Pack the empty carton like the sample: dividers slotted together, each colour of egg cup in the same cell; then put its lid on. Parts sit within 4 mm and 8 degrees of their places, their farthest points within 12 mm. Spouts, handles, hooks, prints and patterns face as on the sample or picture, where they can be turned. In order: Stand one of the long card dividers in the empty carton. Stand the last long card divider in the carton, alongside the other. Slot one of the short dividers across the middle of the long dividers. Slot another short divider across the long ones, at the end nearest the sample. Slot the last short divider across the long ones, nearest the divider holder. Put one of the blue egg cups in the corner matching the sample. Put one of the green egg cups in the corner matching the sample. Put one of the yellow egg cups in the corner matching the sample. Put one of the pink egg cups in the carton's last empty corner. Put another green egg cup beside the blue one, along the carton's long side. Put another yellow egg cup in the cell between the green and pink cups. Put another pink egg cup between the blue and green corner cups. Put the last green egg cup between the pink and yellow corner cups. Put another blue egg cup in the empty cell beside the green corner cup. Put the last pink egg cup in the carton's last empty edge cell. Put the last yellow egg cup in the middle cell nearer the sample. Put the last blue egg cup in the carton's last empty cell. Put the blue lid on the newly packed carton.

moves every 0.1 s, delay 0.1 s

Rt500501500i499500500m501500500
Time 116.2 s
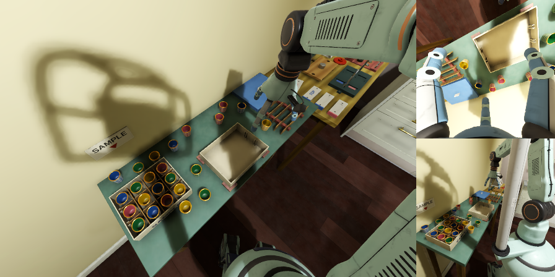C557 R551605344499600500402499521142t500418647i571541647m429541647e555512263

R500501500t500512500i490494500m510494500
R500502500
R500502500t500511499i491495499m509495499
Rt500507499i491495499m509495499
Rt500506500i490495500m510495500
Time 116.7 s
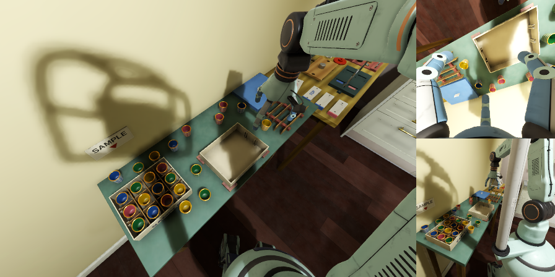C557 R551605344499600500402499521121t500431647i560534647m440534647e555512263

Rt500505500i490494500m510494500
Rt500505500i489494500m511494500
Rt500507500i490494500m510494500
Rt500508500i490494500m510494500 B501499504
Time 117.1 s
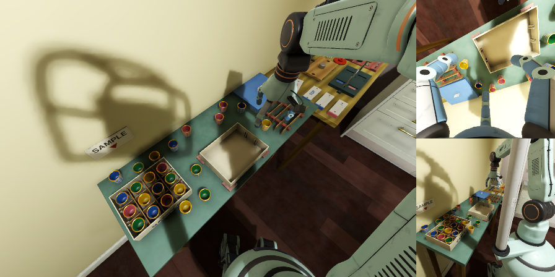C557 R551605344499600500402499521098t500438646i547527647m453527647e555512263

Rt500509500i490494500m510494500 B503497513
Rt500509500i490494500m510494500 B506495524
Rt500509500i490494500m510494500 B508493534
Rt500510500i490494500m510494500 B510490543
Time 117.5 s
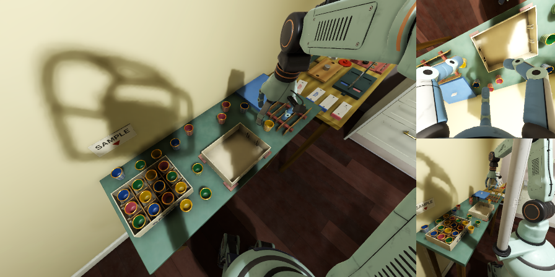C557 R551605344499600500402499521073t500449647i536521647m464521647e555512264

Rt500512500i490494500m510494500 B512488552
Rt500512500i489494500m511494500 B515487559
Rt500512500i489494500m511494500 B517486566
Rt500512500i490494500m510494500 B518485572
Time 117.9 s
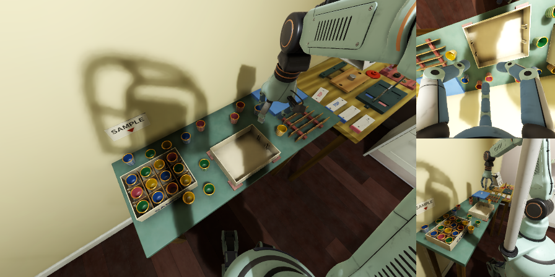C557 R551605344499600500402499521045t500463647i524514647m476514647e555512264

Rt500512500i495497500m505497500 B519484576
Rt500512500i496497500m504498500 B519484578
Rt500503499i496498498m504498498 B520484580
Rt500510496i484491492m516490492 B520484579
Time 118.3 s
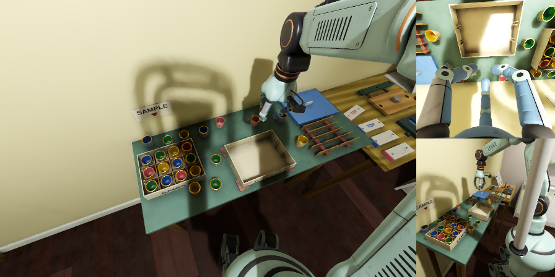C557 R551605344499600500402499521024t500478647i516509647m484510647e555512264

Rt500502500i497498499m503498499 B519484578
Rt500512496i488493494m512493494 B519484578
Rt500498502i508504504m492505504 B518484574
Rt500499501 B517485569
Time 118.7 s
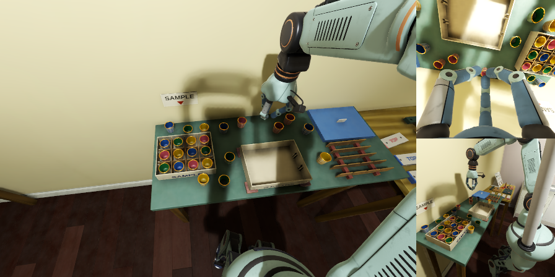C557 R551605344500600500402500521004t500486644i507504643m493504643e555512264

Rt500496503i508505504m492505504 B515487562
B513489554
B511490545
B509492537
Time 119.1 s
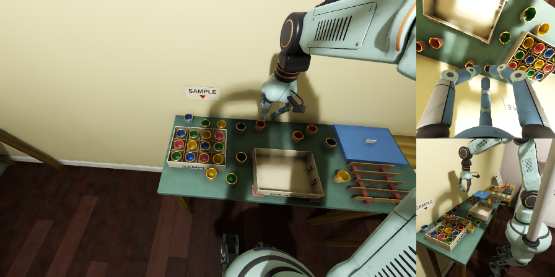C557 R551606344499600500402500521019t500482647i515508647m485508647e555512263

B507494529
B504496518
B501498507
hold
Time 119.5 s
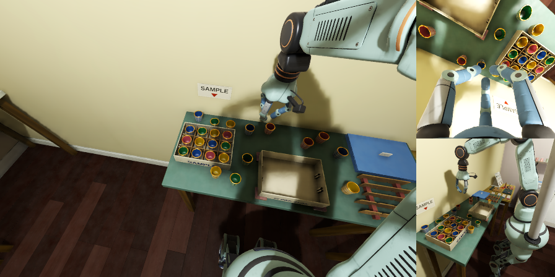C557 R551606344499600500402499521019t500482647i515508647m485508647e555512263

hold
hold
hold
R510498495500504500500
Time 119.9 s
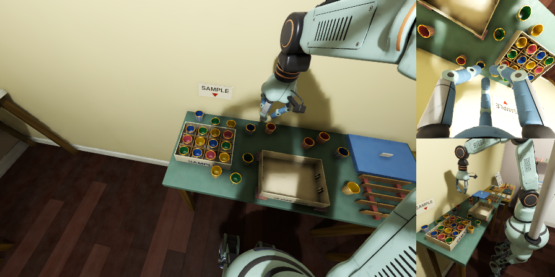C557 R551605344499600500402499521019t500482647i515508647m485508647e555512263

R521495488500508500500
R533495481500510500500
R541497477500512500500
R545499475500513500500
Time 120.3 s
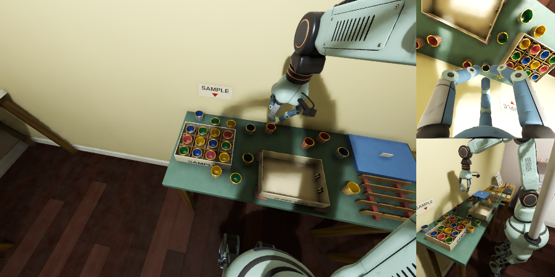C557 R564604337499600500406499535019t500482647i515508647m485509647e558509256

R545500475499513499500
R545501474499514499500
R546502474499516499500
R546503475500516499500
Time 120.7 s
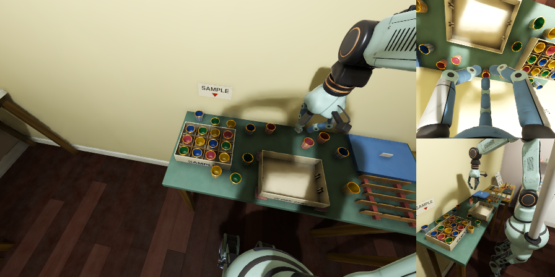C557 R581604327499600500414499552019t500482647i515508647m485509647e560507250

R546505475500516499500
R545506475499517500500
R545506475499517500500
R545507475499518499500
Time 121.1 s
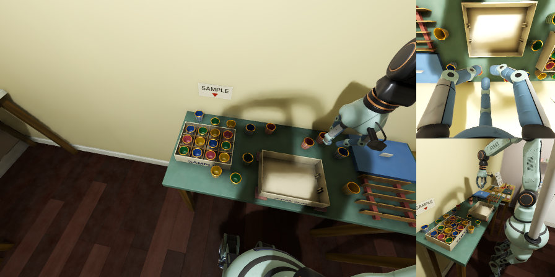C557 R602606316498600500430499572019t500482647i515508647m485509647e563507248

R544509475499518499500
R545510475500518499500
R545511476500517499500
R544513475499517499500
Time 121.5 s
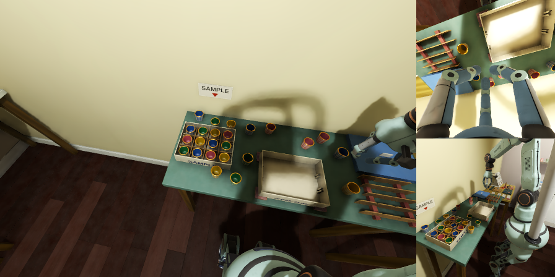C557 R621610305499600501452499588019t500482647i515508647m485509647e569508250

R543515476499518499500
R542517477500517499500
R542520476500517499500
R541522477499516499500
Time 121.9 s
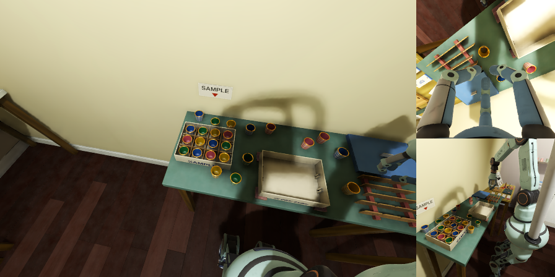C557 R642618293499600501479499598019t500482647i515508647m485509647e580512253

R539526479499515499500
R535531481500515499500
R530534483500514499500
R523536487500513499500
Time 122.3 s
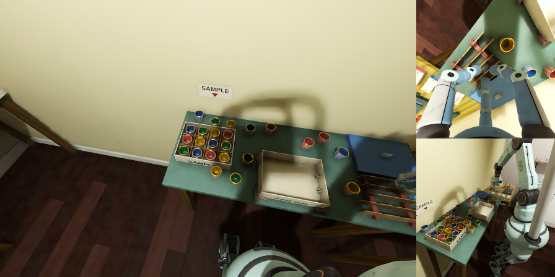C557 R656629286499600500499500600019t500482647i515508647m485509647e594519255

R516535491500512499500
R509530495500510499500
R504523498500509499500
R500513500
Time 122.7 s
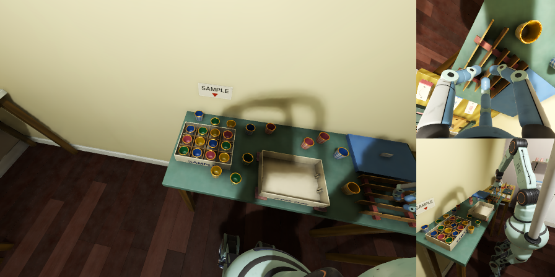C557 R662643282499600500516500599019t500482647i515508647m485509647e602524258

R499504500
R500500500500500500500
hold
R500501500
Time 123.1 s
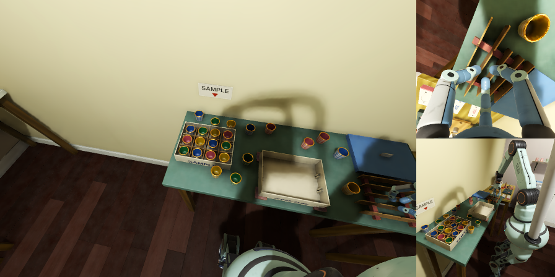C557 R662645282500600500519500598019t500482647i515508647m485509647e603525258

R500507501
R500514502
R500519502500501500500
R500521501
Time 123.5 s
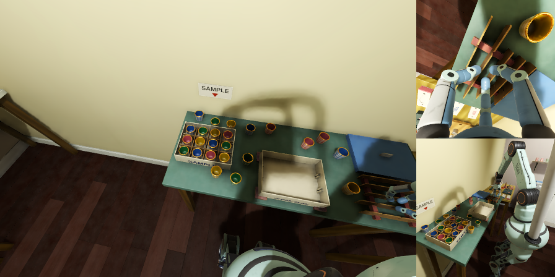C557 R662649283500600500519500598019t500482647i515508647m485509647e605527260

R500519500
R499515500
R499508500
hold
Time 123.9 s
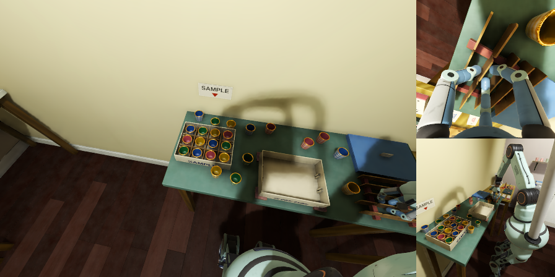C557 R662657283500600500520500598019t500482647i515508647m485509647e608530261

hold
Rt500505500i495498500m505497500
hold
Rt500505500i495497500
Rt500505500i495497500m505497500
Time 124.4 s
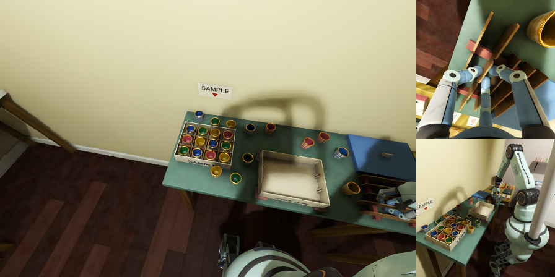C557 R662657283500600500520500598011t500486647i511507647m489506647e608530261

Rt500505500i495497500m505497500
Ri495497500m505497500
Rt500502499i498498499m502498499
Rt500513492i485490489m516490489
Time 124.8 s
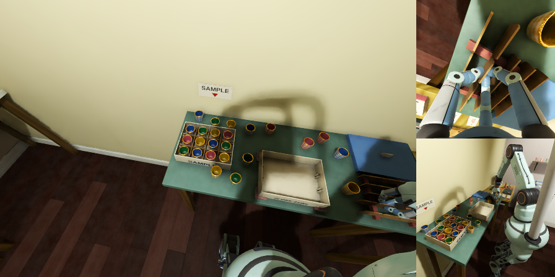C557 R662657283500600500520500598004t500489648i508505648m492505648e608530261

Rt500524484i472483476m528483476
Rt500531477i466479465m535479465
R500498500t500530478i467480467m533480466
R501489500t500529479m532480467
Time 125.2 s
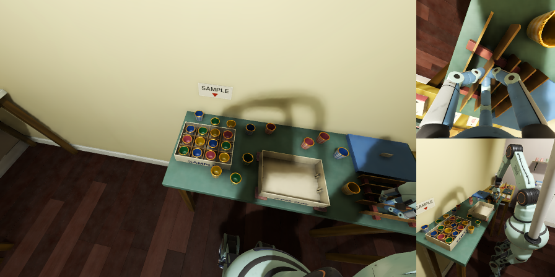C557 R662657283500600500520500598000t500491646i505504646m495504646e608530261

R500478500i468480468
R497471501
R493470503
R482474508
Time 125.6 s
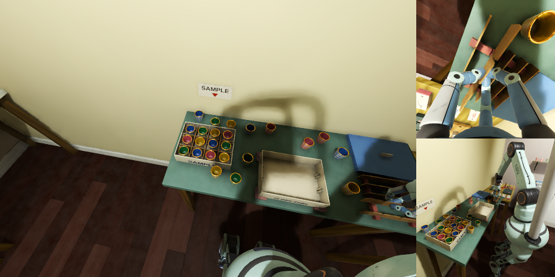C557 R661645283500600500520500598000t500491646i505504646m495504646e602525259

R470479513500500499500
R461484517
R455489518
R453492519499499500500
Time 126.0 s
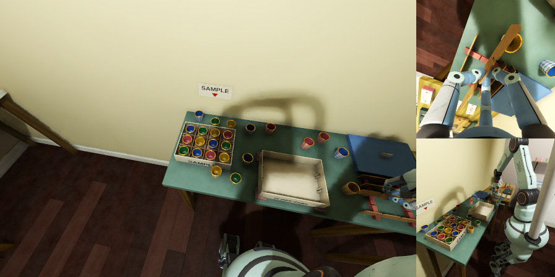C557 R645638290501600500520500598000t500491646i505504646m495504646e589517258

R453494519
R453496520500500500500
R453497520
R453498519500500500500i469479468m531479467
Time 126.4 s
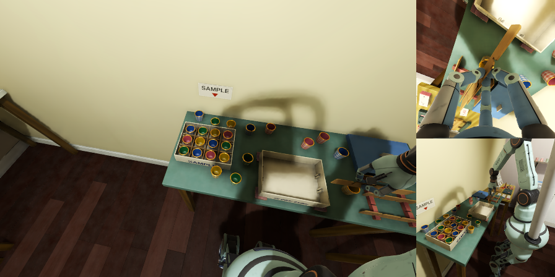C557 R627636297502600499520500598000t500491646i505504646m495504646e577513257

R452500519500500499500
R453501520
R453501520
R453503520
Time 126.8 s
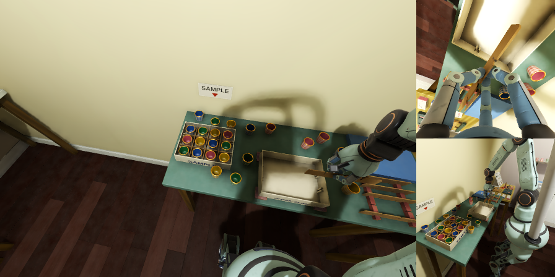C557 R606636306504600499520500598000t500491646i505504646m495504646e569511257

R453505520500499500500
R454506519
R457508517501500500500
R468509513
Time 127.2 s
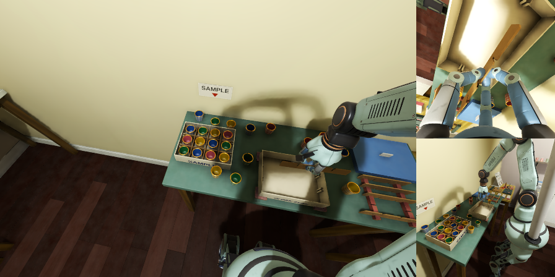C557 R586638314505600499519500598000t500491646i505504646m495504646e563511260

R480510509500500500500
R491506505i469479468m531478468
R497502501
hold
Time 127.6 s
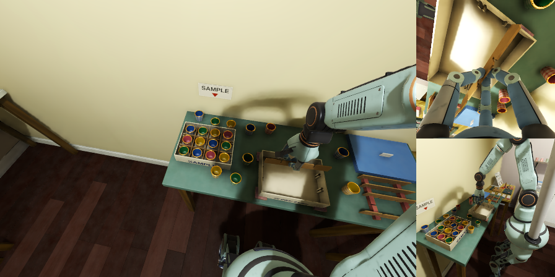C557 R578641317506600499519500598000t500491646i505504645m495504646e562513263

hold
R501504500
R501507500501500500500
R501508500
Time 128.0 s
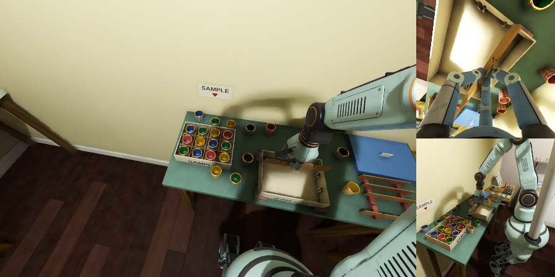C557 R579643317505600499519500598000t500491646i505504645m495504646e563513264

R501506500
R500505500
R499505500
R498504500
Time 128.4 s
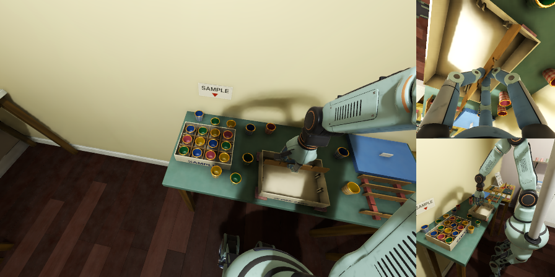C557 R579645317505600500519499598000t500491646i505504645m495504646e563514266

R498503500i470478469m530478468
R499503500
R500503500500500501500
R501504500500500503500
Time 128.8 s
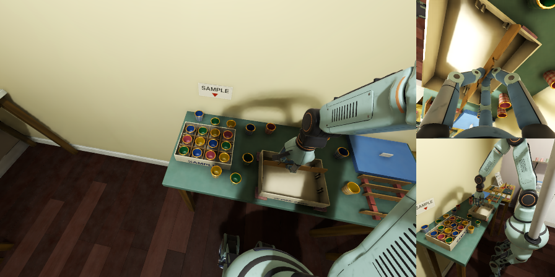C557 R578647317505600499519499598000t500491646i505503645m495503646e563515267

R502505500501500503500
R502506500501500503500
R501508499
R501509500
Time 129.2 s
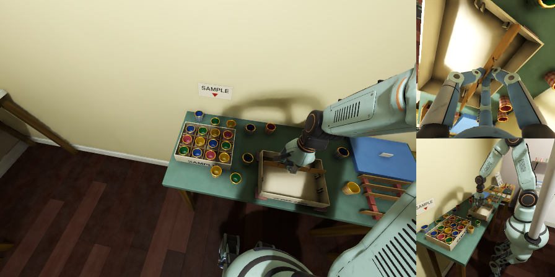C557 R579650317501600500519499598000t500491646i505503645m495503646e565516269

R500510500
R500511500
R500511499i467481467m533481467
R500511500
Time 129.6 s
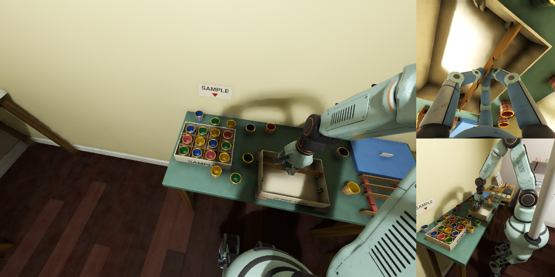C557 R579654317501600500519500598000t500491646i505503645m495503646e566518273

R500510500
R500508500
R500505500
hold
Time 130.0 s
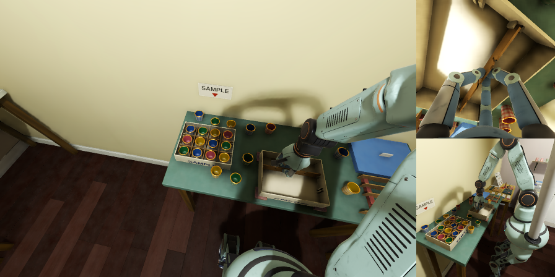C557 R579657317501600500519499598000t500492646i505504645m495504646e566520275

hold
R500500500
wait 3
Rt500518489i478487482m522487482
Rt500503499i496497498m504497498
Rt500498500i502501500m498501500
Rt500496500i504502500m496502500
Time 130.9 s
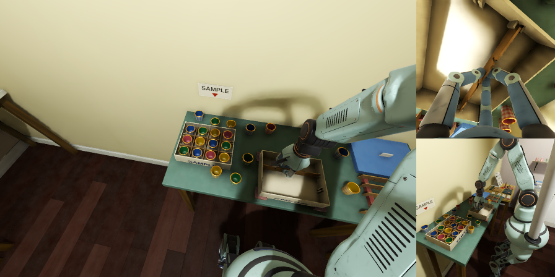C557 R579657317501600500519499598001t500490646i506505646m494505646e566520275

Rt500493500i508504500m492504500
Rt500492500i508503500m492503500
Rt500495500
Rt500499500
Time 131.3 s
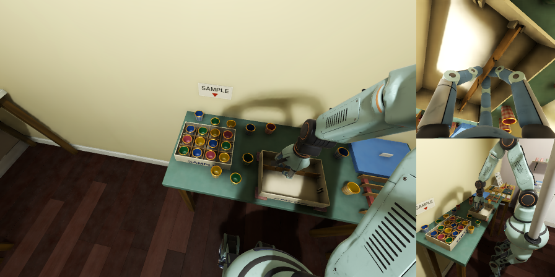C557 R579657317501600500519499598016t500482646i513508646m487508646e566520275

R500496500
R500486500
R501478499
R505475497
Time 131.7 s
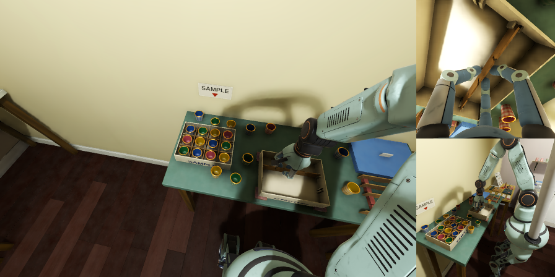C557 R579653317501600500519499598019t500482646i515509646m485509646e565517271

R513476493
R526480487
R538485481
R544489477
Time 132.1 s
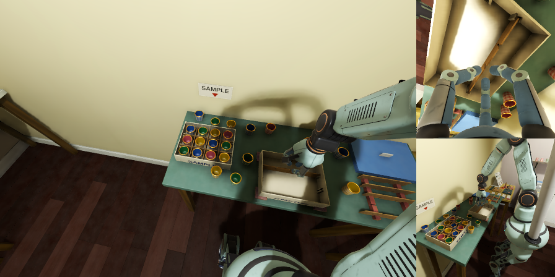C557 R589643311501600501519499598019t500483646i515509646m485509646e567513262

R545493477
R546495477499500500500
R547496476
R547498476
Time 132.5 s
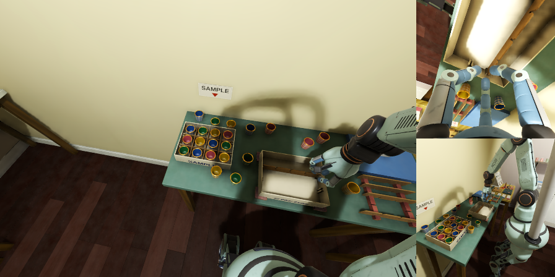C557 R609641301500600501519499598019t500483646i515509646m485509646e573512258

R547500475
R548501476
R547502476
R546503476
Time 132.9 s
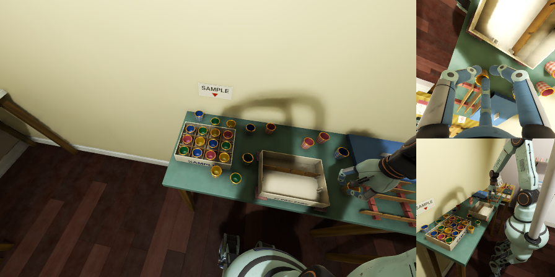C557 R630641291500600501519499598019t500483646i515509646m485509646e582514257

R547504476499501500500
R547505476
R546508477
R544511478
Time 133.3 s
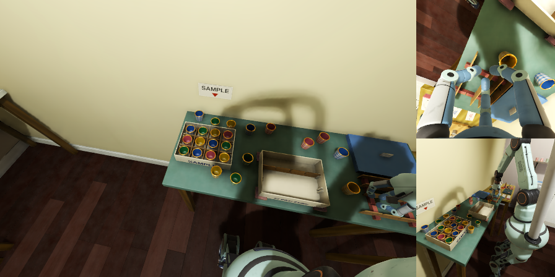C557 R647642281499600500520500598019t500483646i515509646m485509646e594519256

R538513480
R525514487
R514512493
R506507497
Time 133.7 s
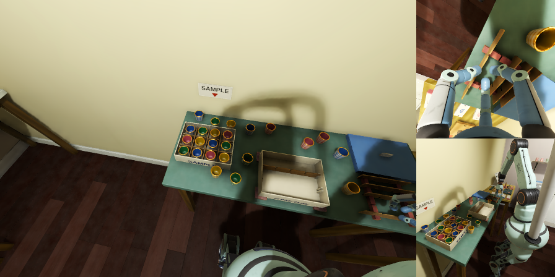C557 R661648274499600500520500598019t500483646i515509646m485509646e604525255

hold
hold
R499508501
R500516501
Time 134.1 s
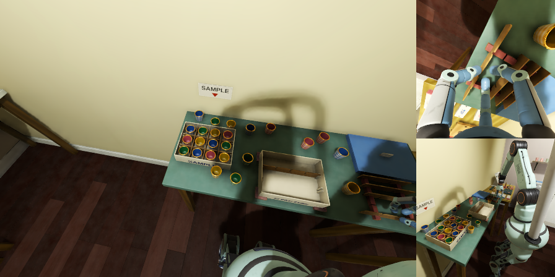C557 R662649274500600500520500598019t500483646i515509646m485509646e605525256

R500519500
R500516500
R500509500
R500503500
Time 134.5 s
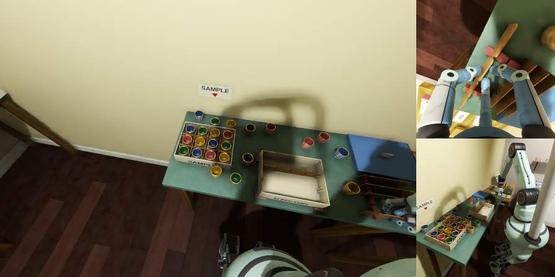C557 R662657274500600500520500598019t500483646i515509646m485509646e608529257

hold
hold
R500500500t500504500i497498500m504498500
hold
Rt500504500
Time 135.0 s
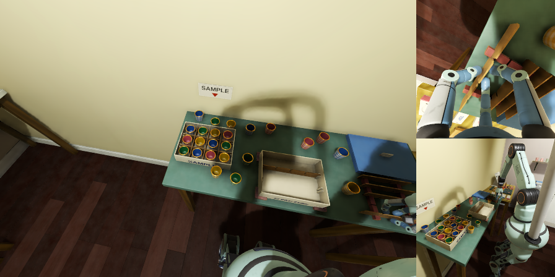C557 R662657274500600500520500598013t500486646i513507646m488507646e608529257

Rt500504500i497498500m504498500
Rt500504500i497498500m504498500
Rt500504500i497498500m504498500
Rt500499500i496498500m504497500
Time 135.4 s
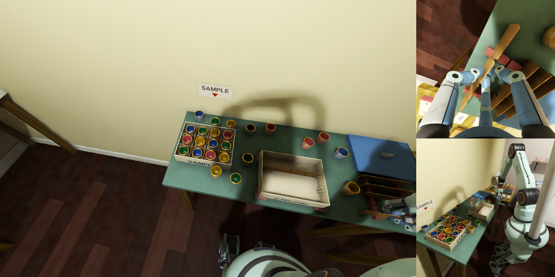C557 R662657274500600500520500598007t500489647i511506646m491506647e608529257

Rt500499500i500501500m504497500
Rm505497500
Rt500507497i493496496m507495495
Rt500519490i479487486m520488484
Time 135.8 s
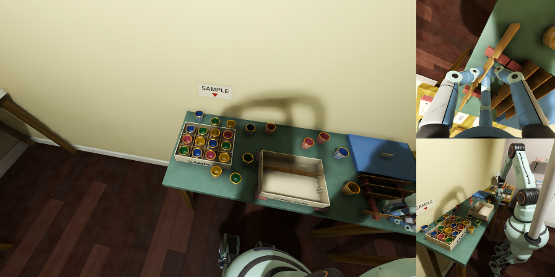C557 R662657274500600500520500598004t500488647i509506646m494504647e608529257

Rt500528481i468481472m531482469
R500494500t500529479i468481469m533480466
R500483500
R499474501m532481467
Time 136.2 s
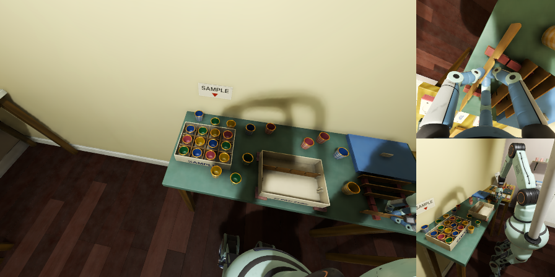C557 R662652274500600500520500598000t500491645i505504644m495504645e606527256

R496470501
R487472504
R474476509500499499500
R463482513
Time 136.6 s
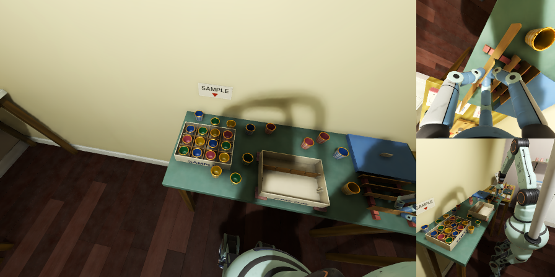C557 R654641277501600500519500598000t500491645i505504644m495504645e596520254

R456487515
R452490516499500500500
R451493516
R452495516500500500500
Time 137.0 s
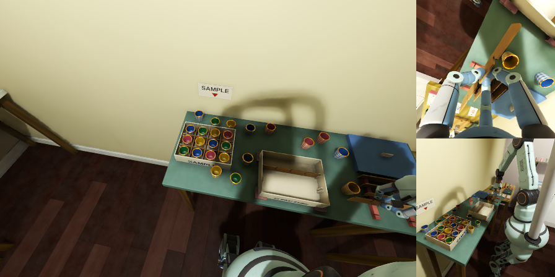C557 R636637283502600499519500598000t500491645i505504644m495504645e582513253

R452496516
R451498516500500500500
R451499516
R452500517500500500500
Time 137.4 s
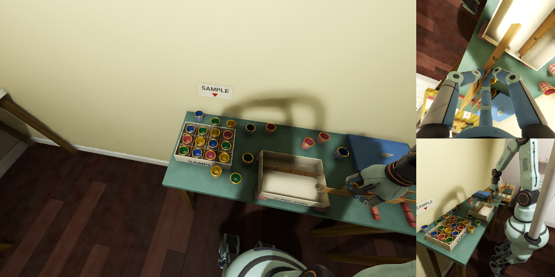C557 R612636290503600499519501598000t500491645i505504644m495504645e570509251

R452501517501500499500
R451503517
R451504516
R452505516500500500500
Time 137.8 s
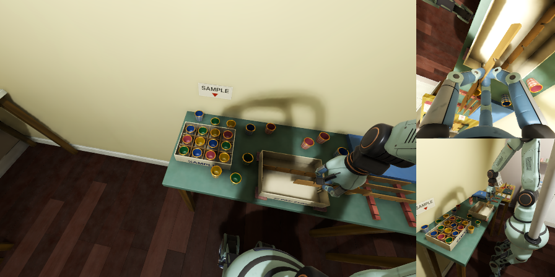C557 R594637296505600499519500598000t500491645i505504644m495504645e563507249

R454507516
R461509514
R473510510
R485508505
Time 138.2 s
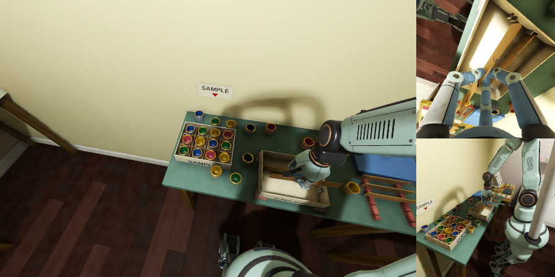C557 R577641302506600499519500598000t500491645i505504644m495504645e560508253

R494505502
hold
R500500500500500500500
hold
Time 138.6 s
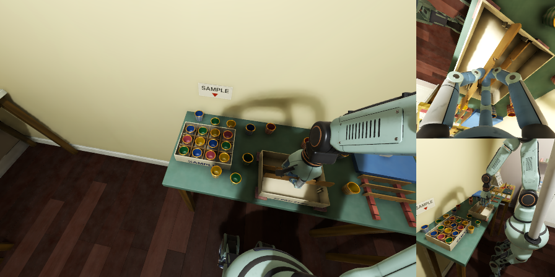C557 R576642302505600499519500598000t500491645i505504644m495504645e560509254

hold
R501503501
R502506501501500501500
R502507500
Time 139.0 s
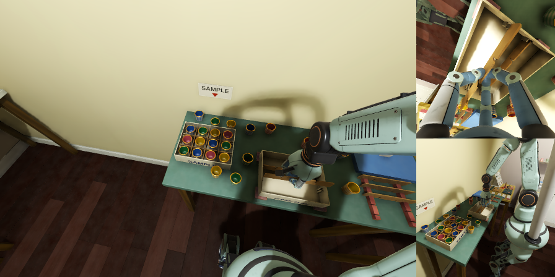C557 R576643303505600499519500598000t500491645i505504644m495504645e561509255

R500507499500500500500
R499506500
R498505501
R498503501
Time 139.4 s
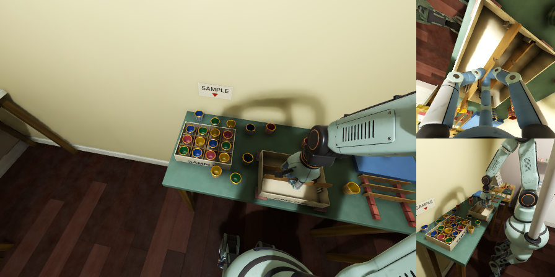C557 R576646302505600499519500598000t500491645i505504644m495504645e561510258

R498502500
R500503500500500501500
R501504500500500502500
R501505500501500502500
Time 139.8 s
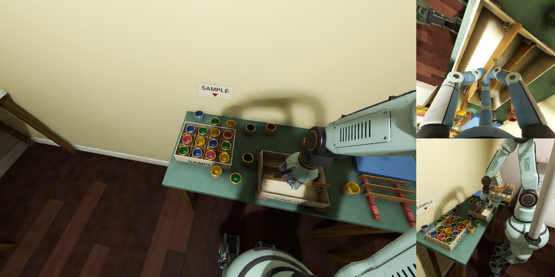C557 R576647303503600499519500598000t500491645i505504644m495504645e562511259

R502505500501500503500
R502506499
R501507500500500502500
R500509500
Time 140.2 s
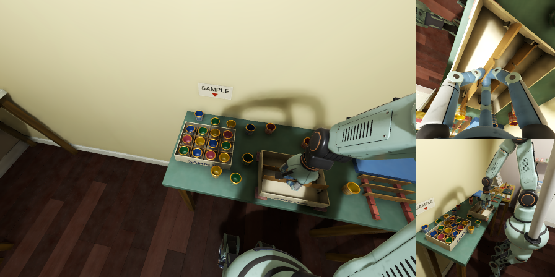C557 R576650303500600500519500598000t500491645i505504644m495504645e563512261

R500510500
R500511499
R500511500
R500511500
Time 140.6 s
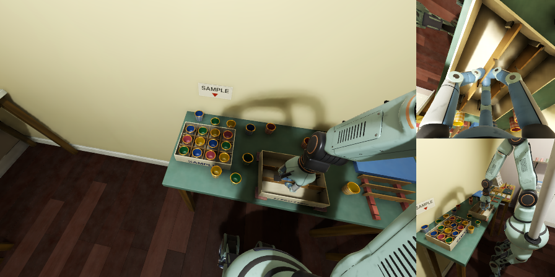C557 R576654302500600500519500598000t500491645i505504644m495504645e565514266

R500510500
R500507500
R500505500
R500503500
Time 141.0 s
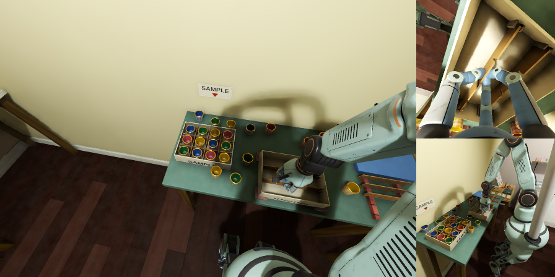C557 R576658303500600500519500598000t500491645i505504644m496504645e566516269

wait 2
R500500500
hold
Rt500527481
hold
Rt500517490i479488484m521487483
Rt500503499i496498498m504497498
Rt500498500i502501500m498501500
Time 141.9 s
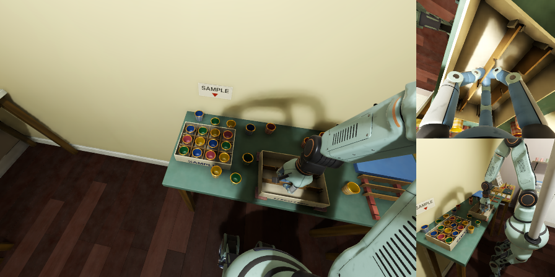C557 R576657303500600500519500598000t500490646i506505645m494504646e566516269

Rt500497500i504502500m496502500
Rt500494499i506503500m492504500
Rt500493500i507503501m492503500
Rm493503501
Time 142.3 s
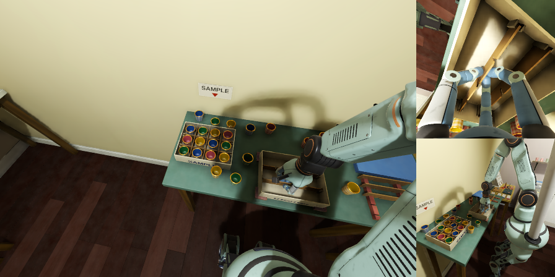C557 R576658303500600500519500598012t500484645i511507645m489507646e566516269

Rt500498501i504501502
R500496500i502501501
R500486500
R502477499
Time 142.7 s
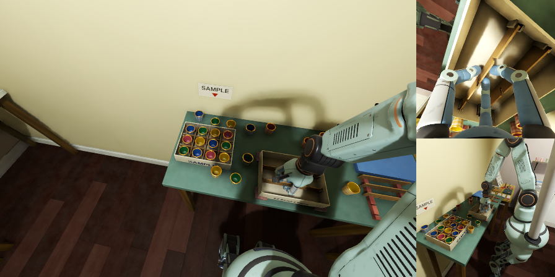C557 R576655302500600500519500598019t500482646i515509646m485509646e565514266

R506473499
R515475498
R530480496
R543485495
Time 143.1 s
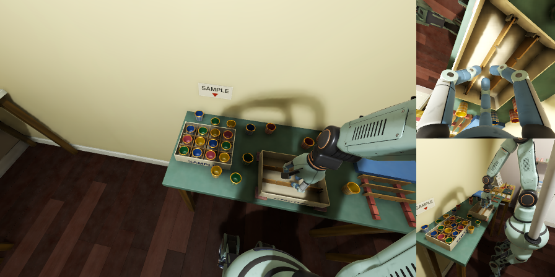C557 R583644302499600500519500598019t500482646i515509646m485509646e564510257

R550489494
R552492493
R553495492
R553497493
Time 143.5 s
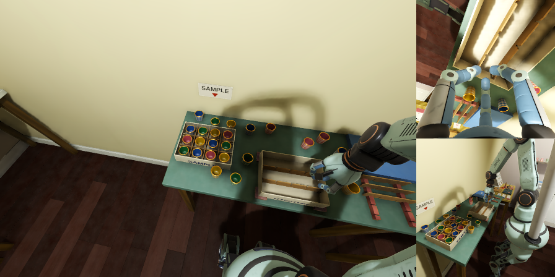C557 R608640298499600501519500598019t500482646i515509646m485509646e571511256

R553498493
R554499493
R553500493
R554502493
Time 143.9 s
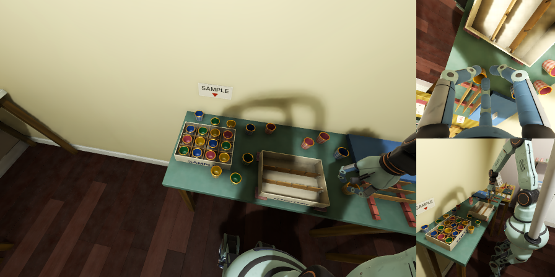C557 R628639296499600501519500598019t500482646i515509646m485509646e581515258

R553503492
R553504492
R553505493
R551507493499500499500
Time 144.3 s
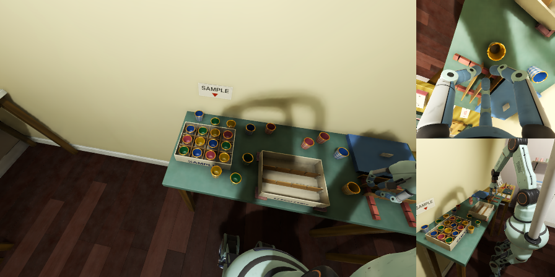C557 R651641293499600501519500598019t500482646i515509646m485509646e595521261

R550510493
R544512494
R530514496
R516512498
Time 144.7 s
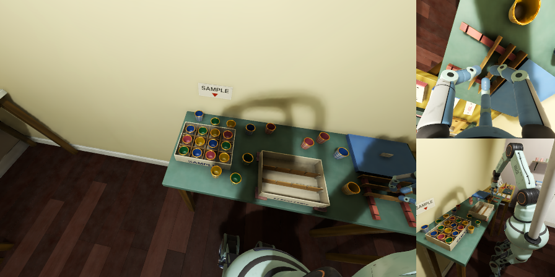C557 R669646290499600500519500598019t500482646i515509646m485509646e607531262

R506506500
hold
R500500500
hold
R500503500
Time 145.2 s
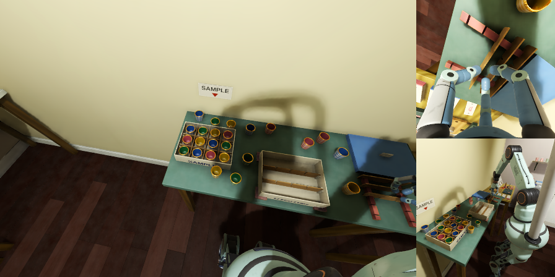C557 R671648290500600500519500598019t500482646i515509646m485509646e609532262

R499511500
R498517501
R499518501
R500514500
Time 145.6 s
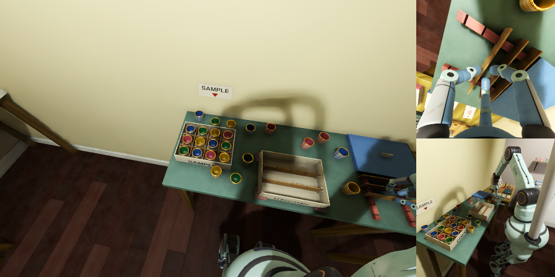C557 R671654290500600500519500598019t500482646i515509646m485509646e611535263

R500508499
hold
hold
Rt500503500i497498500m503498500
Rt500505500i496498500m504498500
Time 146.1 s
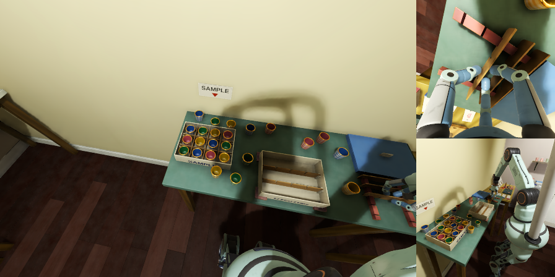C557 R671656290500600500519500598018t500483646i515509646m485509647e612535264

Ri496498500m504497500
Rt500505500i496498500m504497500
Rt500505500i496497500m504497500
Ri496497500m505498500
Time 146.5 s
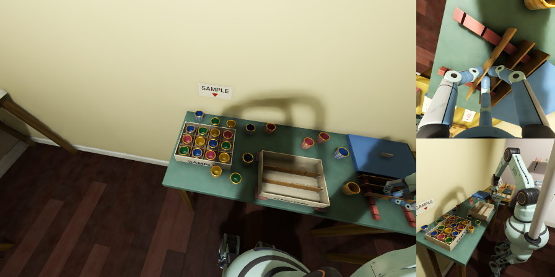C557 R671656290500600500519500598008t500488647i511506647m489506647e612535264

Rt500499500i496497500m501500500
Ri495497499
Rt500504498i495497497m504497497
Rt500517491i482490487m519488487
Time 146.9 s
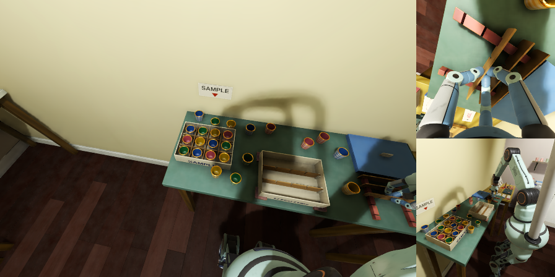C557 R671655290500600500519500598004t500488647i507504647m491505647e612535264

Rt500527483i472483474m530482474
Rt500530479i467480466m534480467
R500499501
R500491501i468481468
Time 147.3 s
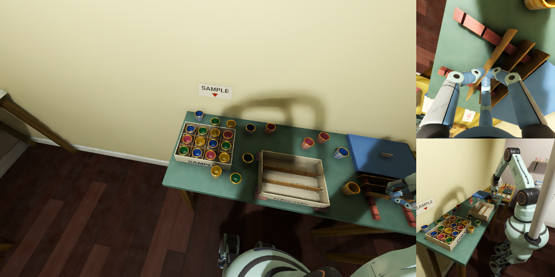C557 R671656290500600500519500598000t500491646i505504645m495504645e612535264

R500480500
R498473500500503500500
R495472501500506500500
R484474503500510500500
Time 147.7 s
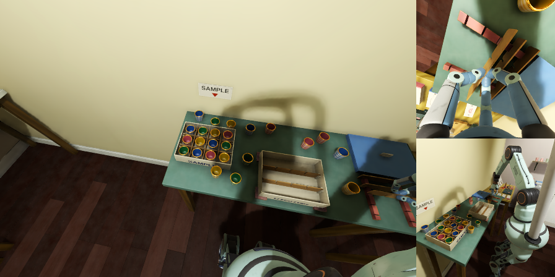C557 R670645290500600500523500597000t500491646i505504645m495504645e607530262

R471479506500515500500
R460484509500519500500
R454488510500521500500
R452491510500522500500
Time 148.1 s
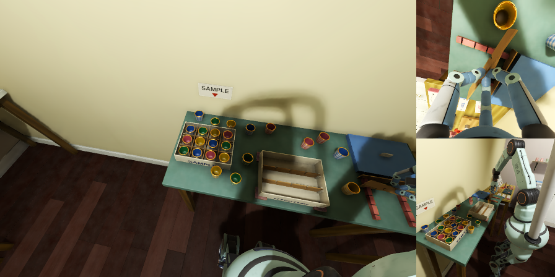C557 R654638293501600500548500588000t500492646i505504645m495504645e595521260

R450493510500524501500
R450496511500525501500
R450497511500526500500
R451498510501526500500
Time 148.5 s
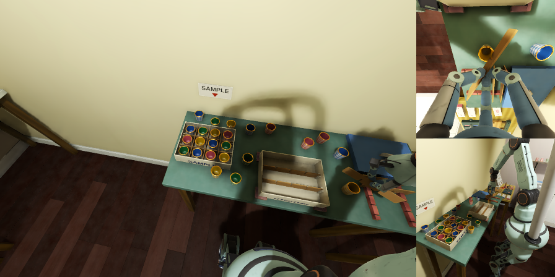C557 R635636297501600499573500568000t500492646i505504645m495504645e581515259

R450499510501527501500
R451501511501527501500
R450502511500526501500
R450503511500525501500
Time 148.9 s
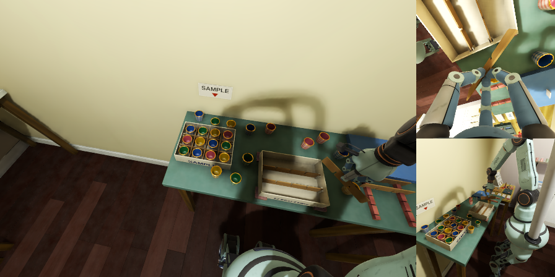C557 R613636302501600500594499534000t500492646i505504645m495504645e571511256

R450504510500524501500
R452506510501522501500
R455508510501521500500
R465510508500519500500
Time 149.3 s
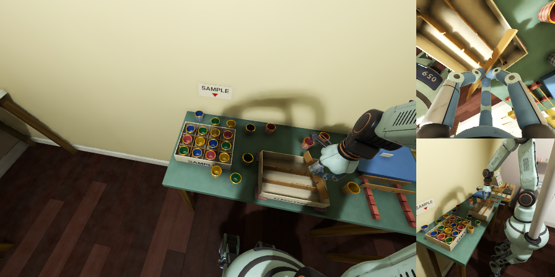C557 R592638306501600500600499500000t500492646i505504645m495504645e565510256

R477511505500516501500
R489508502501510501500
R497503500501504501500
hold
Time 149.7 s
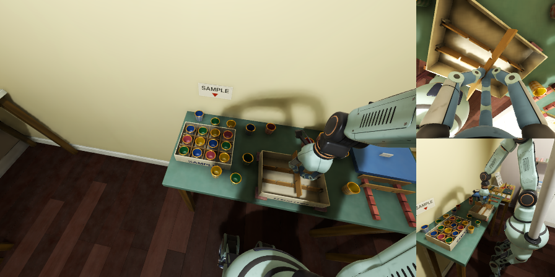C557 R583642308501600500598499481000t500492646i505504645m495504645e564511258

hold
R500503501
R499506502
R499507501
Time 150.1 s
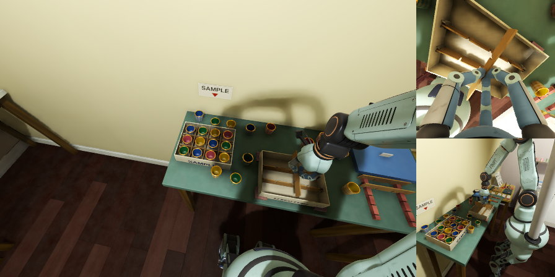C557 R583643308500600500598500481000t500492646i505504645m495504645e564511259

R500507500
R500508500
R500508500
R500508500
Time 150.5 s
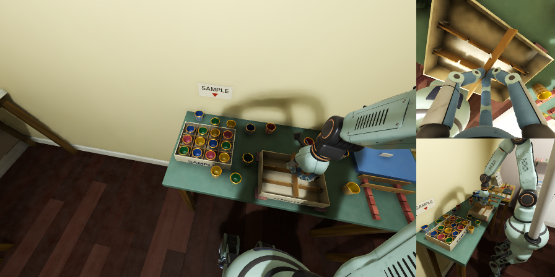C557 R583646308500600500598500481000t500492646i505504645m495504645e565512262

R500508500
R500508500
R500508500
R500509500
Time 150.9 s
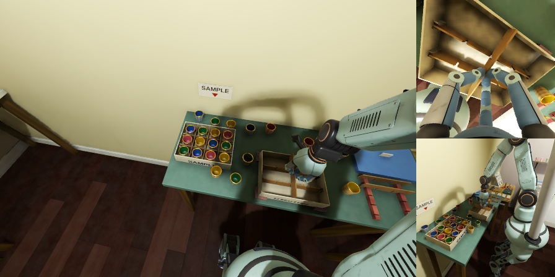C557 R583649308500600500598500481000t500492646i505504645m495504645e566514265

R500511500i468480468
R500513500
R500513500
R500510500
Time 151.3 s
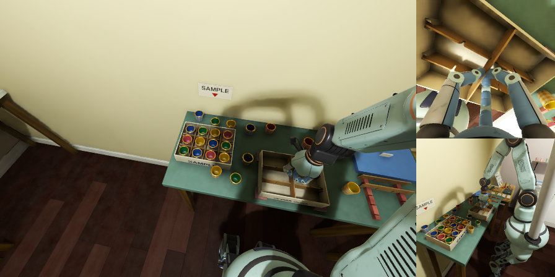C557 R583654308500600500598500481000t500492645i505504645m495504645e568516269

R500506500
R500504500
hold
hold
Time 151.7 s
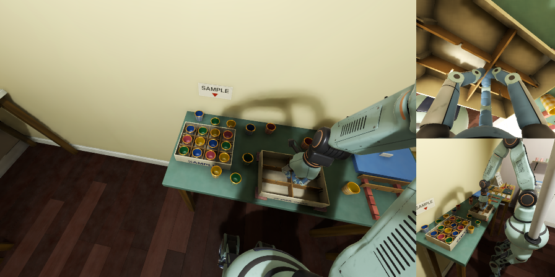C557 R583656308500600500598500481000t500492645i505504645m495504645e568517270

R500500500
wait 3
Rt500518489i479487483m521487483
Rt500503499i496497498m504497498
Rt500498500i502501500m498501500
Rt500496500i504502500m496502500
hold
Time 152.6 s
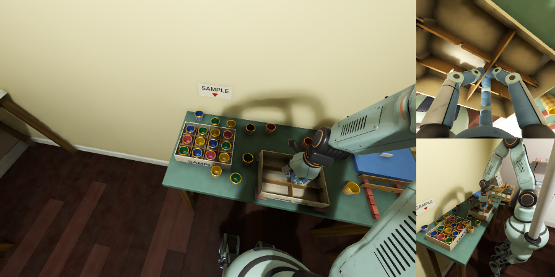C557 R583656308500600500598500481004t500488646i507506646m493506645e568517270

hold
hold
Rt500501500i502501500
R500496500
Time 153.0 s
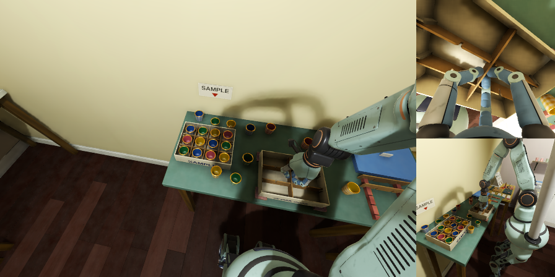C557 R583656308500600500598500481007t500487646i509506645m491507645e568517270

R500485500
R503476499500497500500t500499500m499500500
R511474498500492500500i501500501m498500501
R523477498499487500500i502500501
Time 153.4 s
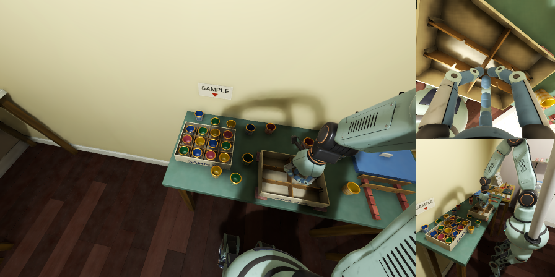C557 R585648308500600500599500486009t500487646i510507645m490506645e567513263

R538482497499483500500t500499501m498501501
R549487495499480500500
R554491494500477500500
R554494494500475500500t500499500
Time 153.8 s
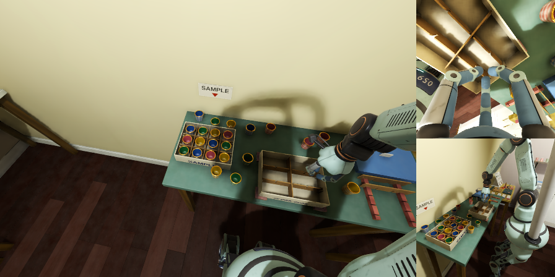C557 R607641306499600500598501520012t500486647i512507646m488507646e572513260

R554496494500473499500
R554498494499472499500
R554499494499472499500m499500500
R555501494500471500500
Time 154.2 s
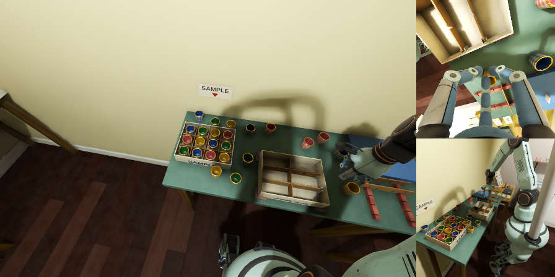C557 R631640303499600500581501558013t500485647i512507646m488507646e582517262

R554502493500471500500
R554503494500472499500
R554504494500473499500
R553506494500475499500
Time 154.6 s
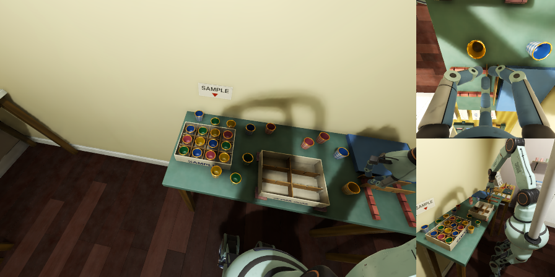C557 R652641301499600500555500583013t500485647i512507646m487507646e596524264

R551509494500477499500
R546512495500478499500
R532514497500481499500
R517512499500486499500
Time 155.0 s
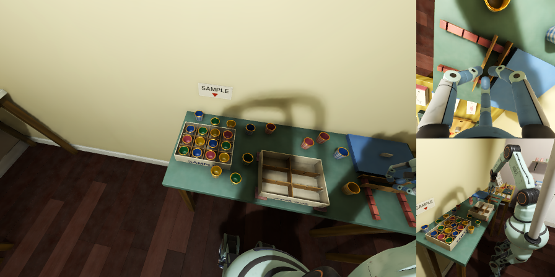C557 R671646299499600500526500597013t500485647i512507646m487507646e608533266

R507506499500493499500
hold
R500500500
R500500501500500500500
hold
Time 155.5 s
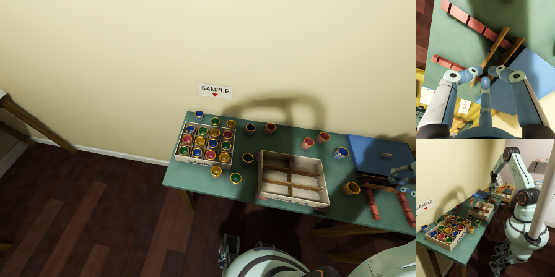C557 R673647298500600500520500598013t500485647i512507646m487507646e610535266

R499504500t500497500i503502500m498501500
R499511500
R500517500
R500518500
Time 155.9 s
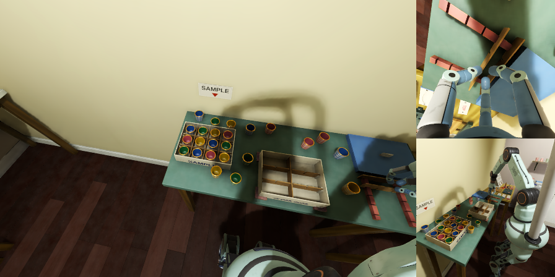C557 R673650298500600500519500598017t500483647i514509646m486508646e611537267

R500515500
hold
hold
hold
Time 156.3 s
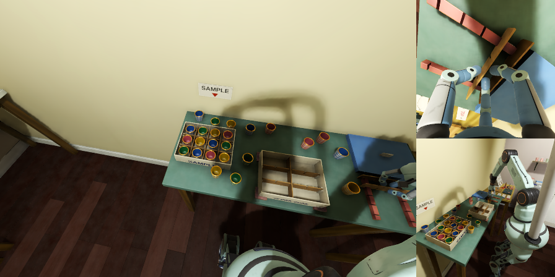C557 R673655299500600500519500598019t500482647i515509646m485508646e613539268

hold
Rt500505500i497498500m504498500
hold
Rt500505500i497498500m504498500
Rt500505500i496498500m504498500
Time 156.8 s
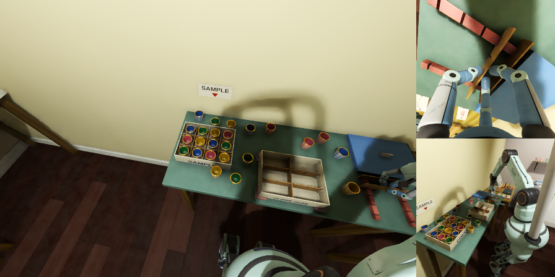C557 R673655298500600500520500598012t500486647i513508646m488507647e613539268

Rt500505500i496498500m504498500
Rt500505500i496498500m504497500
Rt500500499i496497500m505497500
Rt500499499i500499500m505496499
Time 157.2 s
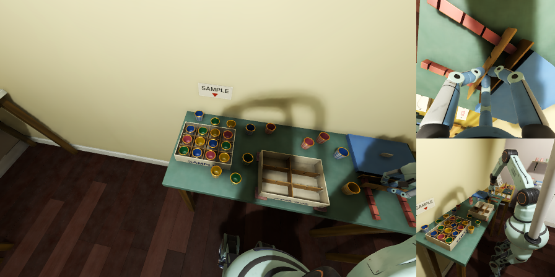C557 R673655298500600500519500598006t500490648i510506647m491506648e613539268

Rt500511494i489493493m512492492
Rt500524487i476486481m524485480
Rt500532478i467481468m533480466
Rt500531478i468480468m532480466
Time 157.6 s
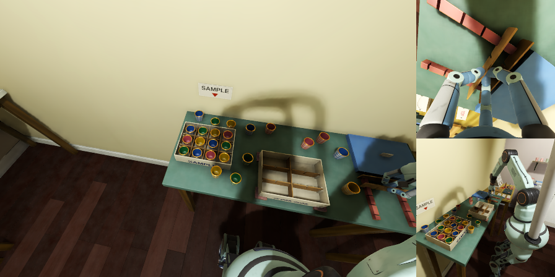C557 R673655298500600500519500598000t500491646i506505645m495505646e613539268

R500496501
R500485501
R499475501500501500500i469481469m531479467
R496470501500504500500
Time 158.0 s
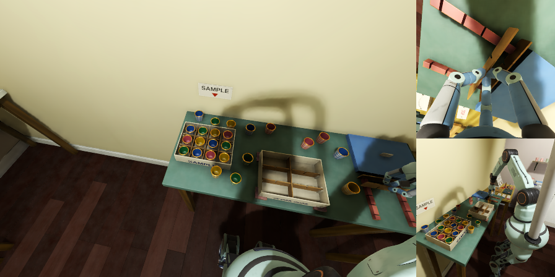C557 R673651299500600500520500598000t500492646i506505645m496505645e610536266

R488471501500507500500
R475476503500511500500
R463481505500515500500
R454485506500518500500
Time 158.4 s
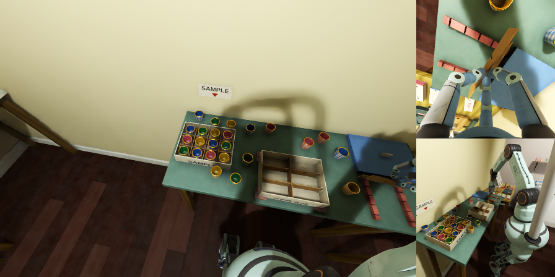C557 R662639300500600500536500593000t500492646i506505645m496505646e601527264

R450488506500519500500
R449492506500520501500m531479468
R448494506500522501500
R448496506500522501500
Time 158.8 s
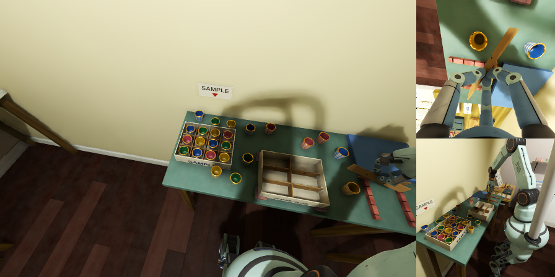C557 R643635302500600500559500581000t500492646i506505645m496505646e587518262

R447497506500523501500
R448498506500524501500
R448499507500524501500
R449500507500524500500
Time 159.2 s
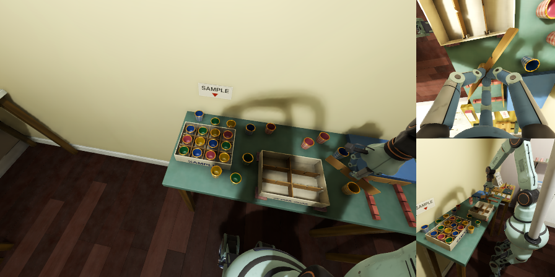C557 R620634305500600500583500556000t500492646i506505645m496505646e575513258

R448501506500524500500
R448502506501523501500
R448503506501522501500
R449504507500521501500
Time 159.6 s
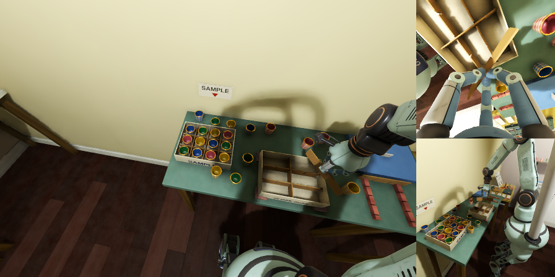C557 R595635307501600500598499520000t500492646i506505645m496505646e566510255

R449506507500520501500
R450508507501519501500
R457510505501517501500m530479469
R470511504500515501500
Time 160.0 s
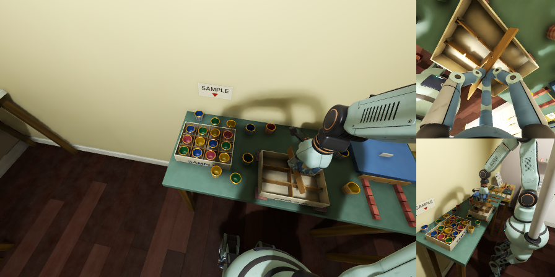C557 R574638310501600500600499492000t500492646i506505645m496505646e561509256

R482511502500512501500
R492506502500507501500
hold
hold
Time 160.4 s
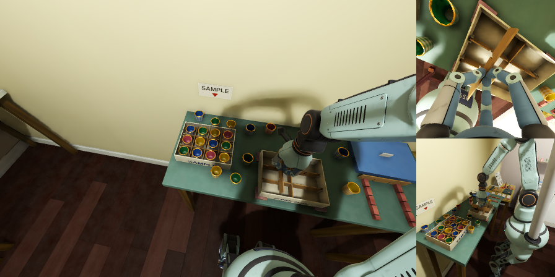C557 R569641311500600499598500481000t500492646i506505645m496505646e560510258

R500504499
R500507499
R500509500
R500508501
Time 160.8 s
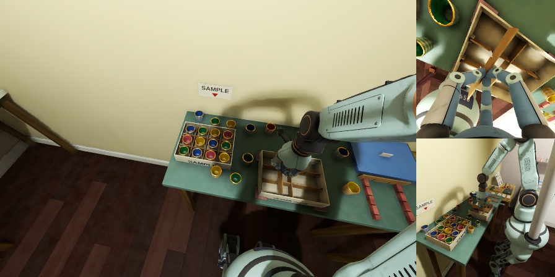C557 R569643310500600499598500481000t500492646i506505645m496505646e560511260

R500508500
R500508500
R500507500
R500507499
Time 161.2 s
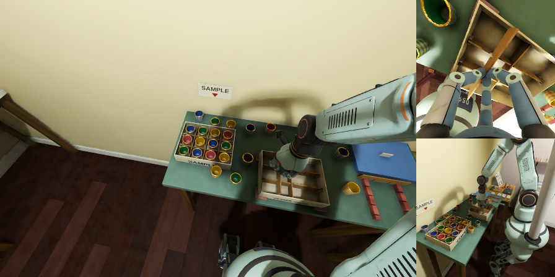C557 R569646311500600499598500481000t500492646i506505645m496505646e561512263

R500508499
R500509500
R499510500
R499511500
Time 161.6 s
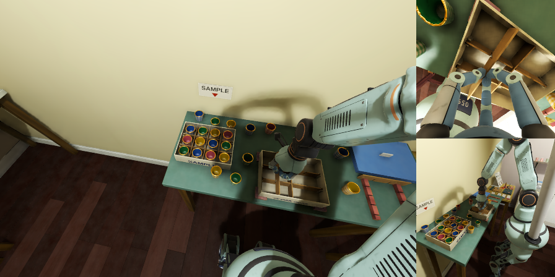C557 R569650310500600499598500481000t500492646i506505645m496505646e561514266

R500513500
R500513500
R500510500
R500506500t500530477m529479470
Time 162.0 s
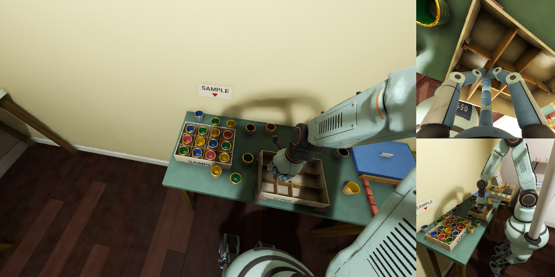C557 R569656310500600499598500481000t500492646i506505645m496505646e562516271

R500503500
hold
hold
R500500500
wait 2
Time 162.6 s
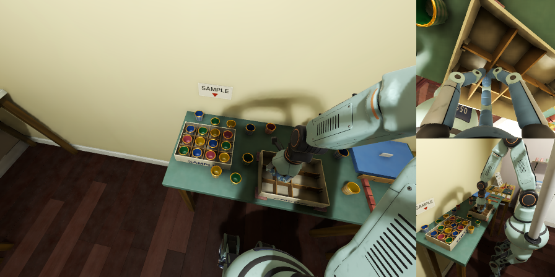C557 R569656310500600499598500481000t500493646i506505645m496505646e562517271

hold
Rt500519488i479487484m519485484
Rt500503498i496497498m504497498
Rt500498500i502501500m498501500
Rt500497500i504502500m496502500
Rt500497499
Ri502500500
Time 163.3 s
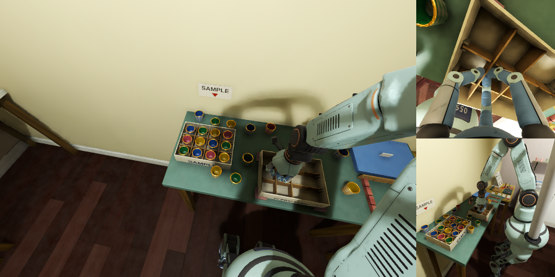C557 R569656310500600499598500481005t500489646i508507645m493507646e562517271

hold
Rt500499500i501500500m497501500
R500496500t500499501i501500501
R500486500
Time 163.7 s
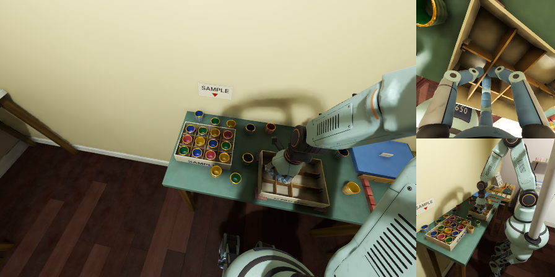C557 R569655310500600499598500481010t500487646i510507646m489508646e562516270

R502478500500498500500t500499501i502500501m498500501
R507476499500494500500
R517478499500491500500
R532481499499487500500
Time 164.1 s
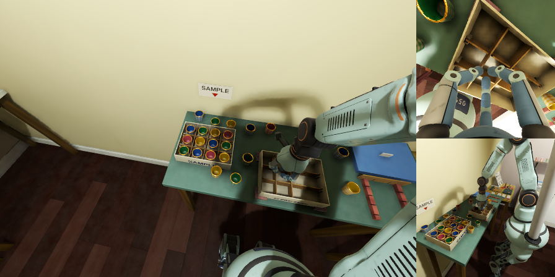C557 R573646310500600500599500489012t500486646i512507646m488508647e562512262

R543485499499484500500
R550488499500482500500
R552492498500481499500i501500500
R552494498500480499500
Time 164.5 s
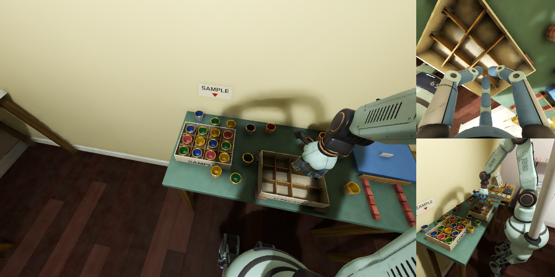C557 R593640310499600500599501515012t500486646i512507646m488508647e567512260

R552496498500478499500
R553497498500477500500
R552499498499477500500
R552500498499477499500
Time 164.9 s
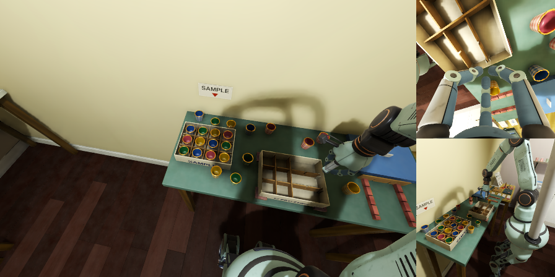C557 R615639309499600500589501546013t500486646i513507646m488508647e576515262

R552500499500476499500
R553501499500476499500
R552502498500477499500
R552503498500477499500
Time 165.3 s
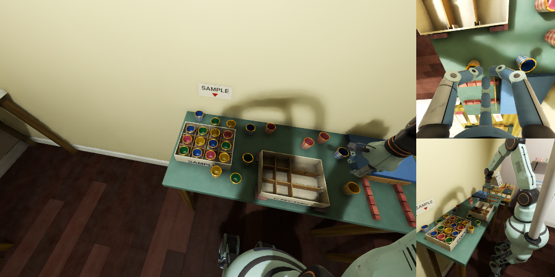C557 R641639308499600500564501577013t500486646i513507646m488508647e588521266

R551504498500478500500
R551506498500480500500
R551508498500481499500
R549511498500482499500
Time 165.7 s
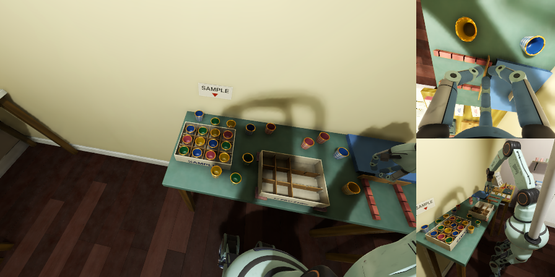C557 R661641307499600500541501591013t500486646i513507646m488508647e602530268

R541513499500483499500
R529514499501485499500
R516512499501489499500
R506507500500494499500
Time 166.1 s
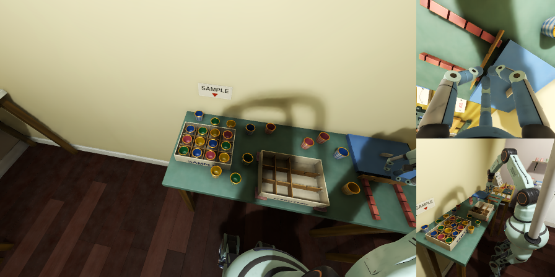C557 R674647307500600500519500598013t500486647i513507646m488508647e611539270

hold
hold
hold
R500508500t500497500i503502500m497501500
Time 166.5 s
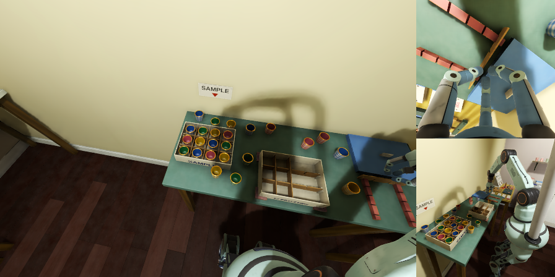C557 R674647307500600500519500598013t500486646i513507646m488508647e611539270

R499516500
R499519500t500497500
R500517500
R500510500
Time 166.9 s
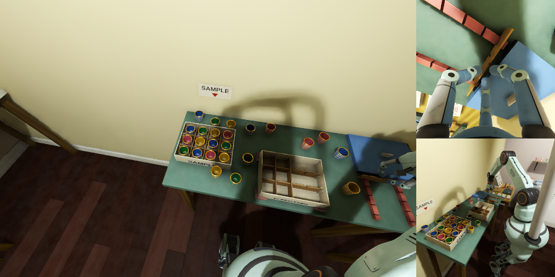C557 R674655307500600500519500598019t500483647i515509646m485509647e613542271

hold
hold
hold
Rt500505500i496498500m505497500
hold
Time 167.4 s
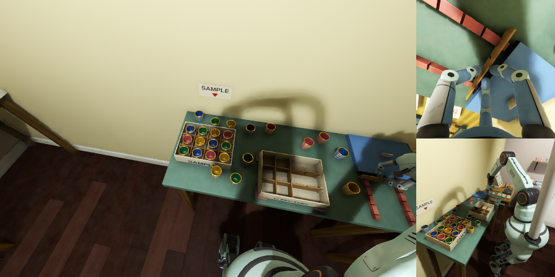C557 R674655307500600500519500598015t500485647i514508646m487508647e613542271

Rt500505500m505497500
Rt500505500i496498500m505497499
Rt500505500i496498500m505497499
Rt500503500i496498500m503498500
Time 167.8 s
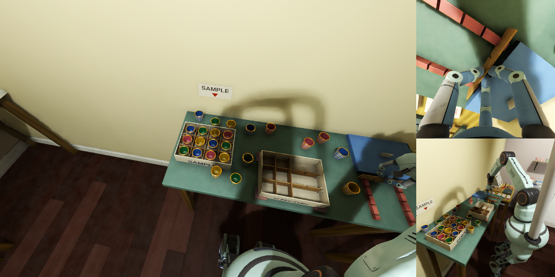C557 R674655307500600500519500598007t500489647i511506647m491506647e613542271

Rt500499500i496497500m500499500
Rt500499499i495497499
Ri495496499
Rt500508496i492495495m509495495
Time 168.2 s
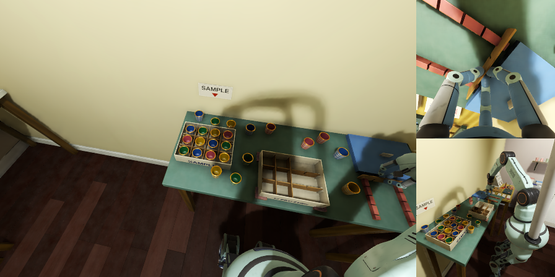C557 R674655307500600500519500598005t500488647i507504647m491505647e613542271

Rt500520490i480488485m523487484
Rt500529481i470482471m533481471
R500498500t500531479i467480467m534480467
R500489500t500529479i468480467m533480467
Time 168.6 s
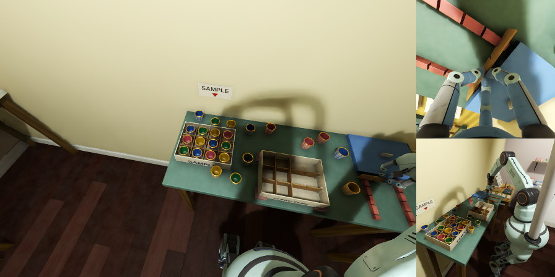C557 R674655307500600500519500598000t500491646i505504645m495504645e613542271

R500479500500501500500
R498473500500503500500
R494472500500506500500
R482475499500512500500
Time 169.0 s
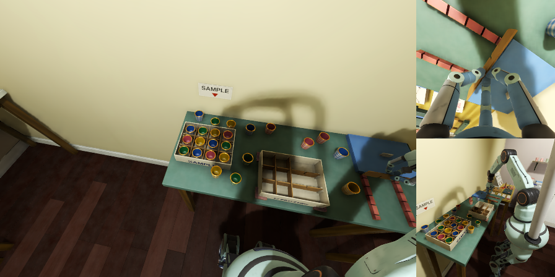C557 R673645307500600500524500597000t500492646i505504645m495504645e609537269

R468480499500518501500
R457485500500522501500
R453489500500524500500
R451493499500527500500
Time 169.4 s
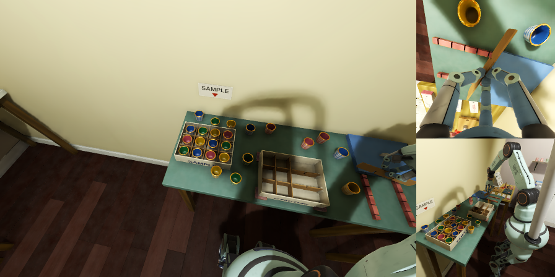C557 R656638307500600500552500585000t500492646i505504645m495504645e597526266

R451495499500528501500
R451497499500529501500
R450498499500529501500
R450499499500530501500
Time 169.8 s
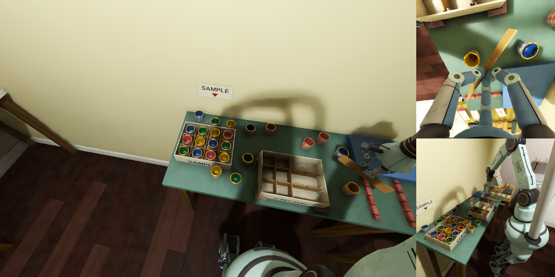C557 R634636306500600500583500555000t500492646i505504645m495504645e584518263

R450500499500530500500
R451502499500529500500
R452503499500527501500
R453505499500525501500
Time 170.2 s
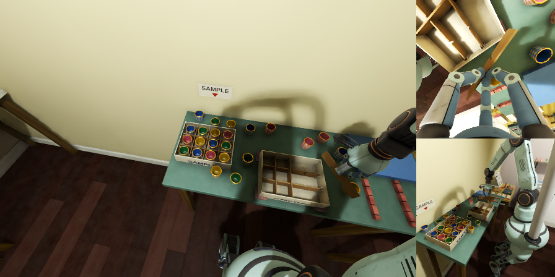C557 R613637305500600500599500515000t500492646i505504645m495504645e574513259

R456507500500524501500
R467509500500521501500
R480509500500517501500
R490506500500510501500
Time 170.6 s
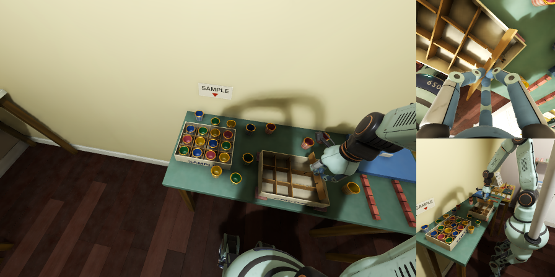C557 R598641305500600500599500484000t500492646i505504645m495504645e569511259

hold
hold
hold
R500503500
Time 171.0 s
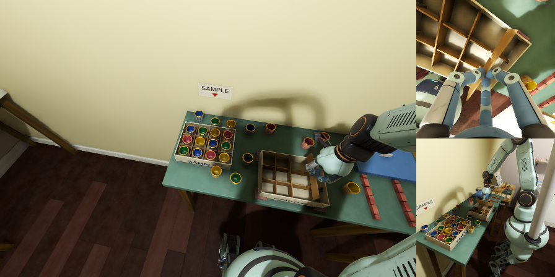C557 R597641305499600500598501481000t500492646i505504645m495504645e569512259

R500506500501500499500
R500508501
R500508500
R500508500
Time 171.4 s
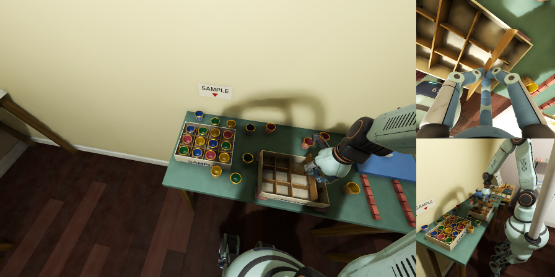C557 R597644306500600501598500481000t500492646i505504645m495504645e570512261

R500508500
R500508500
R500507500
R500508500
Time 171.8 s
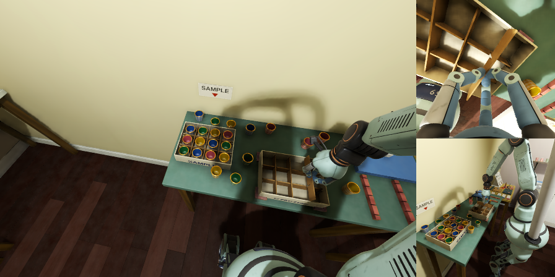C557 R597648305500600500598500481000t500492646i505504645m495504645e571514263

R499509500
R500510500
R500511500i468480467
R500512500
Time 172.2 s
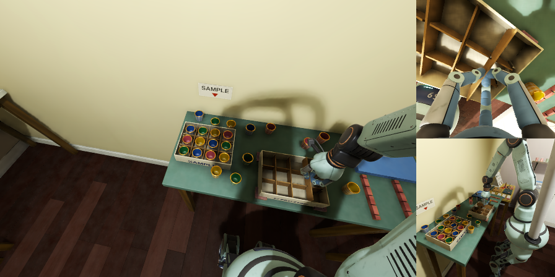C557 R597652305500600500598500481000t500492646i505504645m495504645e573516266

R500513500
R500511500
R500507500
hold
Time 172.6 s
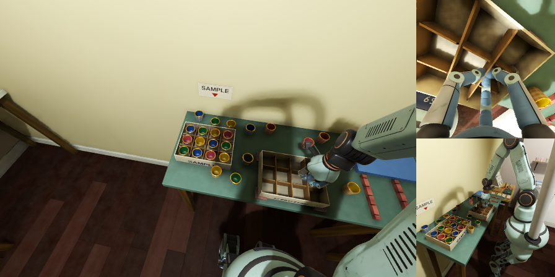C557 R597656305500600500598500481000t500492646i505504645m495504645e574518269

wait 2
Rt500515491i482489486m519488486
Rt500499500i499500500m501500500
Rt500498500i502501500m498501500
Rt500496500i503502500m497502500
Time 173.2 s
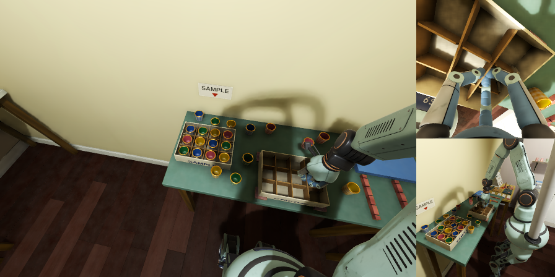C557 R597656305500600500598500481001t500490646i506505646m494505646e574518269

Rm497501499
hold
Ri503501500m498501500
Ri503501500m497501501
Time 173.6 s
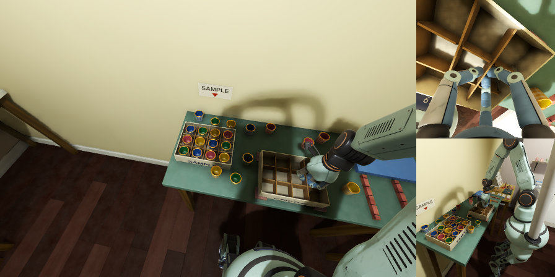C557 R597656305500600500598500481008t500487646i509507646m490507646e574518269

Ri503501501
hold
Ri502500501m498500501
Ri502500501
Ri503500500
R500495500t500488500i514507500m487507500
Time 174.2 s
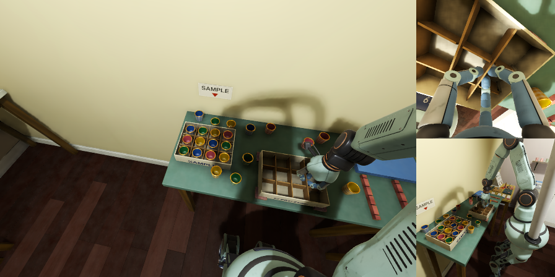C557 R597656305500600500598500481010t500487646i511507646m489507646e574518269

R500483500t500480500i524512499m477513499
R497475503500499500500i519510500m482510500
R493474509500497500500t500490500i509505500m491505500
R486477520499494500500i501501501
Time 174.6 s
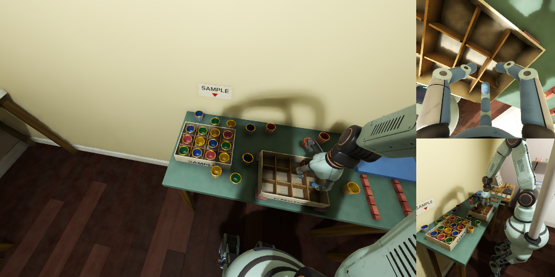C557 R596648306500600501598500483051t500468646i530517646m470517646e570514263

R477482531499491500500
R471487539500490501500
R468491542500489501500i499500500
R468495542500488500500
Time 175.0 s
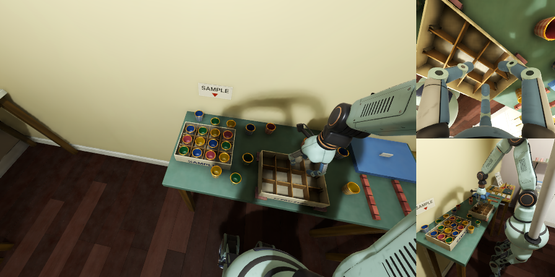C557 R586641320500600500600500496052t500467646i530517647m470517646e566515267

R468497542501488500500
R467499542501487501500
R467500542500487501500
R468501542500487501500
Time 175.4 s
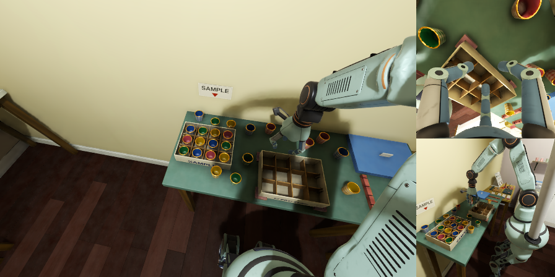C557 R572640338500600500599500515052t500467646i530517647m470517646e561520277

R468503543501488501500
R468505541501489500500
R469507540501489500500
R474508534501490501500
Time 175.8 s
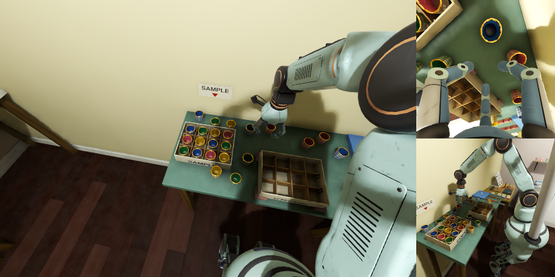C557 R558641356500600500595500532052t500467646i530517647m470517646e556529288

R482510523500491501500
R490509513501494500500
hold
hold
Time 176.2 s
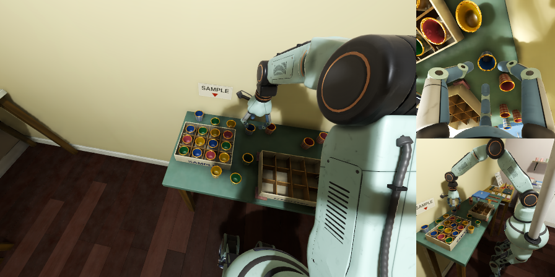C557 R551645365500600500590500543052t500467646i530517647m470517646e554534293

hold
R500500500
R500501501
R500509501
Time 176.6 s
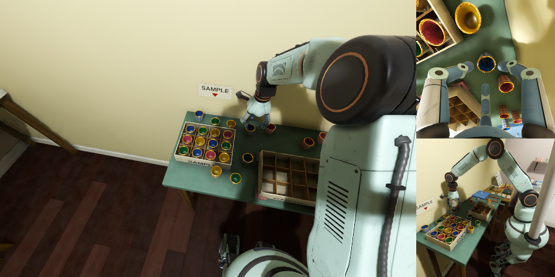C557 R551645366500600501590500543052t500467646i530517647m470517646e554534294

R500517502
R500519501
R500517500
R501511500
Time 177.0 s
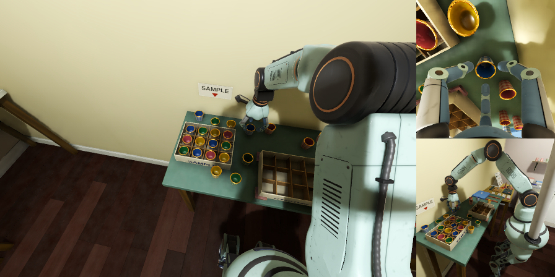C557 R551652366500600500591500543052t500467646i530517647m470517646e554538296

hold
hold
hold
Rt500511500i489494500m510494500
hold
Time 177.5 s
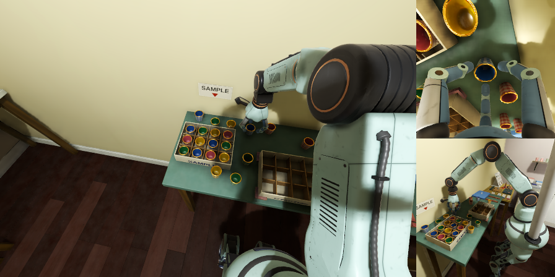C557 R551653366500600501591500542048t500469646i528516647m472516646e554538297

Rt500511500i490494500m510494500
Rt500499499i498498498m501500499
Rt500502498i494496496m505497497
Rt500504497i492495495m507496496
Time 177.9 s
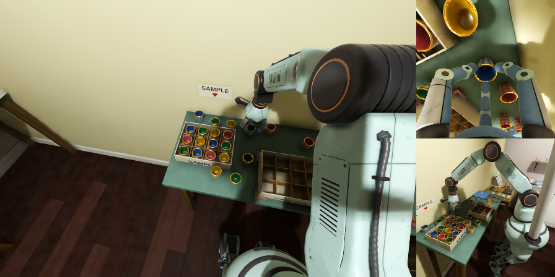C557 R551653366500600501591500543039t500472646i524514647m476514647e554538297

R500494499500498500500i493496497m506497497
R501482497500496501500
R503474488501492501500
R508471475501486501500
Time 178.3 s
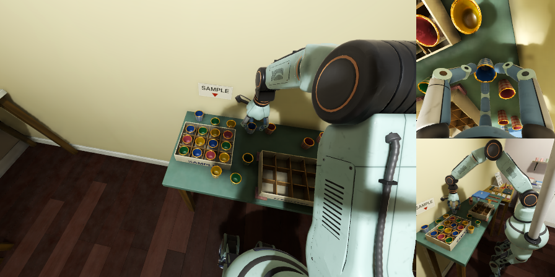C557 R552647364499600501588500548038t500473646i523513646m476513646e555533293

R512472463502482501500
R515478456502480501500
R517486452502479501500
R517491450502478501500
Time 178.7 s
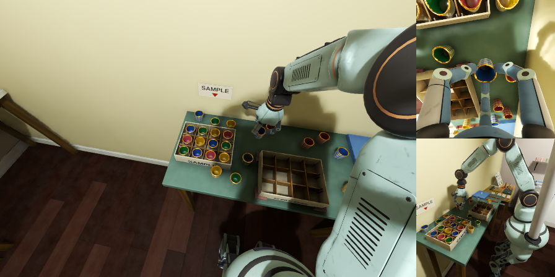C557 R558638346497600505570499572038t500473646i523513646m476513646e558520276

R516495452503479500500
R514500456502481500500
R511505467501486500500
R507510482501491500500
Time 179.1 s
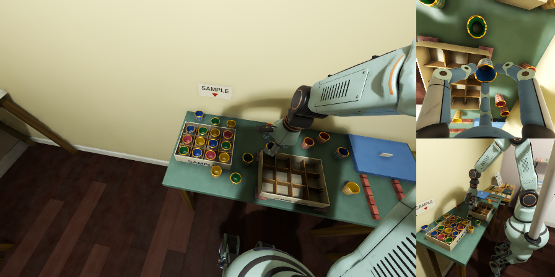C557 R564638327494599508547495588038t500473646i523513646m476513646e560512264

R502510493500495500500
R500506498
hold
Ri495496498
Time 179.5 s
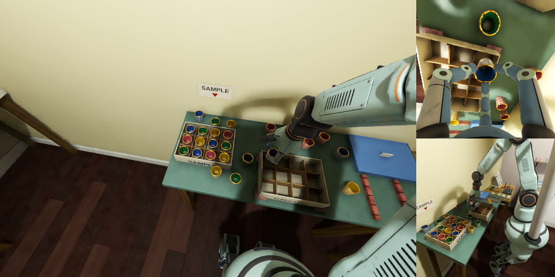C557 R564640326494600508544495590038t500473646i523513646m476513646e560513264

hold
R500504501
R500513500
R500520500
R500522500
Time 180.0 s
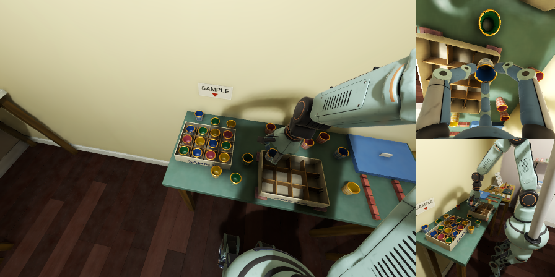C557 R564644326494600508544495590038t500473646i524513646m476513646e561515268

R500519499
R500514499
R500508500
hold
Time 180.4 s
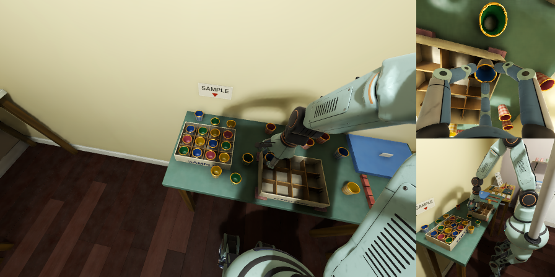C557 R564651326494600508544496590038t500473646i524513646m476513646e561517273

R500500500
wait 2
Rt500502499i497498499m503499499
Rt500499500i499500500m501500500
Rt500498500i502501500m498501500
Rt500498500i502501500m498501500
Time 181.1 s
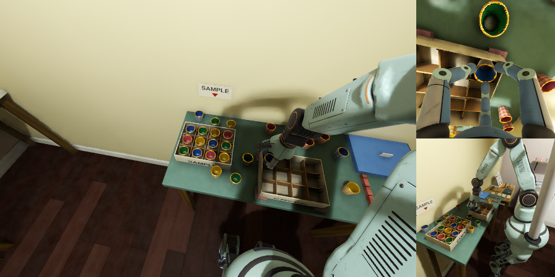C557 R564651326494600508544495590042t500471646i525514647m475514646e561517273

hold
Ri502501500
R500495500t500499500m499501500
R499487500500501500500i501501500
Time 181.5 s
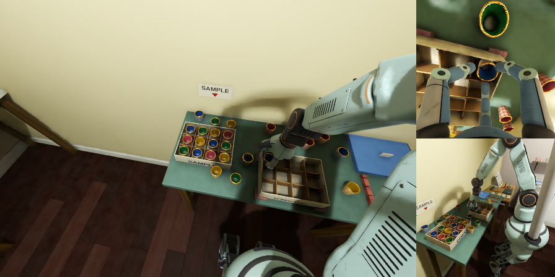C557 R564651326494600508544495590044t500470646i526515646m474514646e561517272

R493482496500504500500
R482482489499509500500
R471485483497512500500t500499501m499501501
R462490479497515500500
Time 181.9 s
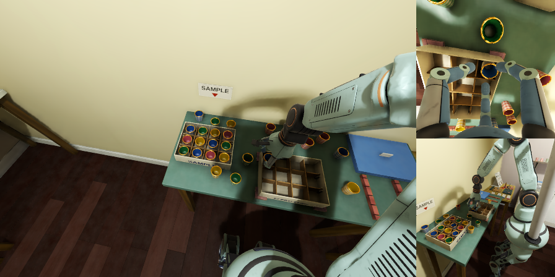C557 R557643322495600507554497584046t500469646i527515647m473515646e558513264

R459495478497516499500
R458498476497517499500
R459501477497517500500
R460503478497517500500
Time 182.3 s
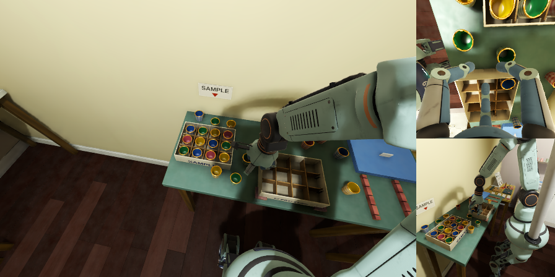C557 R539642311499600504573499568047t500468647i527515647m472516647e552510259

R467505482497515500500
R477507487497513500500
R488506493498510500500
R495503497
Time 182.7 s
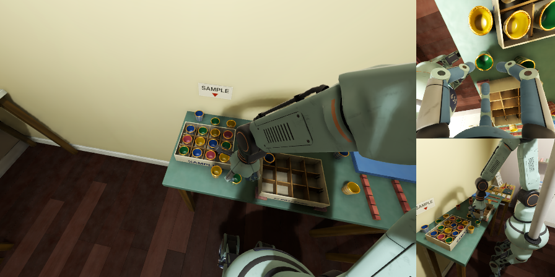C557 R529645305500600500585500553047t500468647i527515647m472516647e548511260

R499501499
hold
hold
R500509501t500498500i502502500m499501500
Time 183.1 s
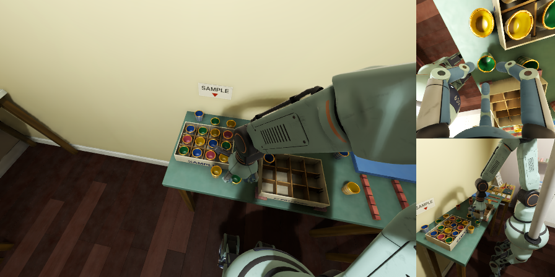C557 R529645305500600500585500552047t500468647i527515647m472516647e548511260

R500518502
R500520502i502501500
R500517501
R500510500
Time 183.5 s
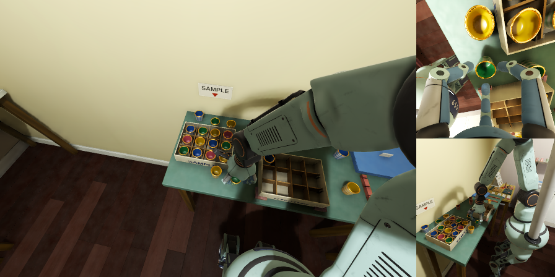C557 R529653306500600500585500552051t500467647i529517647m471517647e546514267

hold
hold
R500500500
Rt500507500i495497500m506496500
Rt500513500i490494500m511493500
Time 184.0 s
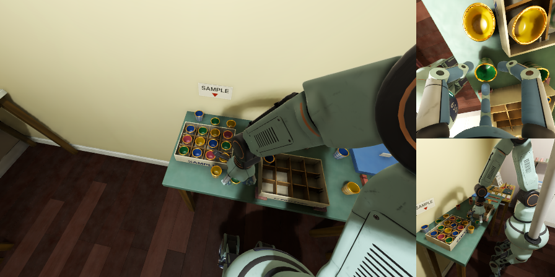C557 R529653306500600500585500552049t500468647i528516647m472516647e546515268

R500501500i490494500
Rt500502499i497498499m503498499
Rt500504497i493496496m507496496
Rt500506496i492495495m508496495
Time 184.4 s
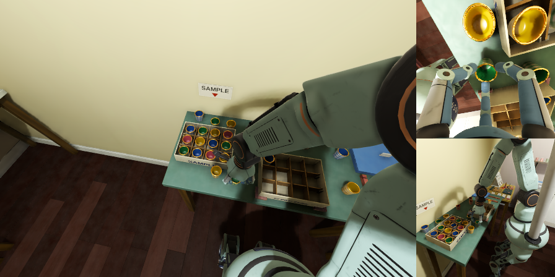C557 R529653306500600500585500552039t500473647i525514647m477513647e546515268

hold
Ri492496497
R500498500
R502488500t500505498
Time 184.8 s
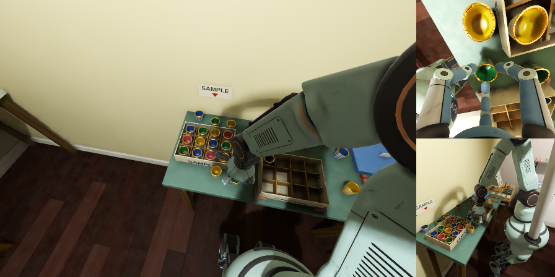C557 R529653306500600500585500552038t500474646i524514646m477513646e546515268

R506476499500500501500
R518469495499499501500
R532469492499498501500
R543475490499498501500
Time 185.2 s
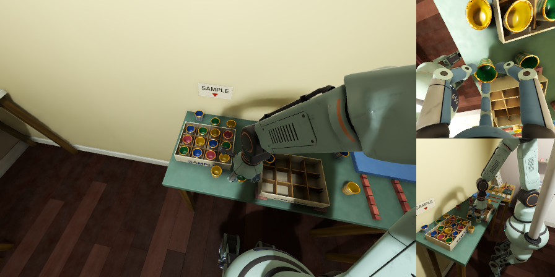C557 R536641304498600500584502554038t500474646i524514646m477513646e552509255

R548483488498499502500
R547492488498499501500
R541499489498498501500
R527507493
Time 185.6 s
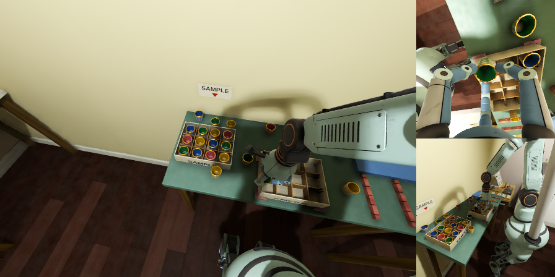C557 R556637299495600498583506555038t500474646i524514646m477513646e557506247

R513511497
R504509500
R501503500i493495497
hold
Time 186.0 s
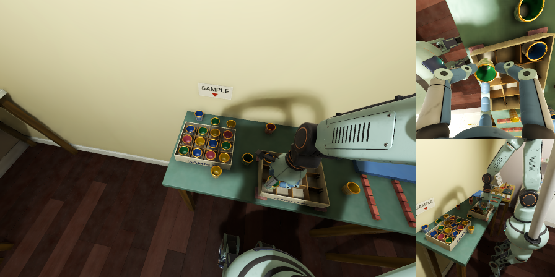C557 R559640298495600497583506556038t500474646i525514646m477513646e558507250

hold
R500509499
R500518499499500500500
R500522500
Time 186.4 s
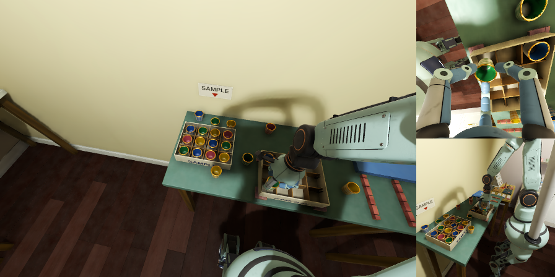C557 R559644298495600496583506556038t500473646i525514646m477513646e558508254

R500522500
R500517499
R500511500
R500505500
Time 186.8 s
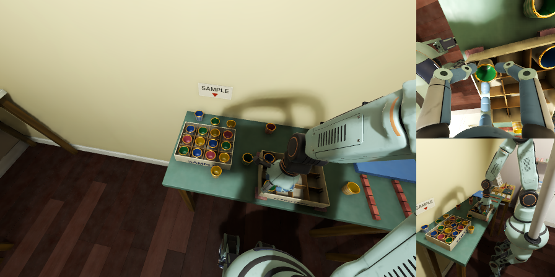C557 R559651298495600496583506556038t500473646i525514646m477513646e559511262

Rm506497498
hold
hold
Rt500503499i496498499m503498499
Rt500499500i500500501m501500500
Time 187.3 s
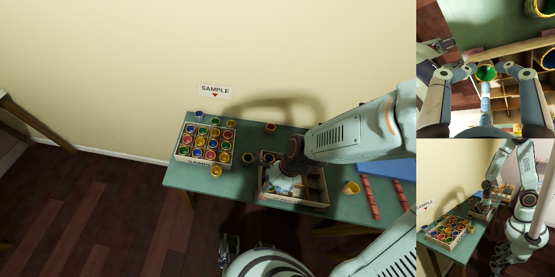C557 R559652298495600496583506556039t500473646i525514646m477513646e559512262

Rt500498500i502501500m498501500
Rt500497500i502501500m498501500
hold
hold
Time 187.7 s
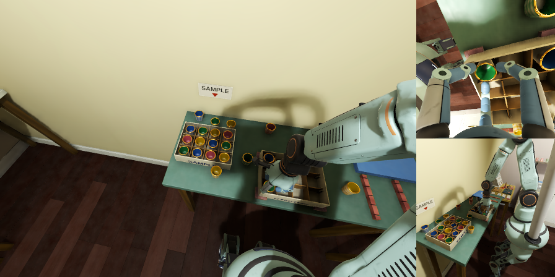C557 R559652298495600496583506556043t500471646i527515646m475514646e559512262

R500495500500499500500i499500500
R501486500
R509480500500496500500t500499500m499501500
R523479500501493500500t500499500i501500500m498501500
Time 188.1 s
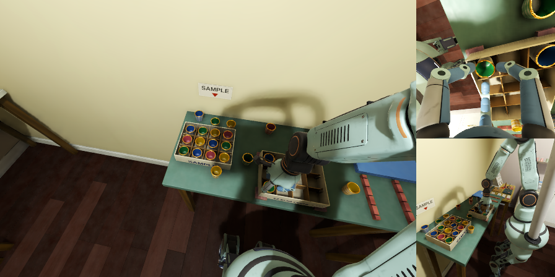C557 R561647298495600496581506558043t500470646i526515646m475514646e559509257

R536482499501490500500
R545487499500488499500t500499500i501501500
R550492499500487499500
R552495499501486499500
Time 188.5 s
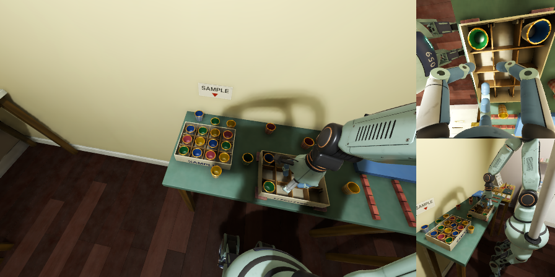C557 R579640298496600497570505571046t500469646i527515646m473515646e562508252

R552496499501485499500
R552498498501485499500
R552500498501485498500
R552502499501485498500
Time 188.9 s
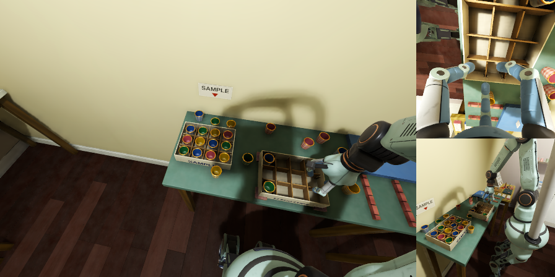C557 R601639297497600499553503585046t500469646i527516646m473515646e569510254

R552503499500484498500
R552504499500485498500
R551506499501486499500
R550508499501487499500
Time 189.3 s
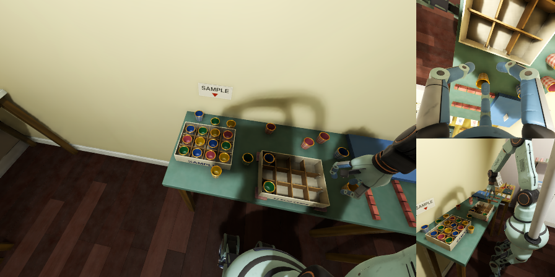C557 R626641297498600500530501595046t500469646i527516646m473515646e580514259

R541510499500488498500
R528512499500490498500
R515510500501493499500
R506505500
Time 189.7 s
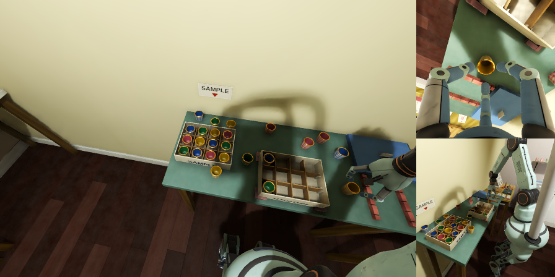C557 R637645296499600500518500598046t500469646i527516646m473515646e589519262

R501501500500499499500
hold
hold
R500509502t500497500i502501500m498502500
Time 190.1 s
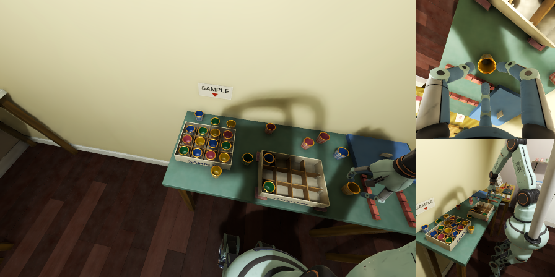C557 R637645296500600500517500599046t500469646i527516646m473515646e589519262

R500517503
R500519502m498501500
R500516501
R500510500
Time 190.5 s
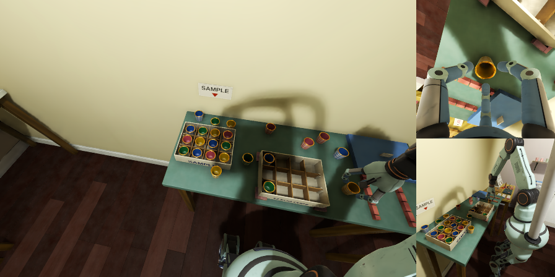C557 R637652297500600500517500599051t500466646i529517646m471517646e592523266

hold
hold
hold
Rt500511500i490494500m510494500
hold
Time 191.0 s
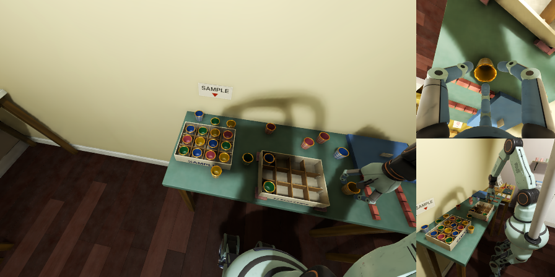C557 R637653297500600500517500598048t500468646i528516647m472516647e593523266

Rt500511500i490494500m510494500
Rt500500499i498499498m502499498
Rt500503497i494496496m507496496
Rt500504497i492496495m508496495
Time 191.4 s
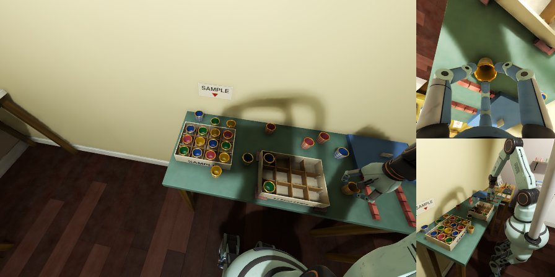C557 R637653297500600500517500598039t500472646i524513646m476513646e593523266

R499495500500499500500i493496497m507496497
R498485500499496500500i493497498
R491476498499490500500
R479471496499484500500
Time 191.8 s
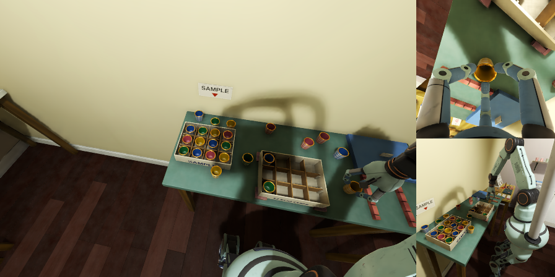C557 R636648297500600499510501600038t500472646i524513646m477513646e589520264

R468472494499480499500
R459479492498477499500
R455486492498476500500
R453491492497476500500
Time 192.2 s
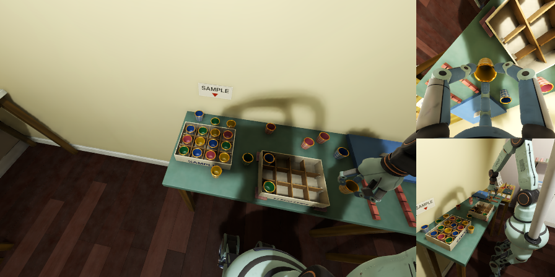C557 R619638294502600498477503597038t500472646i524513646m477513646e575512256

R456495491497476501500
R460500492498478501500
R471505495498484501500
R485510498499490501500
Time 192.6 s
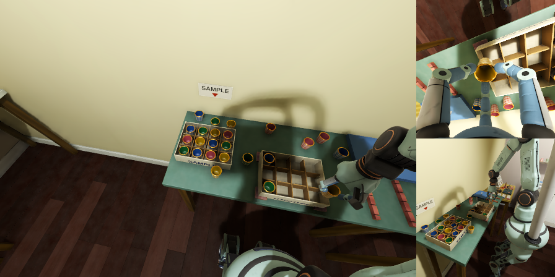C557 R602638290504600495448506585038t500472646i524513646m477513646e566508251

R495510499499495501500
hold
hold
hold
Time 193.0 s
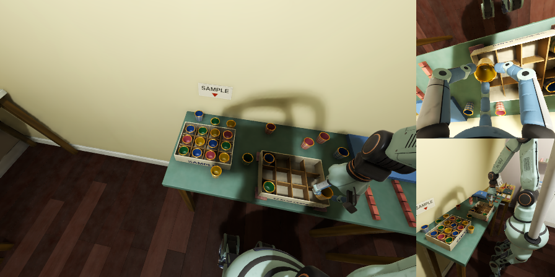C557 R601640290503600494444506583038t500472646i524513646m477513646e567509252

R499509501501500500500
R499518501
R500522501
R500521500
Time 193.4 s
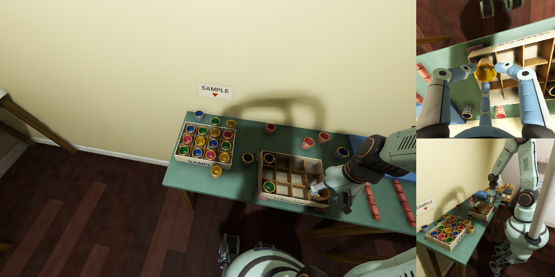C557 R601647290503600495444506583038t500472646i524513646m477513646e570511257

R499517500
R499511500
R500505500
hold
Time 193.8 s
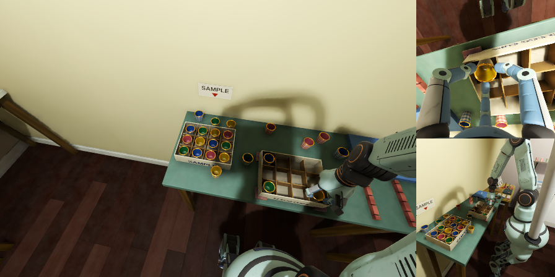C557 R601652290503600495444506583038t500472646i524513646m477513646e573513261

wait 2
Rt500503499i496499499m503498499
Rt500499500i499500500m501500500
Rt500498500i502501500m498501500
Rt500498500
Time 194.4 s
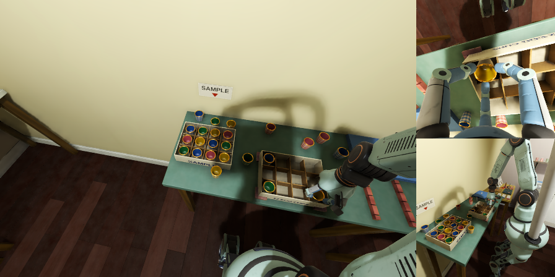C557 R601652290503600495444506583040t500471646i524513646m476513646e573513261

hold
Ri502501500m499501500
R500494500m499501500
R501485501500501500500t500499500i501501500m499501500
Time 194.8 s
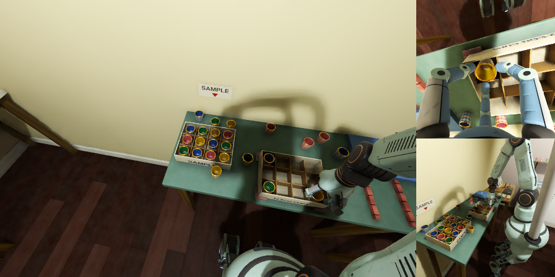C557 R601652290503600495444506583043t500470646i526514646m474514646e572513260

R505479509500503500500i501501500
R511479522501505500500m499501500
R517483535501506500500
R522489544501508500500
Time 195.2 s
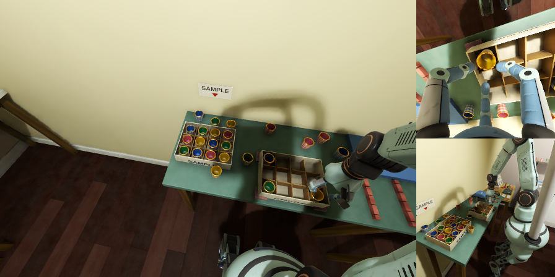C557 R604643297503600496449505586046t500469646i527515646m473515646e571512259

R524493548501509500500
R524495548501509500500
R524497548502509500500
R524500549502510501500
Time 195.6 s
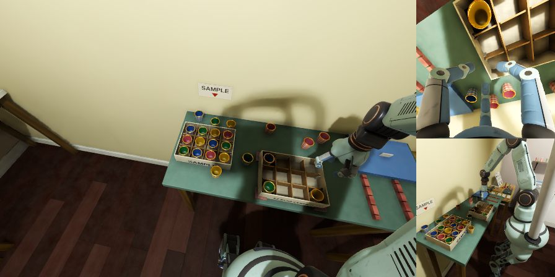C557 R614640317502600496460504592046t500469646i527515646m473515646e578519269

R524501550502510501500
R524503549502510500500
R523505548502509500500
R523507547502508500500
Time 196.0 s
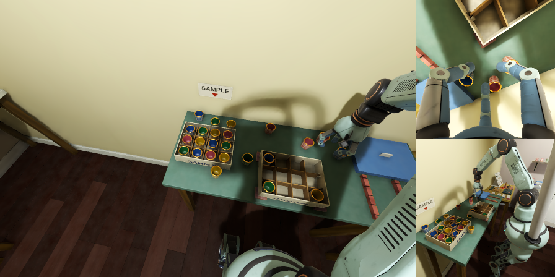C557 R624640339500600498474502597046t500469646i527515646m473515646e585531282

R520509540502508500500
R514511527502507500500
R507509515502505500500
R503504506
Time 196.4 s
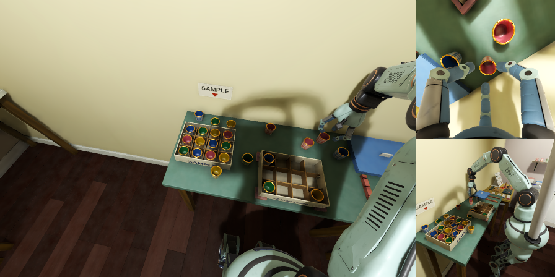C557 R631644354499600499485500599046t500469646i527515646m473515646e591542290

hold
hold
hold
R500509500t500497500i502501500m498501500
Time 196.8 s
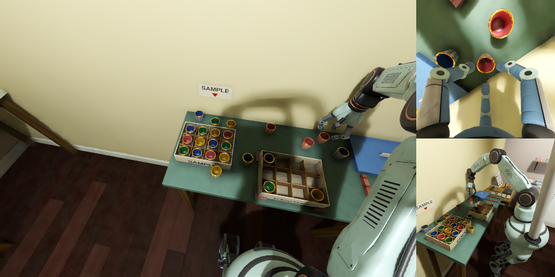C557 R632645355499600500486500599046t500469646i527515646m473515646e591542290

R499517501
R499520501
R500517501i501501500
R500510500
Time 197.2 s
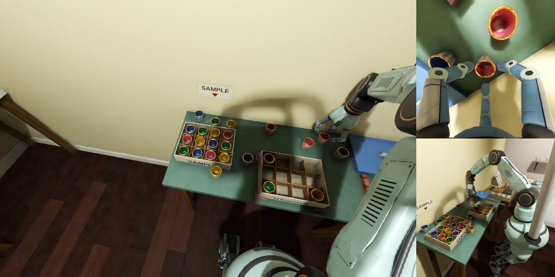C557 R632652355499600500486500599051t500466646i529516646m471516646e592545292

R500503500
hold
hold
Rt500504500i495497500m505498500
R500499499t500510500i490494500m510495500
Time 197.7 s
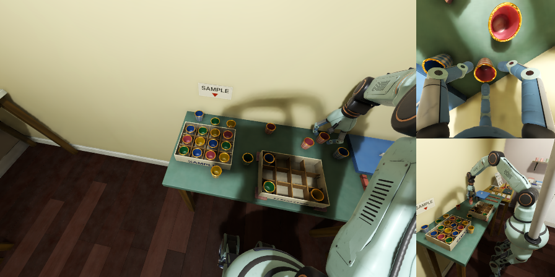C557 R632653355499600500486499599051t500466646i529517647m471517646e592546292

Rt500510500i490494500m510495500
Rt500505501i499500500m503498500
Rt500501499i496498498m503498498
Rt500504497i492495495m507495496
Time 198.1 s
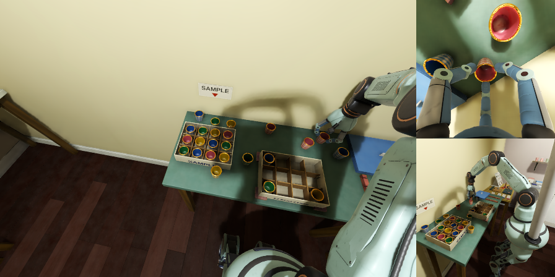C557 R632653355499600500486499599039t500473647i524514647m477514647e592545292

hold
Rt500507498i491494497m509495497
R500498500i492495498
R499488498500500499500
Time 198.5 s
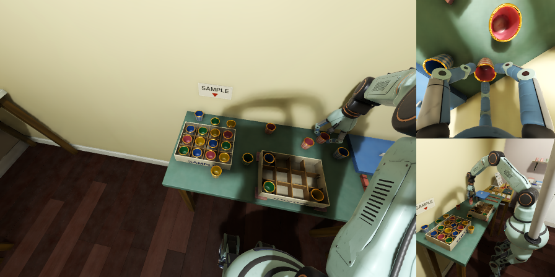C557 R632653355499600500486500599038t500472646i523513646m477513646e592545292

R496477494i491495497
R488471482501501499500
R480471471501502498500
R474476462501502498500
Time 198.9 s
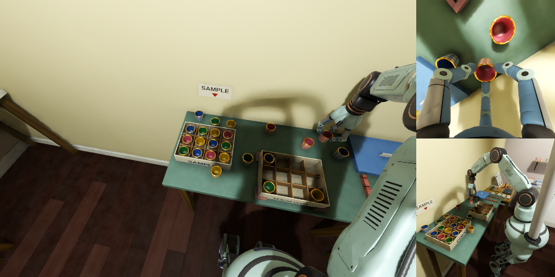C557 R628643349501600502487499599038t500472646i523513647m477513646e586533284

R470483458501502498500
R468489456501502498500
R468494456501502498500
R470498458501502498500
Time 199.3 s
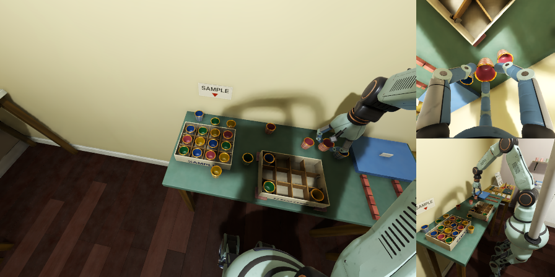C557 R614637329506600504490496599038t500472646i523513647m477513646e576518270

R475502464501502499500
R483508476
R492511489500501500500
R498508497
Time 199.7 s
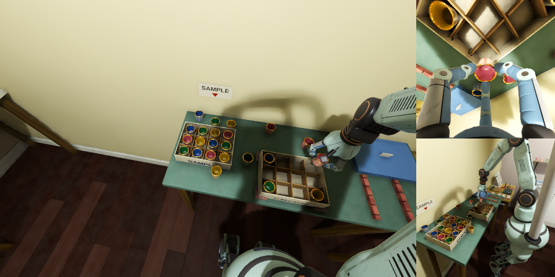C557 R606639318507600506492495600038t500472646i523513647m478513646e571514264

hold
hold
hold
R500509501
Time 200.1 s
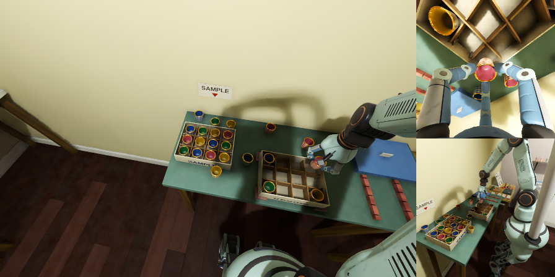C557 R606640318507600505493495600038t500472646i523513647m478513646e571514264

R500518501
R500522501
R500521500
R500517499
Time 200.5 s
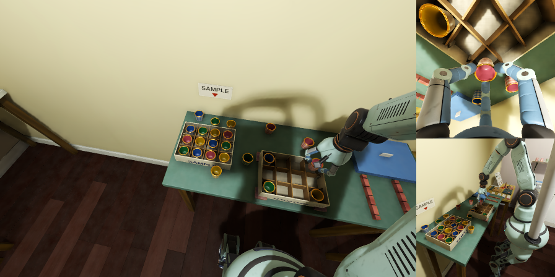C557 R606648318507600505493495600038t500472646i523513647m478513646e574518269

R500511500
R500505500
hold
hold
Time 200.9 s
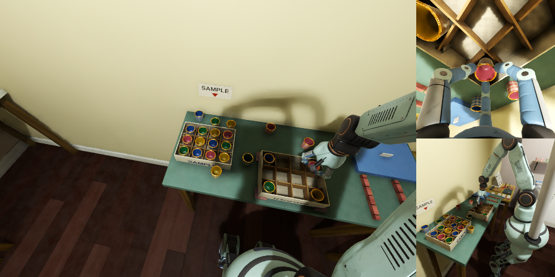C557 R606652318507600505493495600038t500472646i523513647m478513646e575519271

hold
Rt500504499i496497499m504497499
Rt500501500i499500500m501500500
Rt500498500i502501500m498501500
Rt500497500i503502500m497502500
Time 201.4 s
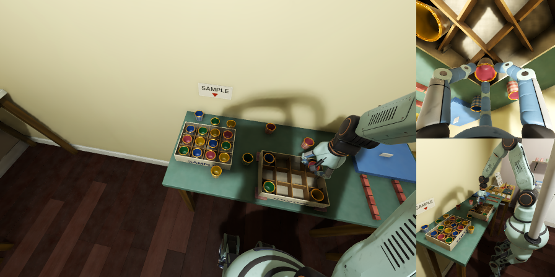C557 R606652318507600505493495600039t500472647i524514647m477514647e575519271

hold
Ri502501500m498501500
hold
hold
R499495500
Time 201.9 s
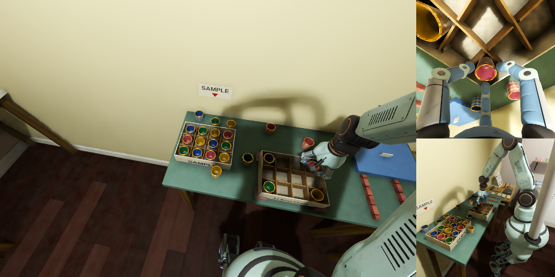C557 R606652318507600505493495600045t500469647i527515647m474515647e575519271

R499486500m499501500
R492481501
R480481503
R468484505499501501500m499500500
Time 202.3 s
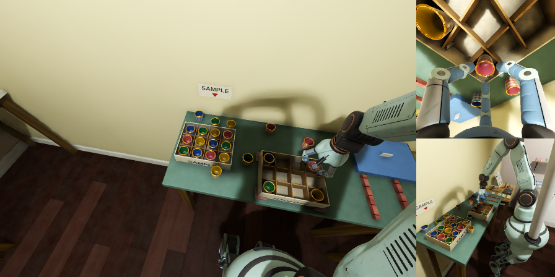C557 R604646318507600505493495600046t500469647i527515647m474516647e571516267

R458487507499502502500
R453492508499501502500
R451495508499501502500
R450498508499502502500
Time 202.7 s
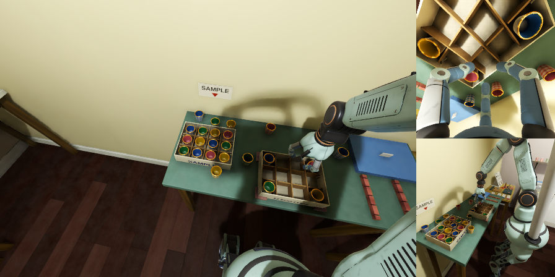C557 R585641321506600504495496600046t500469647i527515647m473516647e564513264

R450499507499502503500
R450501507499501503500
R451502508499501503500
R452504508499501502500
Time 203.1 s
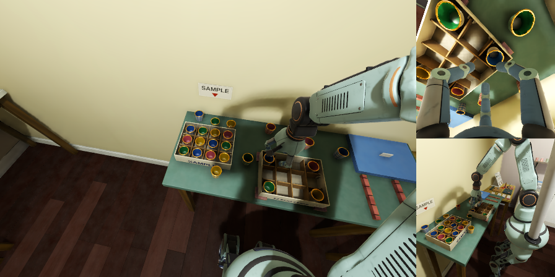C557 R561641324503600502497498600046t500469647i527515647m473516647e557513266

R453506507499501502500
R461508506499501502500
R473510504499501502500
R486509502499501502500
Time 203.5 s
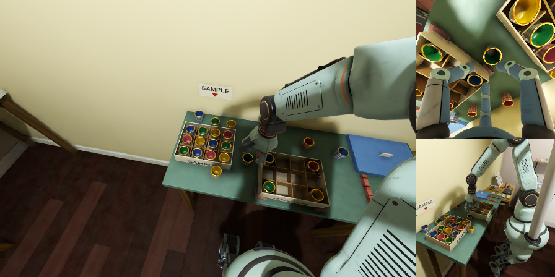C557 R545643327502600500499500600046t500469647i527515647m473516647e552516271

R495504501
hold
R500500500
hold
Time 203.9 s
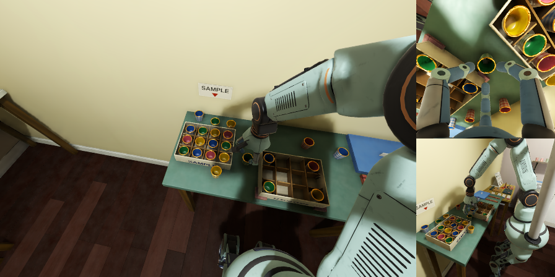C557 R543645327500600500499500600046t500469647i527515647m473516647e552517272

R500505501t500497500i502502500m498501500
R500513501
R500518501
R500518501
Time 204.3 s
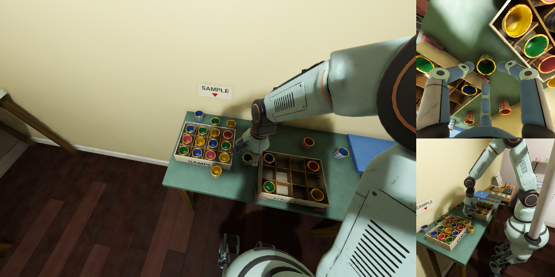C557 R543649327500600499499501600050t500467647i528517647m471516647e551519275

R500513500
R500507500
hold
hold
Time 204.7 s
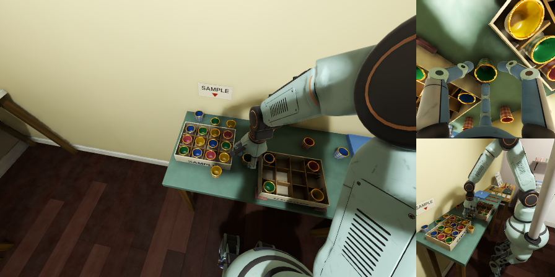C557 R543653328500600499499501600051t500466647i529517647m471517647e551520278

hold
Rt500512500i489493500m511494500
R500499500
Rt500509500i493495500m507496500
Rt500502498i495497497m505497497
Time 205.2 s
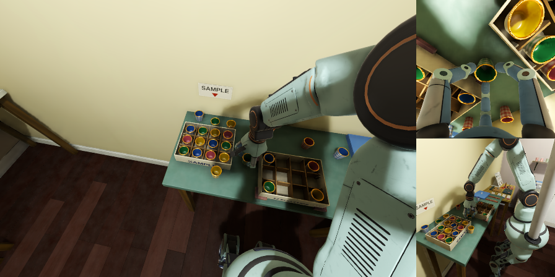C557 R543653328500600500499500600039t500473648i524514648m476514648e551520278

Rt500506497i490495495m509495495
hold
Ri491496496
Rm508496497
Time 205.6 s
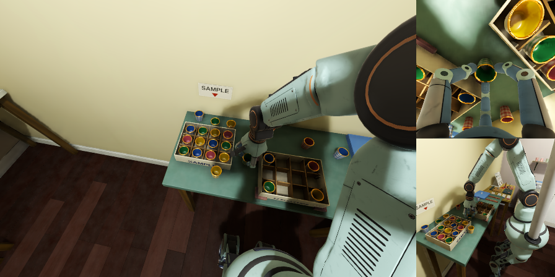C557 R543653327500600500499500600038t500473647i523513647m476513646e551520278

R500494500
R501483500501501500500i492496497
R507473499501503500500
R515467498500504500500
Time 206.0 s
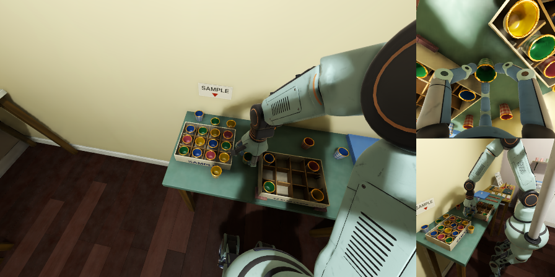C557 R543648327500600500500500600038t500473647i523513647m476513646e552517272

R526469497500505500500
R538475496500506500500
R546484495500507500500
R549493494500507500500
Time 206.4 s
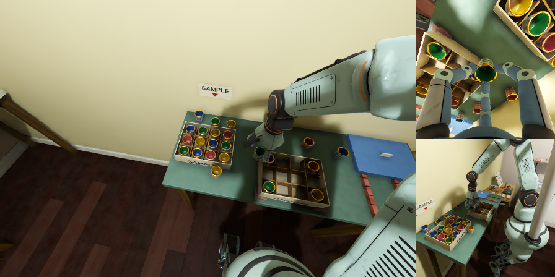C557 R559636326499600501510499599038t500473647i523513647m476513646e557512264

R547500494499506500500
R543506495499505499500
R531510497500504499500
R516513498
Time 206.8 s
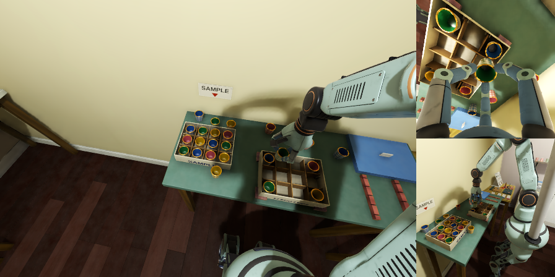C557 R575637324499600500517500598038t500473647i523513647m476513646e563513264

R506511499500501499500
hold
R500501500
hold
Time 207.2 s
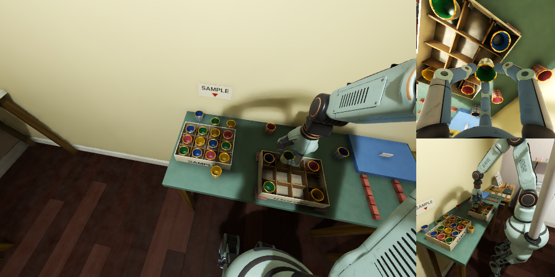C557 R578641323500600501519499598038t500473647i523513647m476513646e564514266

hold
R499509500
R499518499
R499522499
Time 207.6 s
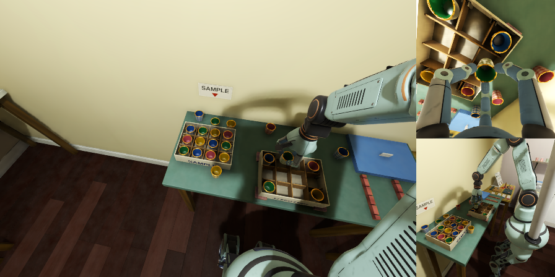C557 R578644323500600501519499598038t500473647i523513647m476513646e564516269

R500521499
R500516500
R500510500
R500505500
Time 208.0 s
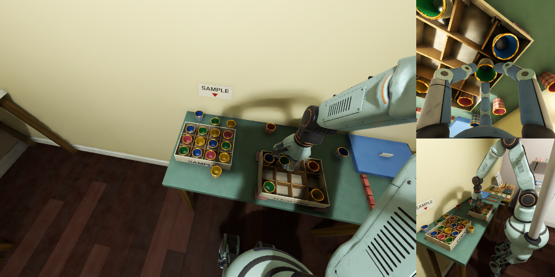C557 R578652323500600500519500598038t500473647i523513647m476513646e565519274

hold
R500500500
hold
Rt500505498i494497498m506497498
Rt500502499i498499499m502499499
Rt500499500i501501500m499501500
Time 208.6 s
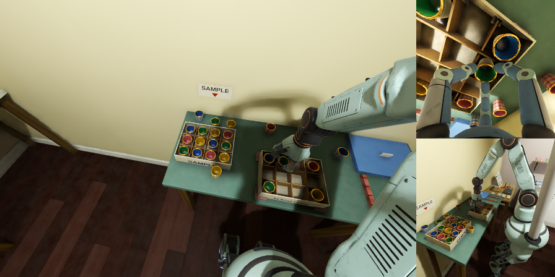C557 R578652323500600501519499598038t500473647i523514647m476513646e566519274

Rt500497500i503501500m497502500
Rt500496500i503502500m497502500
hold
Rm499500500
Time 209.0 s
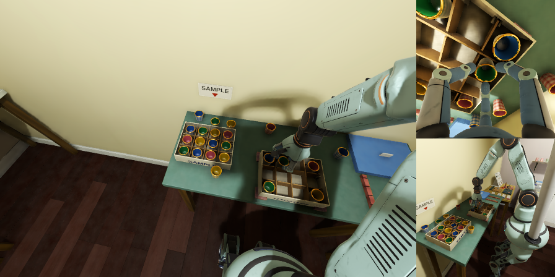C557 R578652323500600501519499598045t500470647i526515647m473515647e566519274

hold
R500498500
R499490501500499500500m500501500
R497482503500497500500
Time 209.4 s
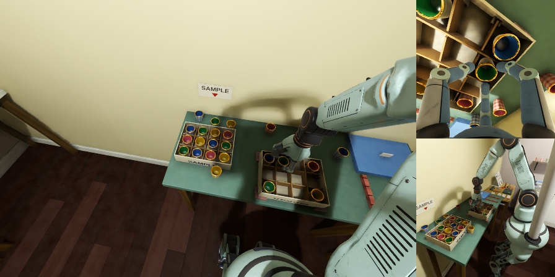C557 R578650323500600501518499598047t500469647i527516647m472515647e565518273

R488479511500493500500
R478480521500488500500
R469486529500485500500
R463491533500483500500
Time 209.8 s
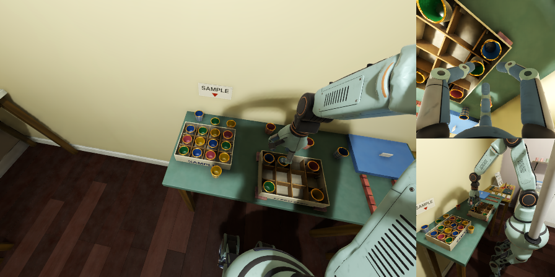C557 R569642331500600501502499600047t500469647i527516647m473516647e561517272

R461495535500481500500
R462496536500480501500
R462498536500479501500
R461500536500479500500
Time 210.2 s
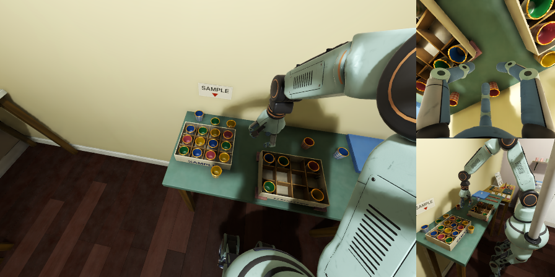C557 R552640347500600500472500596047t500469647i527516647m473516647e555522280

R462502535500479500500
R462504535501480501500
R464506535501482501500
R466507533500483500500
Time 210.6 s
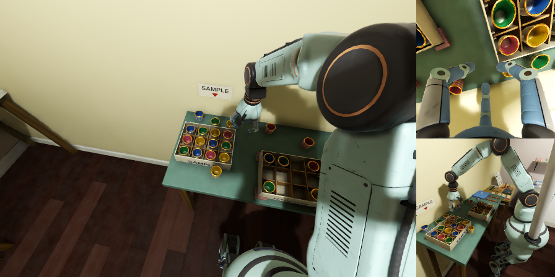C557 R536642362500600500445500584047t500469647i527516647m473516647e548531291

R475509526500485500500
R485509518501488501500
R494505509501493501500
R499502502
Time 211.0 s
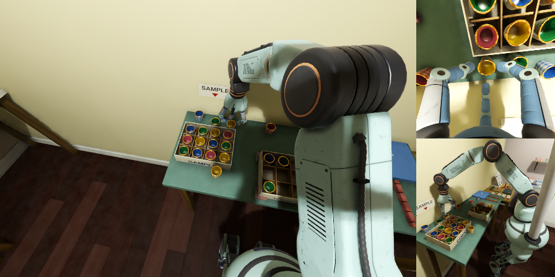C557 R528645370500600500431500572047t500469647i527516647m473516647e544539297

hold
hold
R501508503t500498500i502501500m498501500
R501516506
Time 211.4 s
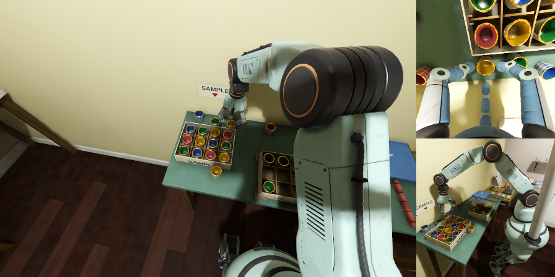C557 R528647371499600500431500572049t500468647i528516647m472516647e544540298

R501520505t500498500
R500517502
R500510500
hold
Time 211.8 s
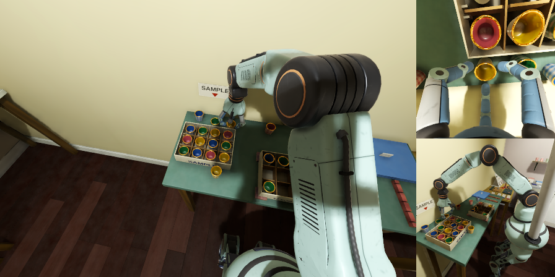C557 R529653372499600500431500573051t500466647i529517647m471517647e543544301

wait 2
Rt500512500i489494500m510494500
hold
Rt500511500i490494500m510494500
Rt500502499i496497498m504497498
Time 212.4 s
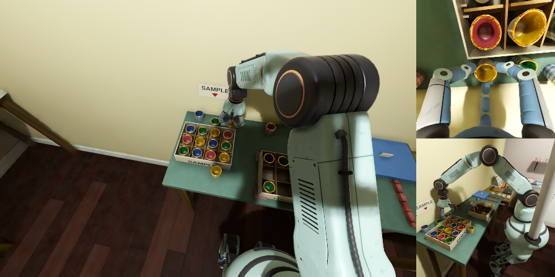C557 R529653372499600500431499573039t500474648i523514648m476514648e543544300

R500501500t500505496i492495495m508495495
Rm509495495
R500495499t500506497m508496496
R500483497500502500500
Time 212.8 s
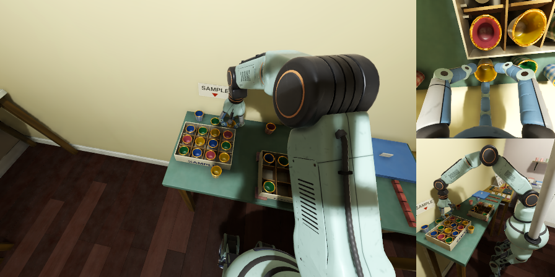C557 R529653372499600500431500573038t500473646i523513646m476514646e543543300

R502471493500505500500
R504463490500508500500
R509461486500510500500
R515461482500512500500
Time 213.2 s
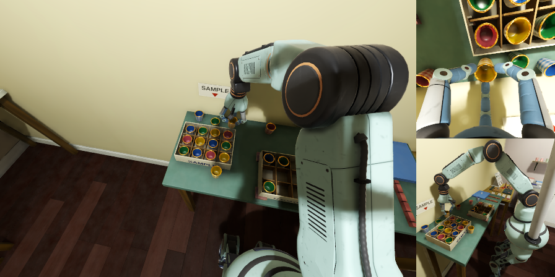C557 R531638368499600501439499580038t500473646i523513646m476514646e545534293

R521466478500513500500
R526472476499513500500
R531477473499514500500
R536483470499515499500
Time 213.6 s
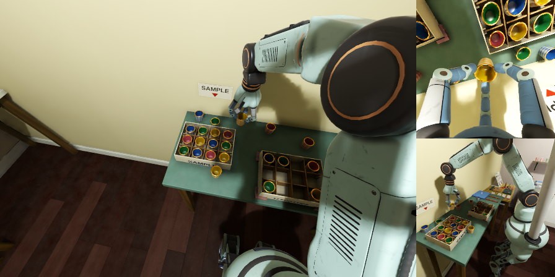C557 R541625357499600501457499590038t500473646i523513646m476514646e551522281

R540489469500515499500
R541494469500515500500
R541499470499515500500
R541503470499516500500
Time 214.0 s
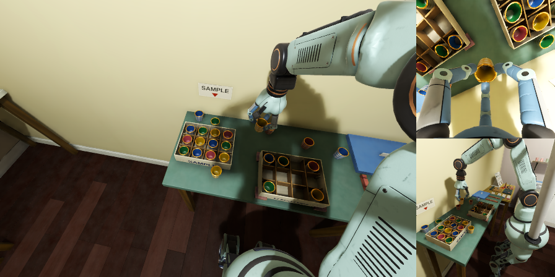C557 R559622344499600501478499598038t500473646i523513646m476514646e557515269

R541507470499515500500
R542510470500514499500
R541514472500514499500
R539517473499513500500
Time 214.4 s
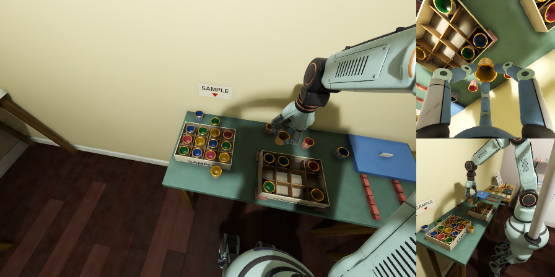C557 R575626333499600501498499600038t500473646i523513646m476514646e562512263

R537520474499512500500
R534524477500510499500
R525524483500508499500
R512522491500506499500
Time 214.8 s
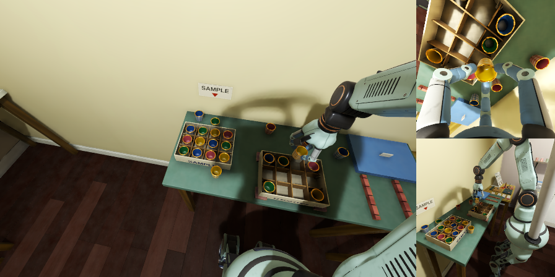C557 R590635322499600501515499599038t500473646i523513646m476514646e567513264

R504515497
R501507499
R500501500500500500500
hold
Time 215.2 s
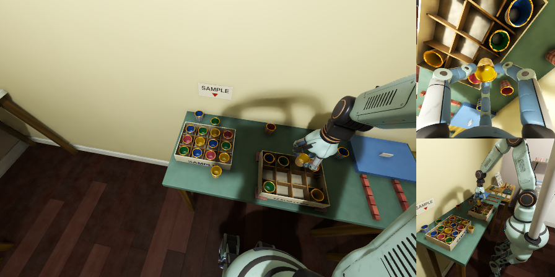C557 R592641321500600501519499598038t500473646i523513646m476514646e568515266

hold
R500509500
R499518500
R499522500
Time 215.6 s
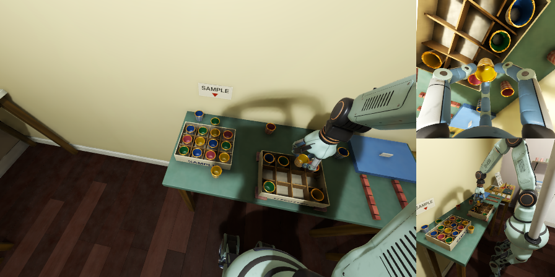C557 R592645321500600501519499598038t500473646i523513646m476514646e569516269

R500520500
R500516500
R500511500
hold
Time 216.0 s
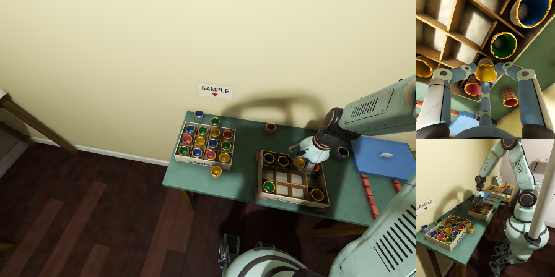C557 R592652321500600501519499598038t500473646i523513646m476514646e571519273

R500501500
Rm507495497
hold
Rt500505499i494497498m505496498
Rt500502500i498499500m502499500
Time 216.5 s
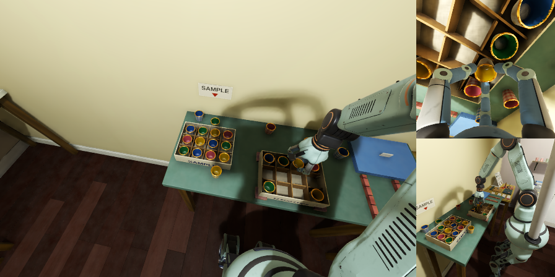C557 R592652321500600501519499598038t500473646i523513646m476513646e571519273

Rt500499500i501501500m499501500
Rt500497500i503501500m498502500
hold
hold
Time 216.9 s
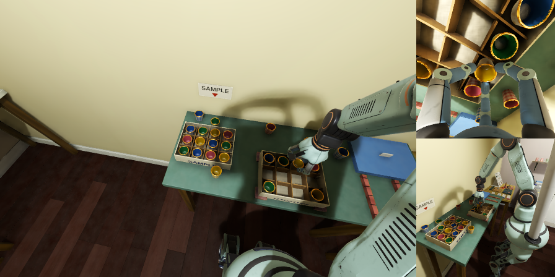C557 R592652321500600501519499598042t500471647i525514647m474515646e571519273

R500498500i502501500
R500490501t500499500
R498481505500501500500i501501500
R493479518500502500500
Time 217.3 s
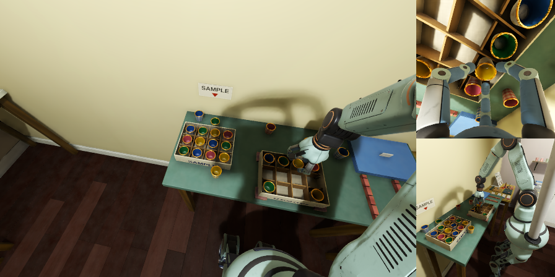C557 R592649321500600501519499598045t500469647i527515647m473515646e570518271

R487482532499503500500
R482488543499504500500
R480494549500504500500
R480498551500504500500m499501500
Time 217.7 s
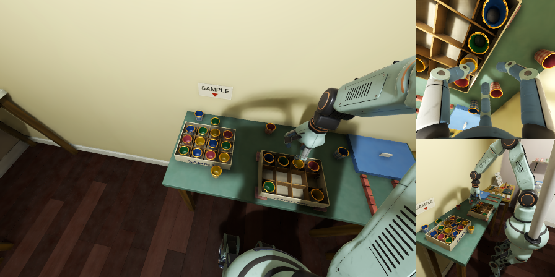C557 R586642336500600500524500597046t500469647i527515647m473515646e567521277

R481500550500504501500
R481503549501504501500
R482505547501504500500
R486507536501503500500
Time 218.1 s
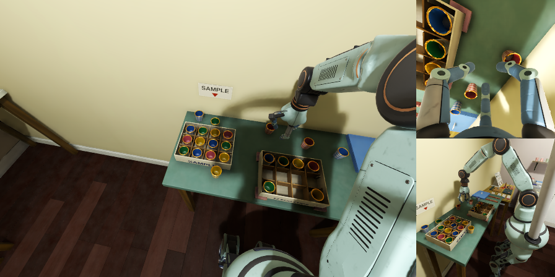C557 R577643360500600499530501595047t500469647i527515647m472516646e565531290

R491508523501503500500
R496505511
hold
hold
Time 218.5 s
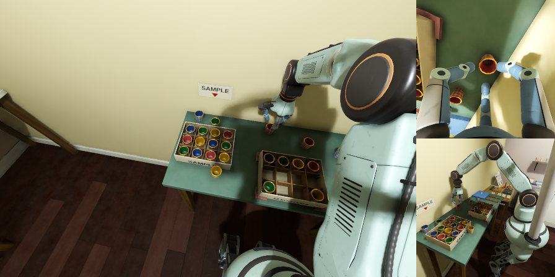C557 R574645366500600500533500594047t500469647i527515647m472516646e564536294

hold
R501509503t500497500i502501500m498501500
R501517505
R501520504t500498500
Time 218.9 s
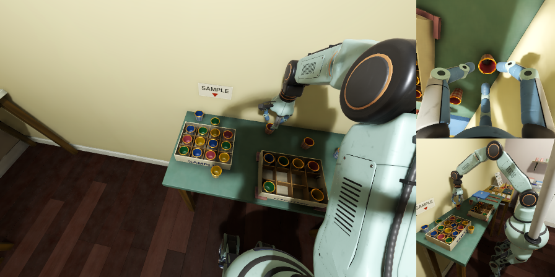C557 R574648367500600500533500594049t500468647i528516647m472516646e564538296

R501517501i501501500
R500510500
R500503499
hold
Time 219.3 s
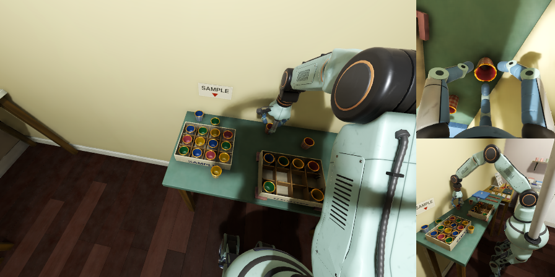C557 R574653368500600500533500594051t500466647i529517647m471517646e565540298

hold
Rt500506500i495497500m505497500
Rt500512500i490494500m510494500
Rt500512500i490494500m510494500
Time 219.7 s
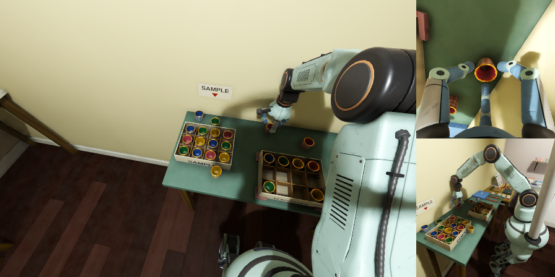C557 R575653368500600500533500594042t500472647i525515647m474515647e565540298

Rt500502499i497498499m502499499
Rt500503497i494496496m505497497
Rt500504497i493496496m506497497
R500498500t500504498i495497497m505498498
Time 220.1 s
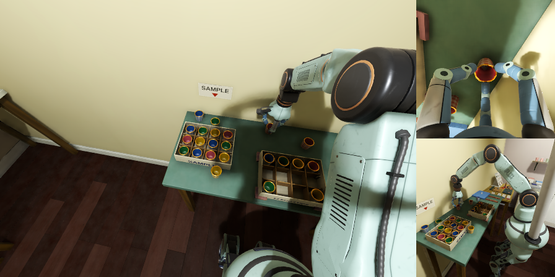C557 R575653367500600500533500594039t500473646i524514646m476513646e565540298

R499489497500501500500i495497498
R498478491500503500500t500504499i494496498m506497498
R495472478500505500500t500505499i493496498
R492473465500507500500m507496497
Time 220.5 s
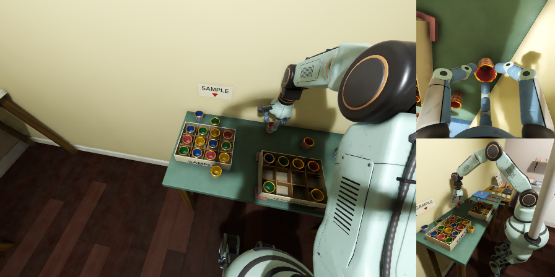C557 R573645363500600500537500593038t500473646i524514646m476514646e564533292

R489477455500509500500t500505498
R488483451499509500500i493495497
R488488448499510500500
R487492447499510501500
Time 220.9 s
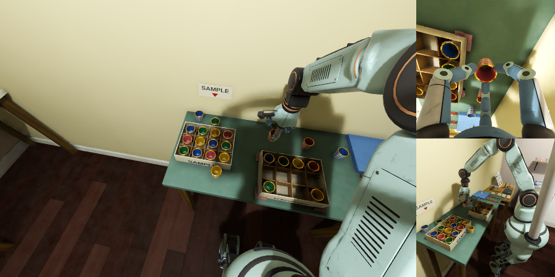C557 R568637339500600501551499586038t500473646i524513646m477513646e561519276

R487495447499510501500
R487498448499510500500
R488501451499509500500
R490504458499507500500
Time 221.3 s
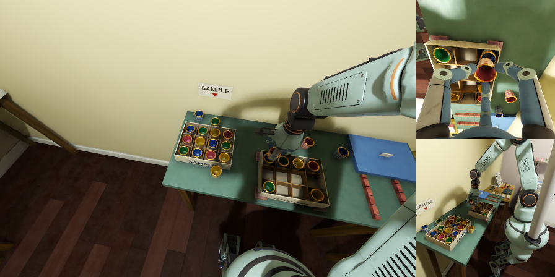C557 R563637320500600501561499579038t500473646i524513646m477513646e558511260

R493509473499505500500
R496511487499503501500
R499508496
hold
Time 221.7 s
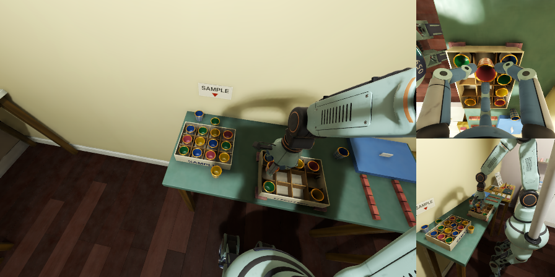C557 R561640312499600500565500576038t500473646i524513646m477513646e558510258

R500500500500500500500
hold
R500501500
R500509500
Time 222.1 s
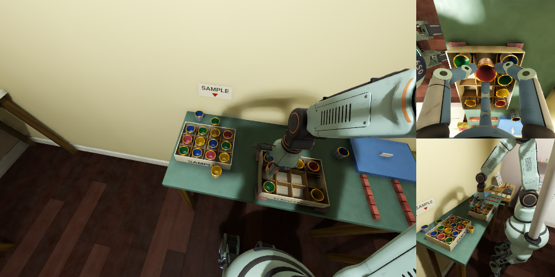C557 R561641312499600500565500576038t500473646i524513646m477513646e558510258

R500517499
R500521499
R500521500
R500517500
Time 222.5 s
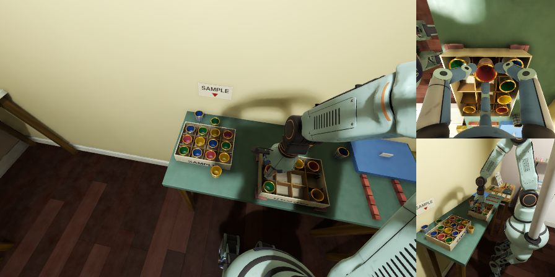C557 R561649312500600500565500576038t500473646i524513646m477513646e559513265

R500511500
R500505499
hold
hold
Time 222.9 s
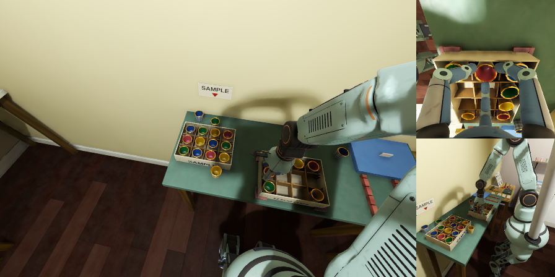C557 R561652312500600500565500576038t500473646i524513646m477513646e559515268

hold
Rt500503499i496498499m503498499
Rt500499500i499500500m501500500
Rt500498500i502501500m498501500
Rt500498500i502501500m498501500
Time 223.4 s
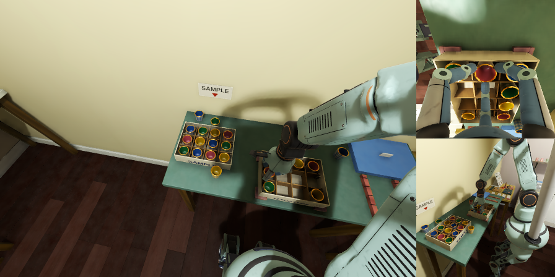C557 R561652312500600500565500576041t500472646i525514646m475514646e559515268

hold
Rt500499500
R500495501500501500500t500498500i501501500m499501500
R500485501
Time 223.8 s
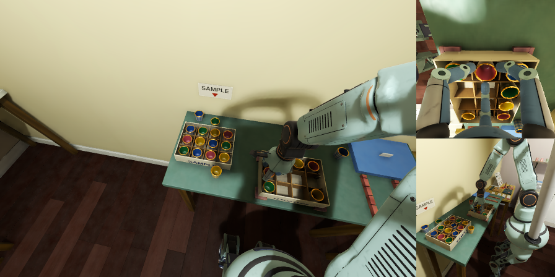C557 R561651312500600500566500575044t500470646i526515646m474514646e559514267

R494479507500502500500
R485479517500504500500
R476483528500506500500
R469487536500508500500
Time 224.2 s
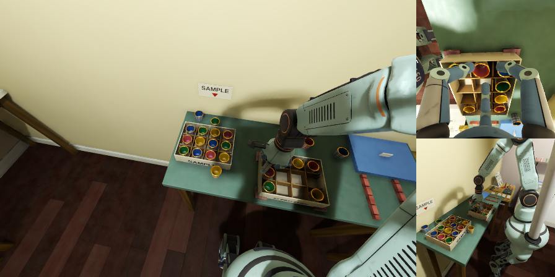C557 R555642319500600500570500572046t500469646i527515646m473515646e556513264

R466491539500508500500
R465494540500509500500
R465497540500509500500
R466498541501509501500
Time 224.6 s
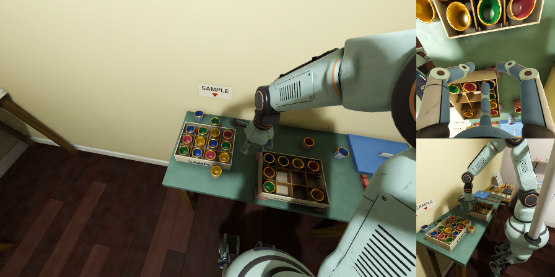C557 R538639338500600499580500560046t500469646i527515646m473515646e551518274

R465500541501510501500
R465501541501510500500
R466502541501509500500
R466504541501509501500
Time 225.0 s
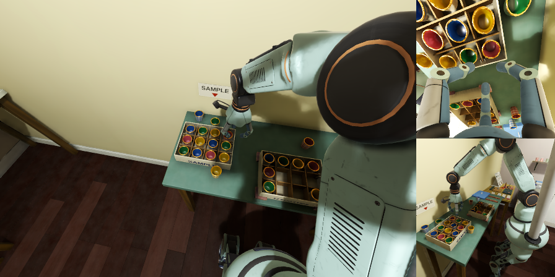C557 R525639354500600500587500550046t500469646i527515646m473515646e544527285

R467506540501509501500
R468508539501508500500
R473510533501507500500
R482511525501506500500
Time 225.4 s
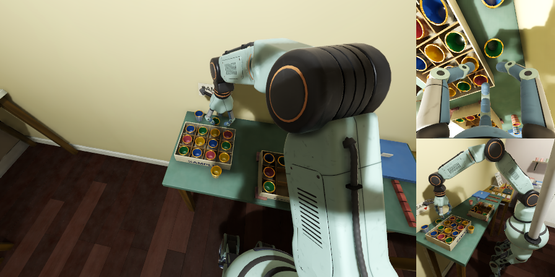C557 R511643371500600500593500537046t500469646i527515646m473515646e536540297

R491508515501504501500
hold
R500501501
R501500500500500500500
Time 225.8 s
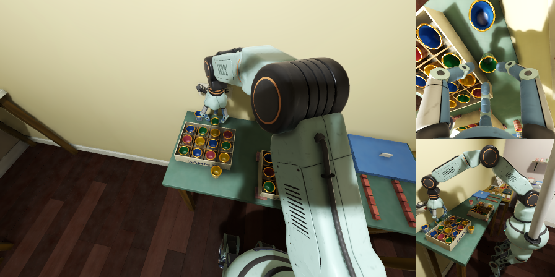C557 R509645374499600500594500535046t500469646i527515646m473515646e534545300

hold
R500500500
R501504501t500497500i502501500m497502500
R502512504
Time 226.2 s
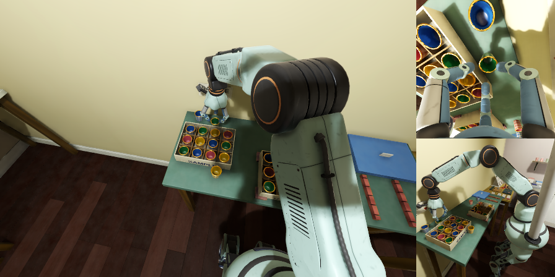C557 R510646374500600500594500535047t500468646i527515646m473515646e534545300

R503518505
R501519503i501501500
R500514501
hold
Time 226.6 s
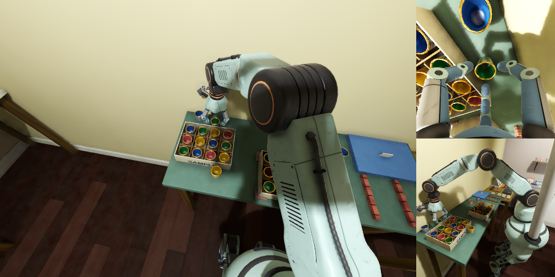C557 R510653375500600500594500535052t500466646i529517646m471517646e534549302

hold
hold
R500500500t500511500i490494500m510495500
hold
Rt500511500i490494500m510494500
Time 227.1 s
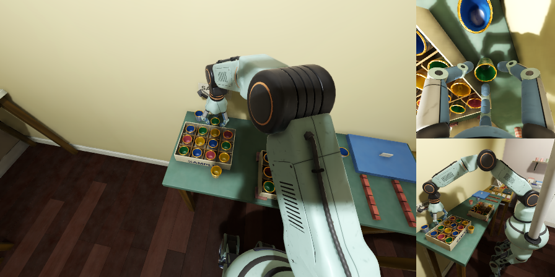C557 R510653375500600500594500535042t500471646i525515647m474515646e534549303

Rt500500499i498499498m501499499
Rt500503498i494496496m505497497
Rt500504497i492495495m506496496
R500494499i493496497
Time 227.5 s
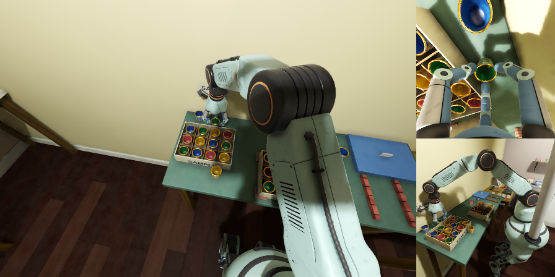C557 R510653375500600500594500535039t500472646i523513646m476514646e534549303

R500483497500501500500m506497498
R502471494500503500500i494497498
R505462490500504500500
R510459485500504500500
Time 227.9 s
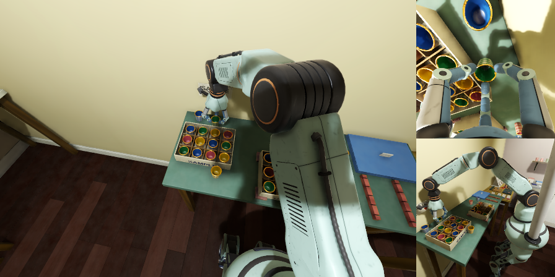C557 R511642373499600501595500532038t500473646i523513646m476513646e536542298

R515461481500504499500
R521467479499505499500
R526472476499506500500
R532477473499506500500
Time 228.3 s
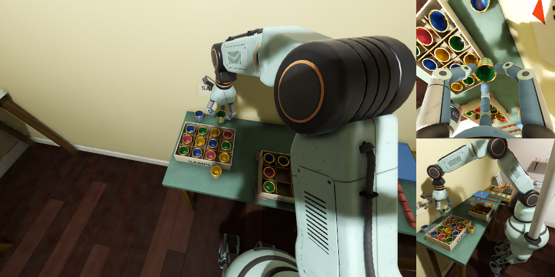C557 R520627364500600501597500525038t500473646i523513646m476513646e542529287

R536481471499506500500
R539486470499506500500
R541491469500507500500
R542495468500507499500
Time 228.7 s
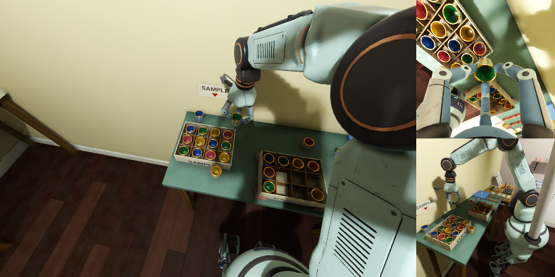C557 R534621352499600500599500517038t500473646i523513646m476513646e550518274

R542498468499507499500
R542501469499507500500
R543504470499506500500
R543506470499506499500
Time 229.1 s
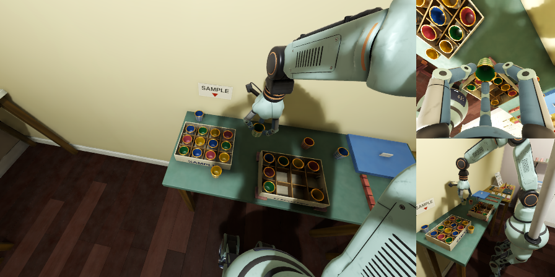C557 R553621339499600501600501506038t500473646i523513646m476513646e556512264

R543507470499507499500i495496498m507498498
R543509470500507499500
R542511470500506499500
R542512471499506499500
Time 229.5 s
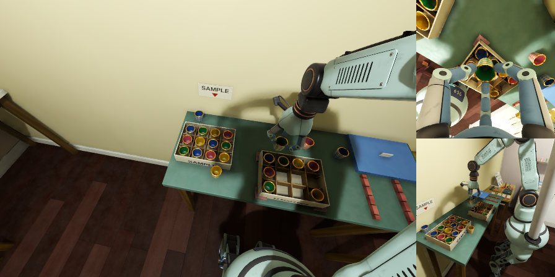C557 R571625326500600501600500496038t500473646i524513646m476514646e560510257

R542513471499506500500
R542515471500505500500
R542516472500505499500
R539517474499505499500
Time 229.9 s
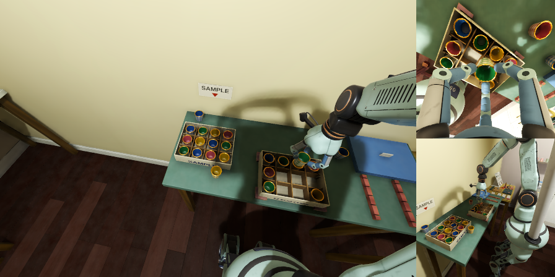C557 R592632311499600500599501487038t500473646i524513646m477514646e565509255

R535518477499504499500
R526518483500503499500
R514516491500503499500
R506511496
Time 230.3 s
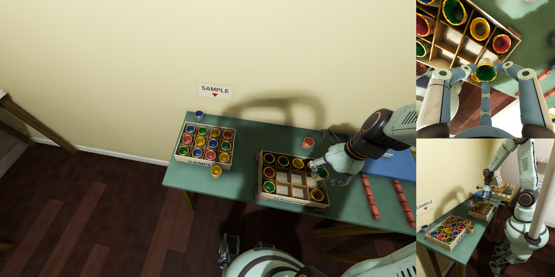C557 R603638304500600500598500482038t500473646i524513646m477514646e570511258

hold
R500501500m506496498
hold
hold
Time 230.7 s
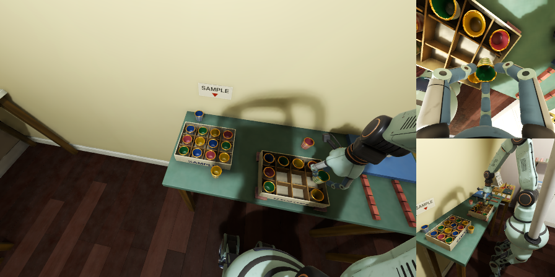C557 R604641304500600500598500481038t500473646i524513646m477514646e571512259

R500509500
R500518500
R500522501
R500520501
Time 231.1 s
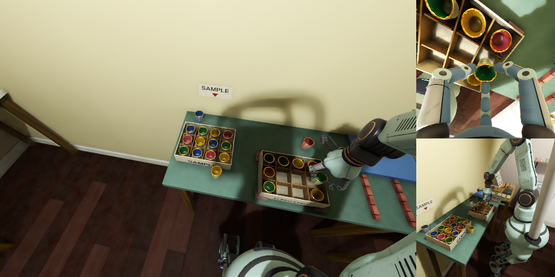C557 R604647304500600500598500481038t500473646i524513646m477513646e573514263

R500516500
R500511500
hold
hold
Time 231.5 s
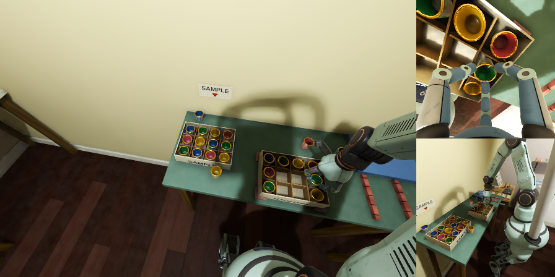C557 R604652304500600500598499481038t500473646i524513646m477513646e576517266

R500500500
hold
Rt500504499i495498499m504497498
Rt500501500i498499500m501499500
Rt500499500i501500500m499501500
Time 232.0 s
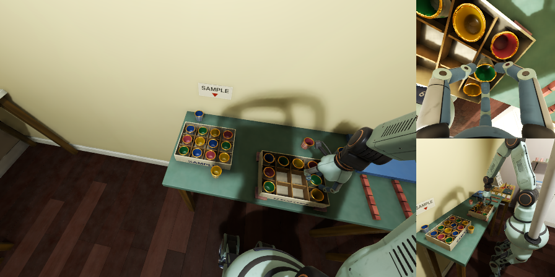C557 R604652304501600500598499481039t500472646i524513646m476513646e576517266

Rt500498500i502501500m498501500
hold
hold
R500498500t500499500i501501500m499501500
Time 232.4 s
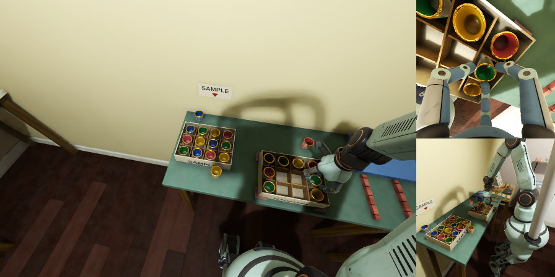C557 R604652304501600500598499481043t500470646i526514646m474514646e576517266

R499490500500499500500i501501500
R497481502500497500500t500499500i501501500m499501500
R489477507500494500500i501501500
R479478513500492500500
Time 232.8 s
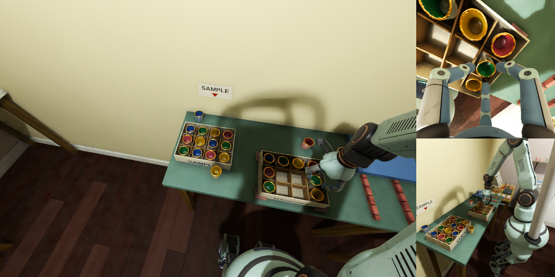C557 R602645305501600500599499486045t500469646i527515646m473515646e572514262

R468481521500490500500
R460485526501488501500t500499500
R455488529501487501500
R454491530501486500500
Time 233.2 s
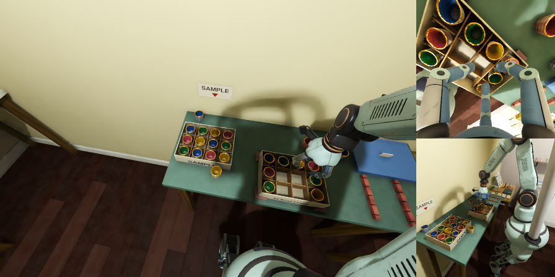C557 R583638317501600501600499505046t500469646i527515647m473515646e565511260

R454494530501485500500
R454495530501485501500
R454496530501484501500
R454498530501483500500
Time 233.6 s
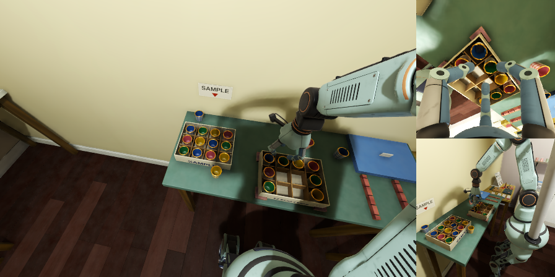C557 R565636328501600502597499526046t500468646i527515647m473515646e559513265

R454499530501483500500
R454499531501483500500
R454499531501483500500
R454501530501483500500
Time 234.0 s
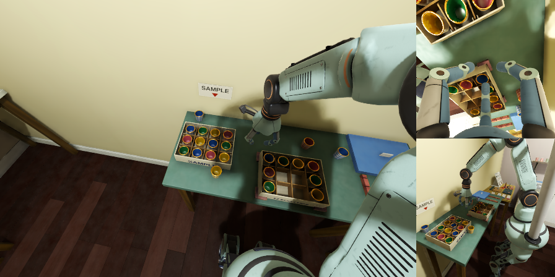C557 R545635342502600503587497549046t500468646i527515647m473515646e552517273

R455502530501483500500
R455502531501483500500
R455502531501483500500
R456503531501484500500
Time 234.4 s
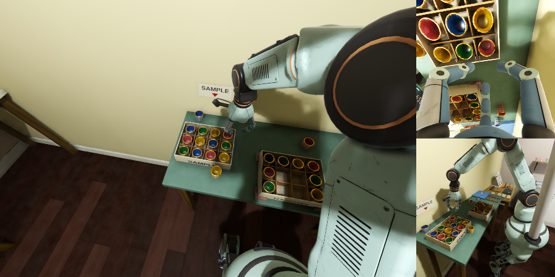C557 R526636355502600504571496570046t500468646i527515647m473515646e544525283

R456505531501485500500
R456506531501485500500
R456507532501486500500
R456508533501486500500
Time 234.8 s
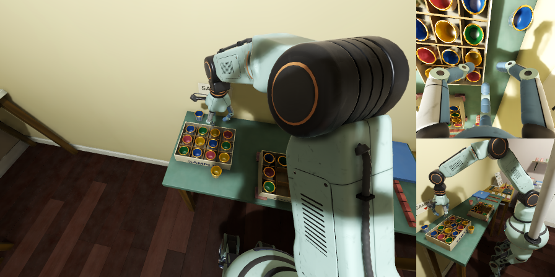C557 R504638371501600505552495586046t500468646i527515647m473515646e534537293

R459511533501487500500
R463513531501488499500
R474514525502490499500
R485513518502492500500
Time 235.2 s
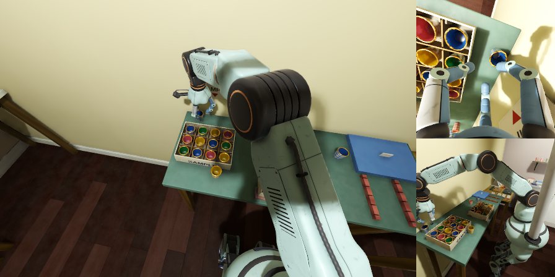C557 R490644382502600506536494593046t500468646i527515647m473515646e524555302

R494507510501495501500
hold
R500500500
hold
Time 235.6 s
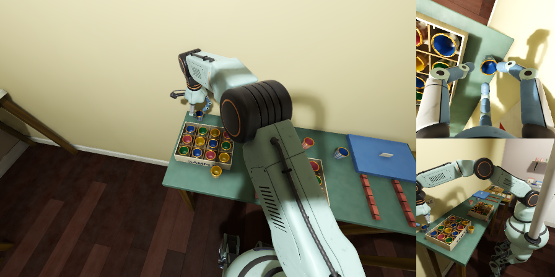C557 R489645384501600506533494594046t500468646i527515647m473515646e523558304

R501501501t500498500i502501500m498501500
R502508505
R503515508
R503518507i501501500
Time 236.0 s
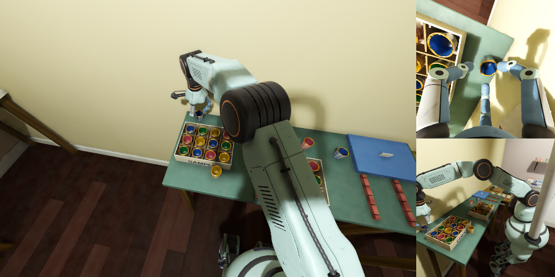C557 R490648386501600506534494594050t500467646i529516647m472516646e523562305

R502518504
R500511501
hold
hold
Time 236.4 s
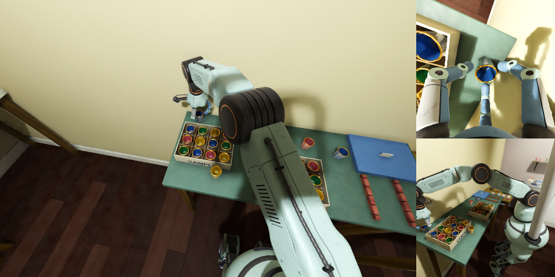C557 R490653387501600506534494594051t500467646i529517647m471516646e523565307

hold
Rt500511500i490494500m509495500
hold
R501499500t500511500i490494500m510495500
Rt500499499i497499498m502499499
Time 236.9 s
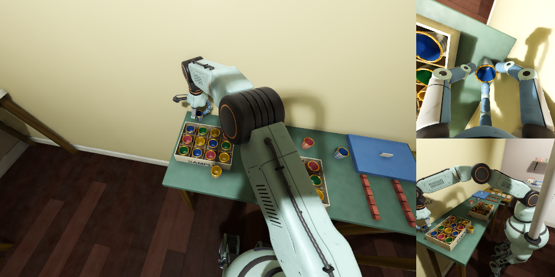C557 R490653387501600507534494594039t500474647i525514648m476514647e523565307

Rt500502498i493496496m506496497
Rt500503497i492496495m507496496
hold
Ri494497497m507498497
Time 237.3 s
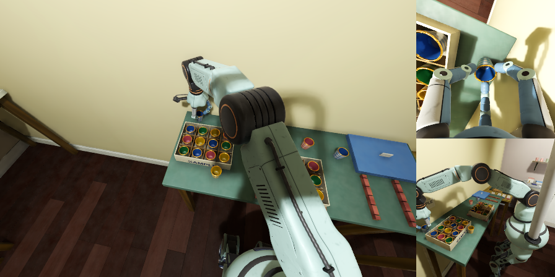C557 R490653387501600507534494594038t500473646i524513646m476513646e523565307

R500494498i494497498
R500484494500502500500
R503475488500504500500
R508471481500506500500
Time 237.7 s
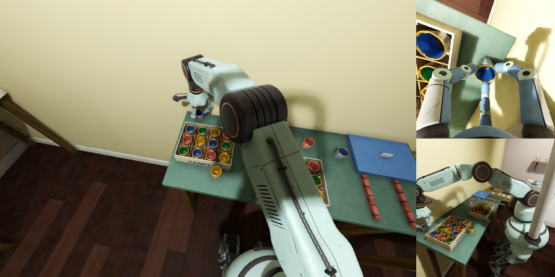C557 R491649385501600507535494593038t500473646i524513646m476513646e524558304

R515472474499507500500
R522475469499508501500
R528479464499510501500
R532482461499510501500
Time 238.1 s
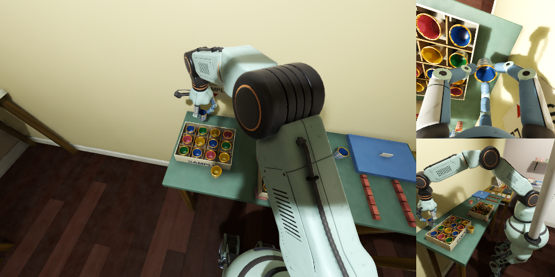C557 R498637373501600506546494589038t500473645i524513646m476513646e531539294

R534486460498510500500
R536489460498511500500
R537492460499512500500
R538495460499512501500
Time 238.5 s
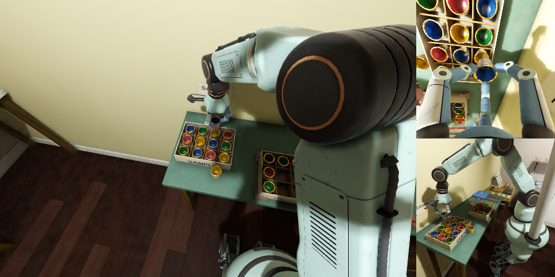C557 R513632356501600505560495580038t500473645i524513646m476513646e540524281

R538497460498512501500
R538498460498512500500
R538499461498512500500
R539500461498512500500
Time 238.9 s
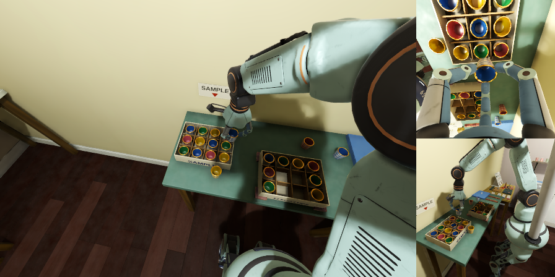C557 R530631338500600504573497568038t500473645i524513646m476513646e549514268

R538502461498512500500
R538503461499511500500
R538504462499510500500
R539504462498511500500
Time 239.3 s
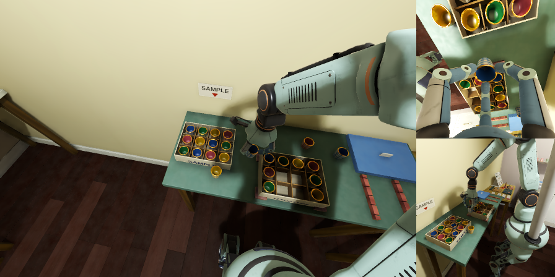C557 R547632321500600503584499554038t500473645i524513646m476513646e555509256

R539506462498511499500
R539507462499509499500
R537508464499508499500
R535510467499508500500
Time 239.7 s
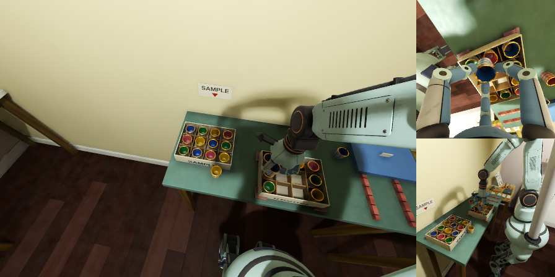C557 R563635304500600501591500541038t500473645i524513646m476513646e558506246

R526512475499506500500
R514513487499504499500
R506511495m506496498
hold
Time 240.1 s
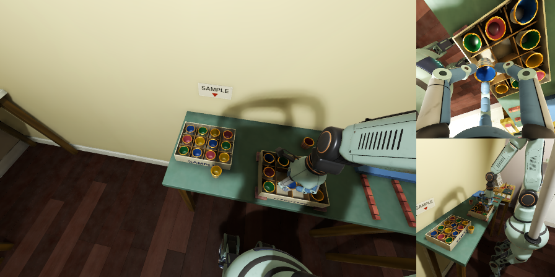C557 R573640296500600501594500533038t500473645i524513646m476513646e559507247

hold
R500500500
hold
R500505500
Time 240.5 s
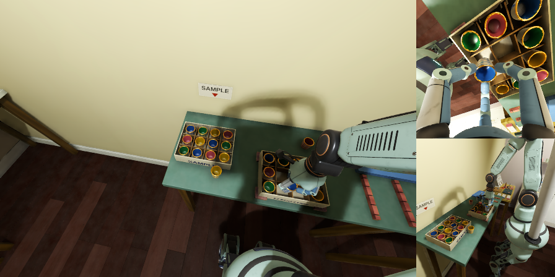C557 R573641295500600500594500533038t500473646i524513646m476513646e559507248

R500513500500501500500
R500519500
R500522500
R500519500
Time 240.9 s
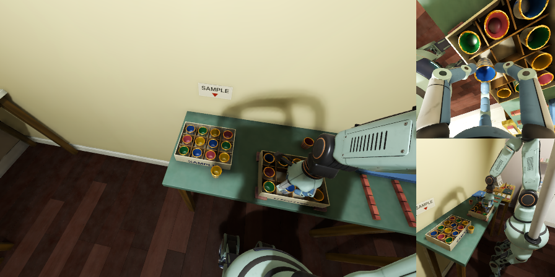C557 R573647295500600500595500533038t500473646i524513646m476513646e561509255

R500514500
R499508499
hold
R500500500
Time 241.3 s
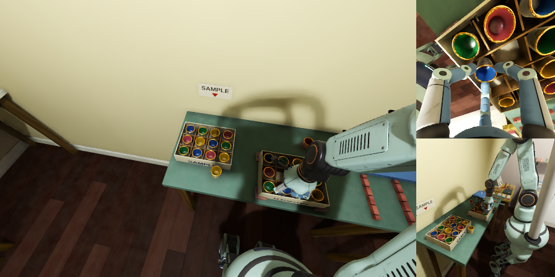C557 R573652295500600500595500533038t500473646i524513646m476513646e562511260

hold
hold
Rt500502500i497498499m503499499
Rt500501500i499500500m501500500
Rt500498500i502501500m498501500
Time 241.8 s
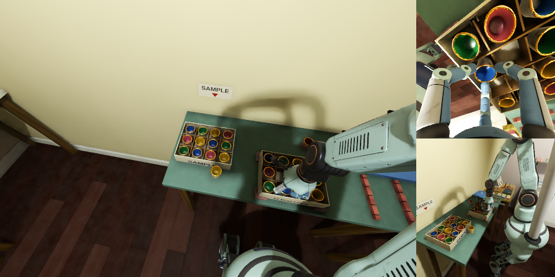C557 R573652295500600500595500533039t500473646i525513646m476513646e562511260

hold
hold
hold
R500495500
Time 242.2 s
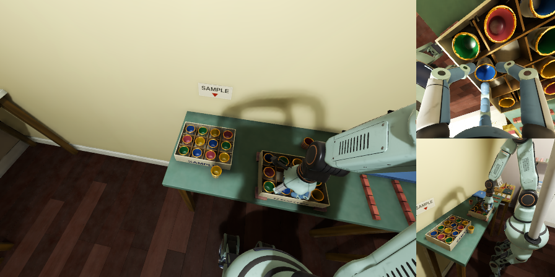C557 R573652295500600500595500533043t500471646i526514646m474514646e562511260

R501486501
R506480507m499501500
R513480517t500499500i501501500
R521484528t500498501
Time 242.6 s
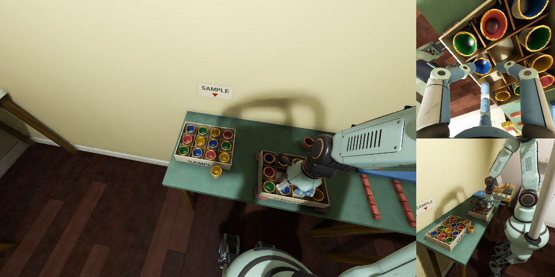C557 R577644301500600500595500533044t500470646i527515646m473515646e562509255

R527488535
R529492539m499501501
R530495540
R531498540
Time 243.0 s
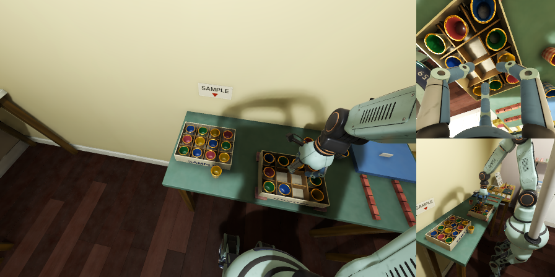C557 R588641315500600500594500533046t500469647i527515646m472515647e566513262

R530499540
R530501540
R531502540
R530504539
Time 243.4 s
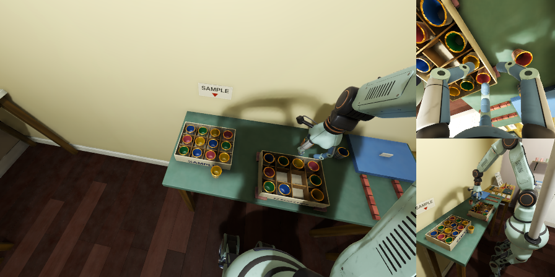C557 R603641335500600500594500533047t500469647i527515646m472516647e573521274

R528506537
R523508532
R516510522
R509508512
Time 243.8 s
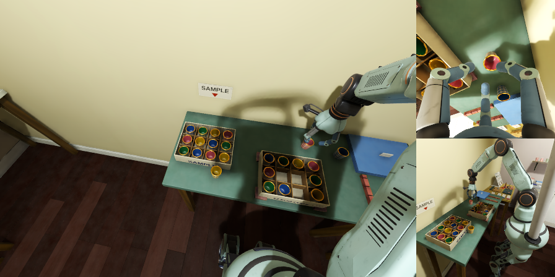C557 R611644346500600500594500533047t500469647i527515646m472516647e580530284

R504503504
R501501500500501500500
hold
R500500500
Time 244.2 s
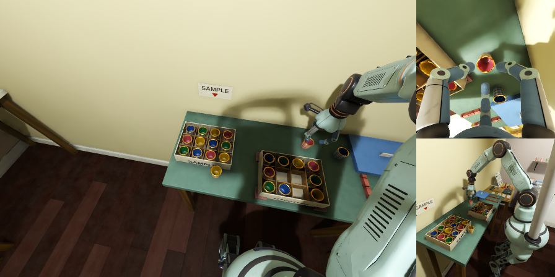C557 R612645347500600500595500532047t500469647i527515646m472516647e581531285

R500504500t500497500i502502501m499501500
R500513500
R500519501t500498500
R499519501
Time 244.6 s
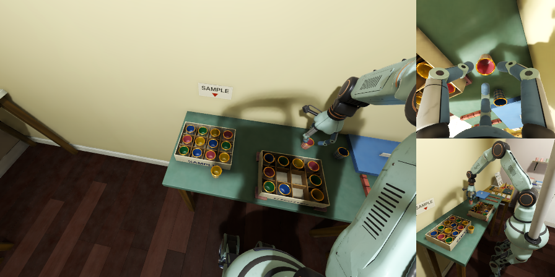C557 R612650347500600500595500532051t500466647i529517647m471516647e581533287

R499514500
R500506499
hold
R500500500
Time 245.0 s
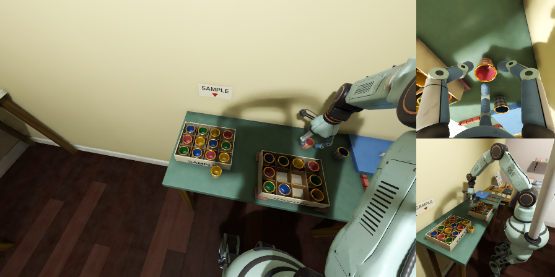C557 R612653347500600500595500532051t500466647i529517647m471516647e582535288

hold
Rt500512500i489493500m511494500
hold
Rt500506500i495497499m505497499
Rt500502498i495497497m505497497
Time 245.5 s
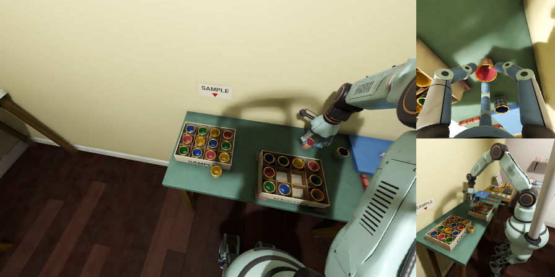C557 R612653347500600500595500532039t500473648i524514648m476514648e582535288

Rt500506497i491495495m509495495
Rt500506497
R500494499m508496497
R499484498
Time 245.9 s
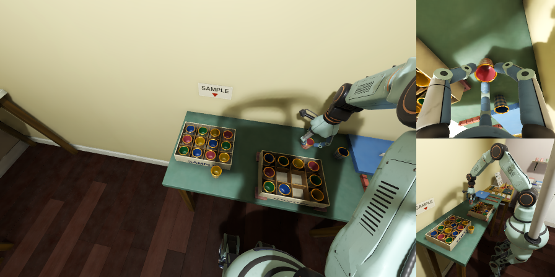C557 R612651347500600500595500532038t500473646i523513647m477513646e582534288

R497475492
R492471483i492495497
R487472473
R483477463
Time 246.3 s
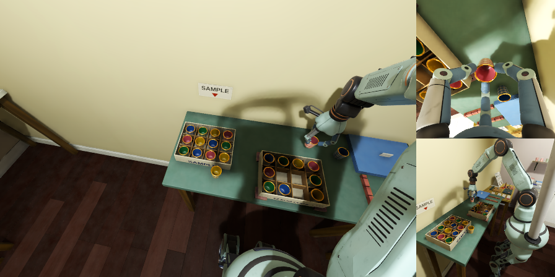C557 R609641340500600500595500532038t500473646i524513647m477513646e577525279

R481483457
R479489454
R478493453500499500500
R478496453
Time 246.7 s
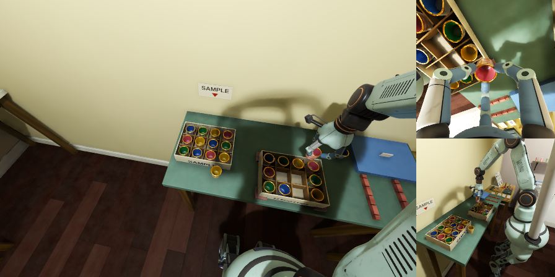C557 R600636321500600501595499532038t500473646i524513647m477513646e570514264

R479499454
R479501454
R480503456
R481506460
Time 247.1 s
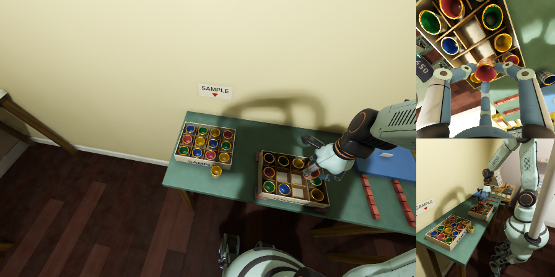C557 R591636301500600501595499533038t500473646i524513647m477513646e563508251

R486509471
R493511485
R498510494
hold
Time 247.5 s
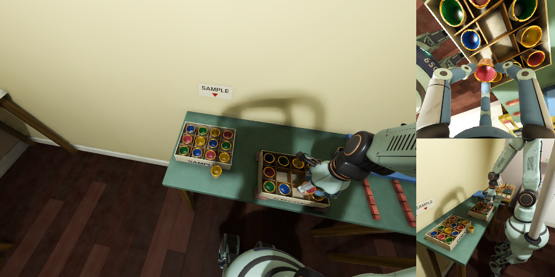C557 R587640292500600501595499533038t500473646i524513647m477513646e562507248

hold
hold
R499509501
R500518501m507495497
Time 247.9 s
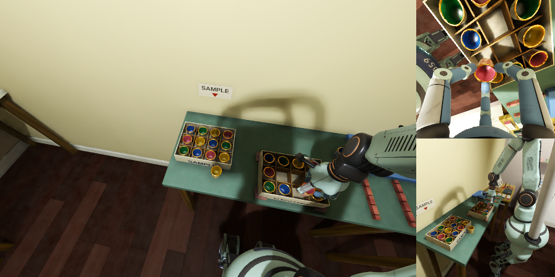C557 R587642293500600500595500533038t500473646i524513647m477513646e563508250

R500522501
R500521500
R500516499
R500511500
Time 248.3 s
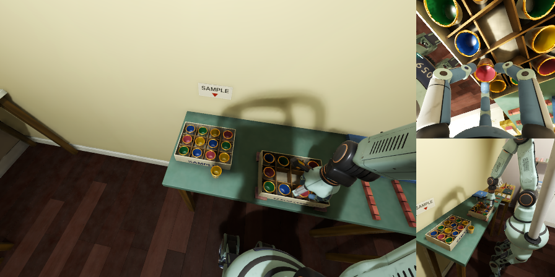C557 R587651292500600500595500533038t500472646i523513647m477513646e567511258

hold
hold
hold
R500500499
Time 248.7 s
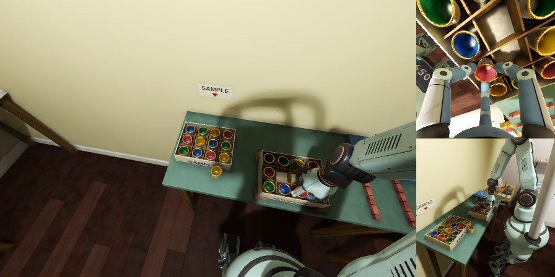C557 R587652293500600500595500533038t500472646i523513647m477513646e568512259

Rt500505498i495496498m505497498
Rt500502499i498499499m502499499
Rt500499500i501501500m499501500
Rt500497500i503502500m497502500
Rt500497500
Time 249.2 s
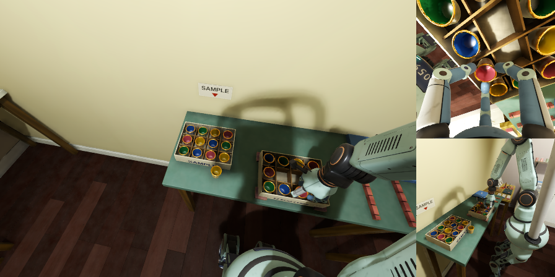C557 R587652292500600500595500533041t500471646i525514647m476513647e568512259

hold
R500499500i501501500m498501500
R500491500500499500500
R498483501500496500500m499501500
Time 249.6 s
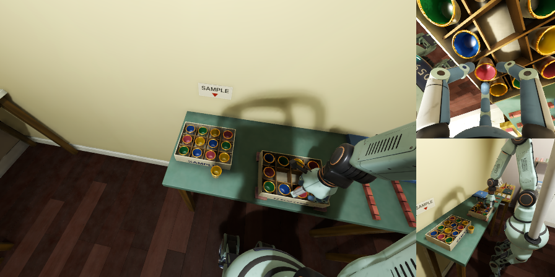C557 R587651292500600500594500533046t500469646i527515647m473515647e567511258

R492481502500491500500
R486484504499486500500
R481488505499482500500
R479491506500479500500
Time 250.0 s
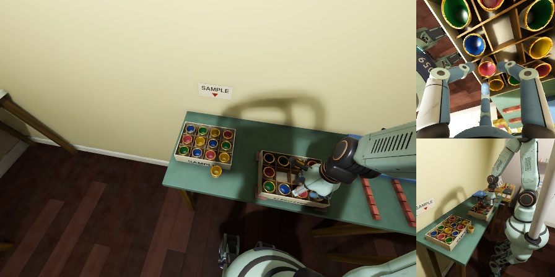C557 R583644294500600500588500547047t500469646i527516647m473515647e562508251

R478493506500478501500
R477495506500477501500
R477496506500475500500
R477496506500474500500
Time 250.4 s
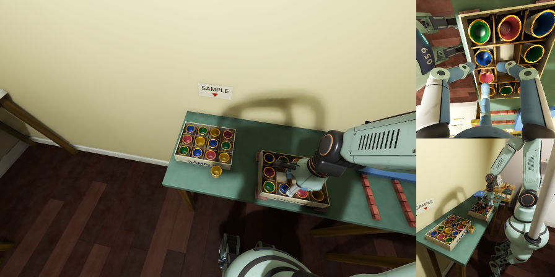C557 R573641296500600500567500574047t500469646i527516647m473516647e559507249

R477497506500473501500
R477498506500472501500
R477498507500471501500
R477498507500470500500
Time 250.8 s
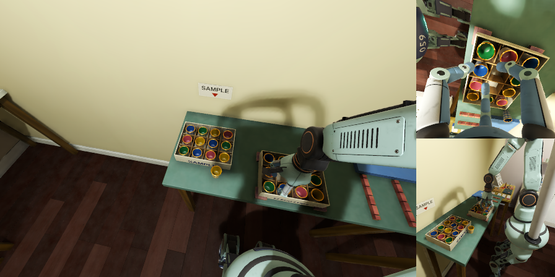C557 R562640299500600500525500597047t500469646i527516647m473516647e557507248

R477499506500470500500
R477499506500470501500
R477499506500469501500
R477499506500469500500
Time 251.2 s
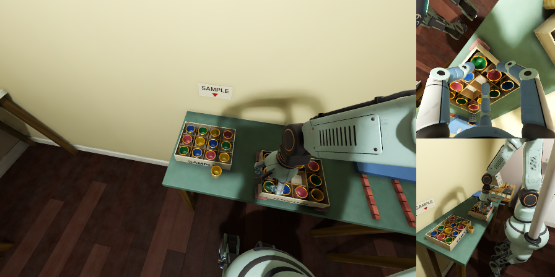C557 R553639301500600500485500599047t500469646i527516647m473516647e556507250

R477500506500469500500
R476501506500469501500
R477501506500469501500
R477500506500469500500
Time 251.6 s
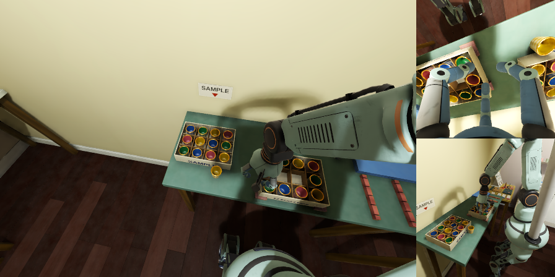C557 R543639304500600500442500581047t500469646i527516647m473516647e553508253

R477501506500470500500
R477501506500470500500
R477501506500471500500
R476502506500472501500
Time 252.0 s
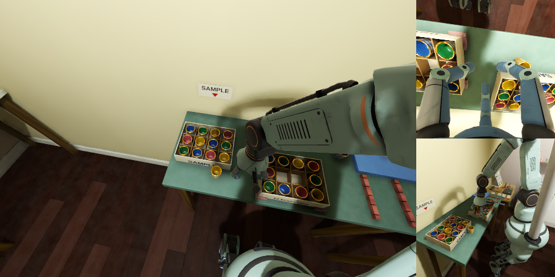C557 R533640307501600500411500546047t500469646i527516647m473516647e550509256

R477502507500473501500
R477502506500474500500
R477503506500476500500
R477504506500477500500
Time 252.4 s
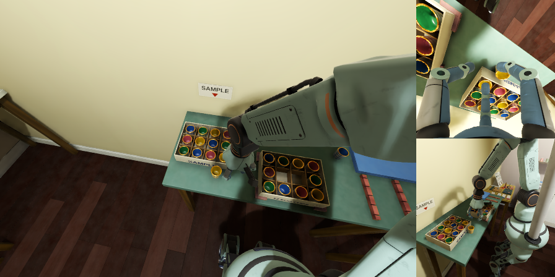C557 R522641309500600500400500508047t500469646i527516647m473516647e546511260

R477505506500478500500
R478506505500480501500
R481508505500482501500
R485509504500485500500
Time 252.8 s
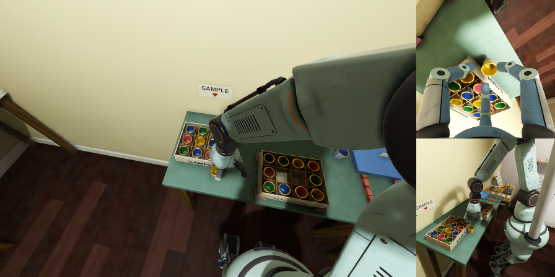C557 R512643312500600500404500473047t500469646i527516647m473516647e541514265

R492506502500491500500
hold
R500500500
hold
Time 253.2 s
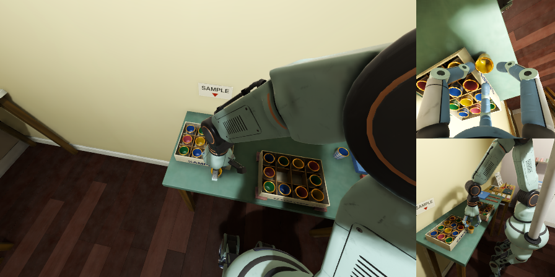C557 R510645312500600500406500465047t500469646i527516647m473516647e539515267

R500502500t500498500i502501500m498501500
R500508501
R501516501t500498500
R501519501
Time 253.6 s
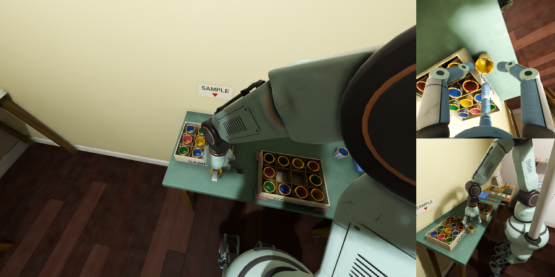C557 R510647313500600500406500465050t500467646i528516647m471516647e538517270

R500517500
R500510500
hold
hold
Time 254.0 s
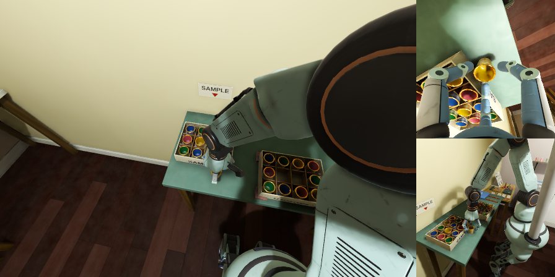C557 R510653313500600500406500465051t500467646i529517647m471517647e537519273

hold
Rt500511500i489494500m511494500
hold
Rt500511500
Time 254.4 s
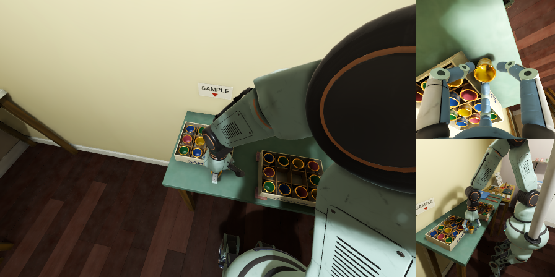C557 R510653313500600500406500465038t500473647i523513648m476514648e537519273

R499500500t500501499i498498498m503497498
Rt500504497i493496495m508495495
Ri494496496m507495496
R500500500t500504498i496498498m505497497
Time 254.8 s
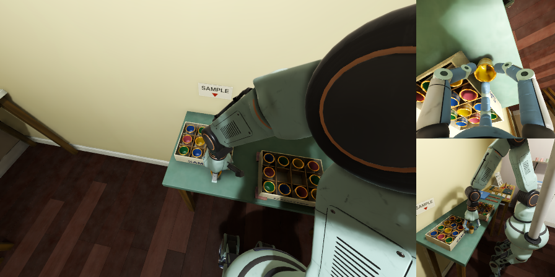C557 R510653313500600500406500465038t500472646i523513646m476514647e537519273

Ri497499499m504497498
R501493500
R503483500500502500500m505496498
R511474499500505500500i495498498
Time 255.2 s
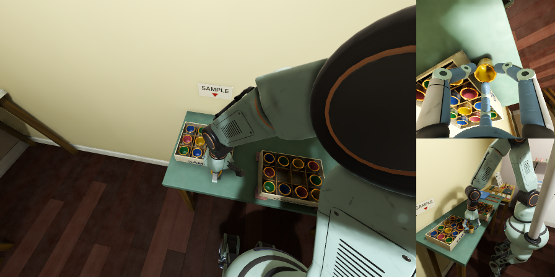C557 R511648313500600500405500467038t500472646i523513646m476514646e538517270

R522470498500507500500t500505498i494497498m507495497
R535473498500509500500t500506498
R545479498500511500500
R551484498500511500500
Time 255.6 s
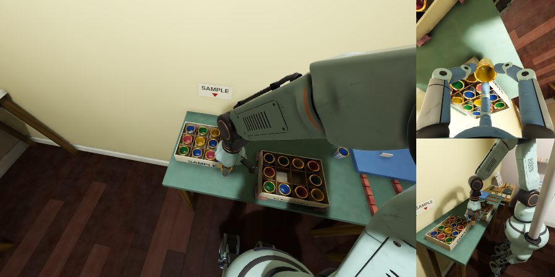C557 R524639312499600501402500479038t500473646i522513646m476514646e548511260

R553489497499512499500
R555494497499513499500
R554497497500513499500
R555500497500512499500
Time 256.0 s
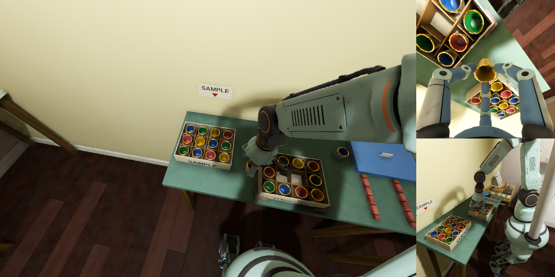C557 R547635311499600500400499498038t500473646i522513646m476514646e555508253

R555502497500511499500
R552504497500511499500
R548506498499510499500
R537510499499508499500m506494497
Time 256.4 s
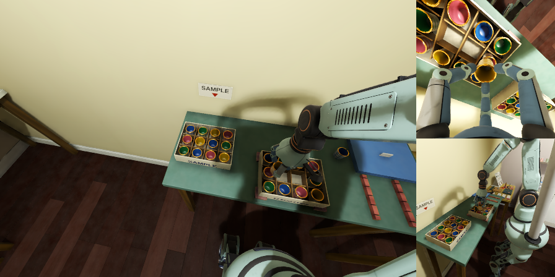C557 R570637310499600500401499514038t500473646i522513646m476514646e560509254

R520513500500505499500
R508511500
hold
R501501500500500499500
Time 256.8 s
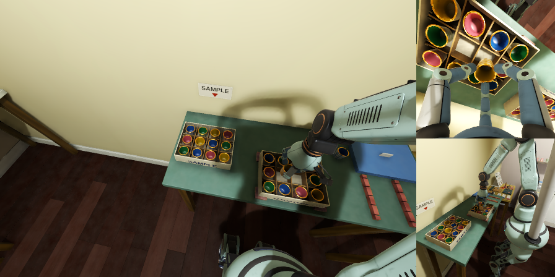C557 R575641309499600500402499519038t500472646i522513646m476513646e562510257

hold
R500500500
R499505500
R499513499
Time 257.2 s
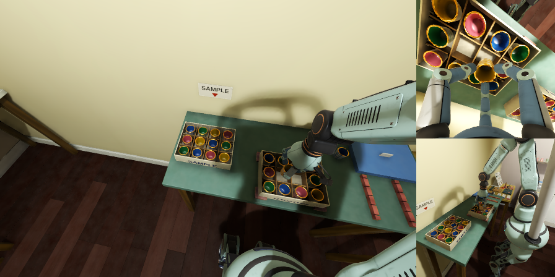C557 R575641309500600500402500519038t500472646i522513646m476513646e562510258

R500519500
R500522500
R499520500
R499514500
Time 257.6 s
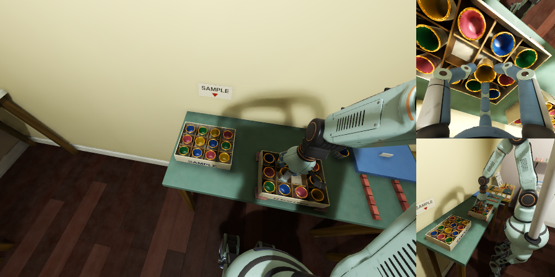C557 R575650309500600500402500519038t500472646i522513646m476513646e563514265

R500507500
R500503499
Ri496497499
hold
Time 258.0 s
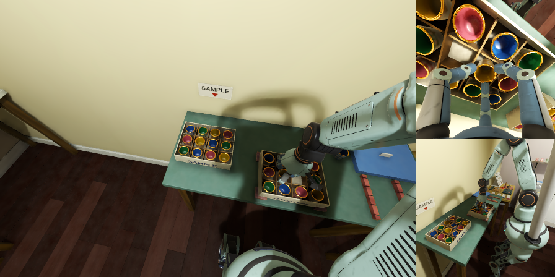C557 R575652309500600500402500519038t500472646i522513646m476513646e564515267

hold
R500499500500500501500t500503499i498498499m503497499
Rt500501500i500500499m500500501
Rt500498500i502501500m498501500
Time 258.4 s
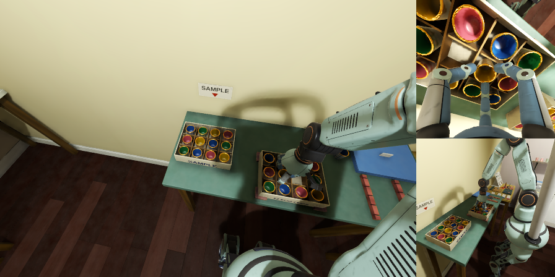C557 R575652309499600500402499519039t500472646i523513646m475513646e564515267

Rt500498500i502502500m498501500
hold
Ri501501500
R501495500i502501500
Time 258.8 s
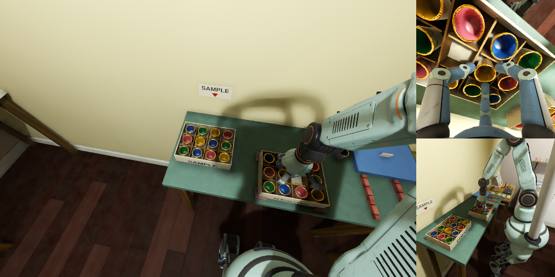C557 R575652309499600500402499519043t500470646i525515646m473514646e564515267

R501487501t500499500m500501500
R508481503500501500500i502501500
R519479507500502500500
R531482511500502500500m499501500
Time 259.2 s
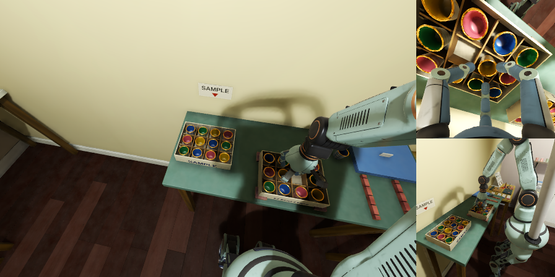C557 R579645311499600500402499520045t500469646i527516646m474515646e564512262

R540487515500502499500
R545492517500503499500
R547495517500503500500
R546497516500503500500
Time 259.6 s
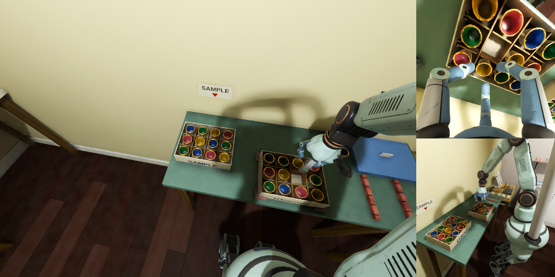C557 R598640318499600500403499524046t500469646i527516646m473516646e570515265

R546498517500503499500
R547499517500503499500
R546500517500503499500
R546502517500503499500
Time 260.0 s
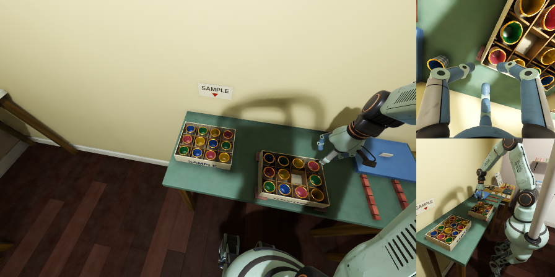C557 R618640325499600500404499528047t500469646i527516646m473516646e580521272

R546503517500503499500
R545505516500503499500
R543507515500503499500
R536509513501503499500
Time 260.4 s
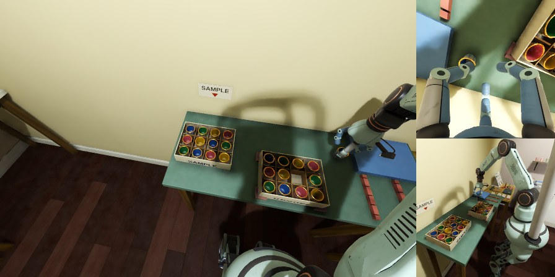C557 R640642333499600500406500533047t500469646i527516646m473516646e591530278

R525511509501502499500
R512508505
R504504502500501500500
hold
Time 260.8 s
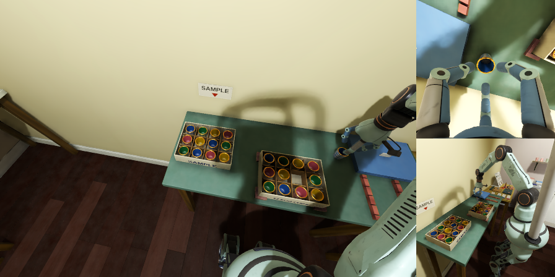C557 R644645335499600500406499534047t500469646i527516646m473516646e596536281

R500500500
hold
R500504500t500497500i502501500m498501500
R499512500
R498518501
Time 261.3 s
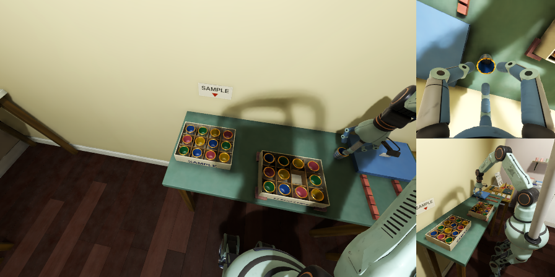C557 R644648335499600500406500535050t500467646i528517646m471517647e596537282

R499519500
R500513500
R500506500
hold
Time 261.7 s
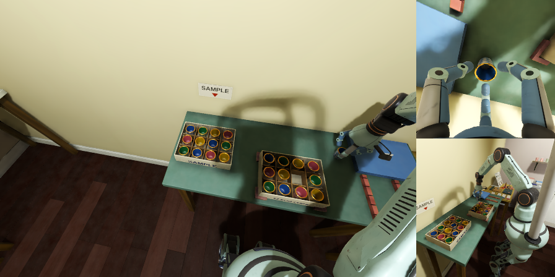C557 R644653335499600500406499535051t500466646i529517646m471517647e598539283

hold
Rt500505500i496497500m505497500
Rt500512500i490494500m510494500
Rm510494500
Rt500502499i497499499m503498499
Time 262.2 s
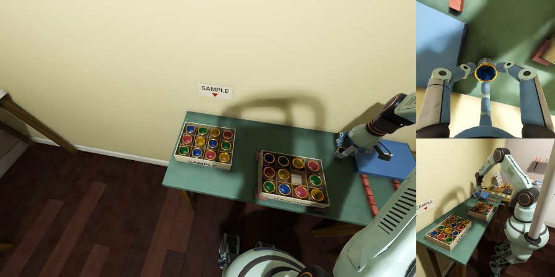C557 R644653335499600500406500535039t500473647i524514647m476514647e598539283

Rt500503498i494497497m506497497
Rt500505497i492495496m508495496
R500499500t500504498i494496497m506497497
R498490499t500503499i496497498m504498498
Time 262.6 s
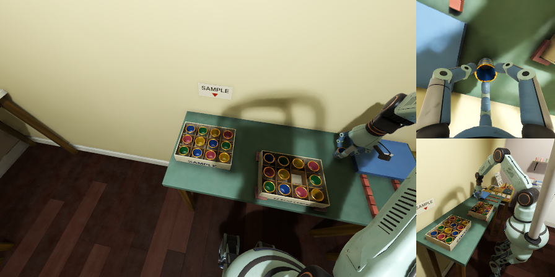C557 R644653335499600500406500535038t500473646i524513646m477513646e597539283

R495480497501500499500m505498498
R485474492501501499500t500504499i495497498m506497498
R474473487500502500500t500505498i494497498
R465477482500502500500t500506498i493497498m507496498
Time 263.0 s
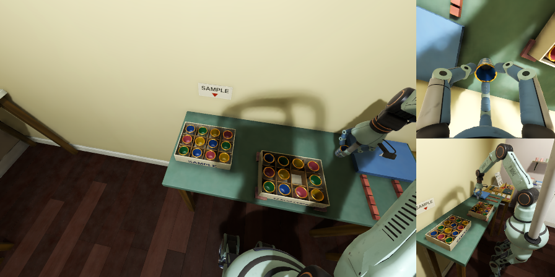C557 R638643332500600501407500536039t500472646i524513646m477513646e591530278

R460483479500502500500
R456488477500502500500
R455491477501502500500
R455494476501502500500
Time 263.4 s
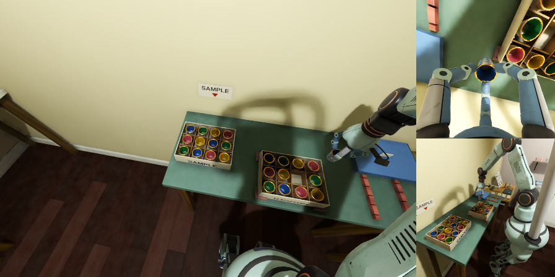C557 R619637322502600502408501539038t500473646i524514646m477513646e579518268

R454496476500502500500
R454498477500502501500
R455500477500502501500
R459503478500502500500
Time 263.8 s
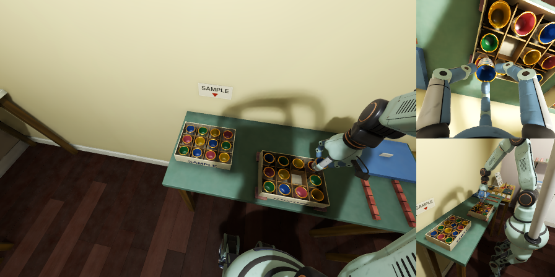C557 R600637312502600503409500542038t500473646i524514646m477513646e568511258

R466505482501502500500
R479508489
R490510495
R497507499
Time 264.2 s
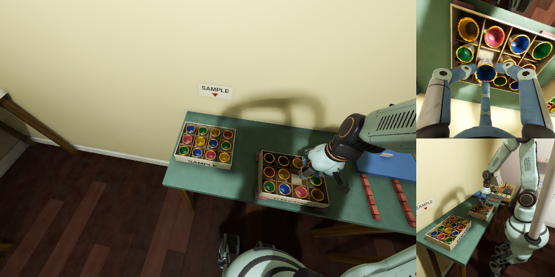C557 R590640306502600504410500544038t500473646i524514646m477513646e565510255

R499503500
hold
hold
R500508500500500498500i494495497m506495497
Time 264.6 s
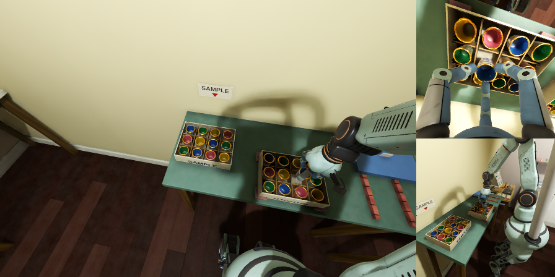C557 R589641306502600504410500544038t500473646i524514646m477513646e565510256

R500517501500500495500
R499522501500500495500
R499521501
R499516500
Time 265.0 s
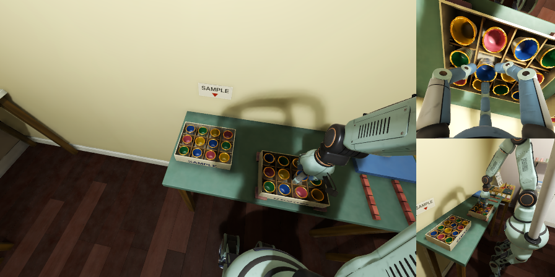C557 R589649306508600504410505544038t500473646i524513646m477513646e566513262

R500511499
R500505499
hold
hold
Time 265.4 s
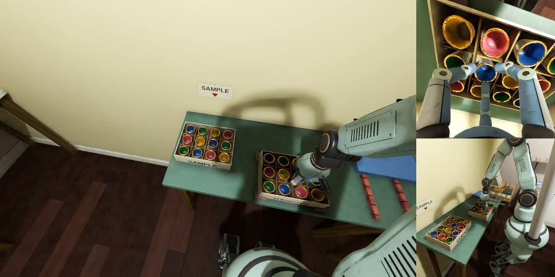C557 R589652306508600504410505544038t500473646i524513646m477513646e567514265

R500500500t500503499i497498499m503498499
Rt500500501i499500500m501500500
Rt500498500i502501500m498501500
Rt500498500
hold
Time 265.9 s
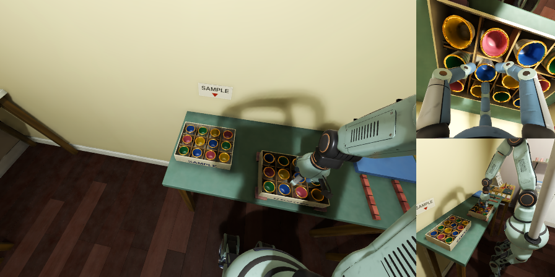C557 R589652306508600504410505544042t500471646i525514646m475514646e567514265

hold
R500493500m499501500
R500482500t500499500i501501500
R501468500499500501500i501501501
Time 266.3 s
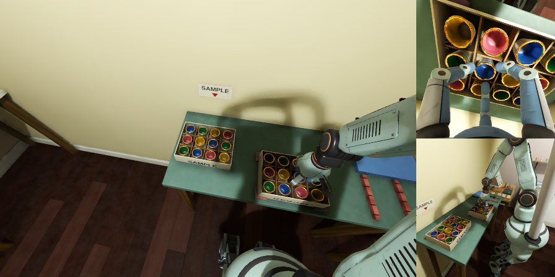C557 R589648306508600504410505544044t500470646i526514646m474515646e566512262

R501457500498500503500m499501501
R501457500498500505500
R501467500498500505500i501501500m499501500
R500480501498500504500
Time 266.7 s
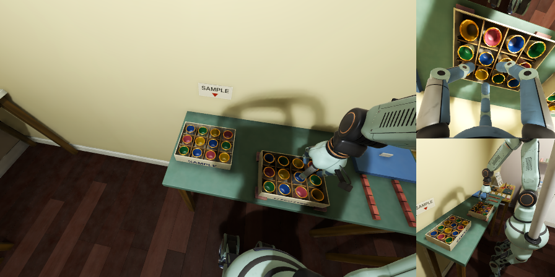C557 R589632306502600501410501543046t500469646i527515647m473515647e562508250

R500492501
hold
hold
hold
R492497507t500505500i496498500m504498500
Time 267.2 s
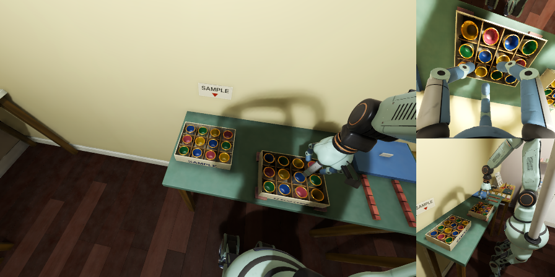C557 R589629306500600500410500543047t500469646i528516647m473516646e562507249

R484495514
R478497519t500505500i496498500
R475502520t500505500i496498500m504498500
R474506521t500505500i496498500m504498500
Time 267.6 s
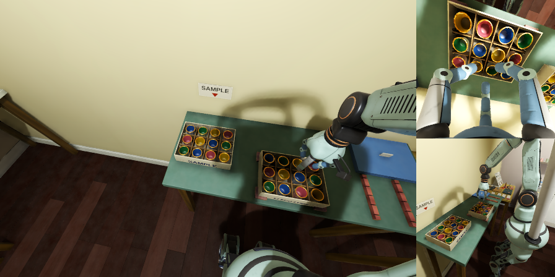C557 R582628312500600500410500543038t500474646i524514647m476514646e561508252

R474509521t500505500i496498500m504498500
R475512521t500505500i496498500m504498500
R477515519t500505500i496497500m504498500
R479519517t500505500i496497500m504498500
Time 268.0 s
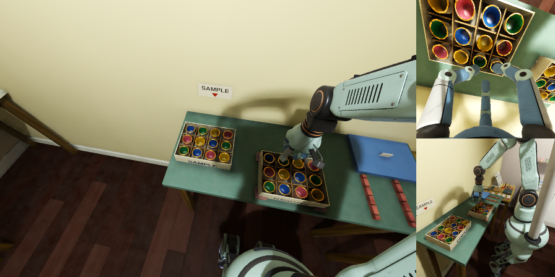C557 R571633321501600500410501544027t500481646i519511647m481512646e560511261

R483523515t500505500i496497500m504497500
R488524510t500505500i495498500m504497500
R494521505t500505500i495498500m504497500
R498512501t500505500i495498500m504498500
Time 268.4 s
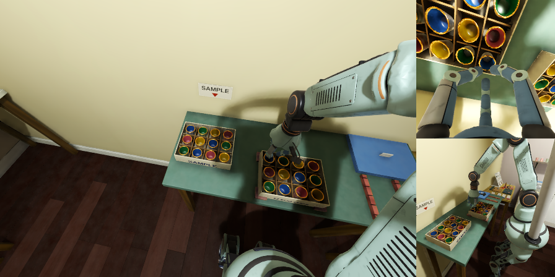C557 R564642327500600500410500544015t500487647i515508647m485509646e559516270

Rt500505500i495497500m504498500
R500500500t500505500i495497500m504498500
Rt500505500i495497500m504497500
R500501500i495497500m504497500
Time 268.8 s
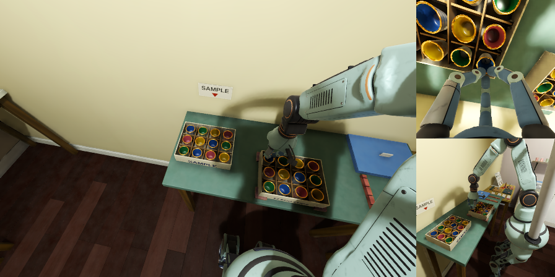C557 R564644327500600500410500544004t500493647i509506647m490506647e559516271

R500507500i495497500m504497500
R500513500m505497500
R500514500t500504498i496497497m503498498
R500511500t500506497i493495495m506497496
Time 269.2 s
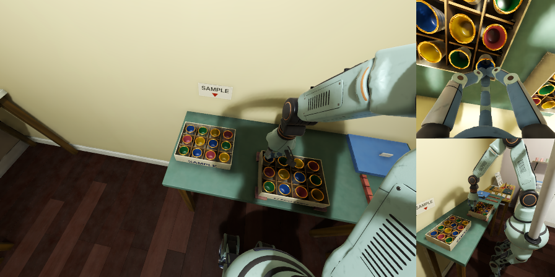C557 R564648327500600500410500544000t500493648i507505649m492504648e560518274

R500509499
R500507499
R500504499
hold
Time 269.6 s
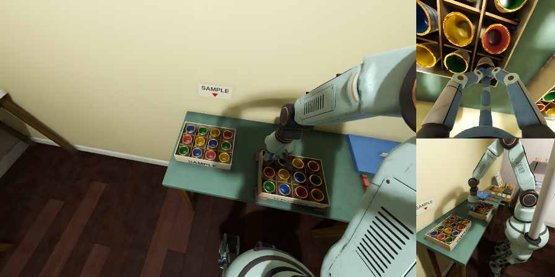C557 R564652327500600500410500544000t500494647i506504647m493504647e560519276

R500500498i494496497
Rt500505498
R500500498
Rt500506497i492495495m507496496
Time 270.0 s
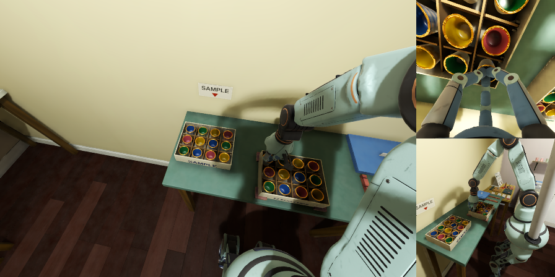C557 R564652326500600500410500544000t500494647i506505648m493505647e560519275

R500499500t500505497i493495496m506497497
R500497500m505497497
R500493500t500505498
R500489500
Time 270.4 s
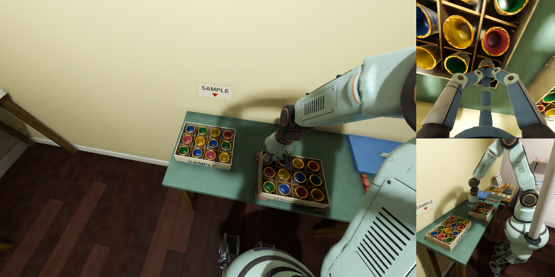C557 R564651326500600500410500544000t500494647i506505648m493505647e560518274

R500485500t500506498i493495496m506496497
R500482500t500507496i492494495m507496496
R500479500i491494495m508495496
R500478500t500508496i490493494m509495495
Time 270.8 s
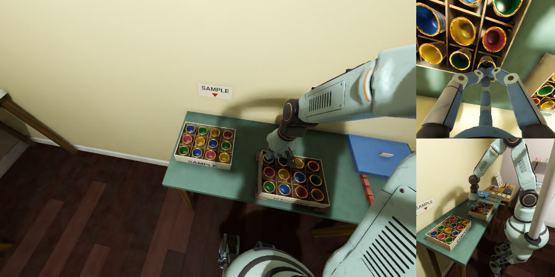C557 R564644326500600500410500544000t500495647i506505648m493505647e559515269

R500481500t500508496i489493494m509494495
R500484500t500505498i494495497m505497498
R500489500t500504498i494496497
R500493501i494496496m505497497
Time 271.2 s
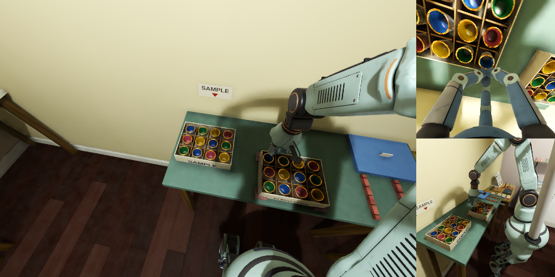C557 R564636326500600500410500543000t500494647i506505648m493505647e559512264

hold
hold
hold
R499510501
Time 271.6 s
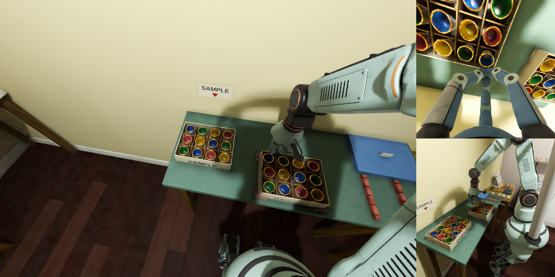C557 R564635326500600500410500543000t500494647i506505648m493505647e559512264

R498519503t500504497
R498522503
R499520501
R500512500t500504498i495497497
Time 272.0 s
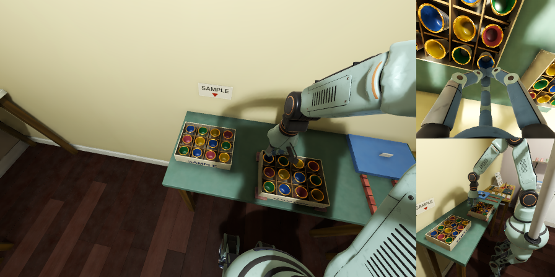C557 R563643327500600500410500544000t500494647i506504647m493504647e559516270

hold
hold
R500507500
R500513500
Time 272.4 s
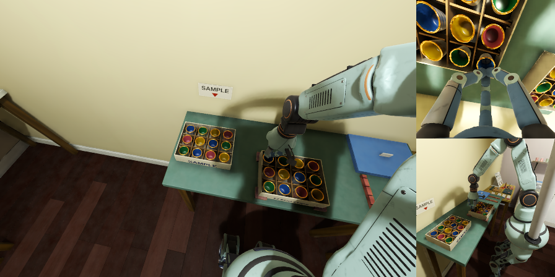C557 R563645327500600500410500544000t500494647i506505647m493504647e559516272

R500514500t500504498m504498498
R500512500
R500509500
R500507500
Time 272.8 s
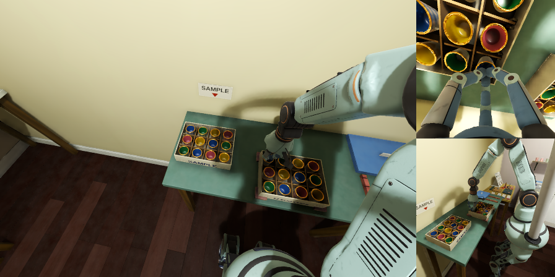C557 R563651327500600500410500544000t500494647i506505647m493504647e559519275

R500504499
R501501498
R501500498i495498497
R501500498
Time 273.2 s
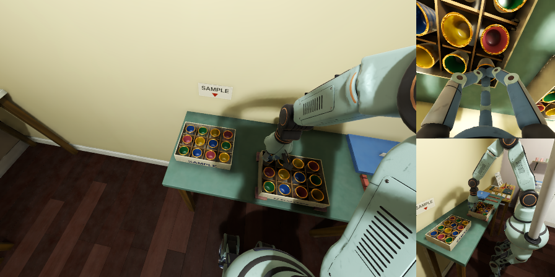C557 R564652326500600500410500544000t500494647i506505647m493504647e560519276

R501500498t500503498
R501500498
R501498499t500505497i493496496m506497496
R500496500t500505498i494496497m505497497
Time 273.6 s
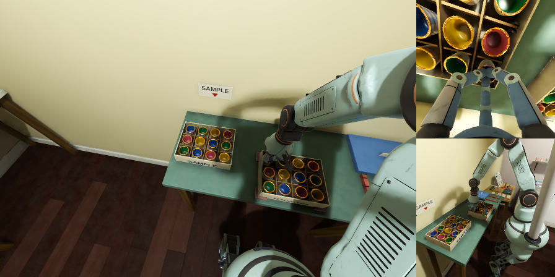C557 R564652326500600500410500544000t500494646i506505647m493504647e560519275

R500493500
R500490500
R500486500t500506498i493495496m506496497
R500482500t500507497i492495495m507496496
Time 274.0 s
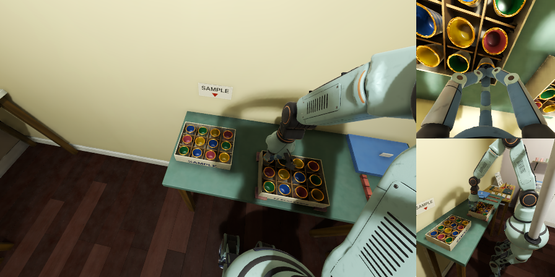C557 R564647326500600500410500544000t500494647i506505647m493504647e559517272

R500479500i491494495m508495496
R500478500t500508496i490493494m509495495
R500481500t500505497i493495496m506496497
R500485500t500504498i494496497m504497498
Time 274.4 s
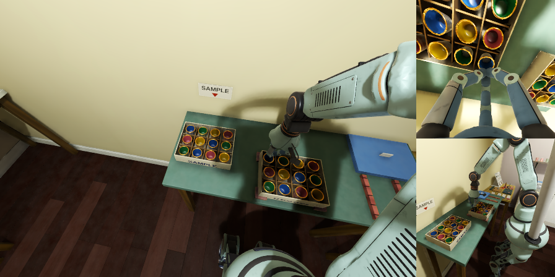C557 R564638326500600500410500543000t500494647i506505647m493504647e559513266

R500489501
R500493501
R500497500
hold
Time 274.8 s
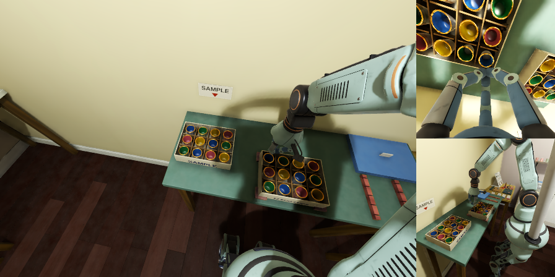C557 R564635326500600500410500543000t500494647i506505648m493504647e559512263

hold
R499510502
R499519503i495497496
R499522503
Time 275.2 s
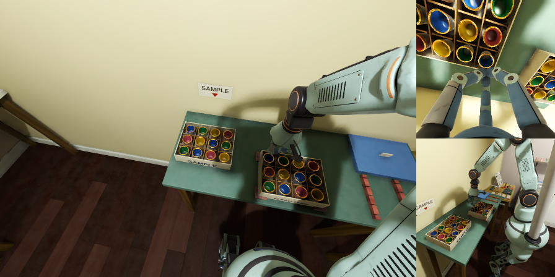C557 R564640327500600500410500544000t500494647i506505647m493504647e559514266

R499520501
R499512500500500500500t500504497i495497497
Rm505498497
hold
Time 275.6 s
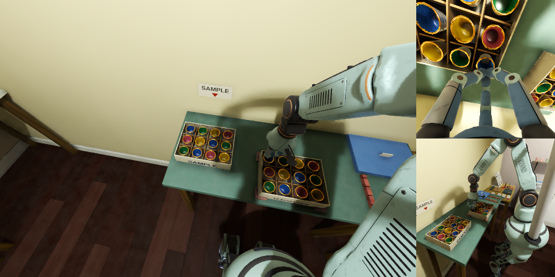C557 R564644327500600500410500544000t500494646i506505647m493505647e559516271

Rt500504498
R500501500
R501507500
R501513500
R500514500
R500512500
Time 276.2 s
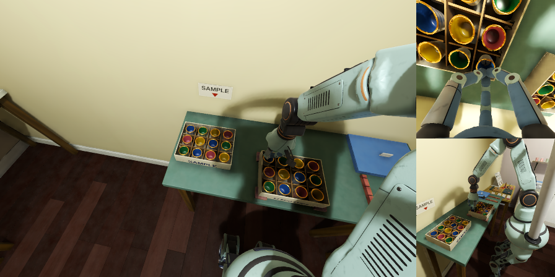C557 R564649327500600500410500544000t500494646i506505647m493505647e559518274

R500509500
R500507500
R500504499t500503498
R500501498
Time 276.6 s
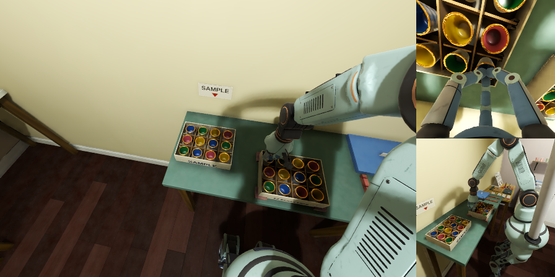C557 R564652327500600500410500544000t500494646i506505647m493505647e560519276

R501500498
R501500498m504498498
hold
R500500499
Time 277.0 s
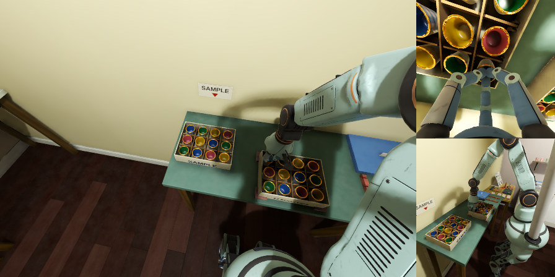C557 R564652326500600500410500544000t500494646i506505647m493505647e560519275

R500498499t500505498i493496497m506497497
R501496499i494496497m505497497
R501493500m505497498
R500490500t500505498
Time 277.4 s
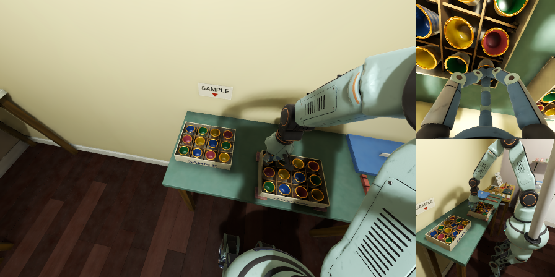C557 R564651326500600500410500544000t500494646i506505647m493504647e560518274

R500486500t500506498i493495496m506496497
R500482500t500507497i492494496m507496496
R500479500t500508497i491493495m508495495
R500478500t500508496i490493494m509495495
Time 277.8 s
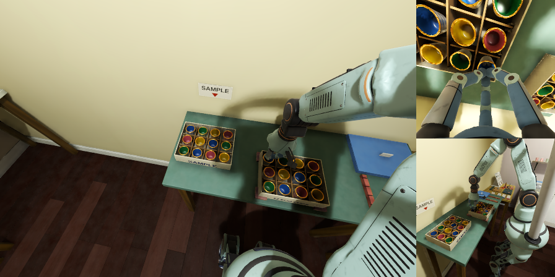C557 R564644326500600500410500544000t500494647i506505647m493504647e559515269

R500481500t500505497i493495496m506497497
R500484501t500504498i494496497m505497498
R500489501
R500493501m505497497
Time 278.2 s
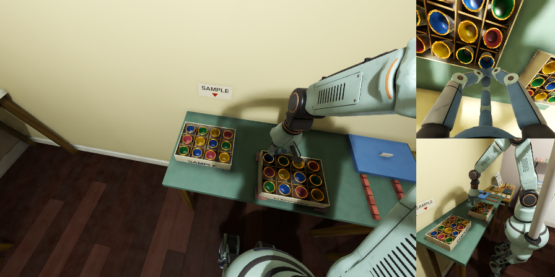C557 R564635326500600500410500544000t500494647i506505648m493504647e559512264

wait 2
Ri495496496
hold
R500501500
R499510501i495497497
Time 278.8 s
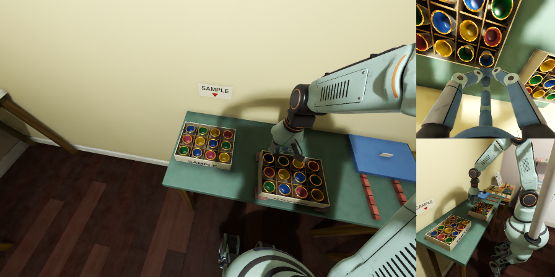C557 R564635326500600500410500544000t500494647i506505647m493504647e559512264

R498519503
R498522503t500504497
R499519501
R499511500
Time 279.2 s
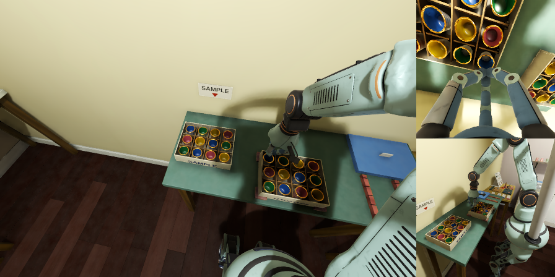C557 R564642327500600500410500544000t500494647i506505647m493505647e559516270

Rt500504498
R500500500
hold
R500501500t500504498
R500507500
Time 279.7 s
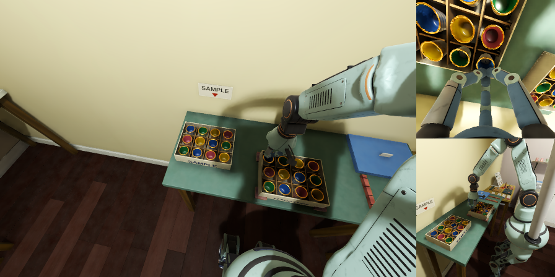C557 R563644327500600500410500544000t500494647i506505647m493504647e559516271

R500513500m504498497
R500514500
R500512500
R500509500
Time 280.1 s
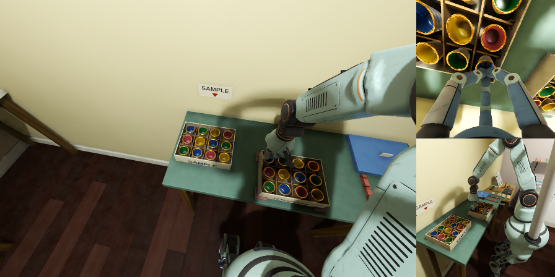C557 R563649327500600500410500544000t500494647i506505647m493505646e559518274

R500507500
R500504499
R501502498
R501500498
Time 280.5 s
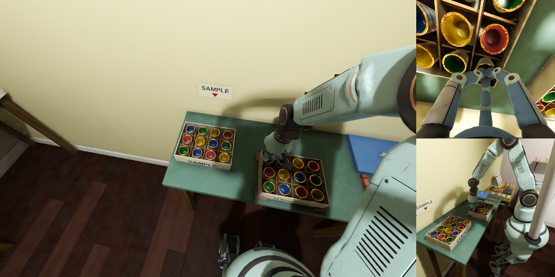C557 R563652327500600500410500544000t500494647i506505647m493505646e560519276

R501500498
R501500498
Ri495497497
R501498500t500505497i493496496m506496497
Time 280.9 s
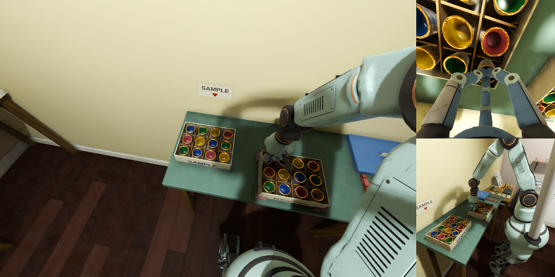C557 R564652326500600500410500544000t500494647i506505647m493505646e560519275

R501496500t500505498i494496497m505497498
R500493500
R500490500
R500486500t500506498i493495496m506496497
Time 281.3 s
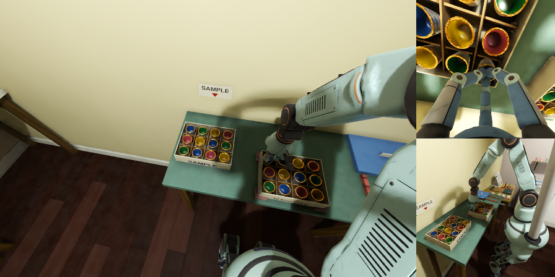C557 R564650326500600500410500544000t500494647i506505647m493505647e560518273

R500482500t500507497i492494495m507496496
R500479500t500508497i491493495m508495496
R500478500t500508496i490493494m509494495
R500481500t500505497i493495496m506496497
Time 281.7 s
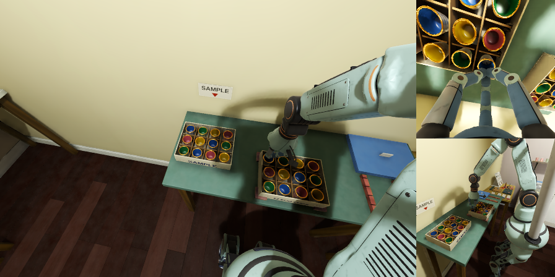C557 R564640326500600500410500544000t500495647i506505647m493504647e559514267

R500484500t500504498i495496497m505497498
R500489500
R500493501m505497497
R500497500
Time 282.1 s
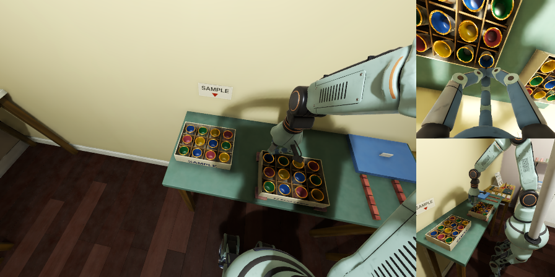C557 R564635326500600500410500544000t500494647i506505648m493505647e559512264

R500499500
Rt500504497
hold
R500502500
R499510502i495497497
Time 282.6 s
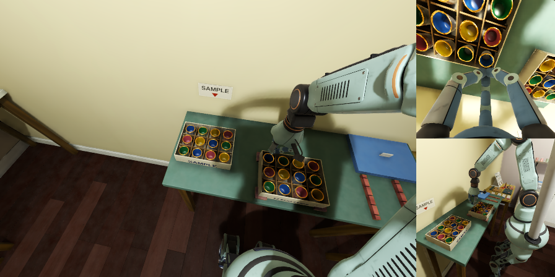C557 R564635326500600500410500544000t500494647i506505647m493504647e559512264

R498519503
R498522502
R499519501
R500511501
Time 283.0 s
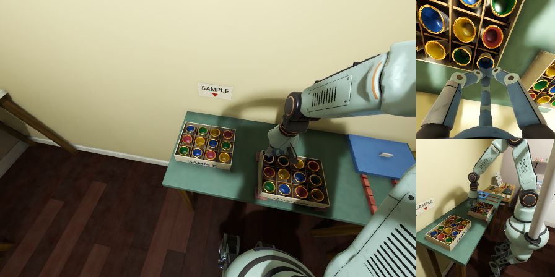C557 R563643327500600500410500544000t500494647i506505647m493504647e559516270

R500504500
Rt500504498
hold
R500501500
R500507500
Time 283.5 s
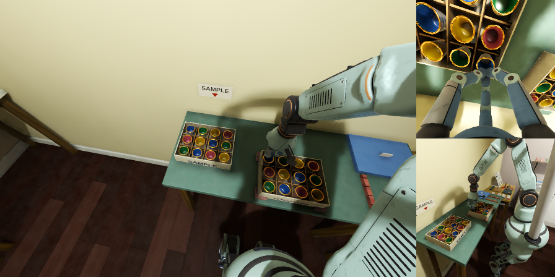C557 R563644327500600500410500544000t500493647i506505647m493504647e559516271

R500513500
R500514500
R500511500m504498497
R500509500
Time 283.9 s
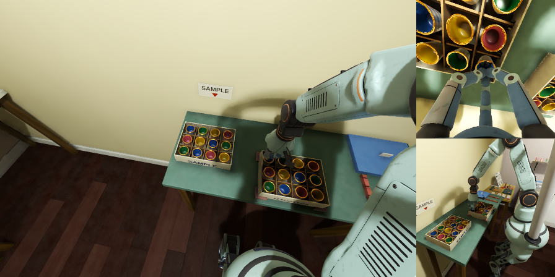C557 R563649327500600500410500544000t500493647i506505647m493504647e559518274

R500507500
R500504499
R501501498
R501500498
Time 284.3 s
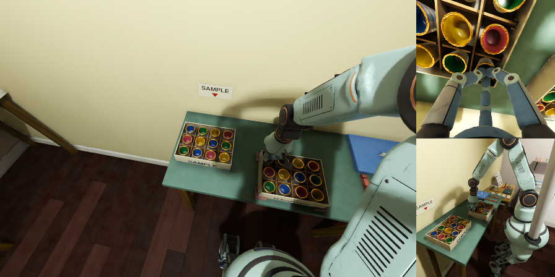C557 R564652326500600500410500544000t500494647i506505647m492504646e560519276

R501500498
Rt500503498i496498497
R501500499
R501498499
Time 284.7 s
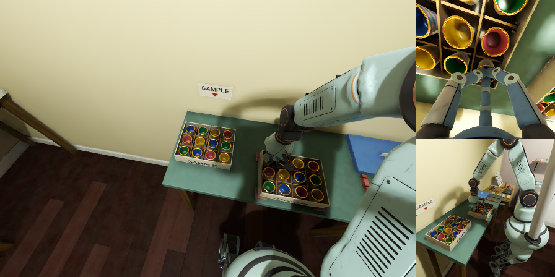C557 R564652326500600500410500544000t500494646i506505647m493504646e560519275

R500496500t500505498i493496497m507496497
R500493500
R500490500t500507497i492495496m507496496
R500486500i491494495m508495496
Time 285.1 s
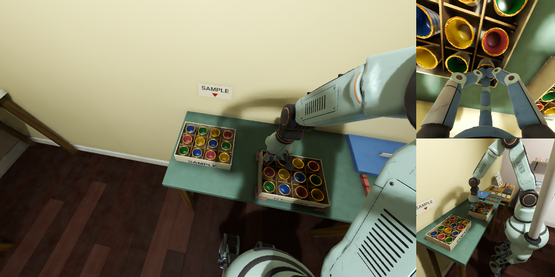C557 R564649326500600500410500544000t500494647i506505647m493504647e560517273

R500482500t500508496i490493494m509495495
R500479500
R500478500
R500481500t500505498i494496496m506497497
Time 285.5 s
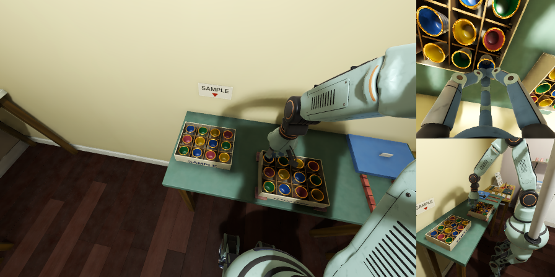C557 R564641326500600500410500544000t500494647i505505647m493504647e559514267

R500484500i495496497m505497498
R500489501t500504498
R500493501i495496497m505497497
hold
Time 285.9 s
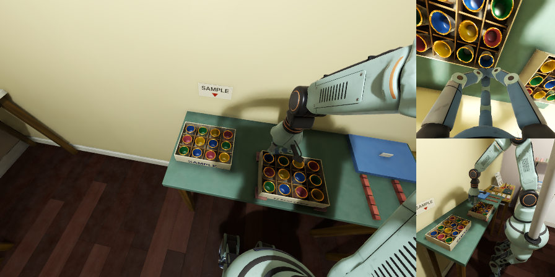C557 R564635326500600500410500544000t500494647i506505647m493504647e559512263

hold
Rm505498497
Ri495497497
R500501500
R500508500500496500500
R500515501500492500500
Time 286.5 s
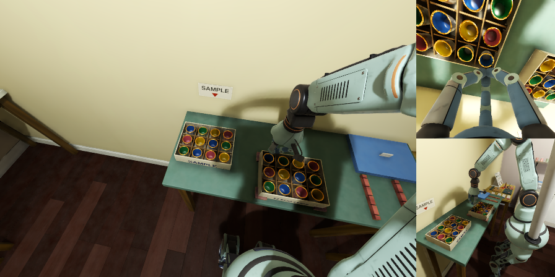C557 R564637326500600500408500540000t500494647i506505647m493505647e559513264

R500519501500488500500
R499520502500487500500
R499520501500487500500
R500519501500488500500t500504498
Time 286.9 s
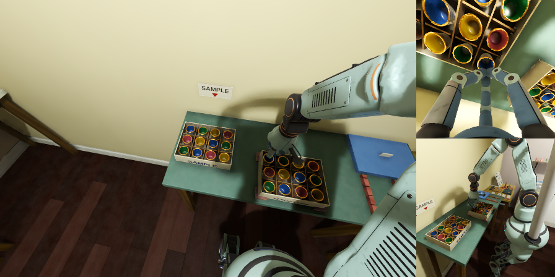C557 R564645326500600500403500524000t500494647i506505647m493505647e559516271

R500517501500491500500
R500515500500495500500
R500511500
R500508500
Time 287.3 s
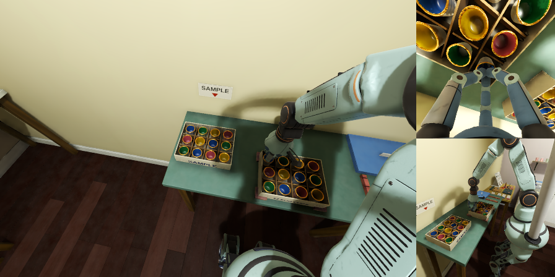C557 R564651327500600500401500515000t500494647i506505647m493505647e560519275

R500504500i495497497
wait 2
R500501500
Rt500503498
hold
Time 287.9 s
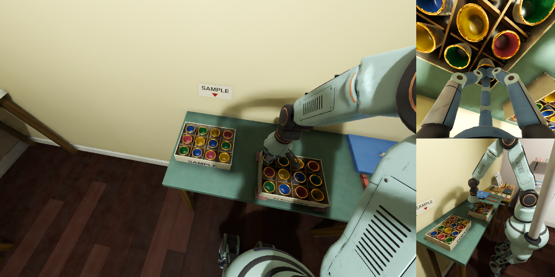C557 R564652327500600500401500516000t500494647i506505647m493504647e560519276

R499501500
Rm504498498
R500501500
Rt500507497i492495495m508496496
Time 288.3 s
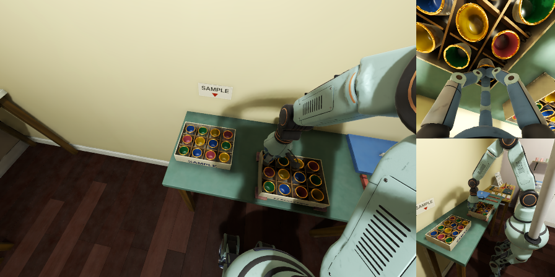C557 R564652327500600500401500516000t500493647i506505647m493504646e560519276

R501501499t500508496i491494494m509495495
hold
R501501498t500508496
hold
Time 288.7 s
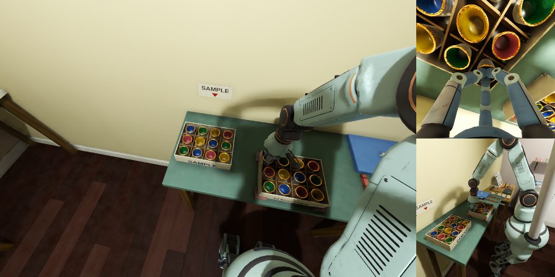C557 R564652326500600500401500516000t500494646i505504647m493504646e560519276

R501501498i491493495
hold
Rt500509497i490493495
hold
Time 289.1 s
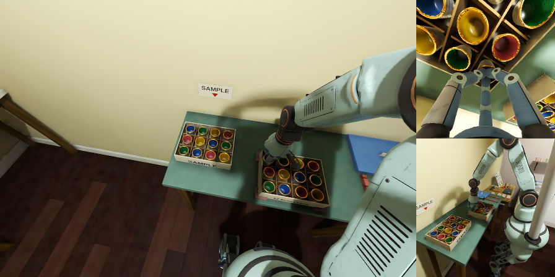C557 R564652326500600500401500516000t500494647i505505647m493504646e560519276

hold
hold
R500499500
R500497500
R500493500t500507496i492493494m508495495
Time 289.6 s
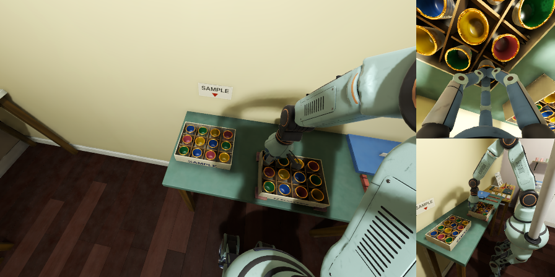C557 R564651326500600500401500516000t500495647i505505648m493505647e560519275

R500488500t500505497i494494496m505496497
R500484500m505497497
R500481500m506496497
R500478500t500507497i492494495m507496496
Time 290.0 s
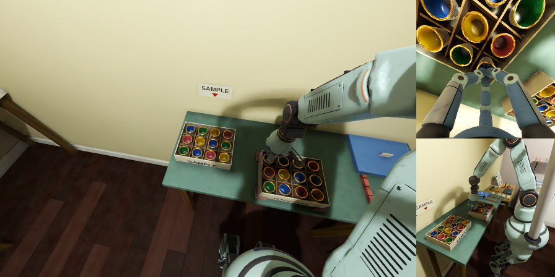C557 R564645326500600500401500516000t500494647i506505648m493505647e559516270

R500478500i492493495m508495496
R500481500t500508496i491493494m509495495
R500485501t500509495i490492493m509494494
R500490501t500505497i494495496m505497497
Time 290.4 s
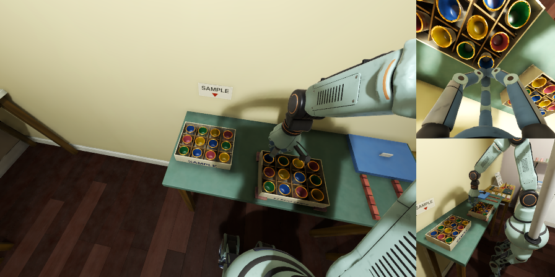C557 R564637326500600500401500516000t500495647i505505648m493504647e559513265

R500493501
Ri495496497
Rt500505497
hold
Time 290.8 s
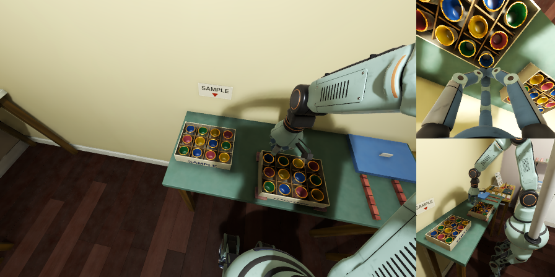C557 R564635326500600500401500516000t500494647i506505648m493504647e559512264

hold
R500508500t500504498
R500515500
R499519501
R499520501
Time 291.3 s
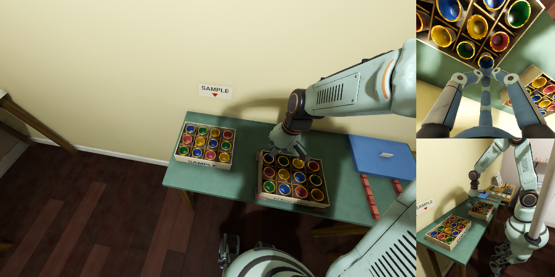C557 R564642326500600499401500516000t500494647i506505648m493504647e559514267

R499520501
R499519501
R500517501
R500514500i495497497
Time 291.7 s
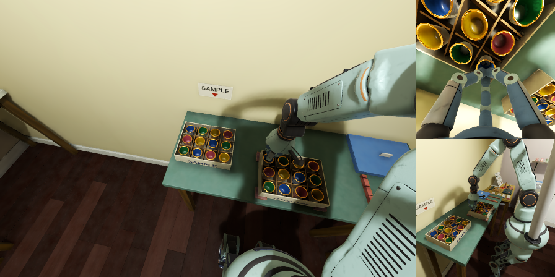C557 R564649326500600500401500516000t500494647i506505648m493504647e560518274

R500511499
R500508500
R500504500
hold
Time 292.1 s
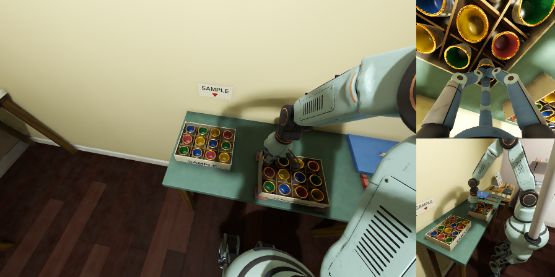C557 R564652326500600500401500516000t500494647i506505647m493504647e560519276

hold
Rt500504498
R500501500m504498498
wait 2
Rt500503498i496497497
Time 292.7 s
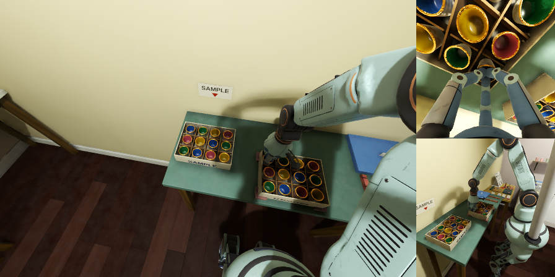C557 R564652326500600500401500516000t500494647i505505647m493504647e560519276

R501501499t500507496i492495494m508495495
R502501498t500508496i491494494m509495495
R502501497
R502501497t500506498i493495497m506496497
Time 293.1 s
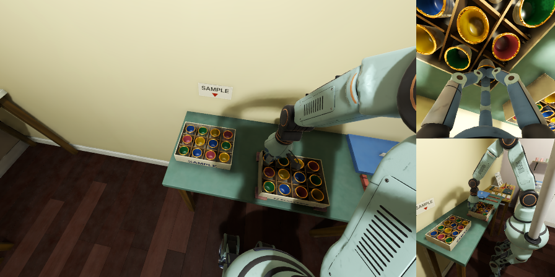C557 R564652326500600500401500516000t500494647i505505647m493504646e560519276

R502501497t500506497i493494496m507496496
Rt500507496i492493495m508495495
Rt500508496i491493494m509495495
Ri490492494
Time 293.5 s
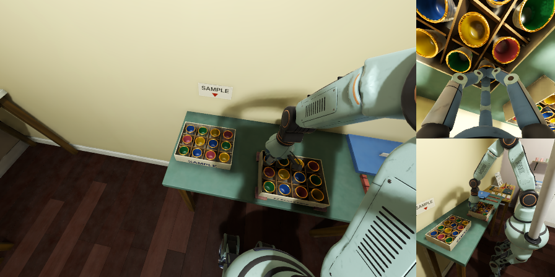C557 R565652325500600500401500516000t500495647i505505647m493504647e560519275

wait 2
R500499500
R500497500
R500494500i492493495m508495496
R500490500t500505497i494495496m505497497
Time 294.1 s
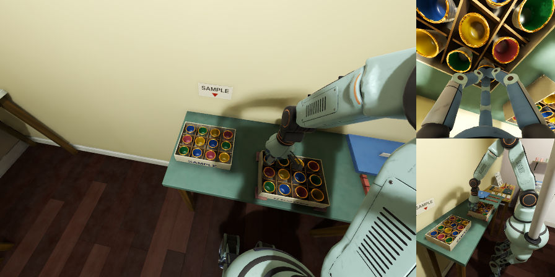C557 R565651325500600500401500516000t500494647i505505647m493504647e560518274

R500485500t500506498i493494496m506496497
R501481500t500507497i492494495m507496496
R501478501t500508496i491493494m508495495
R500477500t500508496m509495495
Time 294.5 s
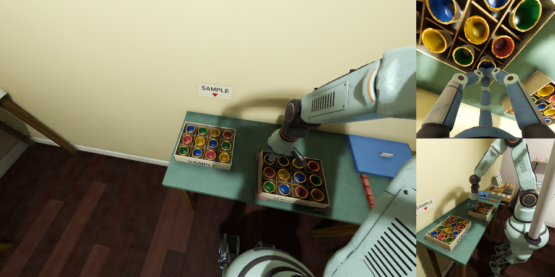C557 R565642325500600500401500516000t500494647i505505647m493504647e560515269

R500480500t500509496i490492494m510494495
R500484500t500506497i494494496m506496497
R500489500t500505497i494495496m505497497
R500493500t500504497i495496496
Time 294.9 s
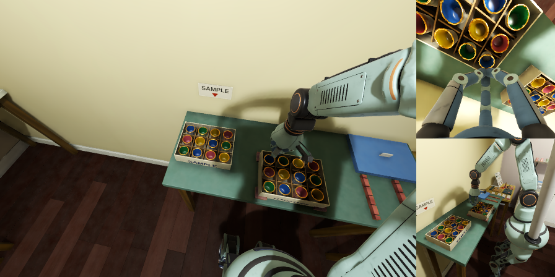C557 R565636325500600500401500516000t500494647i505505648m493504647e559512264

R500497500
hold
Ri495496497
hold
R502499500m504498498
R510496501500504500500t500500498i499498498m501500498
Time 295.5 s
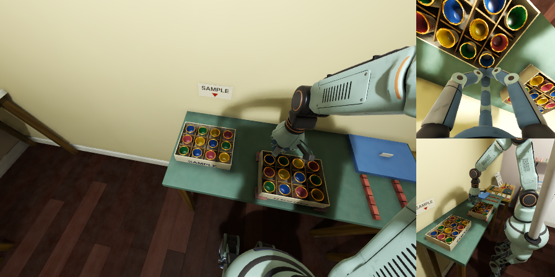C557 R565635325500600500401500516000t500494647i506505647m493504647e559512263

R521492502500509500500t500492499i506503499m495503499
R535491503500512500500t500487500i511505500m491505500
R546493503500513500500m491505501
R552495504500514500500
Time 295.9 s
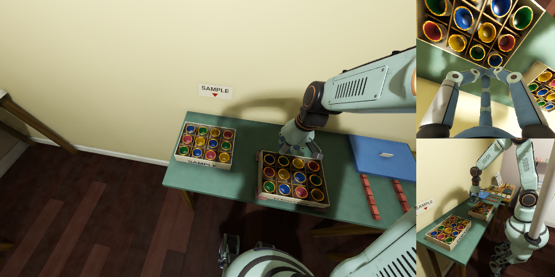C557 R577632326500600500404500529014t500484646i512508646m487507646e563512263

R552496503500516500500
R552497503500517499500m499501500
R552498503500517499500
R552499504500518499500t500501500
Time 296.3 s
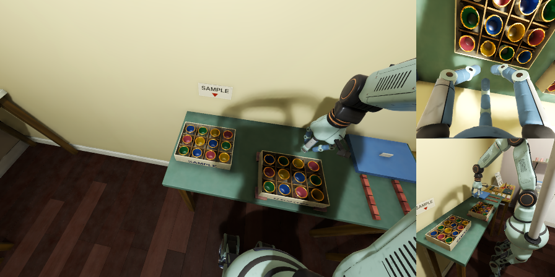C557 R602630327499600500416499554023t500480647i517510647m483510647e571515266

R552499504500519499500
R553500504500520499500
R552501503500520499500
R552501503500520499500
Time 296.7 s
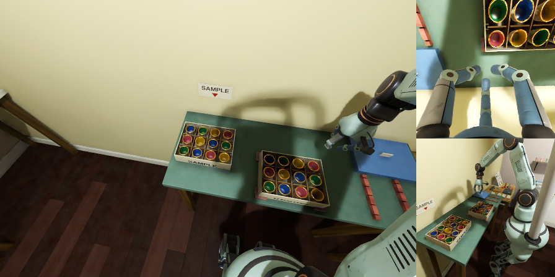C557 R625630329499600500435500576023t500481647i517510647m483510647e581521271

R552502504500520499500m500499500
R552503504500520499500
R552504504500519500500
R552505503500519500500
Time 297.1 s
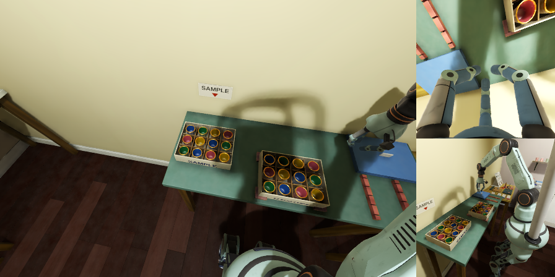C557 R645631331499600500457500590022t500481647i517510647m483509647e594530276

R551507503500519499500
R551508504500519499500
R551510504500518499500
R550513504501517499500
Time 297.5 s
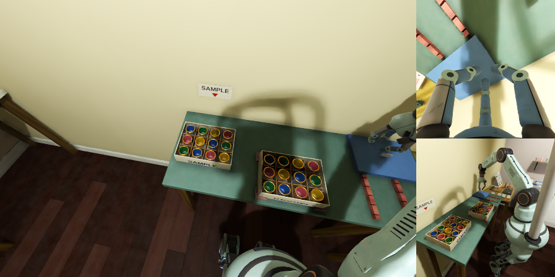C557 R667634332499600499484500599022t500481647i517510647m483509647e608545279

R548515503501516499500
R542519503500515499500
R534522503500514499500
R522522502501512499500
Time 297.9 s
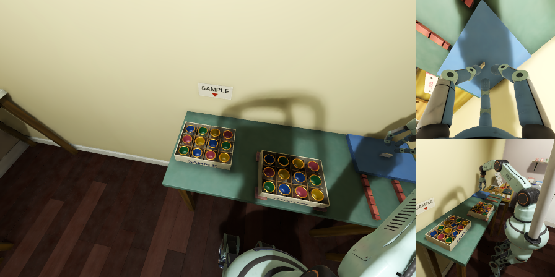C557 R688642334499600499510501599022t500481647i517510647m483509647e621566282

R512519501501510499500
R504511501500506499500
R501504501
hold
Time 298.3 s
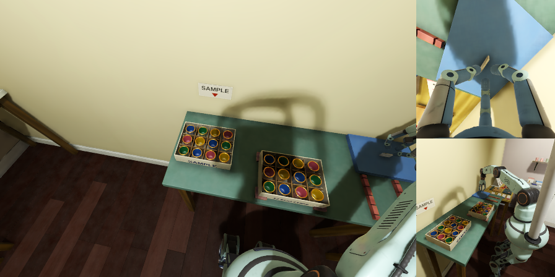C557 R691648334499600500520500598022t500481647i517510647m483509647e623573282

hold
R499506500
R498513500
R499516500
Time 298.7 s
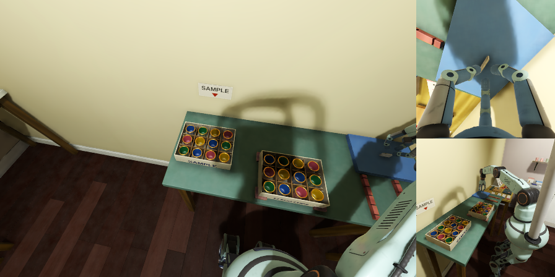C557 R691650334499600500520500598022t500481647i517510647m483509647e623573282

R500516500
R500514500
R499511500
hold
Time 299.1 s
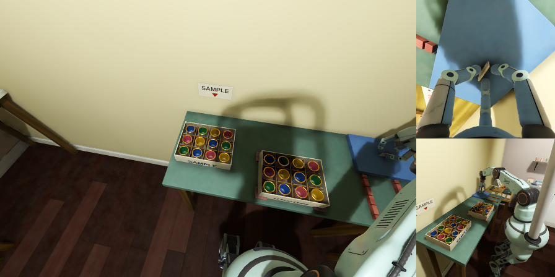C557 R691656334500600500520500598022t500481647i517510647m483509647e624575283

R500501500
hold
hold
Rt500505500i495497500m505498500
hold
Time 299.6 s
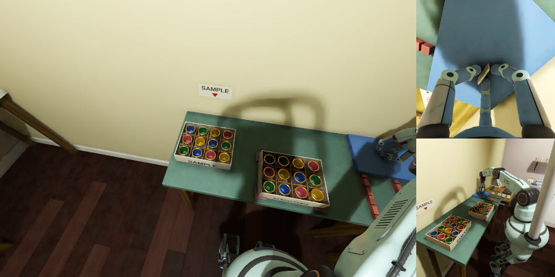C557 R691657334500600500520500598022t500482647i517510647m483509647e624575283

Rt500505500i495497500m505498500
Rt500505500i494496499m505497500
Rt500505500i494496499m505497500
Rt500505500m505497500
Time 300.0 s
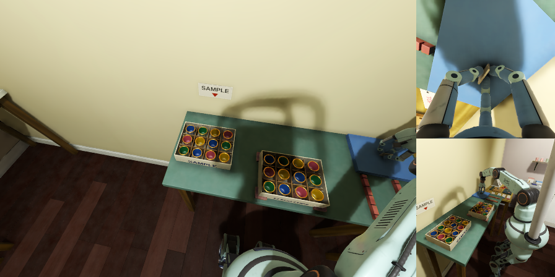C557 R691657334500600500520500598008t500488647i510506647m489506647e624575283

Rt500500499i495497499m501499499
Rt500500499i494496499
Rt500514493i485491490m516491490
Rt500526485i473484477m528483478
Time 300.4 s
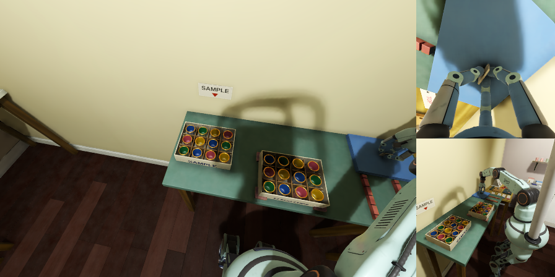C557 R691657334500600500520500598005t500487647i507505648m491505647e624575283

Rt500533477i466480464m535479466
Ri467479465m533480468
R500494500t500530479i468479467
R499485500
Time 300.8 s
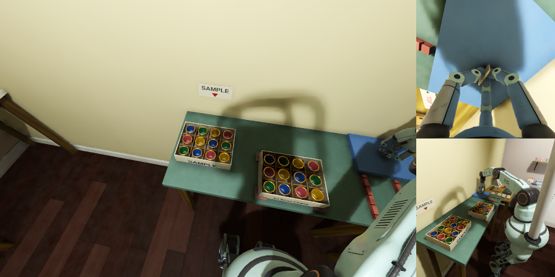C557 R691657334500600500520500598000t500491646i505505646m495505645e624575283

R493477499
R482475496t500530478
R471475493501500500500
R461477490
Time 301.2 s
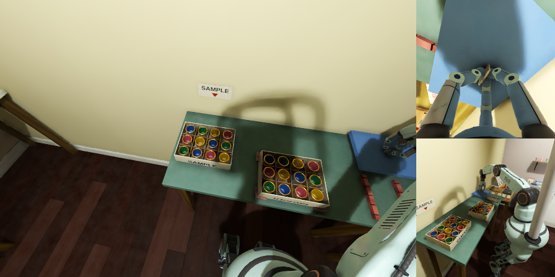C557 R685647333500600500520500598000t500491646i505505646m495505645e618559281

R454482489500500500500
R450486488
R449489488499500500500
R449492488
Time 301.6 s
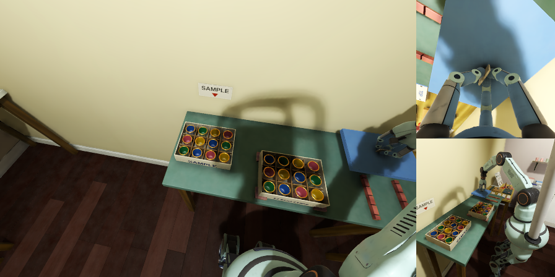C557 R666640328501600501520499598000t500491646i505505646m495505645e604538277

R448494488500500500500
R448495487
R448496487
R448497488500500500500
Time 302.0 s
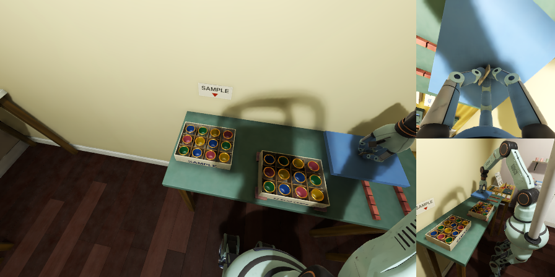C557 R643637323502600501520498598000t500491646i505505646m495505645e589524271

R449498488
R449499488
R449500488
R449501488500500500500
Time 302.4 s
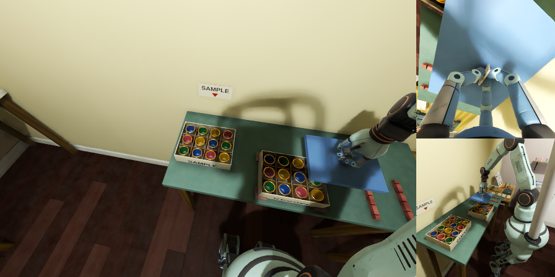C557 R621637317503600502520498598000t500491646i505505646m495505645e577516265

R448502488
R448502488
R449503488
R451504488500499500500
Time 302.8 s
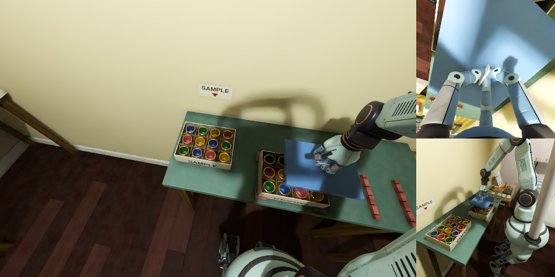C557 R595638311503600502521498598000t500491646i505505646m495505645e567511258

R459506490
R470506493
R482505496
R493502499
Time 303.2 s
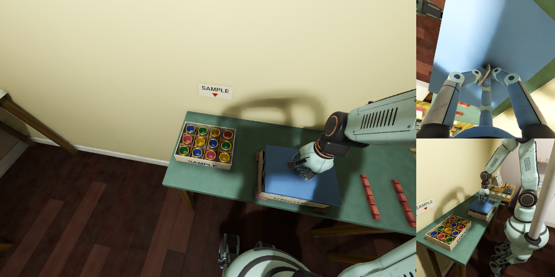C557 R582640308504600502520498598000t500491646i505505646m495505645e562510256

hold
R500500500
hold
R500502500
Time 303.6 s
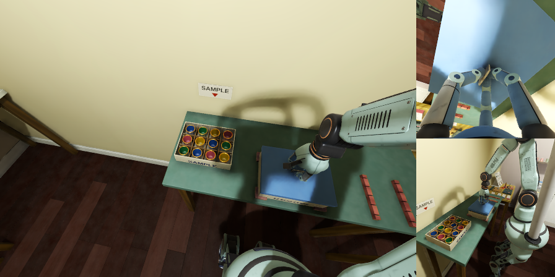C557 R581640308504600502520498598000t500491646i505505646m495505645e562510256

R500507499
R499509499500500501500
R499507500
R500505501
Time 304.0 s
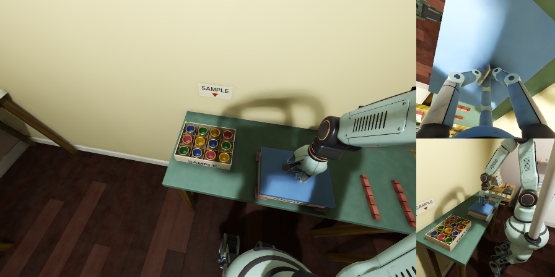C557 R581643307503600501520498598000t500491646i505505646m495505645e563511258

R501504501
R502503501
R503502502
R503503502
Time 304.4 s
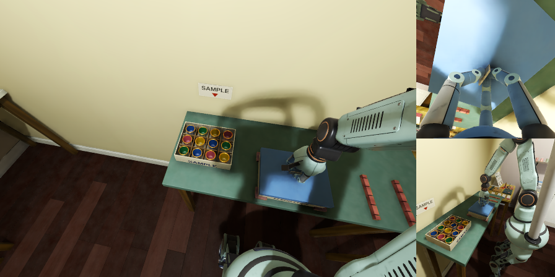C557 R582644308503600502520498598000t500491646i505505646m495505645e564511260

R503504502499500501500t500529479
R501504501
R500504500499499501500
R500504499499500502500
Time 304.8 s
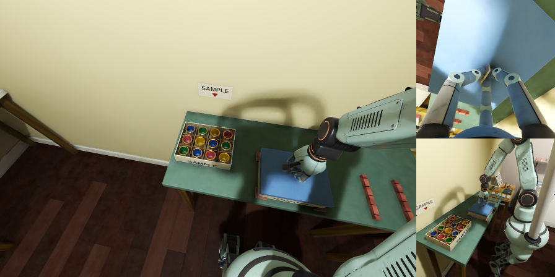C557 R582646308501600500520499598000t500491646i505505646m495505645e565512262

R500505500499500501500
R500506500
R500505500
R500503500
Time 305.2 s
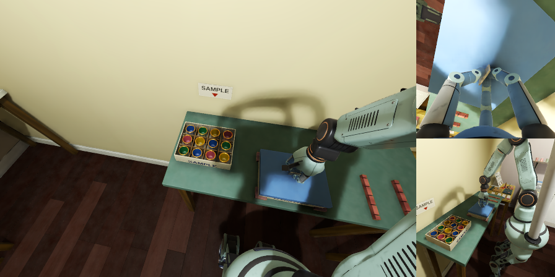C557 R582648308500600499519501598000t500491646i505505646m495505645e566513264

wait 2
Rt500516491i481488486m518488487
R500501500t500501500i499500500m501500500
Rt500498500i502501500m498501500
R500500500t500496500i503502500m497502500
R500499500t500490500i510505500m491504500
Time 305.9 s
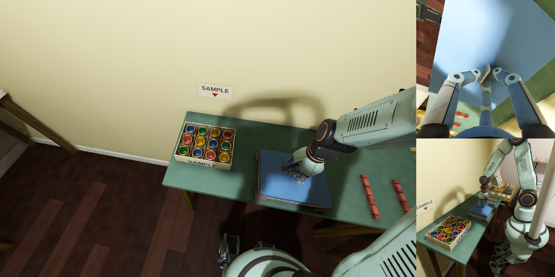C557 R582648308500600499519501598005t500488647i507507646m493507646e566513264

R500497500t500477499i520510500m481510501
R500487500t500475499i524512500m477512501
R500477499t500483500m482509501
R499467497m489505500
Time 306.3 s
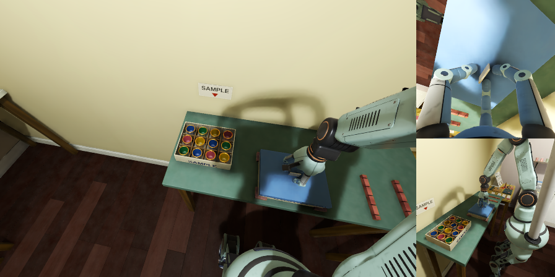C557 R582643308500600500519500598052t500464646i528517647m472517647e564511259

R498461494i504502500
R498459491
R497460488
R496461487
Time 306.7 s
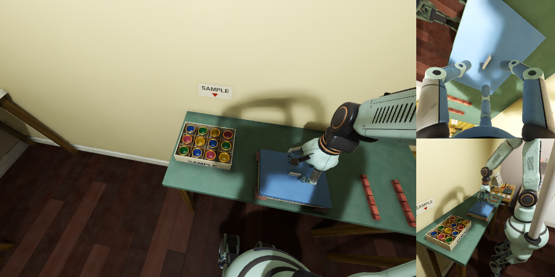C557 R581628305500600500519500598060t500462647i532519646m467519646e559506243

R495464486
R495475487500501500500
R497488490
R499495495500500501500
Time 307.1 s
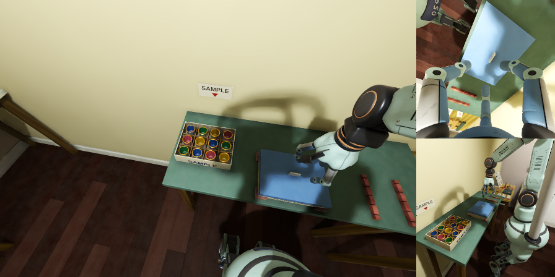C557 R579615300500600500520500598060t500462647i532519646m467519646e554504231

hold
hold
hold
hold
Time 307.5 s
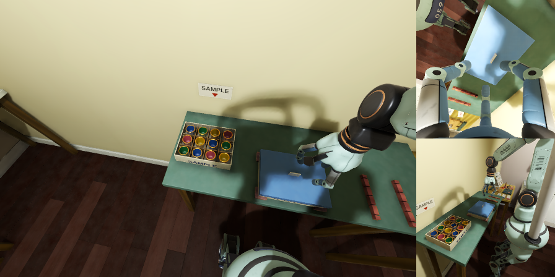C557 R579614299500600500519500598060t500462647i532519646m467519646e554504231

hold
hold
hold
hold
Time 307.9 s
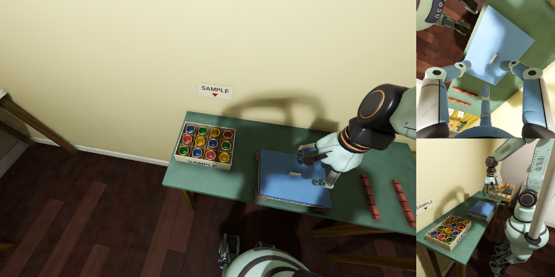C557 R579614299500600500519500598060t500462647i532519646m467519646e554504231

hold
hold
hold
hold
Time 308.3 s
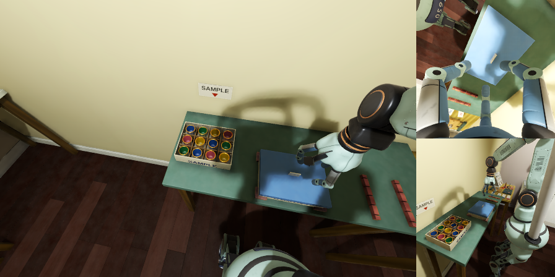C557 R579614299500600500520500598060t500462647i532519646m467519646e554504231

done
